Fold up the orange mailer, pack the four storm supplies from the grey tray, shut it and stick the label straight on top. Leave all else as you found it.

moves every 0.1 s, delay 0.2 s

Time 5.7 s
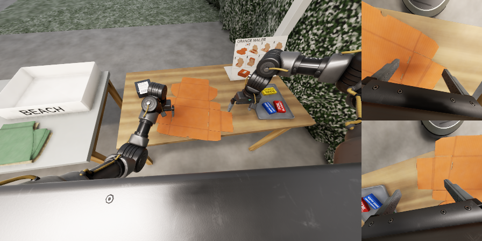C559 R587649355500600500400500494110e626555316 L476665354500600500400500494110e453631283

hold
B500500497
B500500490
B500500479
R501500499 B500500468
R502500499 L502499500 B500500458
R502500499 B500500448
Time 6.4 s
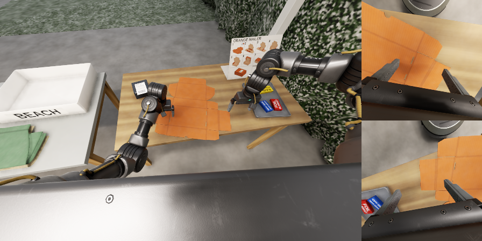C559 R587649354500600500400500494110e625555318 L476665354500600500400500494110e453631282

B500500440
R501500499 L501500499 B500500433
B500500426
B500500422
B500500418
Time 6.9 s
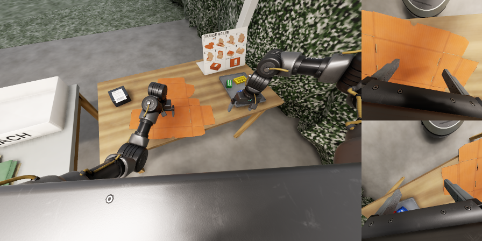C559 R588649354500600500400500494110e627555315 L477665354500600500400500494110e454631283

L500500500 B500500416
R500499499 B500500416
R500499499 B500500416
L500499500 B500500416
B500500421
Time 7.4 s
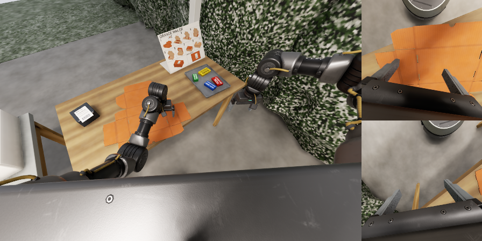C559 R588649354500600500400500494110e624555319 L477665354500600500400500494110e452631282

B500500426
B500500431
B500500440
L498500500 B500500448
R498500501 B500500457
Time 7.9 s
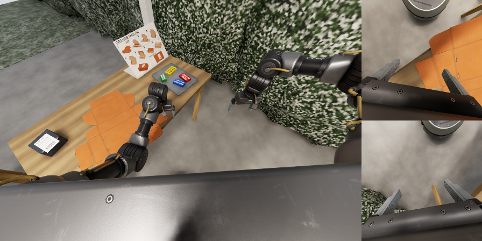C559 R588649354500600500400500494110e625555318 L477664355500600500400500494110e452631283

B500500467
L499500499 B500500477
L498500499 B500500488
R498499501 B504500496
B516500501
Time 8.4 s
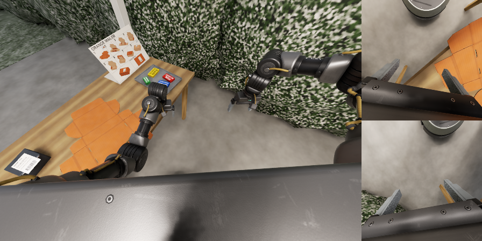C559 R587649354500600500400500494110e626555316 L476664354500600500400500494110e453631283

B532500501
B546500500
B556500500
B560500500
B559500500
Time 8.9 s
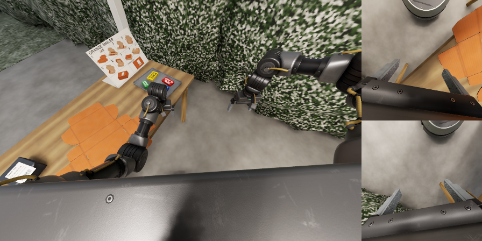C559 R587649355500600500400500494110e626555316 L476664354500600500400500494110e453631283

B552500500
B542500500
B527500500
B512500501
B502500506
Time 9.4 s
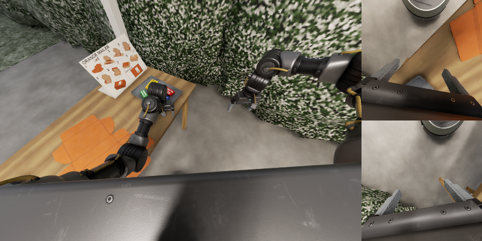C559 R587649354500600499400500494110e626554314 L476665354500600499400500494110e454631282

R500497495 B499500515
B499500527
L497501501 B500500539
R497502504 B500500548
B500500557
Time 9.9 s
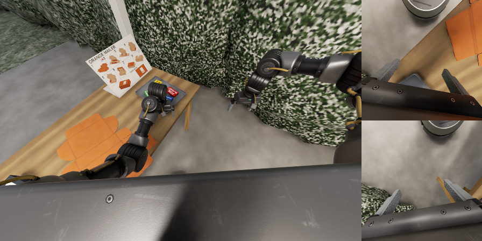C559 R587649355500600500400500494110e626555317 L476664355500600500400500494110e453631284

B500500565
R499498498 L499499498 B500500571
B500500577
B500500580
R499500501 B500500583
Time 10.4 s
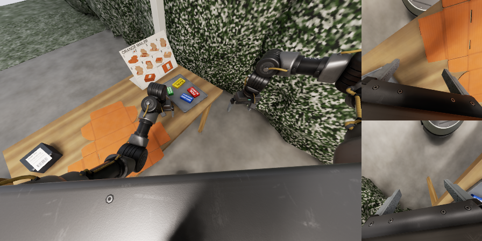C559 R587649355500600500400500494110e626555317 L476664354500600500400500494110e453631283

L499500500 B500500585
B500500585
B500500582
B500500579
B500500575
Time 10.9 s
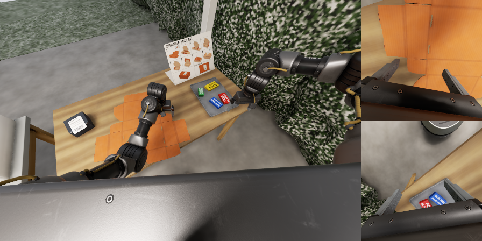C559 R587649355500600500400500494110e626555316 L476665354500600500400500494110e453631283

B500500568
B500500561
L501499499 B500500552
R501500499 B500500543
B500500533
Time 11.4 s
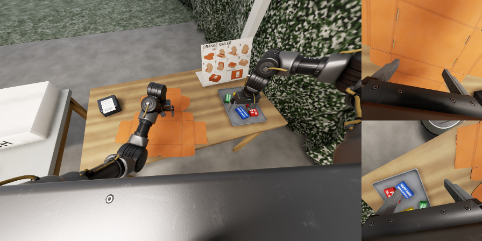C559 R587649355500600500400500494110e627555314 L476665354500600500400500494110e454631284

R502500499 L501500500 B500500523
L501500500 B500500511
R502499499 L502500500
hold
R501500499
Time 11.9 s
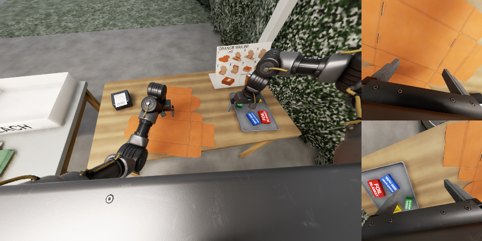C559 R587649355500600500400500494110e626555316 L476665354500600500400500494110e454631283

hold
hold
hold
hold
hold
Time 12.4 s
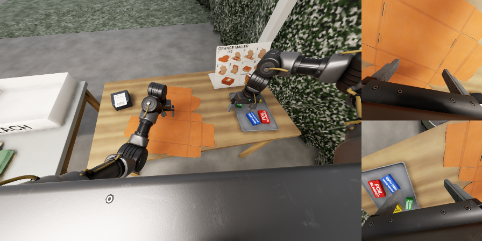C559 R587649355500600500400500494110e626555316 L476665354500600500400500494110e453631283

L500499501501501500500
L500497507503504501500
L501494516508509503500
L504489527513515505500
L507483537518522507500
L512477544521528509500
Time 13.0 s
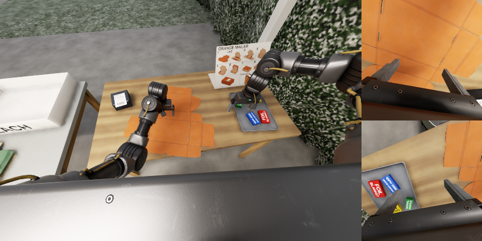C559 R587649355500600500400500494110e626555316 L477663358498600507400498502110e452630285

L517471550525535511500
L525467551527541514500
L534464549528547517500
L542465542528552520500
L549470532527557523500
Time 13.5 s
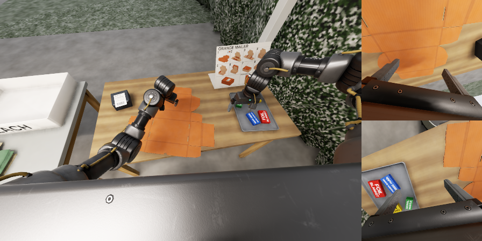C559 R587649355500600500400500494110e626555316 L487649383496586551423465554110e443623296

L551480520524560526500
L546492508520560528500
L535506498515558530500e476464527
L519520490511556532500e475459527
L498530485506552532500e475455526
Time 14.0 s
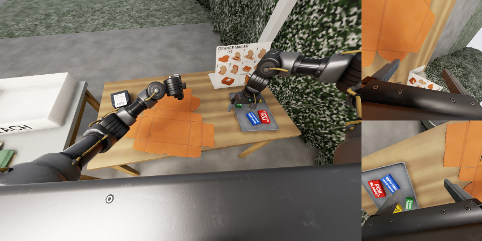C559 R587649355500600500400500494110e626555316 L509641392527566570515426565110e432608310

L476537482501549532500e475454523
L454539482496544532500e475453520
L435537482492539530500e476454516
L421530482489533528500e477455513
L412521483487527526500e478457509
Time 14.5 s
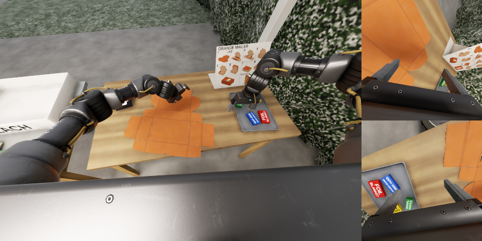C559 R587649355500600500400500494110e626555316 L496658384534583545586454520110e420586321

L408512483486522523500e480459507
L411503484485517519500e483462505
L416496484485512516500e485466503
L427492485486508513500e488471500
L438489486488505511500e491477500
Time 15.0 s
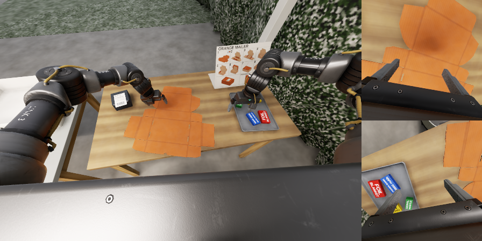C559 R587649355500600500400500494110e626555316 L457663377514597518599487494110e410567324

L451489488490504508500e493482499
L465491491493502505500e495487500
L479494494496501503500
L491497497
hold
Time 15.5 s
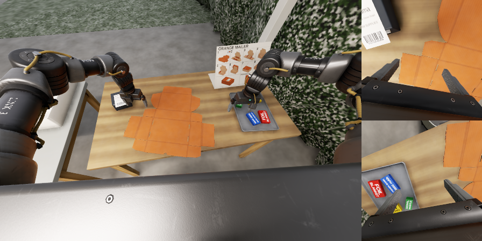C559 R587649355500600500400500494110e626555316 L432659372501600501599499488110e406559324

L500500500
hold
hold
R482501500500492500460 L500500501500500500460
R463503500500483500460 L500500503500500500460
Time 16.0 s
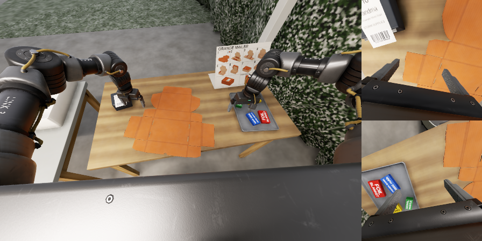C559 R587649355500600500400500494110e626555316 L431659371500600500599500487110e406559324

R444505500500475500460 L500500504500500500460
R436507500500471500460 L499501505500500500460
R430507500500468500460e447502528 L500501506500500500460
R430507499500467500460 L501500506500500500460
R430506500500467500460 L502499507500500500460
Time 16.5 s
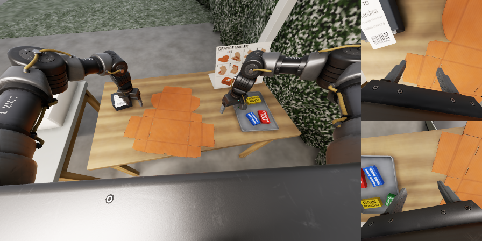C559 R562652355500600500410500456057e609557327 L431659373500600500599500487056e408560324

R430507499500468500460 L501500507500500501460
R430506500500468500472 L501500507
R431507499500468500500e435501510 L500500506
R431507499500468501500e434499506 L500500506
R432506500501468501500 L501499505
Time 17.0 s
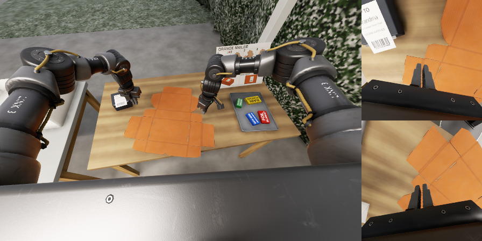C559 R528656355501600499447500415000e578559335 L431659377499600500599501488000e412560325

R440505500501472500500 L501499504
R452504500501478500500 L501499503
R472503500500487500500
R489501500
L501500500
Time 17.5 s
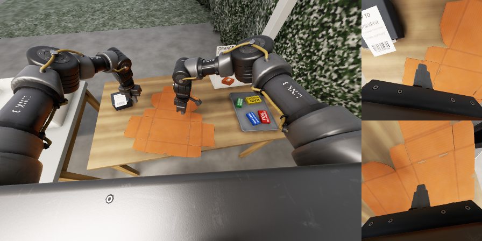C559 R503657355500600500485500401000e552559335 L432658379500600500599500488000e415561326

hold
hold
hold
hold
R500504500e501504500 L500504500e500504500
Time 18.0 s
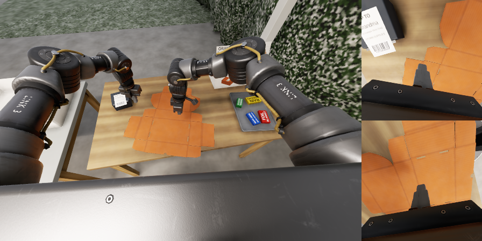C559 R501658355500600500488500401000e551559335 L432659379499600500599501488000e415561326

R501512500e501511500 L500512500e500511500
R501521500e501520500 L500521500e501521500
R500527500e500525500 L500527500e502526500
R500528500e500527500 L500529500e502527500
R500526499e500525500 L500526500e501525500
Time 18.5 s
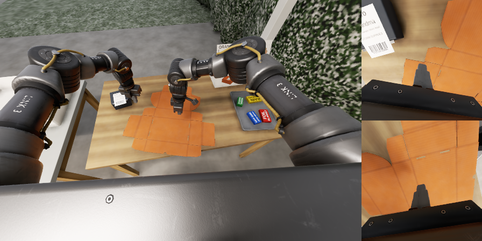C559 R501659355500600500487500401000e551560335 L431660379499600500599501487000e415561326

R500522500e501523500 L501521500e500523500
R500521500e501521500 L501520500e500521500
R500520500e501521500 L500520500e499521500
R500517500e502518501 L499517500e498519500
R500509500 L499508500
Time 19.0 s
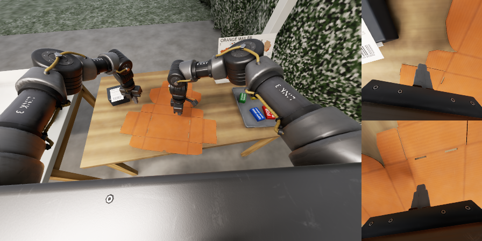C559 R501659355500600500487500401000e551562335 L432660379499600500599501488000e416563326

L500502500
hold
R500500499
hold
hold
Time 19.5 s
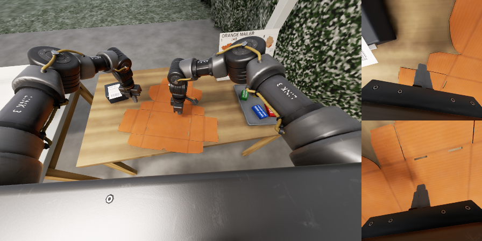C559 R501658355500600500487500401000e551559335 L432659379499600500599501488000e415561326

R501511500 L501514499
R502521499 L502526498500500499500
R502522499 L502528498
R501514501 L501518500
R500507500 L500510500
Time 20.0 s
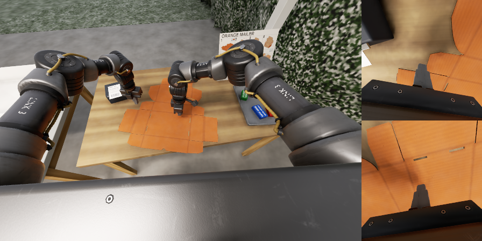C559 R502664355500600500487500401000e550564334 L432666378500600500599500488000e417566326

L500506500
hold
hold
hold
R499508502 L502502502
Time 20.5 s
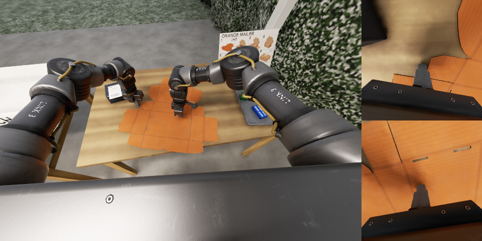C559 R502666355500600500487500401000e550565334 L432669378500600500599500487000e419569326

R498516503 L504502503
R498518502 L508502503
R499513502 L510501501
R499514502 L508498501
R499514502500500501500 L507494501
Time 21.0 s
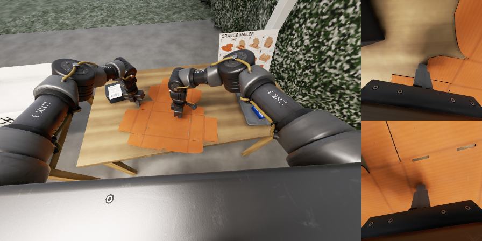C559 R501669356500600500488500401000e548568334 L434669380500600501599501488000e421570327

L507490501
L509485501
L512480500
L516477500
L521477499
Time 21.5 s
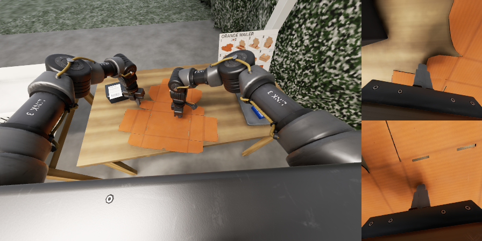C559 R501668357500600500487500401000e548568334 L435662380499600501599501488000e419564328

L527480498
L533486498
L538494497
L540503498
L538507498
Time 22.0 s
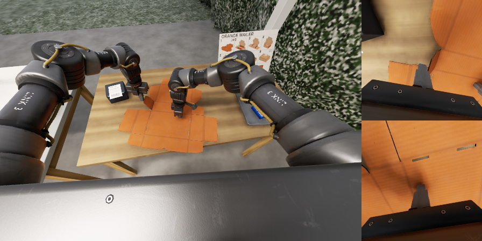C559 R501668357500600500488500401000e548568335 L449653378500600501599500487000e422558329

L537513498
L535517498
L529522499
L522525500
L514524501
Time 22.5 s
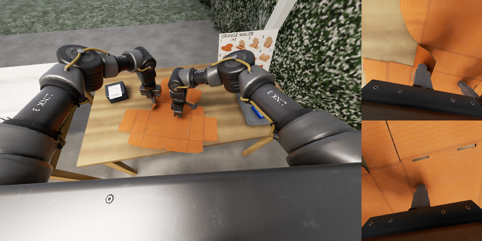C559 R501668356500600500488500401000e548568334 L465659376500600500599500487000e434563330

L508521502
L504514502
L501506502
L497489497
L494475491499499500500
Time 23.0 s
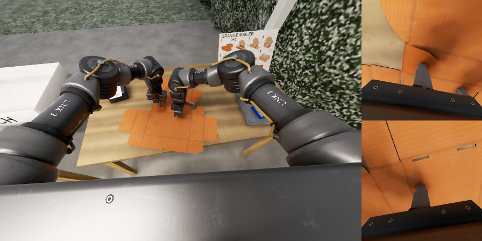C559 R501668356500600500487500401000e548568334 L469666375500600500599500487000e440568329

L492469481499492500500
L492473472499484500500
L493484466500473500500e459490496
L495493464500466500500e466499495
L497501461499462499500e474499496
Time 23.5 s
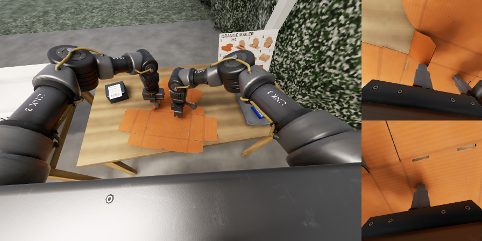C559 R501668357500600500487500401000e548568335 L466653364500600501600500507000e423560329

L497503459498461499500e475500494
L498503457499461499500e482497496
L500504455499461500500e488499497
L509505452499464500500e499497500
L519506448498467500500e512502503
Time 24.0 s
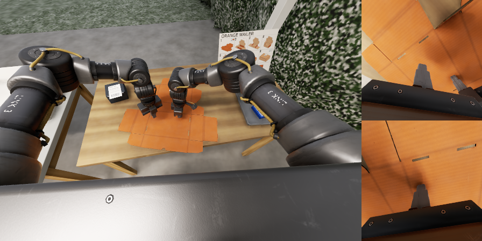C559 R501668357500600500487500401000e548568335 L465653340500600501571499571000e412559327

L530507447499472500500e529500507
L538508446499476500500e543505508
L542508447499479500500e551510507
L542508448499479500500e559507505
L541510449499479499500e563508501
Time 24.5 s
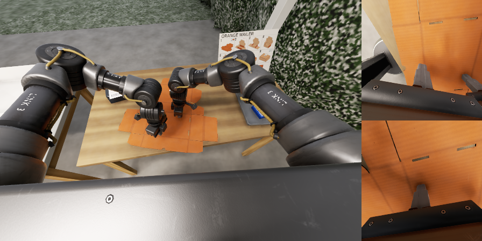C559 R501668357500600500487500401000e548568334 L481656313500600501535499594000e426561330

L537515454499480500500e560514497
L526525469499486500500
L512533488
L503529502
L500519508
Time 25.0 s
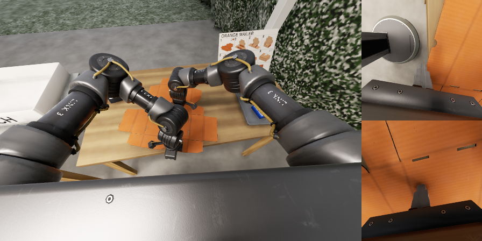C559 R501668357500600500487500401000e548567335 L494666296499600501513499599000e450570328

L501508513
L501502515
L500497513
L500493509
L500489509
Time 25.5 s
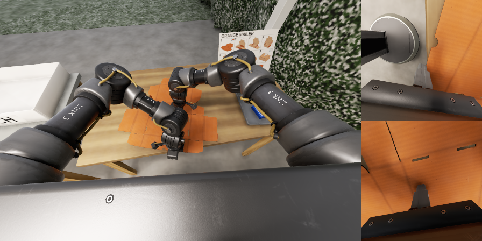C559 R501668357500600500487500401000e548567335 L495668299500600500513500599000e448573328

L501485509
L501480512
L502476515
L502475521504500499500
L503477527507500499500e501474503
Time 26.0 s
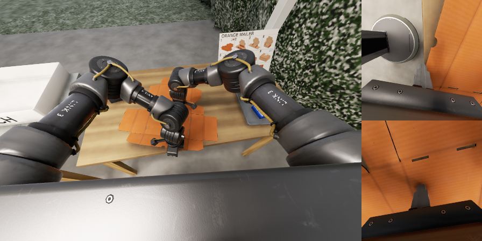C559 R501668357500600501487501401000e548567335 L495659302500600500513500599000e448566329

L503484534511500498500e502477502
L503492539515500498500
L502503543518500497500
R500503504500500500510 L499503493495500501500
R500503504500500500505
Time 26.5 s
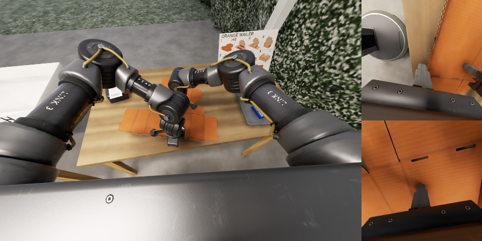C559 R501668357500600501488501401000e548568335 L497653315502598517512482598000e448557330

hold
L500499499
hold
hold
hold
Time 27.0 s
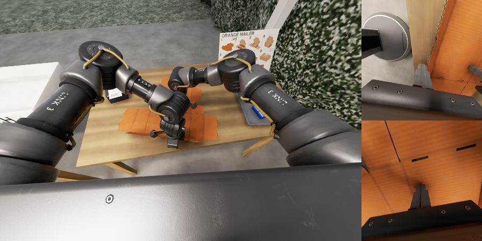C559 R501668357500600501488501401000e548567334 L496653308501600507513493599000e448559329

R500502501
R500503502 L500500501
R500506502 L500499505501500499500
R501510501 L500498509502500499500
R501512501 L501497515504500499500
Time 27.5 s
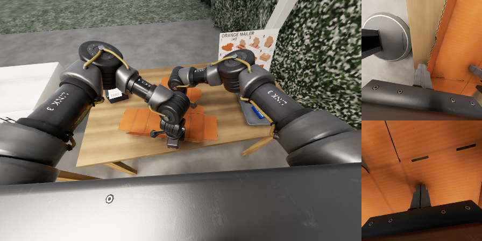C559 R501668358500600501488501401000e548567334 L496653309501600508512492599000e448559329

R501513501 L501497520506500499500
L501500525508500499500
L500504528510500499500
L500509528510500499500e503503499
L499511527511500499500e504504499
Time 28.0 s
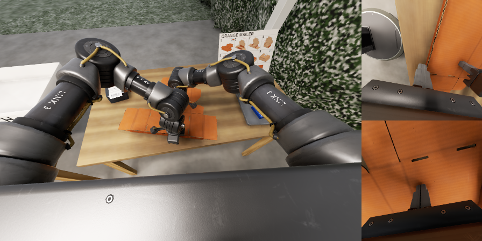C559 R501668358500600501488501401000e547568334 L497652317503598518512482598000e447557330

L499513526512500499500
L498513525512500498500
L498512520509500499500
L496509512
L489500493493500501500
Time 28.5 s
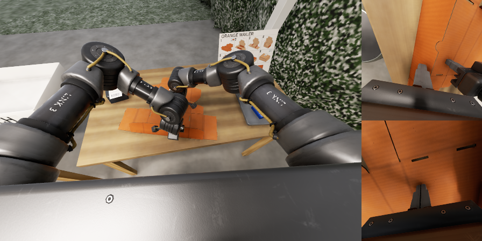C559 R501668358500600501488501401000e547568334 L497657328505593535512464593000e448560330

L478491474484500502500
L465485462478500503500
L454485460478500503500e454485501
L444489467480499502500e441486498
L439494476485500502500
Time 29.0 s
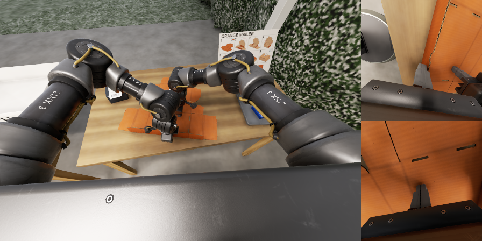C559 R501668358500600501488501401000e547568334 L485652315502599514513486598000e436556330

L435500487491500501500
L434504495
L433507501
L436509505
L444514510e442504470
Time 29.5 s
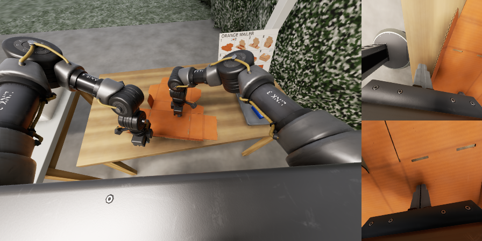C559 R501668358500600501488501401000e548568334 L451652309501600500513499599000e402555324

L455518514
L474514512
L490507507
hold
hold
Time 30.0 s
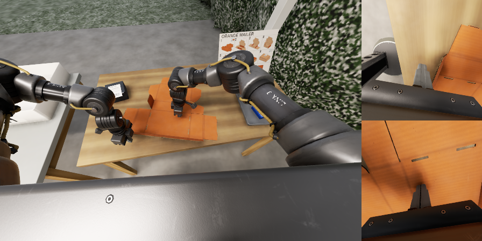C559 R501668358500600501488501401000e548568334 L436657312501600500513500599000e383557313

L500501502
hold
hold
L500502504
hold
hold
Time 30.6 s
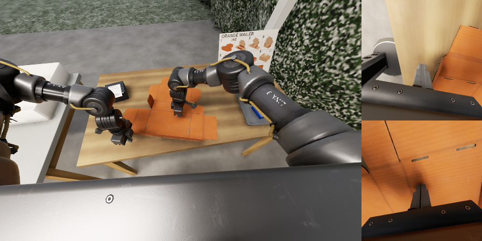C559 R501668358500600501488501401000e547568334 L436657312501600500513500599000e383557314

hold
L496501512
L493501523
L496500534
L503499538
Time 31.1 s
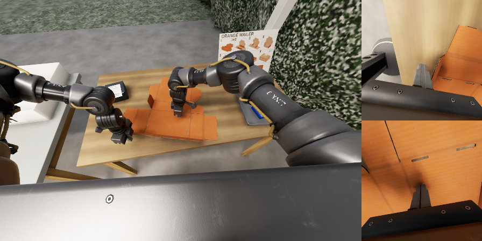C559 R501668358500600501488501401000e547568334 L435658318501600500513500599000e383557313

L515498539
R501514501499500500500 L526498536e530495519
L535500528
L538501520
L538503508
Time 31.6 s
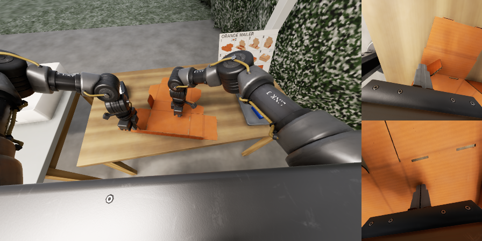C559 R501669358500600500488500401000e547568334 L445656333501600500513500599000e393555319

L536504498
L532504490
L525504484
L516503484
L508502487
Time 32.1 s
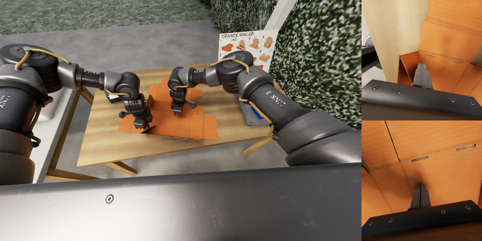C559 R501669358500600500488500401000e547568334 L460657329500600500513500599000e406558325

L503502494
hold
hold
hold
R500514501 L501500509499500500540
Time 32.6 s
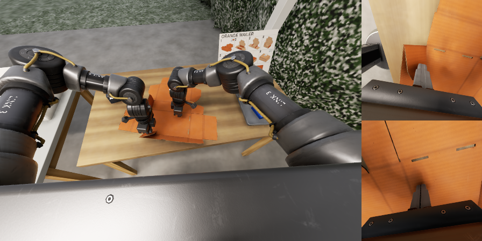C559 R501669358500600500488500401000e547568334 L461657326501600500513500599000e408559326

L503498515499500500540e507492503
L507491520500500500540e510488504
L510484518500500500540
L512477506500500500540
L510477490500500500540
L509486475499500500539
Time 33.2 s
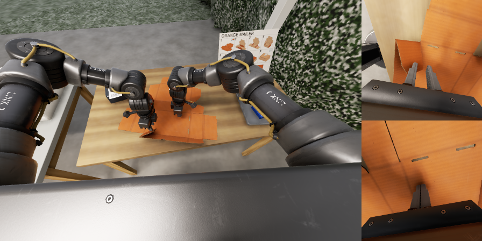C559 R501668358500600500488500401000e547568334 L465651332500600500512500599045e411553327

L507500470
L505517475
L502528487
L500530496
L500525502
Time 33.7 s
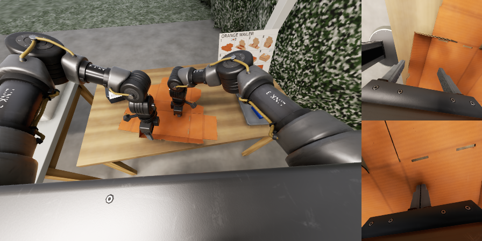C559 R501668358500600500488500401000e547568334 L468650320500600500513500599084e414556328

L501511511
L502499520e501494501
L502490526e503484502
L503488526e504485502
L503490527
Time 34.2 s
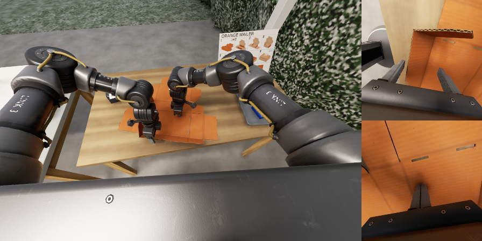C559 R501668358500600500488500401000e547568334 L469656324500600500512500599084e415558328

L503494528
L502505523
L501518516
L500529509499500500500
L500533506498500500500
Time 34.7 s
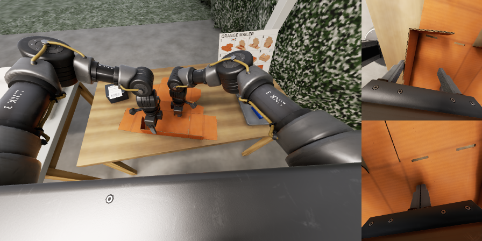C559 R501668358500600500488500401000e547568334 L470655335500600499512501599084e417557328

L500531505497500500500
L500527504497500500500
L499522504
R499511501 L499520503
R499499501 L500515502
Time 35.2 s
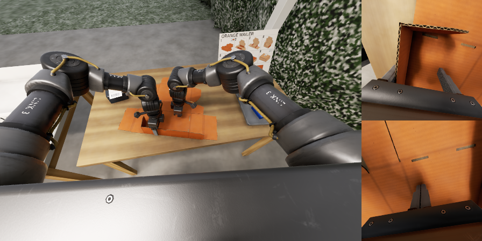C559 R501668358500600500488500401000e547568334 L470667336500600496512504599085e420566328

R501484499
R509466492
R520457481
R531464468e548471508
R538475460e549478505 L499513502
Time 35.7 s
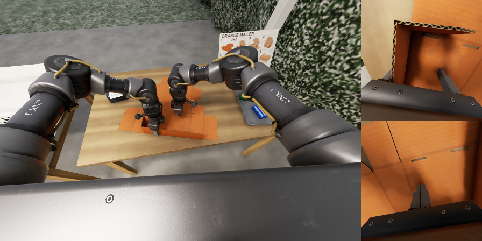C559 R504657354500600501488501401000e555560337 L470668336500600499513501599083e420567328

R541482455e547483502
R541484454
R535487450
R526492445e515486499 Le506508500
R511502442e491491500
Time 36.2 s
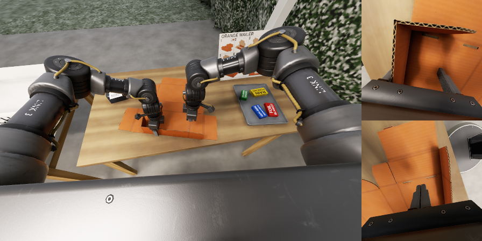C559 R521647334500600501488501401000e577553337 L470668336500600499512501599083e419567328

R500513445
R496529462
R499538484
R506530507
R511514522
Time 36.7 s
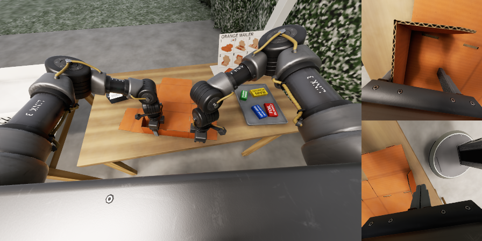C559 R525655309500600501488501401000e571559338 L471669337501600500512500599083e420567328

R511502535
R505498542
R494498545
R483499542
R473499534
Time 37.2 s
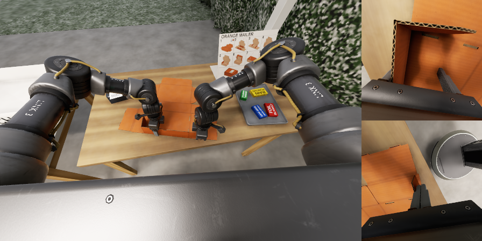C559 R528658322500600500488500401000e579559337 L470669337500600500512500599083e419567328

R467500525
R464502513
R463503503
R466504493
R472504488
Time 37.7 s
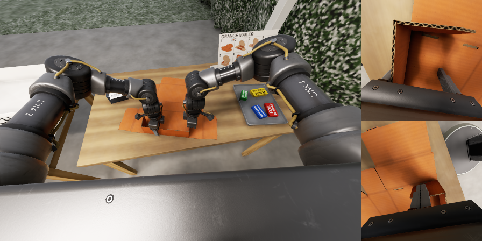C559 R514657333500600500488500401000e565560337 L470669337500600500512500599083e420567328

R481504486
R488502491500499500500
R496500512500495500500
R504499534500490500500
R515498549500484500500
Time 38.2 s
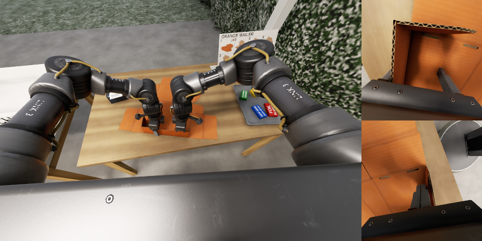C559 R504658328500600501489501401000e557561337 L470669337500600500512500599083e420567328

R523499549499479500500
R525501539499473500500e517487502
R524502528500467500500e514487502
R525502520500464500500e516488501
R528502518500464500500e519489501
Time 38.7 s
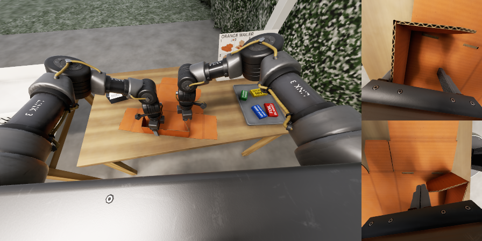C559 R512657347500600500523500403000e563555338 L470668337501600500512500599083e419567328

R532503517500464500500e521488501
R532504517500463500500e520489500
R532503518500463500500
R530504517500464500500e521495499
R528505516500464500500e522503498
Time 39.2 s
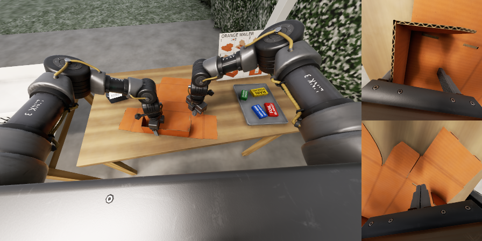C559 R528657355500600501579501439000e573550338 L470668337501600500512500599083e419567328

R524508516499465500500e518508499
R525515519499472500500e516516498 Le505505500
R526523523500481500500e511520499
R522528523500491500500e505521498
R515528519e499523499
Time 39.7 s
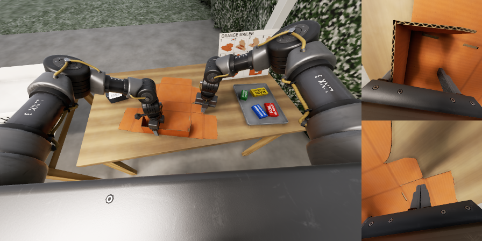C559 R541662363499600500599501485000e582555337 L470668337501600500512500599083e420566328

R506519512e499519499
Re501509499
hold
hold
hold
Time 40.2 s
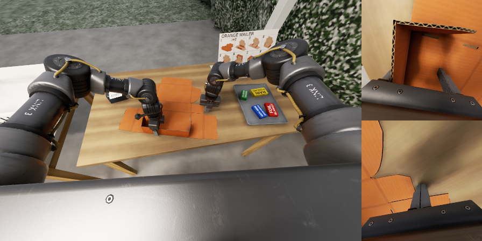C559 R545669367499600500599501487000e582561336 L470668337501600500512500599083e420566328

R500502503
R500503504
R499504505
hold
hold
R497504505
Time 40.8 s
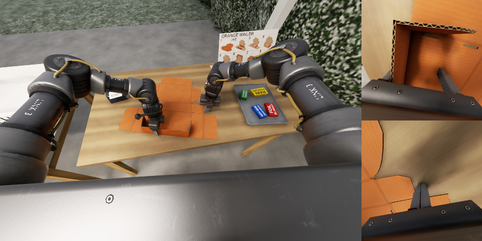C559 R545669368500600500599500487000e581561336 L470668337501600500512500599083e420566328

R494505507500499500500
R491505508
R489504507
R491501505
R494496504
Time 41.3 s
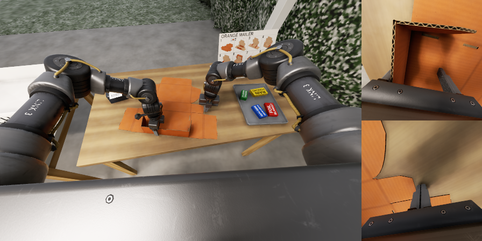C559 R544669369500600500599500488000e578562337 L470668337500600500512500599084e420566328

R493490504
R492484504
R488480503
R485477504
R478476504
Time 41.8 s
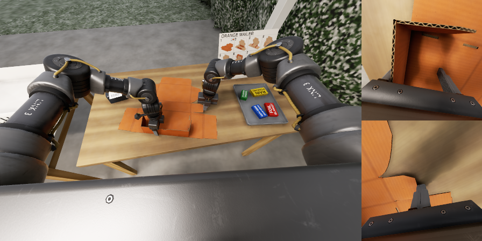C559 R542664370501600500599499488000e578558337 L470668337500600500512500599083e419566328

R473478505
R466485505
R460493506
R456504506
R460508507
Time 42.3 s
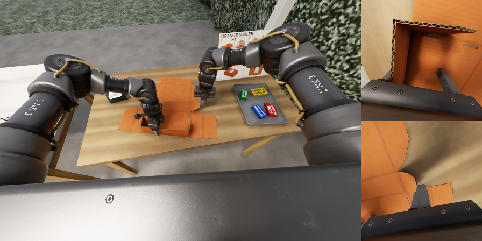C559 R532653371500600500599500488000e570552338 L470668337500600500512500599084e419566328

R463513506
R464516506
R470522506
R476525506
R485524505
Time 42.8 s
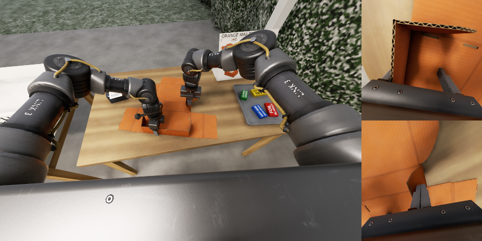C559 R514657373500600500599500488000e551559336 L470668337500600500512500599084e420566328

R491521503
R496514503
R498509502
hold
hold
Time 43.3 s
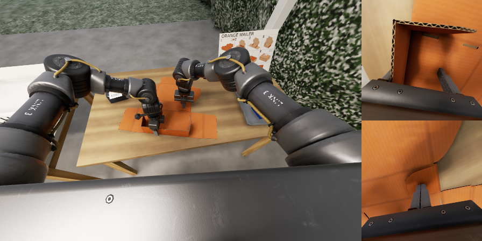C559 R508666374500600500599500488000e544566334 L470668337500600500512500599084e420566328

R499498503500509500540
R499493504499518500540
R499486505499528500540
R499482505499533500540
R498480505500536500540
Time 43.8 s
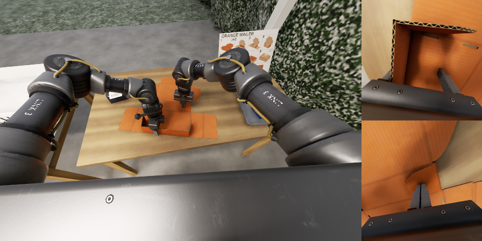C559 R508664374500600500596500473015e544566334 L470668337500600500512500599084e420566328

R499481505500537500540
R499484504500537500537e503491503
R500487504499537500500
R500495503499537500500
R502502503499537500500
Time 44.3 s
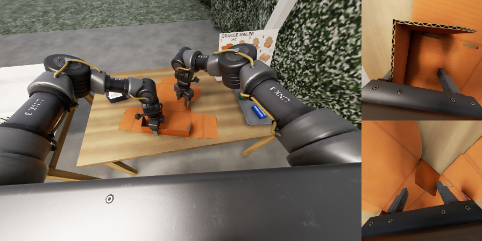C559 R507654375500600501563501422087e547562335 L470668337500600500512500599084e420566328

R503507502500537500500e503505501
R505508502500536500500
R513510501500532500500
R523511500499526500500e526504503
R534512498499515500500e536501506
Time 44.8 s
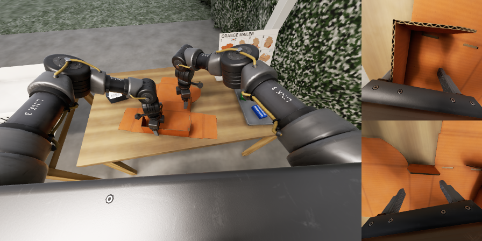C559 R509655375500600501506501400088e550565335 L470668337500600500512500599084e420566328

R536510497
R525506493
R509501490
R499496489
R497492489e509490501
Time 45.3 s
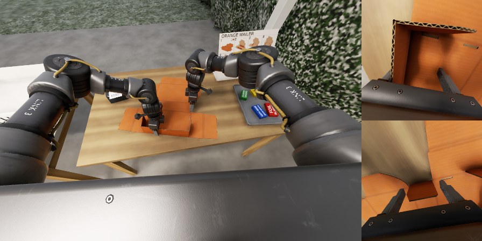C559 R522658372500600501488501401089e565565337 L470668337500600500512500599083e419566328

R497490485e509485501
R497488480e508484502
R496489477e508484501
R496491474e507486501
R496495472e505489501
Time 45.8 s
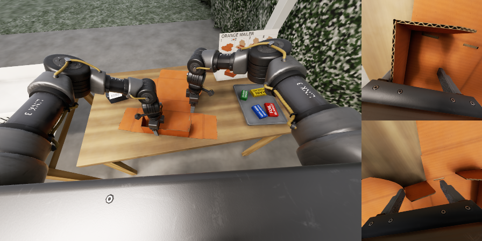C559 R521651365500600503488503401090e570558337 L470668337501600500512500599084e420566328

R496498471
R497502472
R497506473
R497510476
R497513478
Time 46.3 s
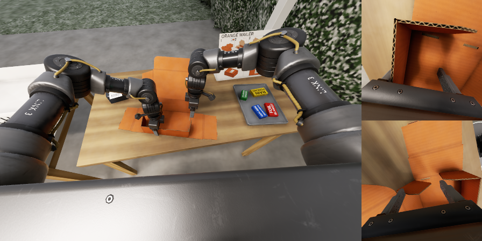C559 R520648354500600504488504401089e573555338 L470668337501600500512500599084e420566328

R497514482
R496515486
R494514492
R492513497
R493514499
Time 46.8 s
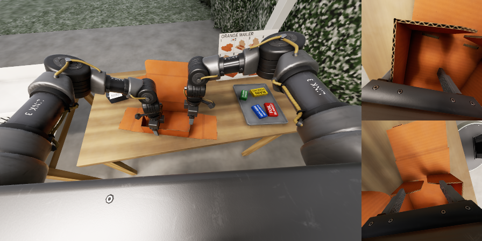C559 R518650344500600503488503401087e573557338 L470668337500600500512500599084e420566328

R496516499
R499516500
hold
hold
L497498495495500501466
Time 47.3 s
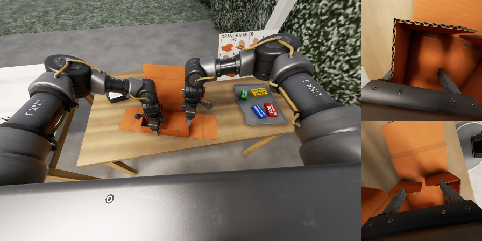C559 R516650344499600502488502401087e571558338 L470668337500600500512500599084e420566328

L495481493
L495457493495500500500
L493441497497501500500e486455501
L484443503498507500500e481452497
L471456510499515500500
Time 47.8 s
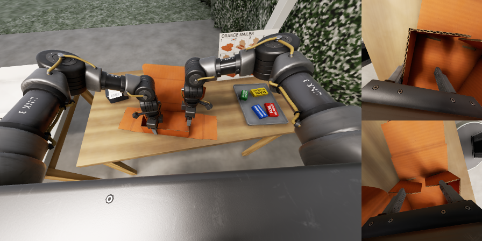C559 R515650344499600503488502401086e571557337 L469658334500600497512503599053e416557328

L455475517500525499500
L443491523501532499500
L436500526501535499500
L436503527501537500500
L438505525501538500500e467493482
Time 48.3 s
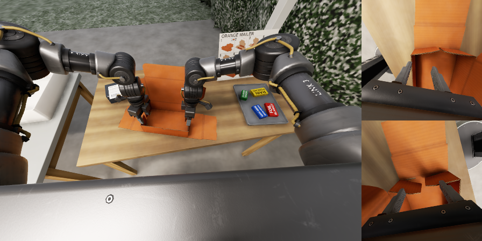C559 R515650344499600502488502401087e572558337 L447643341500600498551502586050e398544321

L442508523501538499500e474493484
L446513521501538499500e477500486
L450517519501539500500e480511488
L454521517501539501500e484515491
L457523515500538501500e488520493
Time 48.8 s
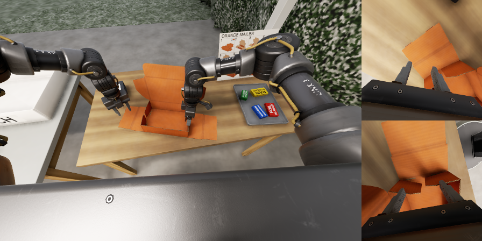C559 R515650344499600502488502401087e571558337 L421646351501600499590500544050e385544314

Re498509499 L464526513500534500500e492521495
L471531510500528500500e495527498
L482536508500517500500e502528501
L491537505
L498526503
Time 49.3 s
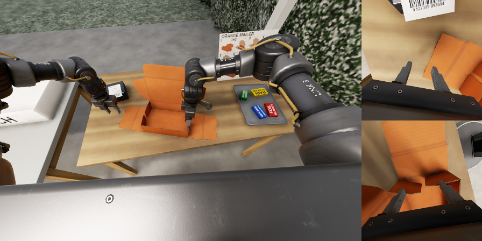C559 R515650344499600502488502401087e571558337 L402659357500600499599500490050e382555312

hold
L501502502
hold
hold
hold
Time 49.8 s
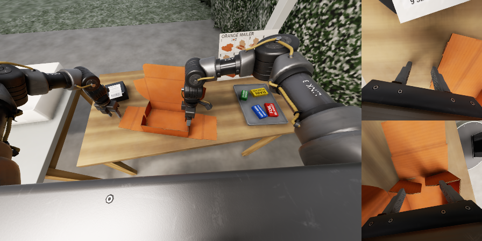C559 R515650344499600502488502401087e571558337 L401667357500600499599500487050e383560313

hold
L502501502
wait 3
L503506507500501500500
L506510511500503500500
L511509509
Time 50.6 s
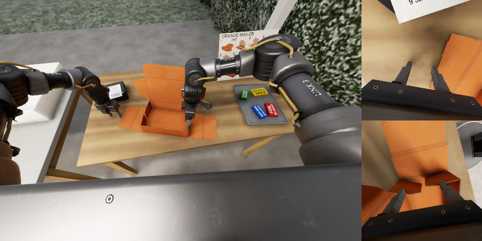C559 R515650344499600502488502401087e571558337 L401667358500600500599500487050e384560313

L514503504
L511498502
L510494501
L509487502
L509482502
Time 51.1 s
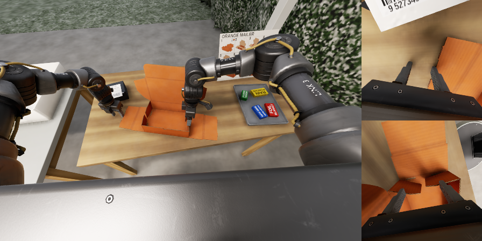C559 R516650344499600502488502401087e572558337 L405668359499600500599501485049e387561315

L512479501499500495500
L515478500499500491500
L522480499498500485500
L529483498497500481500
L534489498496500478500
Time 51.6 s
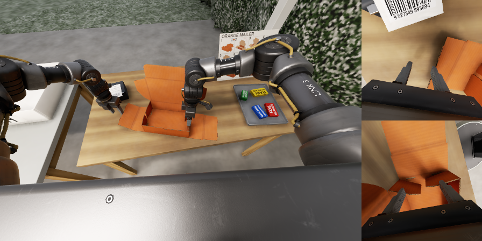C559 R516651344499600502488502401087e572558337 L409658359508600499599492485048e383555313

L534497498496500479500
L525512499498500484500
L513520500499500491500
L508511500500500498500
L513493499501500502500
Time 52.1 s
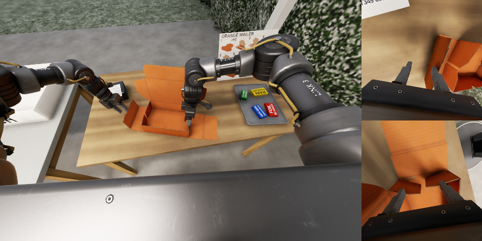C559 R515650344499600502488502401087e571558337 L420659357536593494592463486050e380560310

L526474498505498504500
L536465497509497504500
L541470497512496504500e493482496
L542479498513496503500
L543489499512497503500
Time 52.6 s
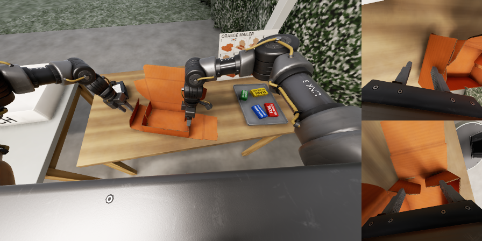C559 R515650343499600500488500401089e571558337 L432648356531595506594470485050e377554308

L544496499512497503500
L543503500512497503500
L538509500512497503500
L528516502511498503500
L518522502509499504500
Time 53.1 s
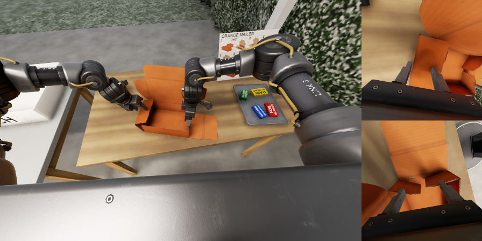C559 R515650344499600501488501401087e571558337 L452645354525593528597478485050e383556313

L508532503505499507500
L503543503501500509500e525521513
L502544503498501506500
R500504507499500500500 L502503506498500497500 B500500500
hold
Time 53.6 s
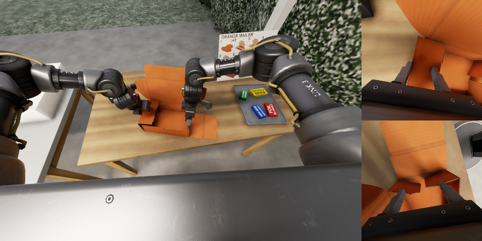C558 R515650346499600501487501401087e571559340 L454648357509591542599497486052e393557322

hold
hold
R501505498
L500501500
hold
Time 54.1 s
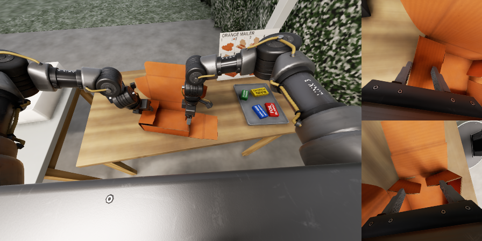C559 R515649345498600501487501401088e572557337 L455646355515591539598489486050e390556317

hold
R500508500 L504502500499502498500
R500509500 L507503500498503497500
L509505500
L507506501
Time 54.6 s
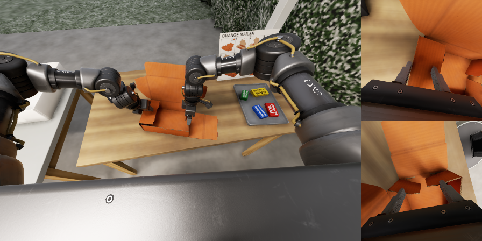C559 R515650345498600501487501401088e572557337 L457647355519591537598486484050e389557317

L504510502
L501514503
L499512503499500500500
hold
R501509499
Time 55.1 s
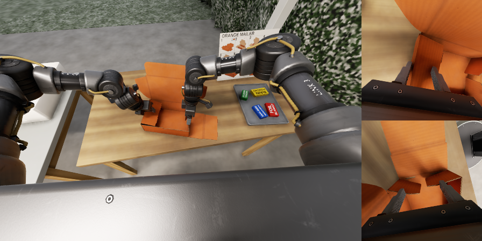C559 R515649345498600501487501401088e572557337 L458650355519591536598486484050e391560317

hold
hold
R501510499 L500506501500500501500
R501511499 L499510502500500502500
R501512499 L499514502500500503500
L498513502500500503500
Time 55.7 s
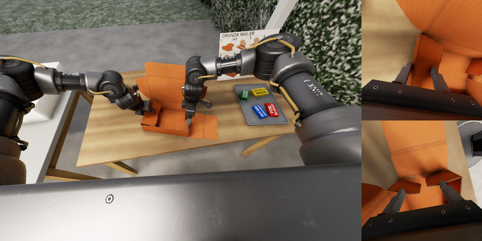C559 R515650345498600501487501401087e572558337 L458651355519591536598487484050e391561318

L498512501
L498510501
hold
L499504502
hold
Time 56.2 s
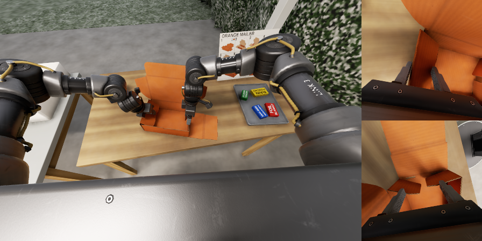C559 R515650345498600501487501401087e572558337 L458656355516592537598489484050e392563318

hold
hold
L496509502501500505460
L493515503502501509460
L492519503501500508460
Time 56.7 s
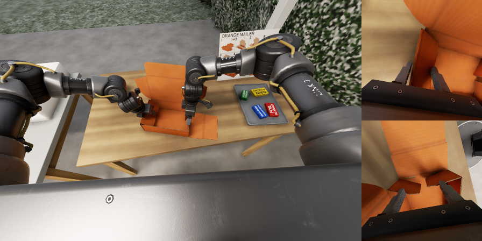C559 R515650345498600501487501401087e572558337 L457656355516592537598489484050e393564318

L491516503500500504473
L492515502
L496514502
L497515501
L498514501
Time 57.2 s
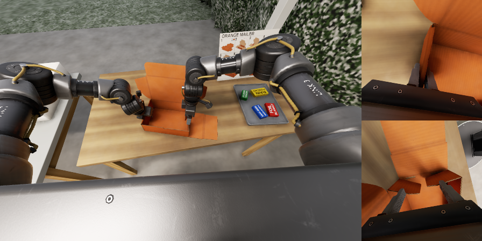C559 R515650345498600501487501401087e572558337 L454662356509592539599498483011e395567319

L498514501500500501497
L498515501
L498519501
L498522501
L499522501
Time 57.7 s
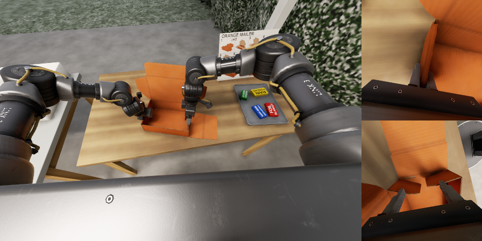C559 R515650345498600501487501401087e571558338 L454664357507592539599500483010e396568320

hold
hold
hold
hold
R503496494500499499463e500490501
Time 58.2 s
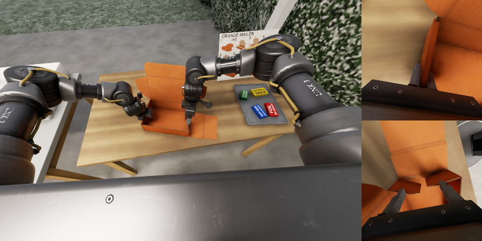C559 R515650346498600501487501401087e571558338 L453665357506593537599500484010e397569320

R508482489500497499500e506473501
R519479488500486499500e517469500
R531486489499474498500
R540497489499465498500
R543501491499461499500
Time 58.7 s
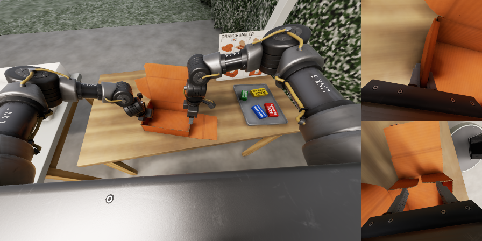C559 R522644340499600501504501400050e577549338 L454666357507593536599499484009e397569320

R545505492499459499500
R546508493499459499500
R547512496500460499500
R547516500500460499500
R547520502500460499500
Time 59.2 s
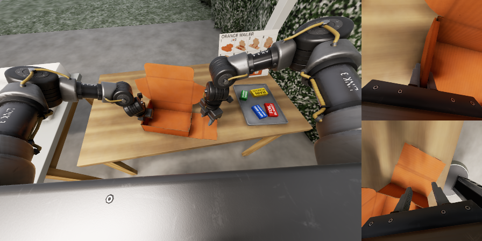C559 R542645335500600500561500420050e597548333 L453666356507593536599499484009e397569320

R547523503499461499500
R541527503499463500500
R533531504500469500500
R521538503500481500500
R511539503500492499500
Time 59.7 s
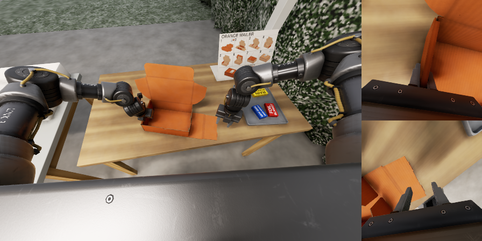C559 R564655334500600500596500473050e615554325 L453666356506593536599500484009e396569320

R503528503
hold
hold
hold
hold
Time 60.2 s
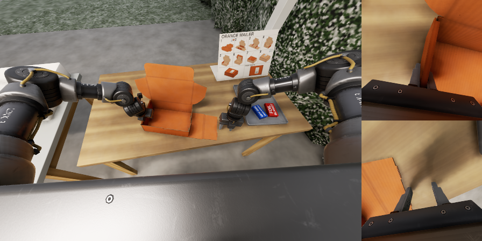C559 R569668334501600501599500485050e615561324 L453666356506593536599499484009e397569320

hold
hold
R498501503
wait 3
R497506503
R493510504
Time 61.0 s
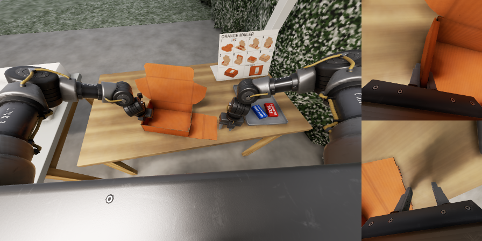C559 R568667334501600501599500484050e615561324 L453666356506593536599499484009e397569320

R488509505
R485504505
R487499504
R490495504 L499517503
R490488504
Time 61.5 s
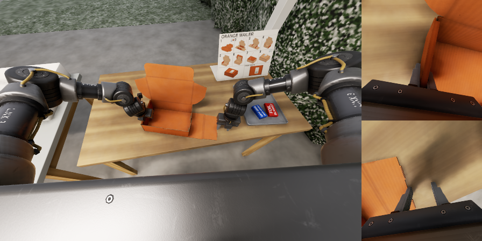C559 R565669335502600501599498484048e611563326 L453666356506593536599500484009e396569320

R488482504500500503500e502484501
R485478505501500506500e506484498
R482478505501500510500
R475480507502499515500
R468484508503499520500
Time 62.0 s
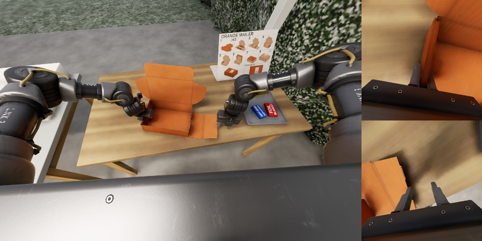C559 R562659336495600502599505484048e613556325 L453666356506593536599500484009e396569320

R463489508503500522500
R465497508503500521500
R477509506502500516500
R488519505501500509500
R491511504500500502500
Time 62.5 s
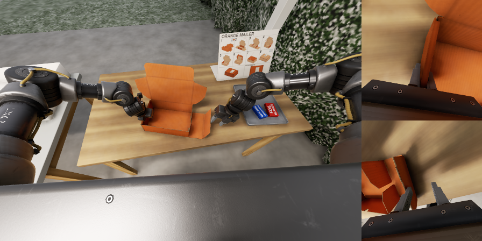C559 R550656338467594506593534485049e624560318 L453666356506593536599500484009e397569320

R485493505500500498500
R473475507504501496500e478481518
R462467509508503496500
R458472511511504497500
R457482512512504499500
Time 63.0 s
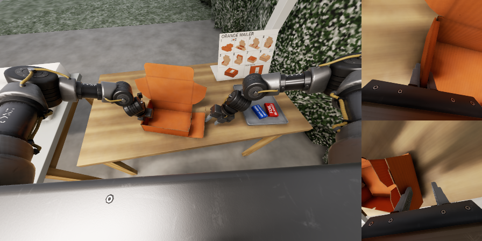C559 R541651339468594512593533485049e617557323 L453666356507593536599499484009e396569320

R457494513512504500500
R456500513512504500500
R458506513511505496500e439503521
R462509513510504492500e429498520
R471512511508503487500
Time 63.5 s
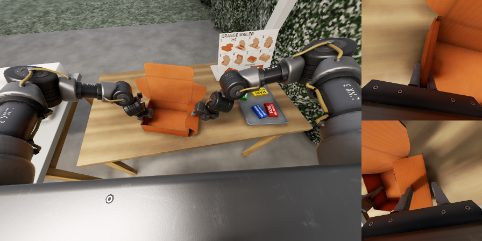C559 R521647344472590533593534485050e596558333 L453666356506593536599500484009e396569320

R481513509505502485500
R491509506503502488500
hold
hold
hold
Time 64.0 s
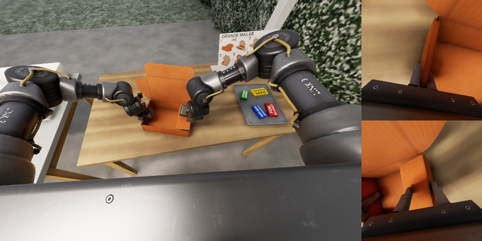C559 R513650346489590543597519484050e569556338 L454666356506593536599500484009e397569320

R501510503498500496500
R501517503498500492500
R502521503498500491500
R502520503498500494500
R502514502498500496500
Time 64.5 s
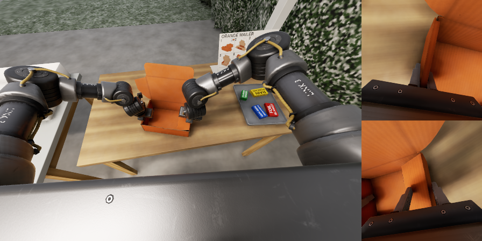C559 R514655346497591541598510484050e564558338 L453666356506593536599499484009e397569320

hold
hold
hold
R503510502499500495460
R505517502498500491460
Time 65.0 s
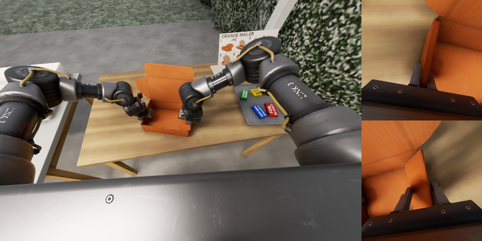C559 R514657346499591541598508484050e562560337 L453666356506593536599499484009e397569320

R507520501498500492460
R506516501
R506514502
R505513502
R504512502499500499462
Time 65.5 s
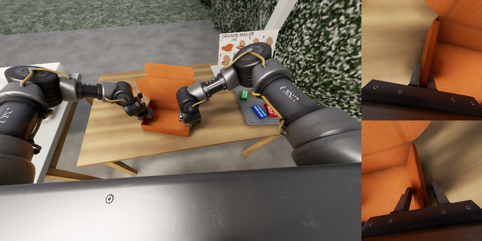C559 R517664346506592539599501484040e559564337 L453666356506593536599499484009e397569320

R504511502
R505512503
R502516503
R501520503
R501522504
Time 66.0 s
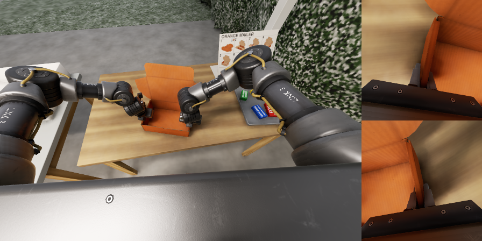C559 R517665346507593537599500483010e559566337 L453666357506593536599499484009e397569321

R501521504
R501519505504498499500
hold
hold
hold
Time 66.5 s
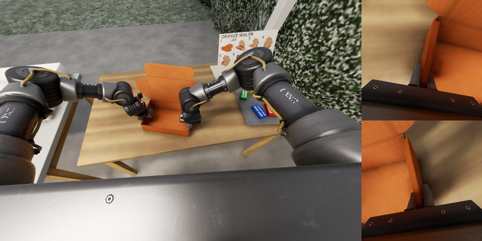C559 R517667346506594535599500483010e561567337 L453666357506593536599499484009e397569321

R500508502503499499500 L499508501501500498500
R501501500501499499500 L499500498500500498500
R504499500502497499500 L502498495500499498500
R508499500503495499500 L506498490501496498500
R515499499503492499500e514496501 L513498482502493498500
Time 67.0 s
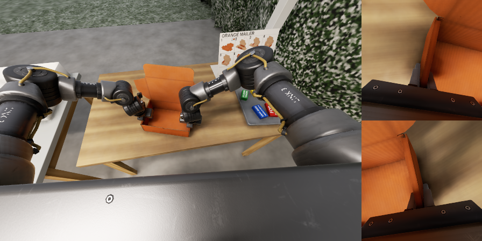C559 R518666343505594533599500485010e562565334 L454665353506594534599499485010e397568318

R521500500503490500500e521493501 L518499477501491498500
R523501502502489500500e527493501 L521500476500490498500
R522502502501489500500e529497499 L520500476500490498500
R517502502501491499500 L516500480500492498500
R512502501501494499500 L512500485500494498500
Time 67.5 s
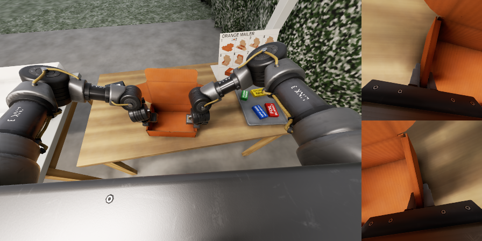C559 R527666343499594535600500502009e573563335 L462665343500593536600499502010e406571322

R507502501
R503502501501499500500
hold
hold
B501500500
L500500499 B509500500
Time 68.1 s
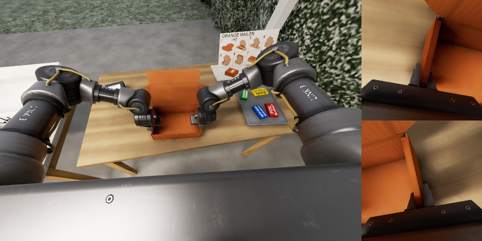C559 R529666343498594534600500506009e577563335 L464665341499593536600499506009e411572323

B523500500
B540500500
B551500500
L500502504 B557500499
B555500499
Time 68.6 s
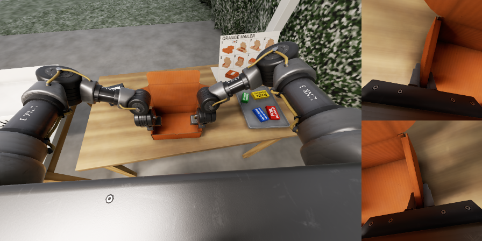C559 R529666343498594535600500506009e577563336 L464665341499593537600499506009e411572324

B547500500
B534500500
B518500500
hold
hold
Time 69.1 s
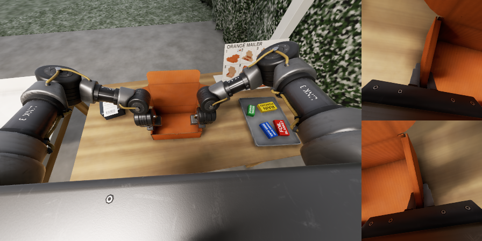C559 R529666342498594533600500506009e578563334 L464666340499594535600499506009e411572322

hold
hold
hold
R500501501500500500500 L500501501500500500500
hold
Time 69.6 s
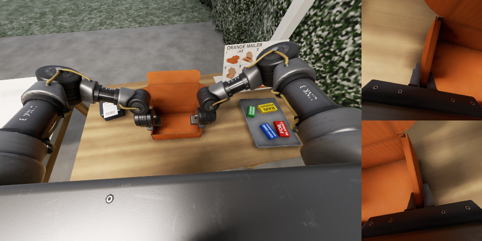C559 R529666343498594534600500506009e577563335 L464665340499593536600499506009e411572323

hold
hold
R500500500500500500500
hold
hold
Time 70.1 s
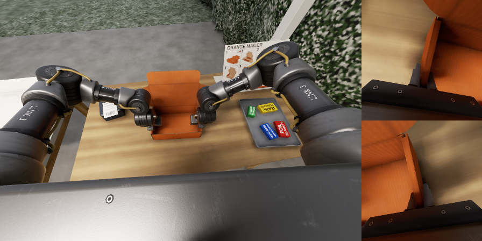C559 R529666343498594534600500506009e578563335 L464666340499594535600499506009e411572323

hold
R500500500501500500540 L500500500501500500535
R500500501501500500540
R500500501501500500540
R500500501501500500540 L500500500
R500501501501500500540
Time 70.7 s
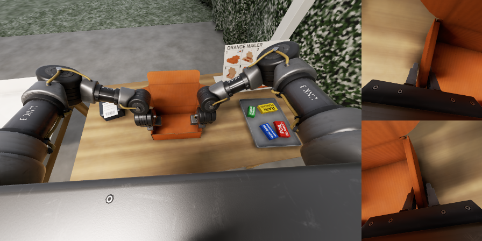C559 R529666343498594534600500506045e578563335 L464665341499593536600499506042e411572323

hold
R500501500
hold
R500499500 L500499499
R500488495 L500487495
R501473490 L501472490e505474507
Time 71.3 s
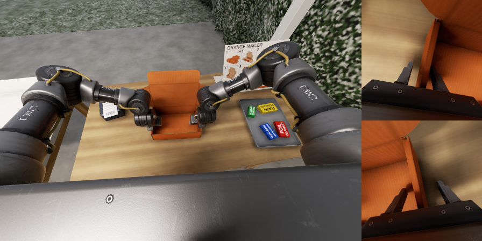C559 R529666343498594534600500506078e578563335 L464665340499593536600499506044e411572323

R502456484 L501454484e511450512
R506446481 L499445479499499499500e514433510
R523453489 L494451483493494493500e485444499
R544468500 L489464490486488486500
R559484511 L485476498480483479500e424495470
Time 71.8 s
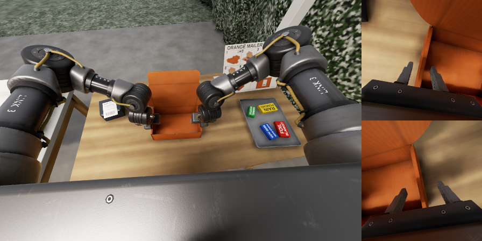C559 R532646337497594535600500506078e579547336 L463645333501594534600496508044e412550326

R563492517 L484479502478482476500
R565498519499502500500 L482480503478481474500
R564501518499505501500e571501464 L483478503478481475500
R563502518497515503500 L482477504478481475500
R560504518495527504500 L483477505478481475500
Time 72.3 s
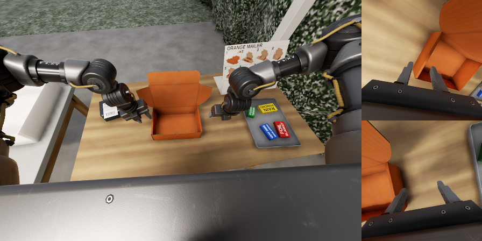C559 R559643343498594534600500504078e616544323 L457636333528596507587471539044e379550309

R560506520494534505500 L482477505478481474500
R561508521494535506500 L482477506478481475500
R563509521494535506500e525506478 L481476506478481475500
R563509521494536506500e517505484 L483475506478481475500
R563508521494536506500e511503489 L482475507478481475500
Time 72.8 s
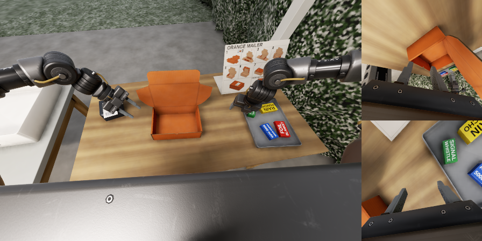C559 R593645353505597524588507452078e634546309 L447623336569571490549464579044e363556293

R562508521494535506500 L481476508478482475500
R561507521494534505500 L481475509478482475500
R561508520494535505500 L481475509478481475500
R555510519495531505500 L483478508481483478500
R550512517496525504500 L485482506485487482500
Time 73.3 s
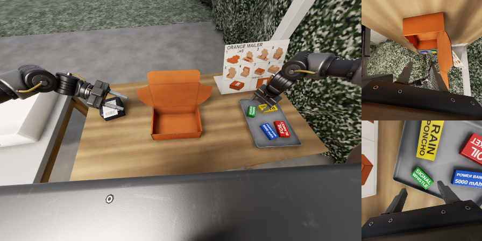C559 R623649363505599510544506410078e637549306 L438610340594533497509485599044e355565279

R543515516497515502500 L491489504491492489500
R538517514 L497495503496496495500
R525513510 L501499501
R512506504501500499500
R502500501
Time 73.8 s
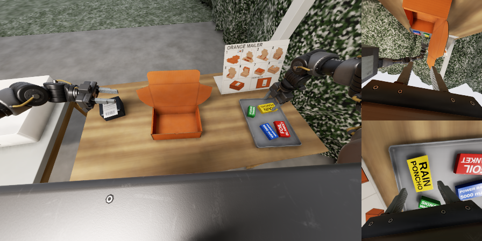C559 R643655370502600504521503402078e629558313 L433605342598517506494500600044e352570272

hold
hold
hold
hold
R501500498
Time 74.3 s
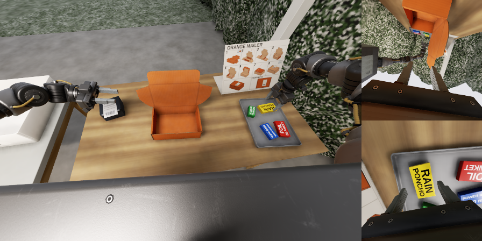C559 R644656371503600505521504402078e629558313 L433605342598517506494500600044e352570272

R501500497 L500499499
hold
hold
R500500500
hold
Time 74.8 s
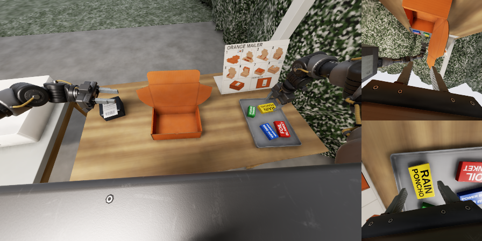C559 R644656370503600505521504402078e630558313 L434605342598517506494500600044e352570272

R500501500
R500506499
R500512499
R501519498
R501522498500501500500
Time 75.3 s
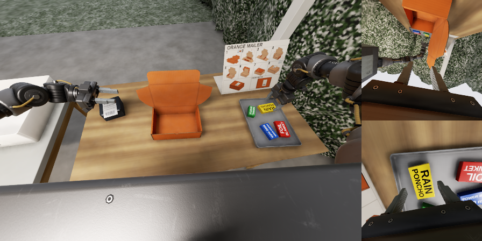C559 R644658370503600505521504402078e629560313 L434605342598517506494500600044e352570272

R501520499
R500515499
hold
hold
R500500500
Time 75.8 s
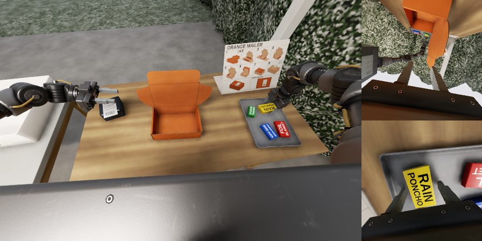C559 R644667369503600505520504402078e627566314 L433605342598517506494500600044e352570272

hold
hold
R500500500500500500476
hold
hold
hold
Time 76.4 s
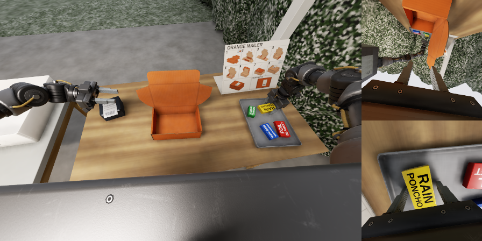C559 R644667369503600505520504402058e627566314 L433605342598517506494500600044e352570272

R501491499
R501476500
R491463497e515468492
R474460491499501501500
R456466484499502501500
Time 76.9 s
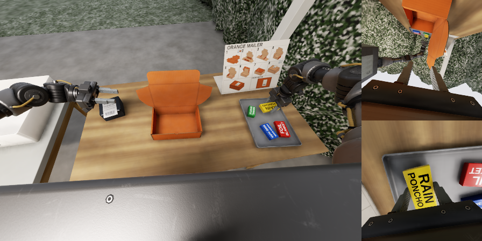C559 R642658368503600505520504402057e630560312 L433605342598517506494500600044e352570272

R445478479499502501500
R438488477499502501500
R435492476498502501500
R434492477498503501500e494493507
R434491476498503501500
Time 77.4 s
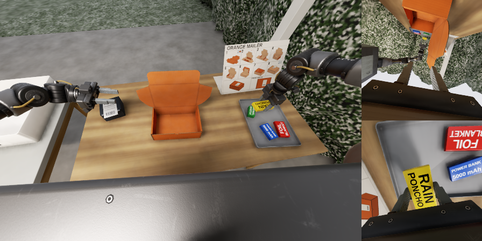C559 R618649360502600504517503401057e636551307 L433605342598517506494500600044e352570272

R434491476
R434492476498502501500
R434492477498502501500
R435492477498503502500e471497524 Le500500499
R435493478e466496525
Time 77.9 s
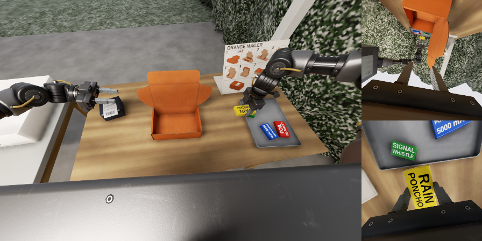C559 R583644347501600501512501401057e628549314 L433605342598517506494500600044e352570272

R433494481499502501500e458498528 Le500498500
R432496486499502500500e449501530
R431498493e440493530
R432502496e434493527 Le500500500
R431501499500501499500e431497523
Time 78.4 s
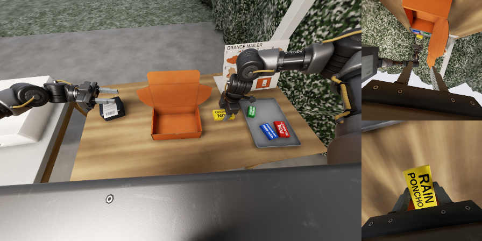C559 R553642341500600500509500400057e606548328 L433605342598517506494500600044e352570272

R431500499e434501518
R432502498e432504512
R432501499500501500500e432500507
R431502499e429497502
R431501499501501499500e428497497
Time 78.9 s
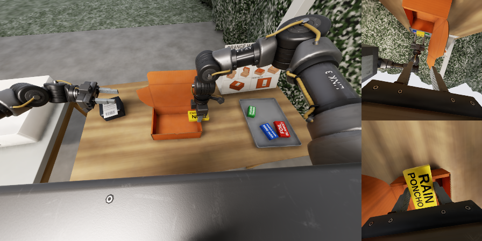C559 R520643340502600500508500400057e573547336 L434605342598517506494500600044e352570272

R432501499501501499500e430502492
R436500499e436504488
R444501499500501500500e445505487
R461501499e460503488
R481501499
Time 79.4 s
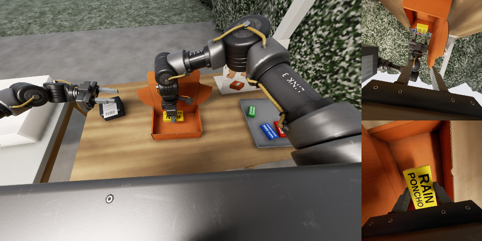C559 R488644340503600500506500400057e540548332 L434605342598517506494500600044e353570272

hold
hold
hold
hold
hold
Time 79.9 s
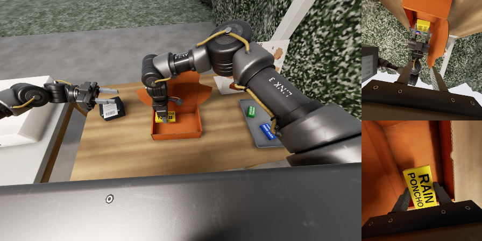C559 R483644340503600500506500400057e535549331 L433605342598517506494500600044e352570272

R500499500
hold
hold
R500499499
hold
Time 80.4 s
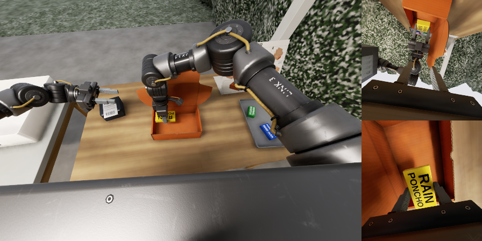C559 R483644340503600500506500400057e535549331 L433605342598517506494500600044e352570272

hold
R500513500
R501527500
R501543500
R500549501
R500545500
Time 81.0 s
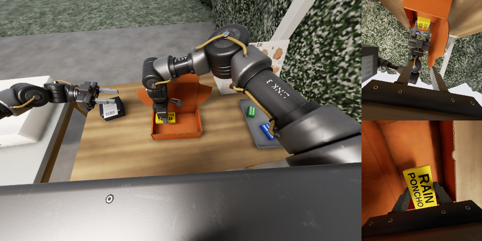C559 R483651340503600500505500400057e534555330 L434605342598517506494500600044e352570272

R500532499
R500516499
R500506500
hold
hold
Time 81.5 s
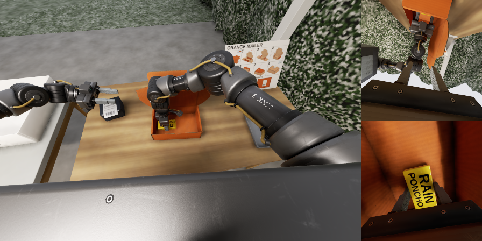C559 R483667340503600500506500400057e531566328 L434605342598517506494500600044e352570272

R501499500
R501499500500500500518
hold
hold
hold
R500491500
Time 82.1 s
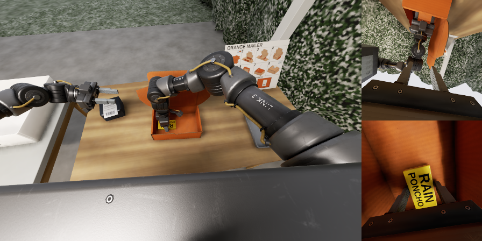C559 R483667340503600500506500400075e531566328 L433605342598517506494500600044e352570272

R499476500
R500458500e506466506
R502443500
R518446500
R541463500
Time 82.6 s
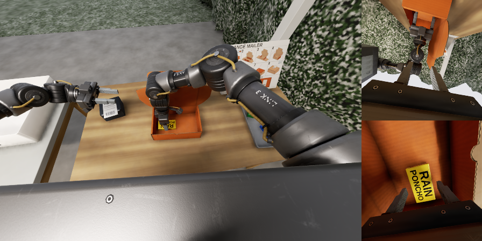C559 R483656340503600500506500400075e534555330 L434605342598517506494500600044e352570272

R562483501
R571494502
R571499501e568492508
R570499500e567492503
R570498500e566492498
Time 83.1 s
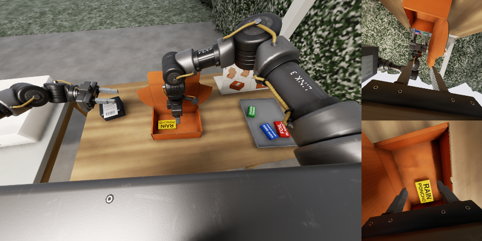C559 R506643340503600500506500400075e561546336 L433605342598517506494500600044e352570272

R570498501e566494494
R570499501e565495489
R571499502e566495484
R571500500e563495480
R569499500500498500500
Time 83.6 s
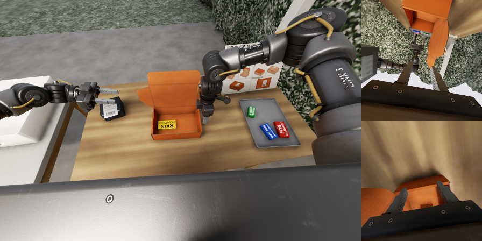C559 R544642340503600500506500400075e594543332 L433605342598517506494500600044e352570272

R570502498500490500500
R570506496500478500500
R570507495499468500500
R569508494499463500500e554509459
R568508494500462500500
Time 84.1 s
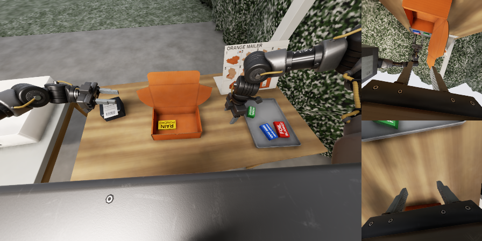C559 R578644339502600500530500405075e624543317 L433606342598517506494500600044e352570272

R569508493500462500500
R569508494500462500500e541511454
R569509493499463500500
R568509493499463500500
R568508494499462500500e523509463 Le500500500
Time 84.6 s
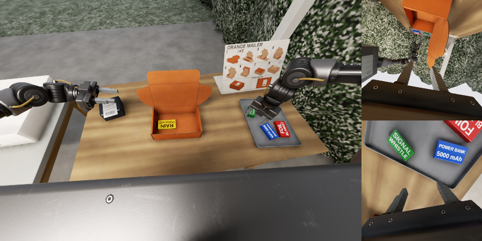C559 R609647336501600501577500436075e646548295 L433605342598517506494500600044e352570272

R565509494500464500500e519508469
R559511494500468500500
R552514495500477500500
R546518496500488500500
R533516497500496500500
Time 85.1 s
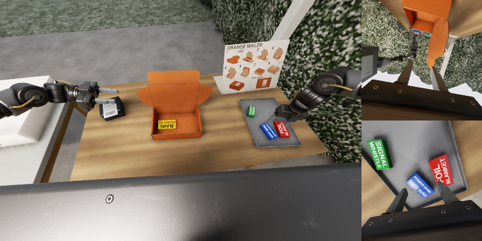C559 R642653333500600500600500492075e653552282 L433605342598517506494500600044e352570272

R518509499
hold
R500499500
hold
hold
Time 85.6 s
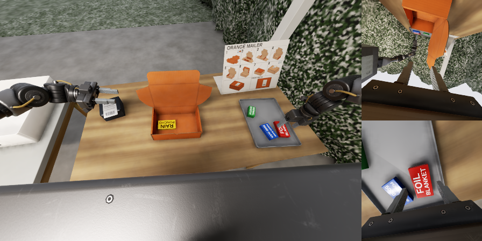C559 R651657332500600500600500495075e653553281 L433605342598517506494500600044e352570272

hold
R502506499
R503512498
R503518497
R502521498
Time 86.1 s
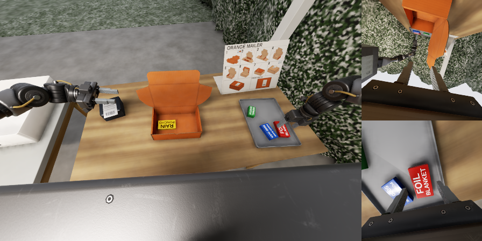C559 R652660331500600500600500495075e653554281 L434605342598517506494500600044e352570272

R501519499
R500514500
R500507500
hold
hold
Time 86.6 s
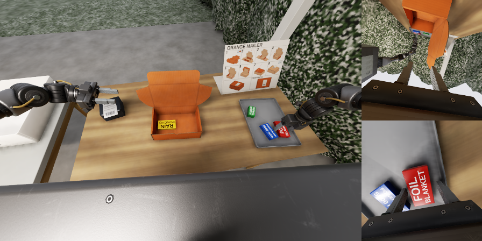C559 R652667331500600500600500495075e652558284 L433605342598517506494500600044e352570272

hold
R500500500500500500476
hold
hold
hold
hold
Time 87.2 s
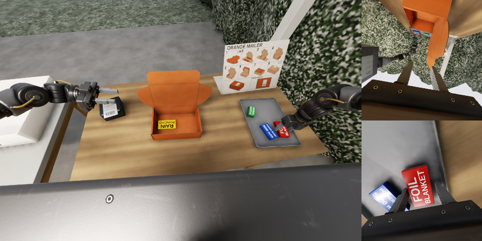C559 R652667331500600500600500495055e652558284 L433605342598517506494500600044e352570272

hold
R500491500
R500476500
R490464501500503500500
R473460502500509500500
R455467505500515500500
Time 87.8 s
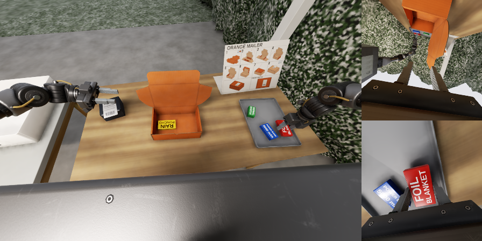C559 R651660331500600500600500494054e653555281 L433605342598517506494500600044e352570272

R441478506500520500500
R433488508499523500500
R430492507499524500500e484497532
R430492507500524500500e480496536
R430491507500524500500e476497539
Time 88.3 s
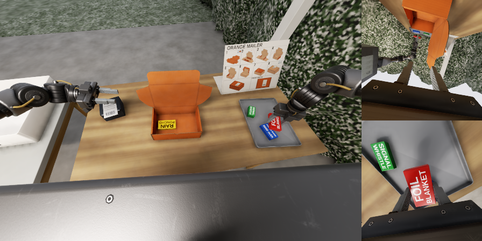C559 R620648334500600500591500459054e650551287 L433605342598517506494500600044e352569272

R431491507500524501500e472497540
R430492507500524501500e467498542
R431491507500524501500e462498543 Le500501500
R430491507499525500500e457499543 Le500503500
R429491507500525501500e451496542 Le500502500
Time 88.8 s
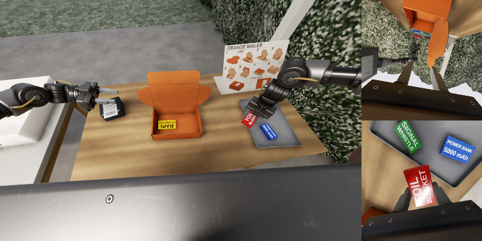C559 R587644338500600500568500426054e636550307 L433605342598517506494500600044e352570272

R430493505500524500500e445490541
R430495504500522500500e442491538
R430498503500519500500e440498534
R430501502500517501500e439505528 Le500498501
R430504501500516501500e437506524 Le499501500
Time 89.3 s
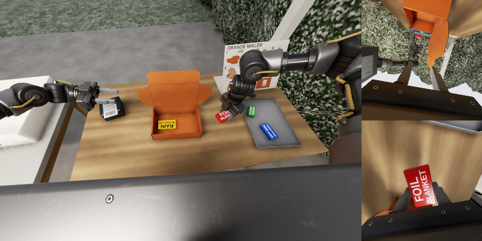C559 R552643341500600500536500407054e609549327 L433606342598517506494500600044e353571272

R431503501500515500500e433496520
R430502501500515500500e430497515
R434502501500515500500e436501510
R442503499500513501500e447506505
R460502500500509501500e464505502
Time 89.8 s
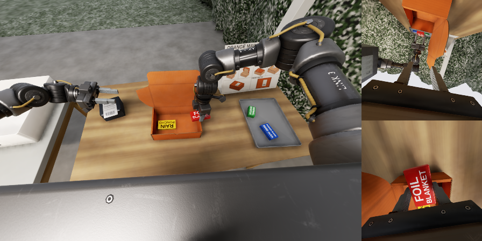C559 R519644341500600500511500401054e576548336 L434605342598517506494500600044e353569272

R480500500
hold
R501499500501500500500
hold
hold
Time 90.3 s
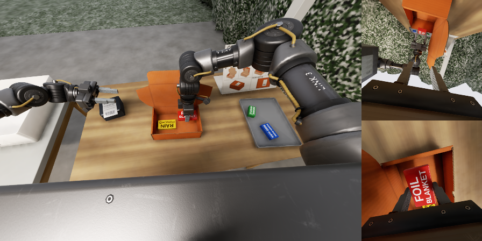C559 R511644341500600500505500400054e566549337 L433604342598517506494500600044e352569272

R500513500
R501527500
R501544499
R501549501
R500545500
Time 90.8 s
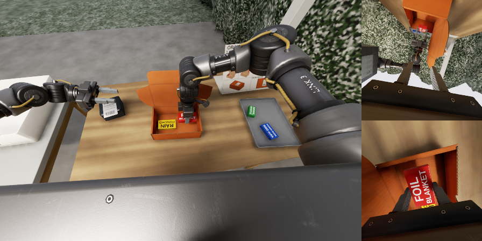C559 R511655341500600500505500400054e565556336 L433604342598517506494500600044e352569272

R500532500
R500517499
hold
hold
hold
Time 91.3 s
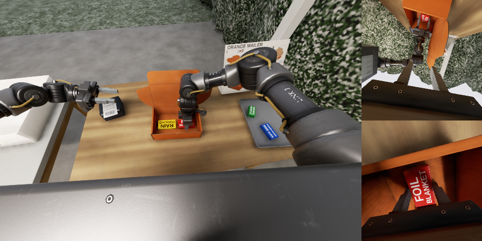C559 R511667341500600500505500400054e563567335 L434604342598517506494500600044e352569272

R500500501500500500516
R500499500
R500499500
hold
R500497500
R500485500
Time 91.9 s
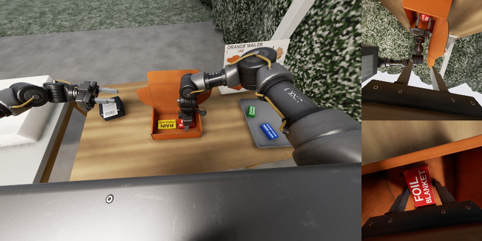C559 R511667341500600500505500400070e563566335 L434604342598517506494500600044e352569272

R501468500e505475503
R502450500e508462504
R508442499e514455503
R528453499
R550471500
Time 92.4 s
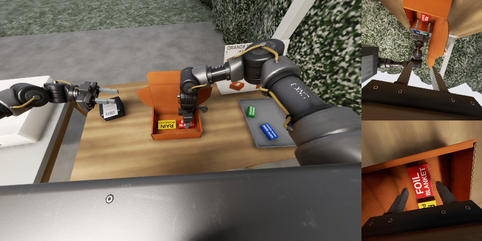C559 R512653341500600501506501400070e567554336 L434605342598517506494500600044e352570272

R565488500
R571495500
R571498498e567493484
R569498498
R567499498500497500500
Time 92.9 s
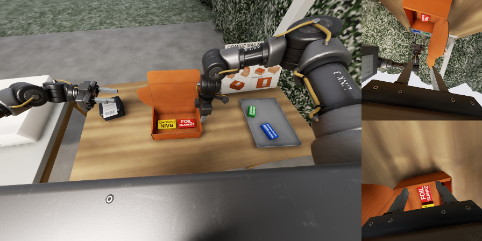C559 R541642341499600500505500400070e595547332 L433605342598517506494500600044e352569272

R566502497499492500500
R560503496500480500500
R553504494500469499500
R546505492500463499500e533497476
R543506492500462499500e531496476
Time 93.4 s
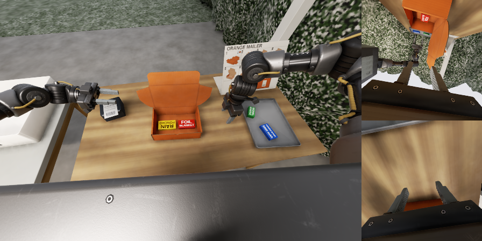C559 R571644339499600500529500404070e622548319 L433606342598517506494500600044e352570272

R542506492500462500500
R543506493500461500500
R544507492500461500500
R543507492500461500500
R542506493500461500500e525507471
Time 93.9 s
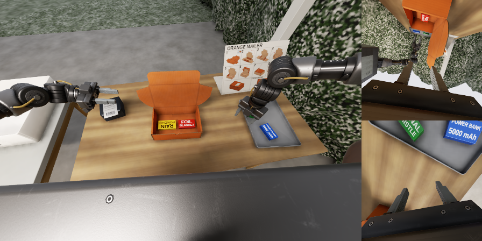C559 R591646336500600500577500436070e637547306 L433605342598517506494500600044e352570272

R542507493500461499500e524507471
R542507492500462499500
R541507492500462500500
R540508493500465500500e518507474
R538511493501470500500e515510475
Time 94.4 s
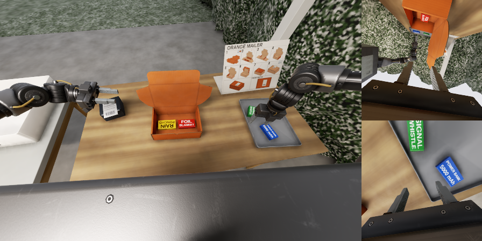C559 R613649331500600499600500502070e647549292 L433605342598517506494500600044e352569272

R538516493500481500500
R537518493
R525513496
R510506498
hold
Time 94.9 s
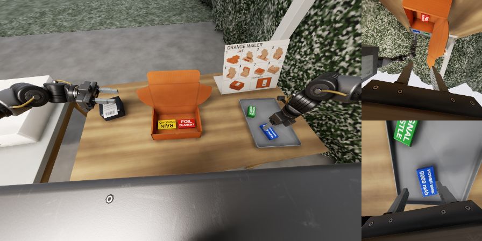C559 R630656328500600499595501530070e653553283 L433605342598517506494500600044e352570272

hold
hold
hold
R502506498
R503512497
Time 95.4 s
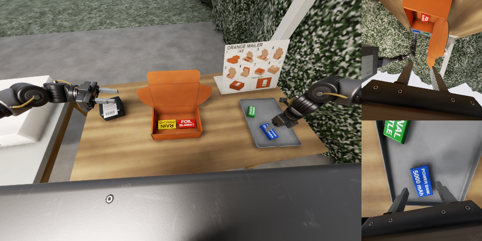C559 R631656328500600499595500530070e653553283 L434605342598517506494500600044e352569272

R504519497
R502522499501501500500
R501520499
R500515499
R500508500
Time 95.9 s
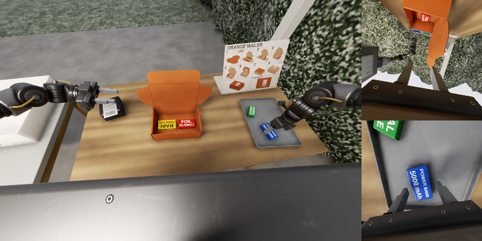C559 R632664327500600500596500529070e652557284 L434605342598517506494500600044e352569272

hold
hold
hold
R500500500500500500476
hold
hold
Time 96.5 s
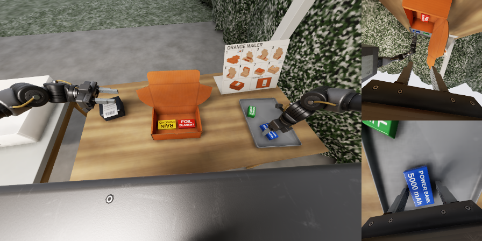C559 R632667327500600500596500529070e652558285 L433605342598517506494500600044e352569272

hold
hold
hold
R500491499
R500476499
R493463502500503500500
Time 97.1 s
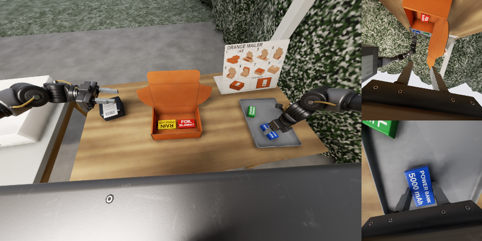C559 R632665327500600500596500529050e652557284 L433605342598517506494500600044e352569272

R481459504500510500500
R464466507499519500500
R448477510499529500500
R436486513499534500500
R432489513500537500500
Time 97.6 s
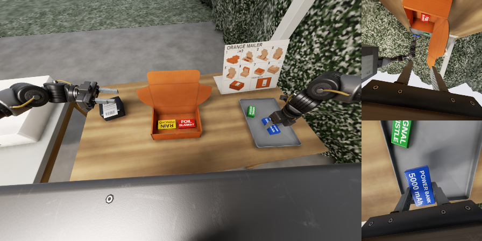C559 R620650330500600500600500507050e651552287 L433605342598517506494500600044e352570273

R432489513500537500500e467497547
R432489512500538500500e463496546
R432489512500538500500e458497547
R432489512500538501500e454496544 Le500502501
R432489513500536501500e449488542
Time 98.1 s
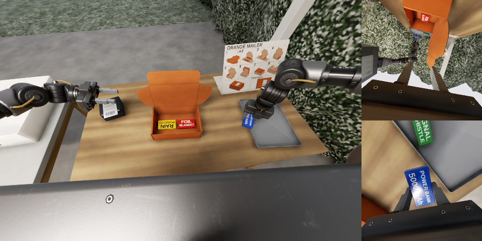C559 R584644336500600500581500442050e634551309 L434604342598517506494500600044e352569272

R433491510500533500500e445488540
R433494506500528500500e443495535
R431497503500521500500e441502531 Le500497501
R431501500500515500500e438497528
R431501500500513501500e434493523
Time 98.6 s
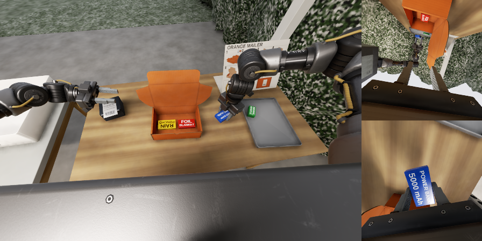C559 R554641340500600500548500412050e608548328 L434604342598517506494500600044e352570272

R432502499500512500500
R431501499500512500500
R430501498500512500500
R431502498501513501500e436506504
R432501499501513501500e433495499
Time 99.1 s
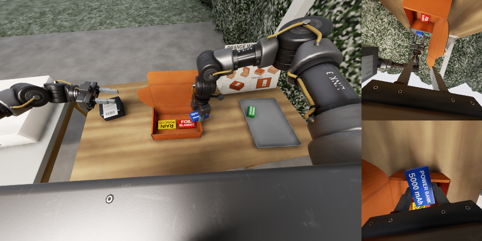C559 R516643340500600499526499404050e575549336 L434605342598517506494500600044e352570272

R432501499500512500500e432496495
R435500499500511500500e436501491
R442502498500510500500e444507489
R460500500501507501500
R481500500
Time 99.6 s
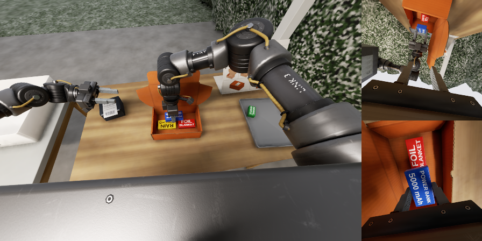C559 R488643340500600499509499400050e543549333 L434605342598517506494500600044e353569272

hold
R502500500500500500500
hold
hold
R500509500
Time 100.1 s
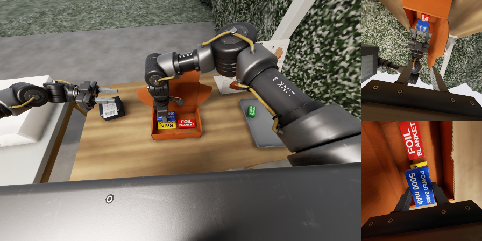C559 R483644340500600500506500400050e538550332 L433605342598517506494500600044e352569272

R500521500
R501534500
R501538500
R500534500
R500525500
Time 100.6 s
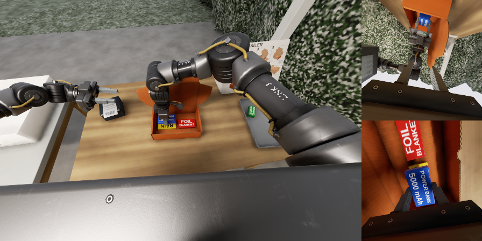C559 R483655340500600500506500400050e536558331 L433605342598517506494500600044e352569272

R500513500
hold
hold
hold
hold
R500500499500500500513
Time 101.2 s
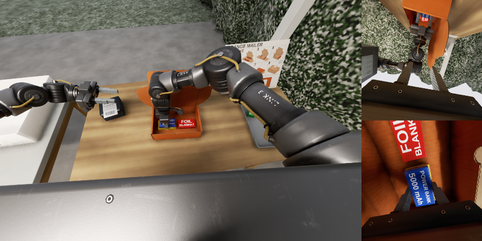C559 R483662340500600500506500400050e536563330 L434605342598517506494500600044e352569272

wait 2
R500499500
R500496500
R500483500
R502468500e505476505
R512455500e517464508
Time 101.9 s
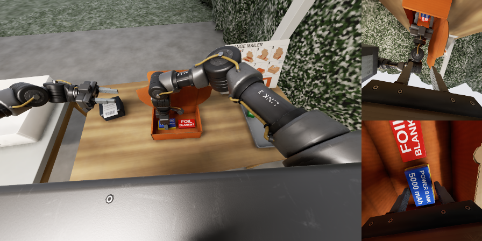C559 R483660340500600500506500400063e536562330 L434605342598517506494500600044e352569272

R525451501
R545465501
R561485501
R571498501
R573499502e569495504
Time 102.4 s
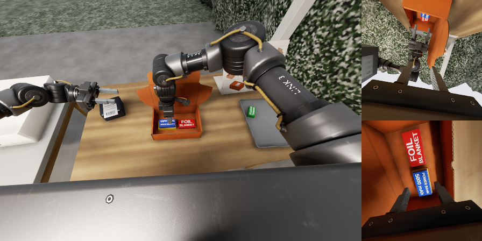C559 R495643340500600500506501400063e553549336 L434605342598517506494500600044e353570273

R572499501e568494499
R571498500e566494494
R571499500e567494489
R571499501e565493485
R571499501
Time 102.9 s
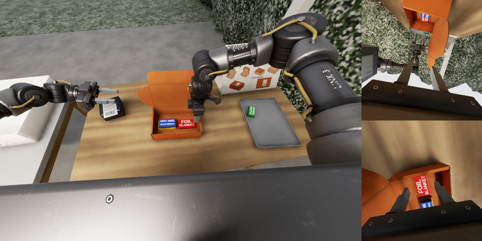C559 R533642340500600500506500400063e587545334 L434604342598517506494500600044e352569272

R571498503500499500500
R569503506500491500500
R566504512500481499500
R560507518500471499500e536497478
R555508522500464499500
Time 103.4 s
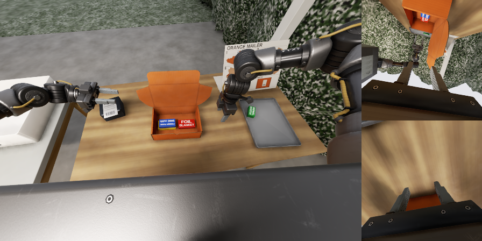C559 R567643343499600500517500402063e617545323 L433605342598517506494500600044e352570272

R552509524500461500500
R552509524500460500500
R551509524501460500500
R551510523501461500500e511508491
R546511521501465500500e509511493
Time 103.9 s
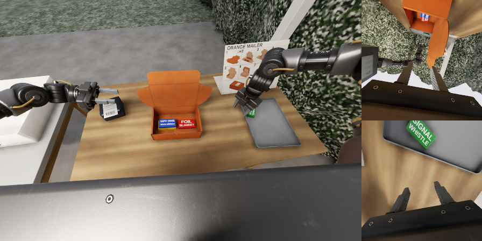C559 R591647352499600499568500426063e627545315 L434605342598517506494500600044e352570272

R542513519500470499500e505515497
R539516518500482499500
R535520516
R524514511
R509506505501499500500
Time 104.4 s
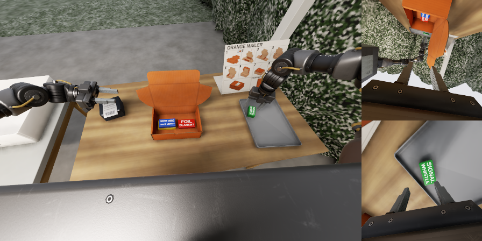C559 R614654363500600499594500465063e629551314 L433605342598517506494500600044e352569272

hold
hold
hold
hold
R501506498
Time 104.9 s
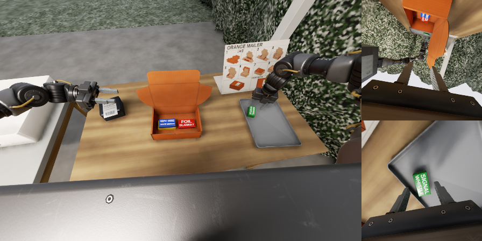C559 R616656364500600500594500466063e629552314 L434605342598517506494500600044e352569272

R502513497
R502521496
R501524498
R500522499
R500516500
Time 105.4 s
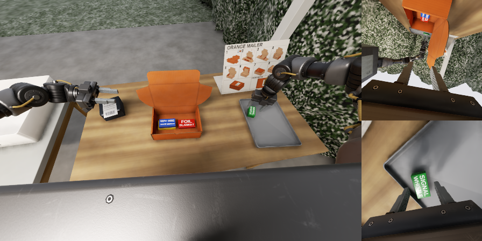C559 R617662363500600500594500466063e628557314 L433605342598517506494500600044e352569272

R500508500
hold
hold
R500500500500500500473
R500500500
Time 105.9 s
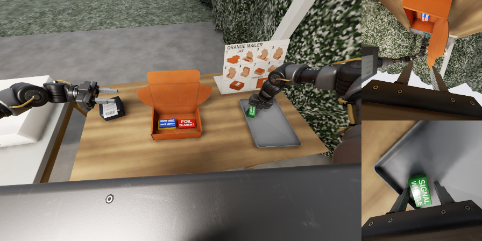C559 R617667363500600500594500466063e627560315 L433605342598517506494500600044e352569272

hold
hold
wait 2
R500497500
R500484500
R498468499500499500500
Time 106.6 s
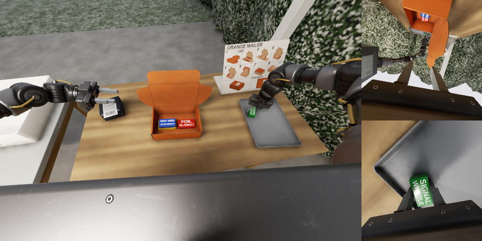C559 R617667363500600500594500466039e627559315 L433605342598517506494500600044e352569272

R489460496500492500500
R478462490500484500500
R464472484500473500500
R455482480499465500500
R450489478499461500500e493491506
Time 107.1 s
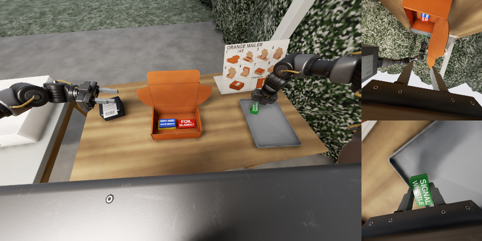C559 R611652361500600500598500479039e631549312 L433605342598517506494500600044e352569272

R450490478499461500500e490495508
R450490478500461500500e487494510
R450490478500461500500e483490513
R449489478500460501500e476488516
R449490479499461501500
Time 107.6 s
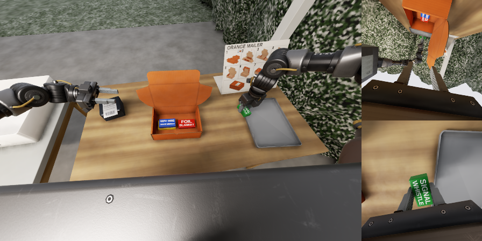C559 R587646350501600500590499543039e625544317 L433605342598517506494500600044e352569272

R447492481499463500500
R444492485500465500500
R438497490500470500500
R432500494500476500500
R429502498499479500500e434501524
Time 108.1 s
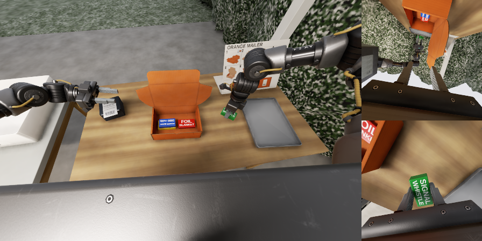C559 R561642341501600500547500588039e608540327 L433604342598517506494500600044e352569272

R429502500500480500500e433501519
R429503501500479501500e433502514
R430503500500480501500
R438502500500482501500
R449502500500485500500
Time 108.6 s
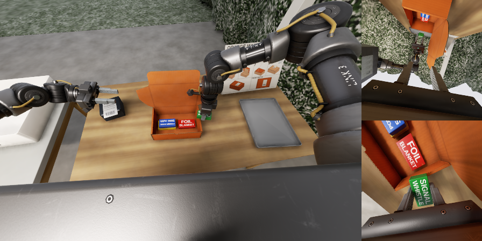C559 R527643341501600500512500599039e575542336 L434605342598517506494500600044e352569272

R470501501
R488500500
R500500500501500501500
hold
hold
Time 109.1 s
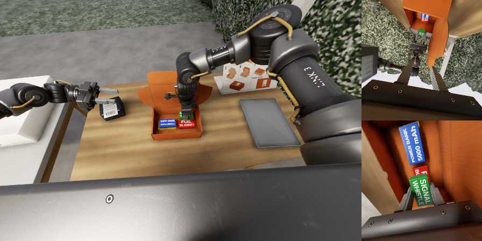C559 R509644341501600500495500600039e562543336 L434605342598517506494500600044e353570272

hold
R501509499500504500500
R502520498500508500500
R503534498500507500500
R501540500
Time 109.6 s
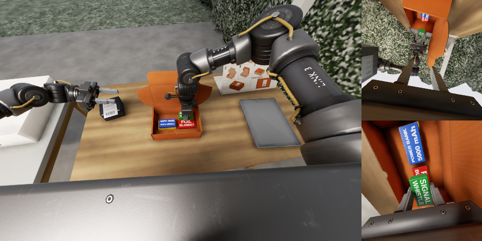C559 R510646341500600500498500600039e562546336 L434605342598517506494500600044e353570272

R500537500
R500528500
R500514500
hold
hold
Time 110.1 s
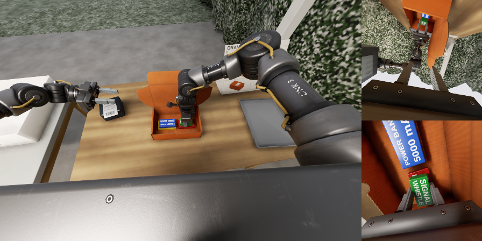C559 R510663341500600500502500600039e560558336 L434605342598517506494500600044e352570272

hold
hold
R500500500500500500513 L509496507499500500496
R500497500 L518492515
R501483500 L530487525
R501467499 L536485530499500500500
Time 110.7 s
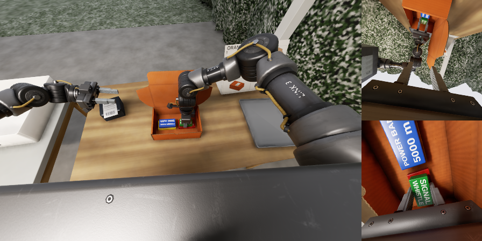C559 R510663341500600500502500600040e560558336 L436604344598517505494500600040e354570275

R500454490502499500500 L540483533
R498452477504498500500e501461499 L538484532499500500500
R497466458508496500500 L532486527499500500500
R496485445511495500500 L524489520
R497504449510495500500 L513494511499499500500
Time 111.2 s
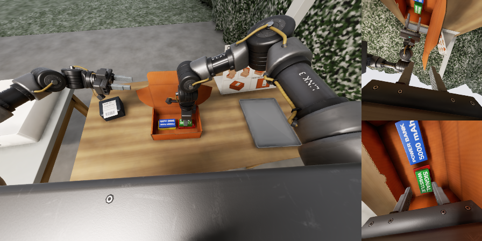C559 R509645335500600504501496600052e561543336 L453597358598517505495502600040e364571291

R496511465507496500500
R498511483504498500500
R500505494
R501501499
L501500500
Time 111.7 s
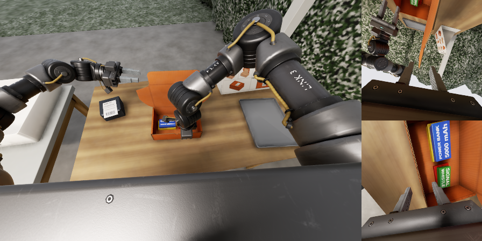C559 R508647318499598518494482598052e551546335 L458595362598517505494503600040e367572294

hold
hold
hold
L499500500
L499499499
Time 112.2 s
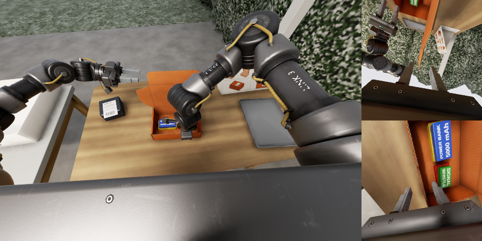C559 R508647317499598518494482598052e551546335 L458595362598517505494503600040e367572294

hold
hold
L500500500
hold
R500503501500500500478 L505500500
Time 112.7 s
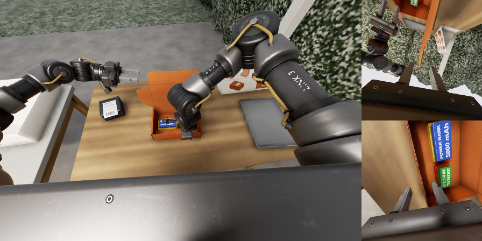C559 R508647318499598518495482598052e551546335 L457595362598517505494503600040e366571294

R500510501 L514500501
R500515502500501500500 L522500501501501500500
R500518503 L526500501
R500516504 L525499501
R500513503 L520499501
R500507501 L512499501
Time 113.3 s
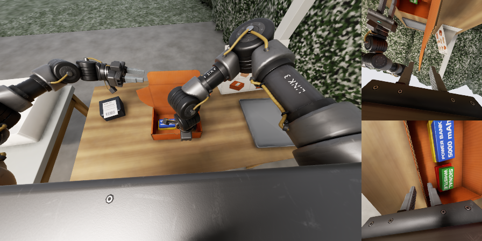C559 R508653319499598517495483598030e551552335 L466595362598517504495502600040e370573298

R500503500 L505500500
hold
hold
hold
R500500500500500500470 L500500500500500500460
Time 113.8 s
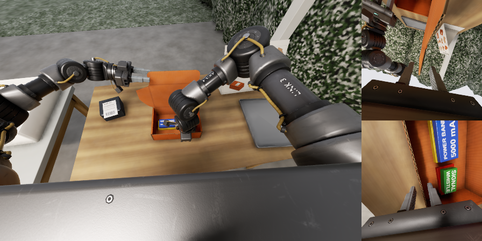C559 R508655319499598518495482598030e551554335 L470595363598517504495502600040e372574299

hold
hold
hold
hold
hold
hold
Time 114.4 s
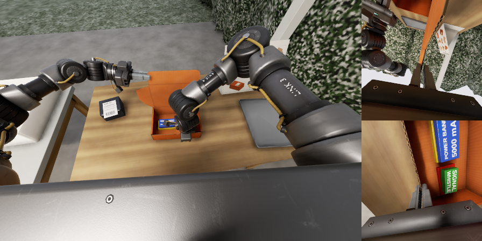C559 R508655319499599516495484599003e551554335 L470595363598517504495502600002e372574299

hold
L500500497504500500500
L500500492513500501500
L501501487524500501500e488498488
L501503482535500502500
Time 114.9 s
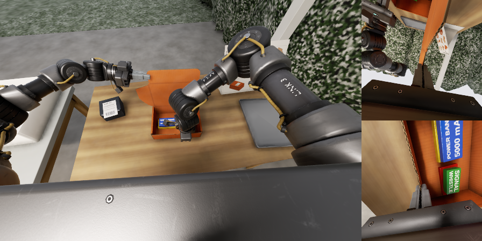C559 R508655319499599516495484599003e551554335 L470595362598517506495495600002e371574298

R500499500502500500500 L501506479542500503500
L500508478546500503500
L500512479547500503500
L500514481548500503500
L500517484549500504500
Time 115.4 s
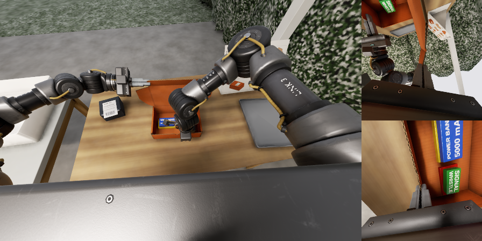C559 R508655319500599515496485599003e551553335 L470598352598512516496435576002e364576289

L500519486548500504500e497511489
L500520489548500503500e500512493
L500521492547499503500
L499522495547499503500
L499521498545499504500
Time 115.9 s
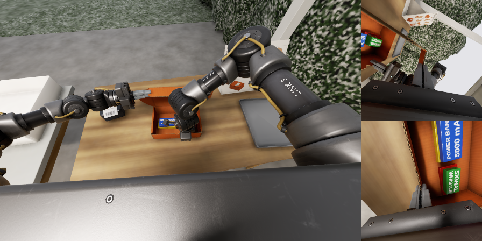C559 R508655319500599515496485599003e551553335 L471606346598500521499400505002e362583284

L499520501542499503500
L499517503536499503500
L499513503527499502500
L499509502517499502500
L499506501508499501500
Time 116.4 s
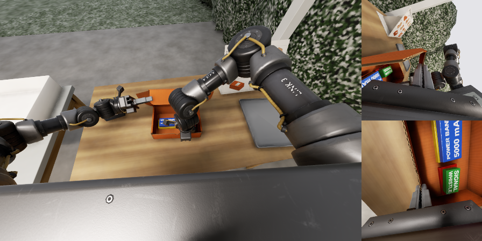C559 R508655319499599515496485599003e551553335 L471614346598489518502419441002e367589285

L498504501503499501500
hold
hold
R500500500500500500500
hold
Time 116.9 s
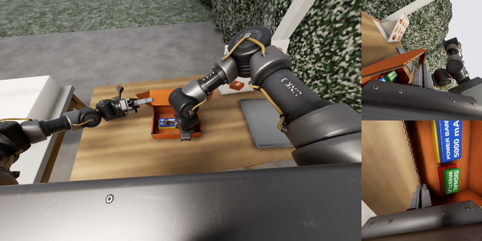C559 R508655319500599515496485599003e551553335 L471614346598489517502423437002e367590285

hold
hold
R500500500500500500500
hold
hold
hold
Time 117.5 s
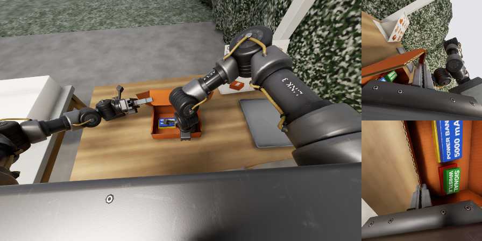C559 R508655319500599512496488599003e553554336 L471614346598489517502423437002e367590286

R500500500502500500525 L499502500498499500526
R500499500504499500500 L499499501490499500500
R500498500505499500500 L498494501479499499500
R500496499504499500500 L497487501465500499500
R500493498 L496483501455500498500
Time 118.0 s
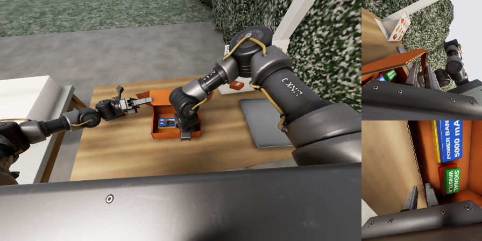C559 R508655319499599516495484599028e551553335 L470613346598491520502412452028e366589285

R500485497 L490479504449500498500
R501477496 L483478507449500497500
R503471496 L470479508455500497500e485474492
R506469498500501500500 L462482508465501499500
R515470504498504500500 L467489507483507505500
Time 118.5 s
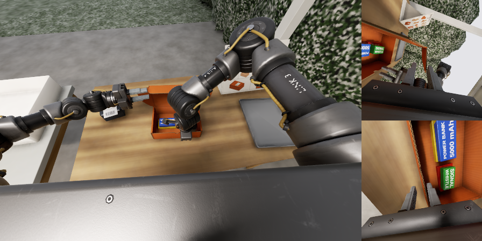C559 R509645317499598517495483598028e551547335 L462603349598505521498404529028e360581281

R524472510496508500500 L481494505501514510500
R531475515495510501500 L493498503515520514500
R534477517494510501500 L498500502522522516500
R535478518495510501500 L498502501525524517500
R533478517495510500500 L497503500525524517500
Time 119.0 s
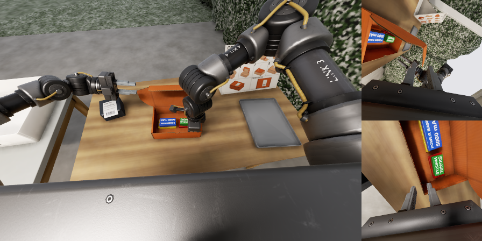C559 R520633322500599512507488599028e568535335 L454601350598521500521404520028e361567288

R532478517495510500500e544481491 L497502501525524516500
R532477518495510500500 L496502502525524516500
R531478520495510501500 L496503503525524517500
R528478523495509501500 L496503504525524517500
R522478528497501504500 L496503505525524517500
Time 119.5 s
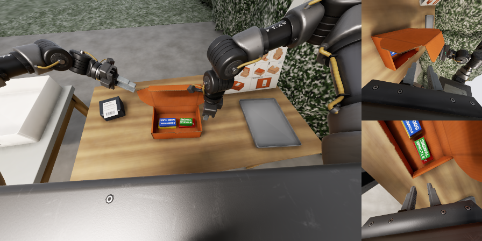C559 R537621332500600502525498597028e590527330 L452603352581554478544419461028e372545303

R516478532500493506500 L495503506525524517500
R511479536502488508500 L495503506525524517500
R508480537502487509500 L495502506525524517500
R506480538502487509500 L495502507525524517500e523471505
R504480538502487509500 L495502508525524517500e518478503
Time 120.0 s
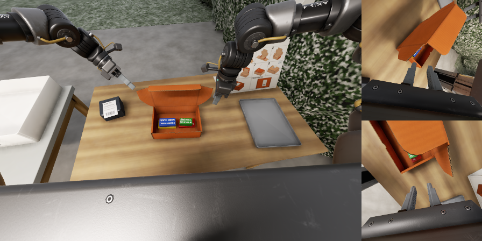C559 R544611349488599501513501599028e604523324 L449604355552583480536458417028e386524310

R502483536502487509500 L496503507525524516500e514483501
R500489531502489508500 L495503507524523516500e510486500
R497499521501493505500 L497507507519518513500
R494507511 L500509508512511508500
R494509504500499500500 L501508505505505503500
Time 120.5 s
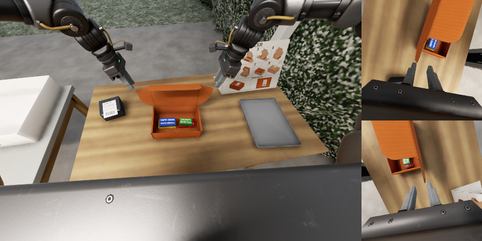C559 R544606363476597500495499600028e607523323 L448606358525597501508499400028e392516311

L500504503502502501500
hold
hold
L501499499
hold
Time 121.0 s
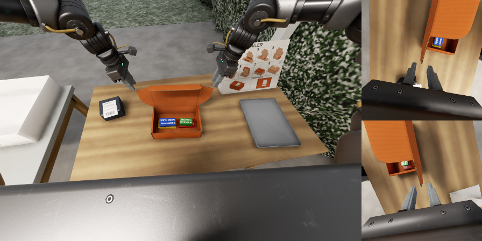C559 R543607364476597500495499600028e605524325 L448607359524597503505502400028e394516312

hold
hold
L501500500
hold
hold
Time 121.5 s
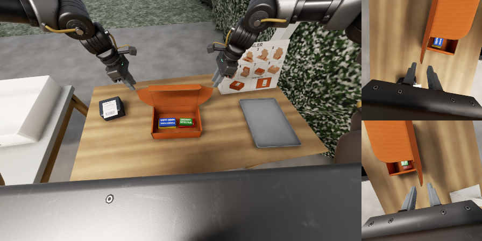C559 R543607364476597500495499600028e605524324 L448607359524597503505502400028e394516311

hold
hold
R498508497502502500500 L503508501502501500500
R497517496504504501500 L506516502504501500500
R497523497 L507522502
R497521500502502500500e499509503 L506521502
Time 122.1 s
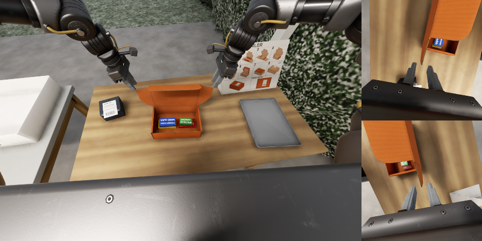C559 R542610363476597503497496600028e607526325 L449610360524597505504504400028e395518313

R496516500 L504517502
R496511500 L503512500
R498505500 L501505500
hold
hold
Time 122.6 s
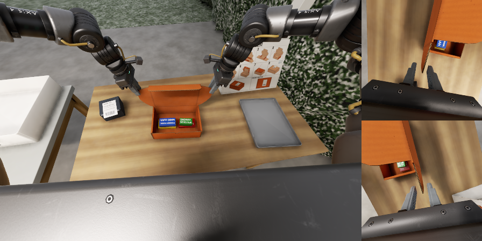C559 R541618363476597505499495600028e606530326 L452618360524597506504505400028e396522315

L500500499
hold
R499500500500500500472 L499500500500500500472
hold
hold
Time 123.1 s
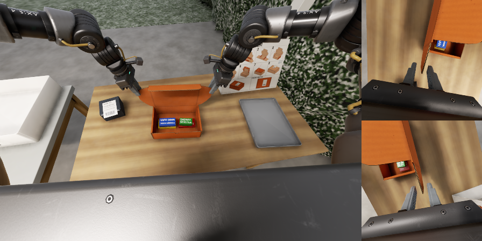C559 R541618363476597505499495600028e606530326 L451618361524597506504505400021e396523315

hold
hold
hold
R500500498500505501500 L500500498500494500500
R500500494501515501500 L501500493500484499500
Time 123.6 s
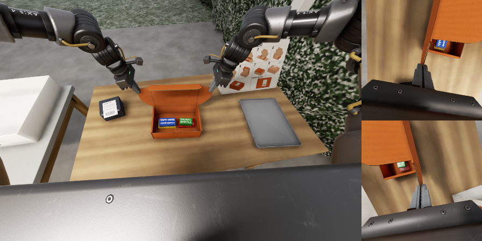C559 R541618363476597505499495600002e605530326 L451618360524597506504505400002e396523315

R498500489501527502500 L503501488501472499500
R495501486501537503500 L506501486501463498500e491502496
R492501486502542503500 L508502486501458497500e498501499
R489502489502543503500 L511502488502456497500
R486502492503543504500 L514503491503455496500
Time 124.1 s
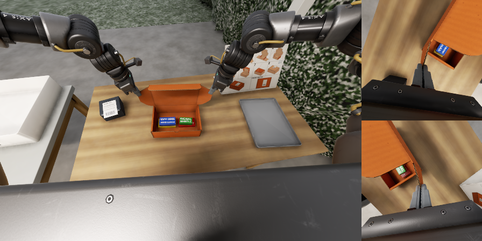C559 R539618358479596519550494586002e608532325 L453618355520596520555506417002e392524313

R483503495503543504500e471498512 L516503495503455496500
R481503497504543505500e463495513 L518503498504456495500
R480504500505542505500 L519504501505456495500
R479504502505542506500e451495512 L520505503506456494500
R479504504506542507500e445491510 L521505505506456493500
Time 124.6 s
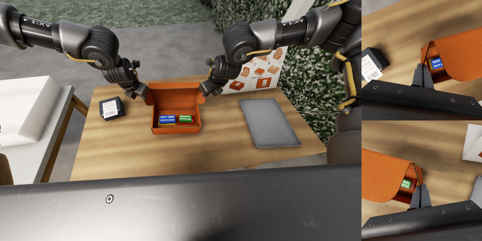C559 R531619356491594534593496537002e594531331 L461619353506593535596505471002e405523319

R484507503509533507500e448487505 L517507504510466494500
R492511498515516505500e458492503 L508512499515484497500
R500516493519501501500e466502503 L500516493519498500500
R503518490520496499500e461512504 L497518490520504502500
R504518491519496499500e447513501 L497518490519504503500e547518508
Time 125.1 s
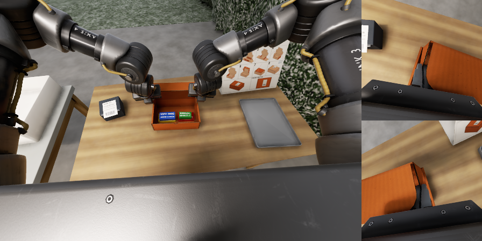C559 R525625355499582557600503498002e571528334 L467625353495582557599497513002e424527326

R504517491517496499500e434512496 L498517490517504504500e563514505
R503513493513496499500e442509494 L499512492512503503500e556510502
Le533506499
hold
L500500500
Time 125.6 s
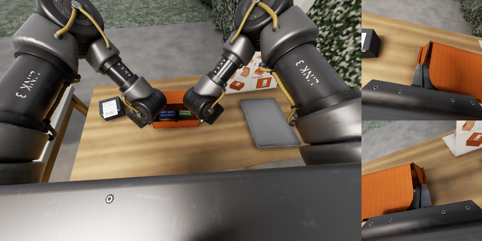C559 R527630352496568573600501505002e547533333 L466630349495568573600499507002e447534327

hold
R500500500
hold
hold
hold
hold
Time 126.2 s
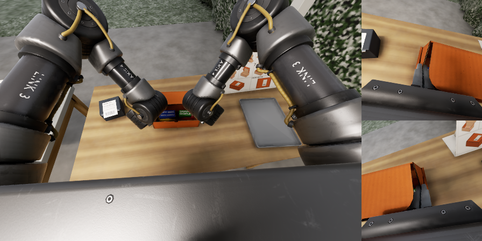C559 R527630352496568573600501504002e547533333 L466630349495568573600499507002e447533327

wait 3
R500500500500500500540
R500500500500500500540
R500500500500500500540e495496498
R500500500500501500540e492495497
R500500500500501500535
hold
hold
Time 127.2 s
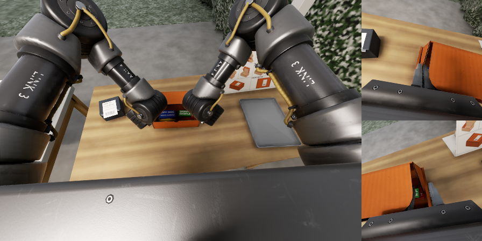C559 R527630352497569573600501504042e545532332 L466630349495569573600499507002e447533327

hold
hold
hold
hold
hold
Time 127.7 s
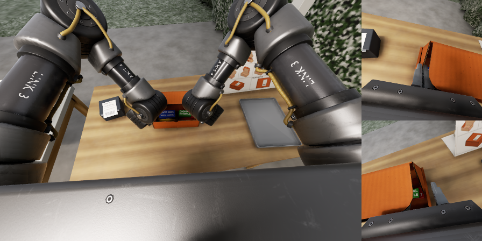C559 R527630352497569573600501504061e545532332 L466630349495569573600499507002e447533327

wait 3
R501501491494499499500
R504503478484498498500
R518501476478495495500
R537496485478492493500e599490503
R540485499480502495500e591490497
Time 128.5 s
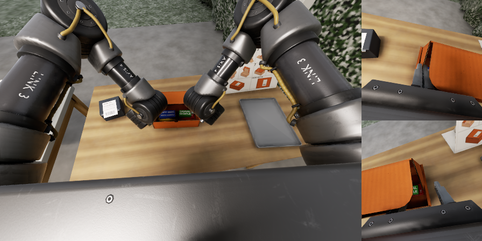C559 R528631347497577563600499505062e558528333 L466630349495569573600499507002e447533327

R526475511481521499500e552483492
R507466519482536501500e508468489
R494460521483543501500e489464489
R487461520483544502500e479473492
R482469516483544502500e472487497
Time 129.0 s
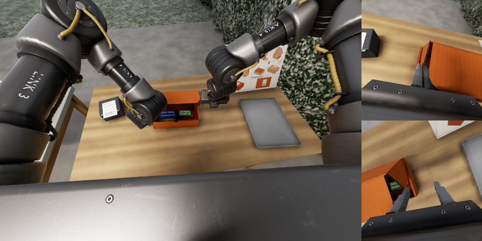C559 R539619351514594530596495472062e578517330 L466630349495569572600500507002e447533327

R474480511483544502500e462498501
R464491505484544502500e451504501
R455497501484543502500e449512502
R451500500485543502500e450517501
R451502500485542503500e454523501
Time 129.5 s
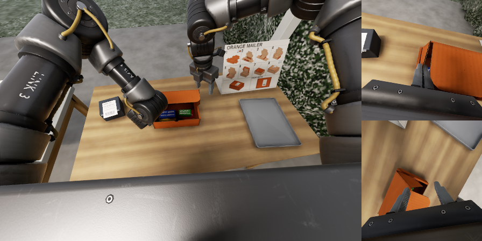C559 R525609356518598490553482417062e559516329 L466630349495569572600500507002e447533327

R453506499486538503500e458527500
R458512497489527502500e463528499
R463520494492513501500e465527497
R474519493
R487511496499500500500
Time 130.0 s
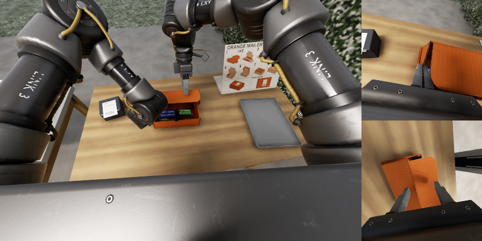C559 R503613355502593463505463407062e538528329 L466630349494569572600500508002e447533327

R497504498
hold
hold
R501504499 L501499500501501500540e502497500
R501505499500500500500 L500499500501501500540e505495499
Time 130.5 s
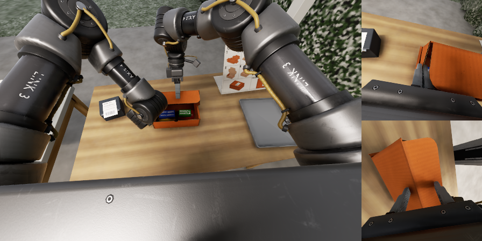C559 R500616354502593463505463407062e535530328 L466630349495569572600499508002e447534327

L500499500501500500540e506495499
L500500498499500500540e498496500
L500502490492501500540e481492500
R501502499 L497503480484502500540
R501503498501499500500 L484502476480503501540
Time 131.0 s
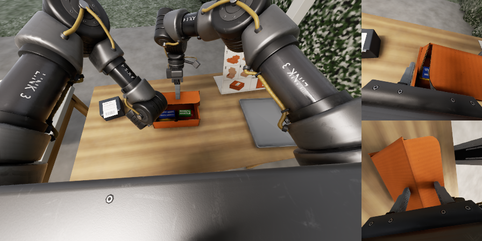C559 R499617354502593463505463407062e535531329 L466630348495569572600500507050e446532327

R501504497503499500500 L469500479480505502527e417493493
R502506496504500500500 L458499493482507501500e391505483
R501506495504500500500 L456499510483506498500e387517473
R501506495505500500500 L467502533481503493500e410518470
R501506495505500501500 L483502551479501488500e443515477
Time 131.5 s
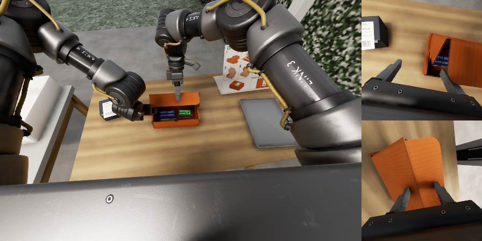C559 R500618353502594467505467406062e540531330 L454630341498588548600503499099e406531322

R501506495505500501500 L495502559478501484500e478513491
R502505496505500501500 L499501559478500484500
R502505496505500500500 L502502553479500485500
R501505496504500500500 L508505544480500486500
R501505496503500500500 L516507539483500488500
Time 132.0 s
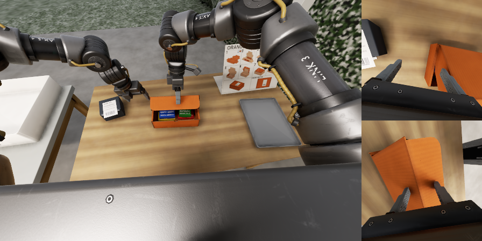C559 R500621350501597477505477403062e547530332 L447632368521597511598479501099e395538318

R501505496504500501500 L531513535
R501506496505500501500 L545519531497499498500
R501506495505499500500 L555524523
R501506495505499500500 L558526516
R500506495505500500500 L558530509
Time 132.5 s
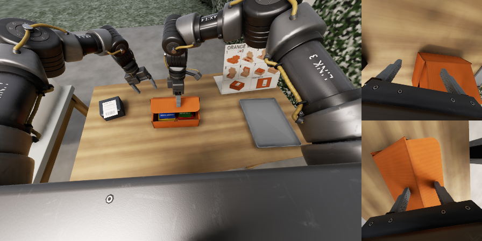C559 R500623349500599484505484401062e551530333 L460638383532595495595469505099e424550328

R500506495505500501500 L556531504
R500506496505500501500 L549529499
R500507496506500500500 L536524495
R501509497510500500500 L519518491
R500511498513500500500 L507511490
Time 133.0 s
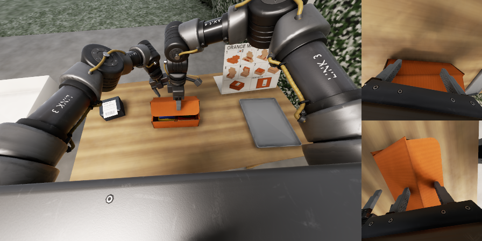C559 R500626347500600493506493400062e553531333 L486651386531595496595469505099e450564327

R500511501514500501500 L499504494
R499512504514500501500 L500500497
R500512508511500501500
R500512510508500500500
R500512511505500500500
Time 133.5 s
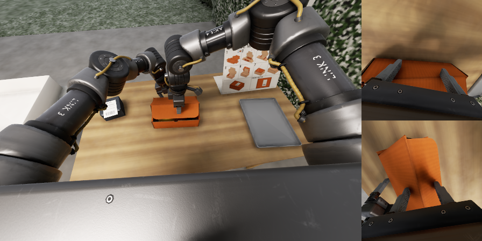C559 R500632347499599516506516401062e554533334 L490655383531595497595469505099e448565328

R499513509505500500500
R500515503508500501500
R500518497512500501500
R500520493514500501500
R500520493510500500500
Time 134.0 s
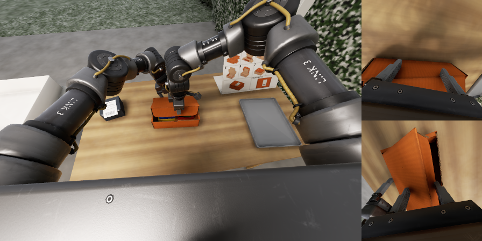C559 R500637350498597525505525403063e552537334 L490655383531595497595469505099e448565328

R500516493496500500500
R500512493483500499500
R500509495475500499500 L500500503
R500510496473500499500e506510502 L497496508
R501512498474500498500e499513501 L487487512
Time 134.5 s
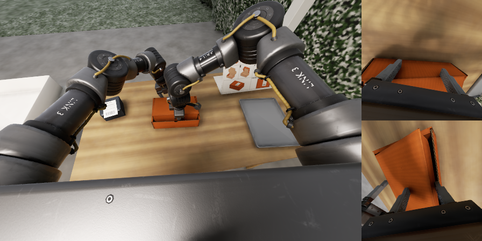C559 R500644346499598520505520402064e552543335 L490655383531595496595469505099e449565328

R500511499478500499500e493513499 L475478512
R500510500484500499500 L462471508
R500508500490500500500 L459470503
R500505499495500500500 L472480500
hold
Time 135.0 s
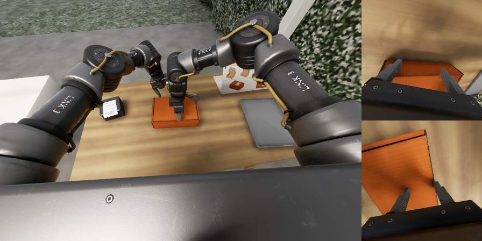C559 R500648346500600491506491401062e550547335 L479646387531595496595469505099e440557329

hold
L501501501
hold
hold
hold
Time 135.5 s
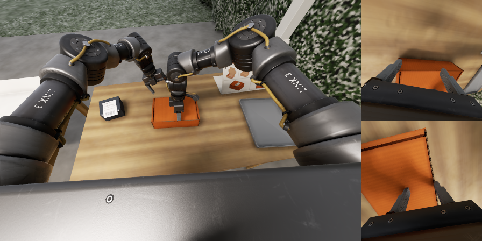C559 R500648346500599489506489401062e550548335 L474643387531595496595469505099e437555329

L499501501
hold
hold
L500500500
hold
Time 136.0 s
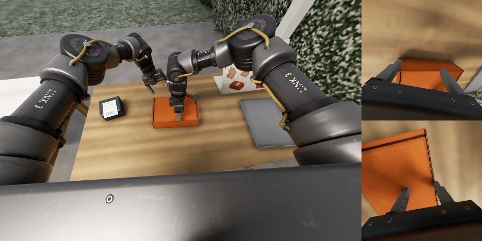C559 R500648346500599489505489401062e550548335 L474643387531595496595469505099e437555330

R500502499499500500460 L500500500500500500460
R501493501499500500460 L494499493501496497460
R503480502498500500460 L485495484503490493460e429502492
R510471508500500500460 L475489476506484489460e397512480
R521470516502500500500 L469484469508480485460e387526464
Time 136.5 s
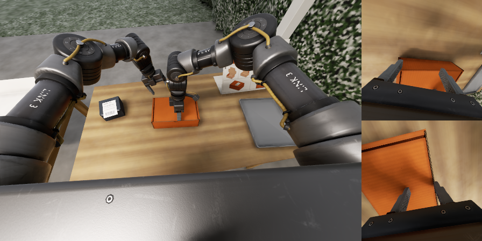C559 R501644346500599488505488401038e550545335 L470642382536593501592464512072e424555328

R533474525505500500500 L465481466510477483460e391533450
R544480533506500500500 L461479463511474482469e398532435
R550485538507500500500 L457479459511471480500
R546489535507500500500 L454482457511470478500
R536491528506500500500 L450486457511470477500
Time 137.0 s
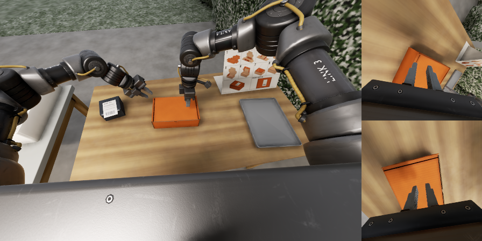C559 R520633361500600498505498400020e565535335 L452633366553576536567436538023e374568303

R520495516 L447496460511470478500
R508498507 L444506463511471479500
L443515465511471479500
L440518467511471480500
L444522470511472481500e493511454
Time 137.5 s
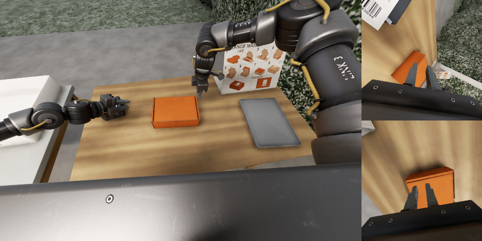C559 R528631367500600501506501400020e573534335 L429632349550550571522414546023e350576261

L449525473511474482500e501519471
L464533481508482488500
L478539487
L492529495
L498515497
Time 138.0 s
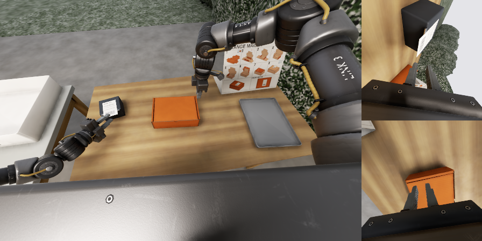C559 R527632367500600502506502400020e573534335 L407647338531530590487407535023e349584247

hold
hold
hold
hold
hold
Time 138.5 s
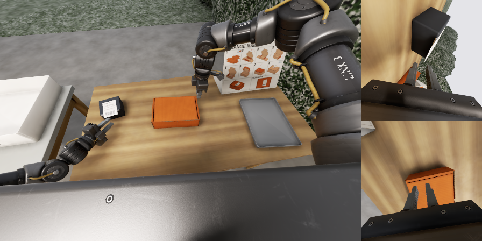C559 R527632367500600501506501400020e573534335 L407649338531529590487407535023e350586247

L501500500
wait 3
L496500512
L492501523
L490501529
L491501525
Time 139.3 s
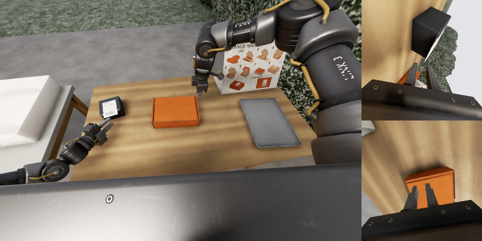C559 R527632367500600502506502400020e573534335 L407649340531529590487407535023e351587249

L494500516
hold
hold
hold
hold
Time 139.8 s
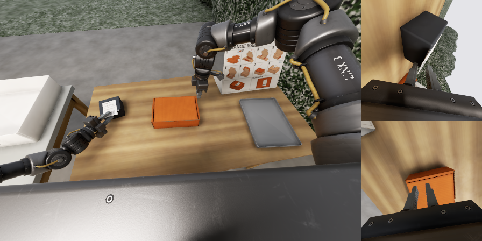C559 R527632367500600502506502400020e573534335 L404650349531529590487407535023e351587251

L500499500500500500478
L500498500
L500496500
L500495500
L500495500
hold
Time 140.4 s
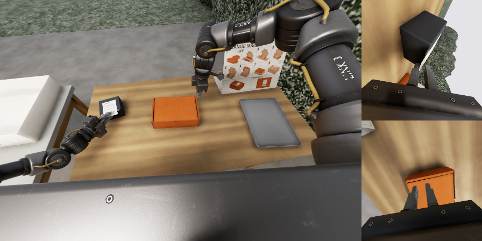C559 R527632367500600502506502400020e573534335 L404648349531529591487407535003e351586251

L501501499
hold
hold
hold
hold
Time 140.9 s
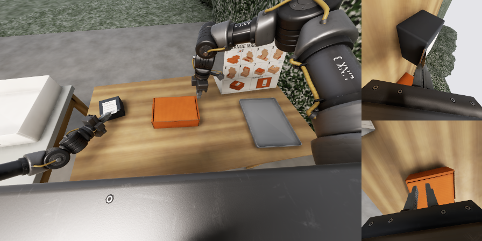C559 R527632367500600502506502400020e573534335 L403648349531529591487407534000e351586251

L501485498
L502466497
L504446496
L510439498500501500500
L530454509500505500500
L552477520500509499500e507508526
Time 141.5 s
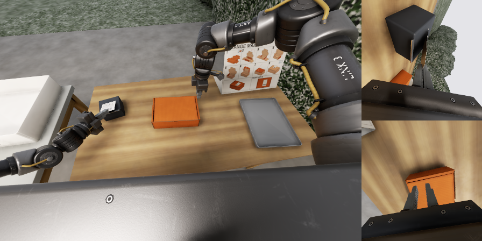C559 R527632367500600501506501400020e573534335 L404634348531529591487407535000e347576247

R500501501 L567494524500512499500e515523540
L570497522500512500500
L571498516500512500500
L573497511500511500500
L572500506500510500500
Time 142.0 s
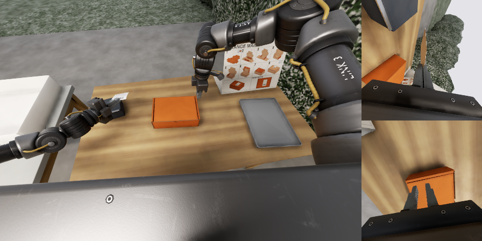C559 R528632366500600501505501400020e573533334 L432624356545529584492407537000e353584263

L573502502500509500500e532525540
L571505497500507500500
L571505493500504500500
L571507488
L567505485500501500500
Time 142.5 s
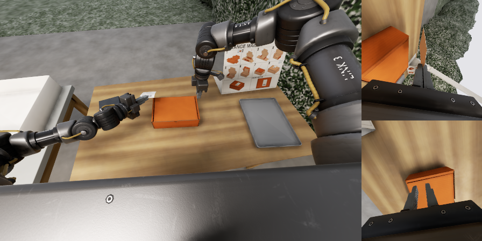C559 R527632367500600501506501400020e573534335 L470626357557529577498407537000e370598281

L556504484e545532515
L544502486
L525501492
hold
hold
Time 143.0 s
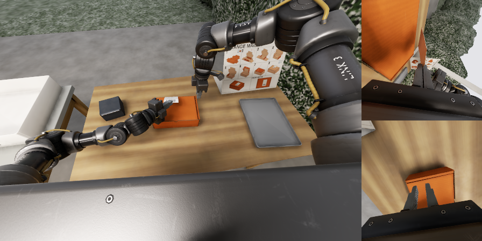C559 R527632367500600501506501400020e573534335 L494627351558529576498407537000e390613288

L499500499
hold
hold
L501508500500499500500
L502515500
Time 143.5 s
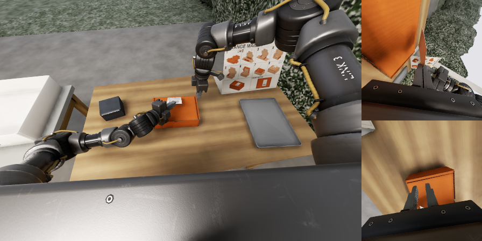C559 R527632367500600502506502400020e573534335 L495627351558529576498407537000e390613288

L502518499
L501514499
L500512499
R498500500 L500511498
R485501500 L500512496
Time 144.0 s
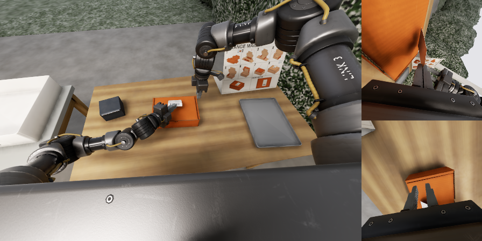C559 R527632367500600502506502400020e573534335 L496634351557529577497407537000e392617285

R468502500 L500513493
R450503500e454506500 L500514493
R440505500e444508497 L500515493
R438515498501499500500e441518495 L500514494
R445526497e446526493 L500513495
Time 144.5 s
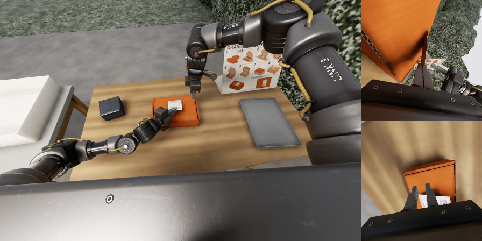C559 R514633367500600501506501400020e557536335 L496640348557529577498407537000e393620281

R465535496e462530494 L501510497
R484536497e479527496 L501506499
R497528498
R500518499 L501501500
R501509500
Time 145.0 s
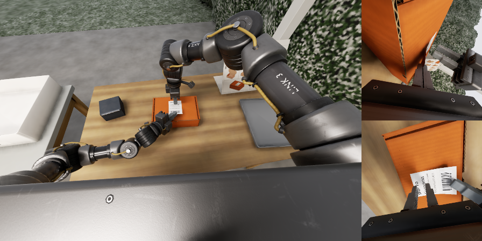C559 R495647365500600502506502400020e540548332 L496645347557529577498407537000e394622279

R501507500
L500500500500500500500
hold
hold
L500498500500500500510
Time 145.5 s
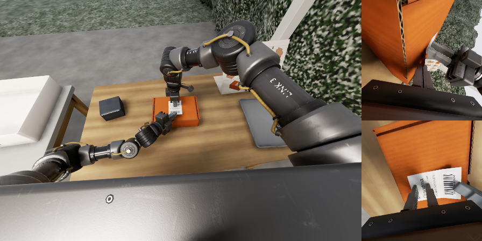C559 R495649366500600502506502400020e540550333 L496645347557530577498407537000e394622280

R501506500500500500500 L500497499500500500508
L501495494
L501494487
L498493479
R501505500 L493492479e492502488
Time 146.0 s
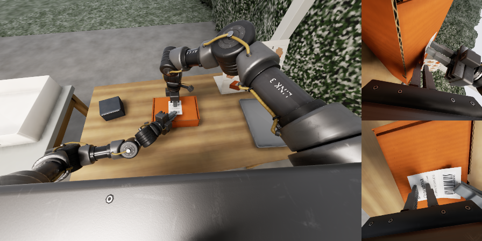C559 R495649366500600502507502400020e540550333 L496644345557530577498407537006e393623279

R501500499 L481489481e481494487
R501495496 L467487486e468485487
R502489485 L453485494e455472487
R502486474 L445484501e449461490
R502491469 L442484507e448453490
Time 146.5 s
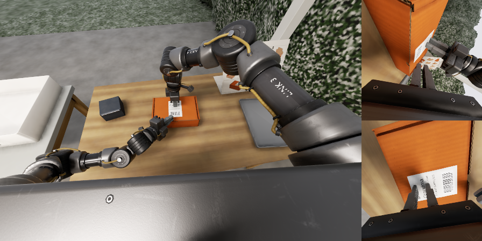C559 R495647363500600502506502400020e542548333 L485638336557530577498407538006e382618272

R503500471 L442486511e452450488
R502508479 L441487513e457449486
R501512488 L443487513
R500512494 L452489510
R500509498 L463491508
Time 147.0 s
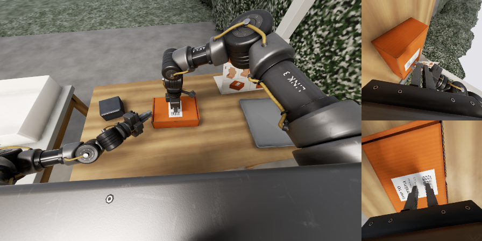C559 R496647352500600502506502400020e547547334 L459632341557530577498407537006e359595266

R501506500 L479495504
R501506500
hold
hold
hold
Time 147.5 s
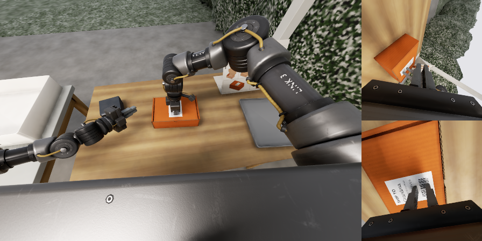C559 R496649352500600502506502400020e546548335 L446628344557529577498407537006e354587262

hold
R503491501499500500540 L500501501500500500540
R507475501499500500540 L500500501500500500540
R522460502500500500540 L501500501500500500540
R538456501500500500540 L501499499500500500540
R554461503500500500540e554465501 L501499499500500500540
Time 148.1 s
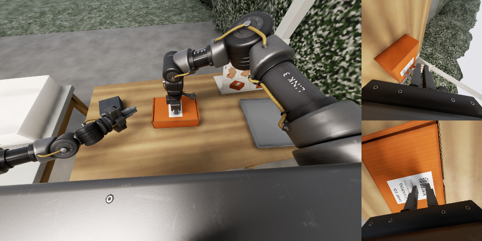C559 R498643351500600502506502400032e551542334 L446629343557529577498407537020e354587262

R561470504499500500536e558471498 L501499500500500500540
R564476504e560477495 L501500501500500500534
R561477504e559479491
R552480503500500500500e549482489
R541484502
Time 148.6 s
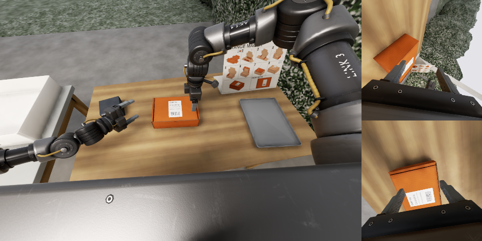C559 R524627353500600502506502400090e579529333 L446629344557529577497407537090e354587262

R524491500
L499500500
hold
hold
hold
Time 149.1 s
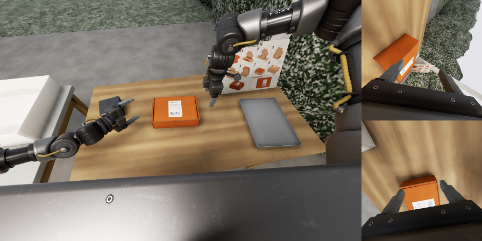C559 R538621353499600502507502400090e589525330 L446628344557529577498407537090e354587262

hold
hold
hold
hold
hold
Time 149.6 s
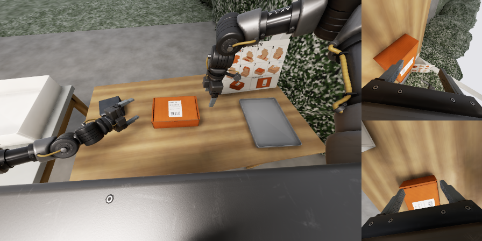C559 R538622354500600502506502400090e589525330 L446628344557529577497407537090e354587262

hold
hold
hold
hold
hold
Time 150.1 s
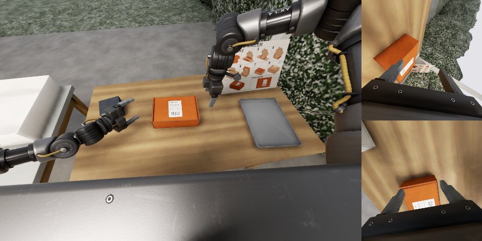C559 R538622354500600502506502400090e589525330 L446628344557529577497407537090e354587262

hold
hold
hold
hold
hold
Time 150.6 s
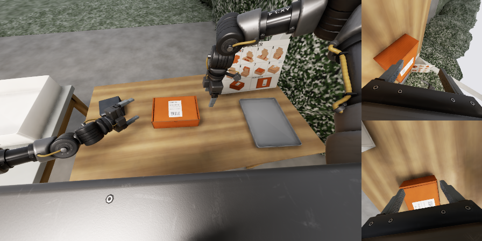C559 R538622354500600502506502400090e589525330 L446628344557529577497407537090e354587262

done
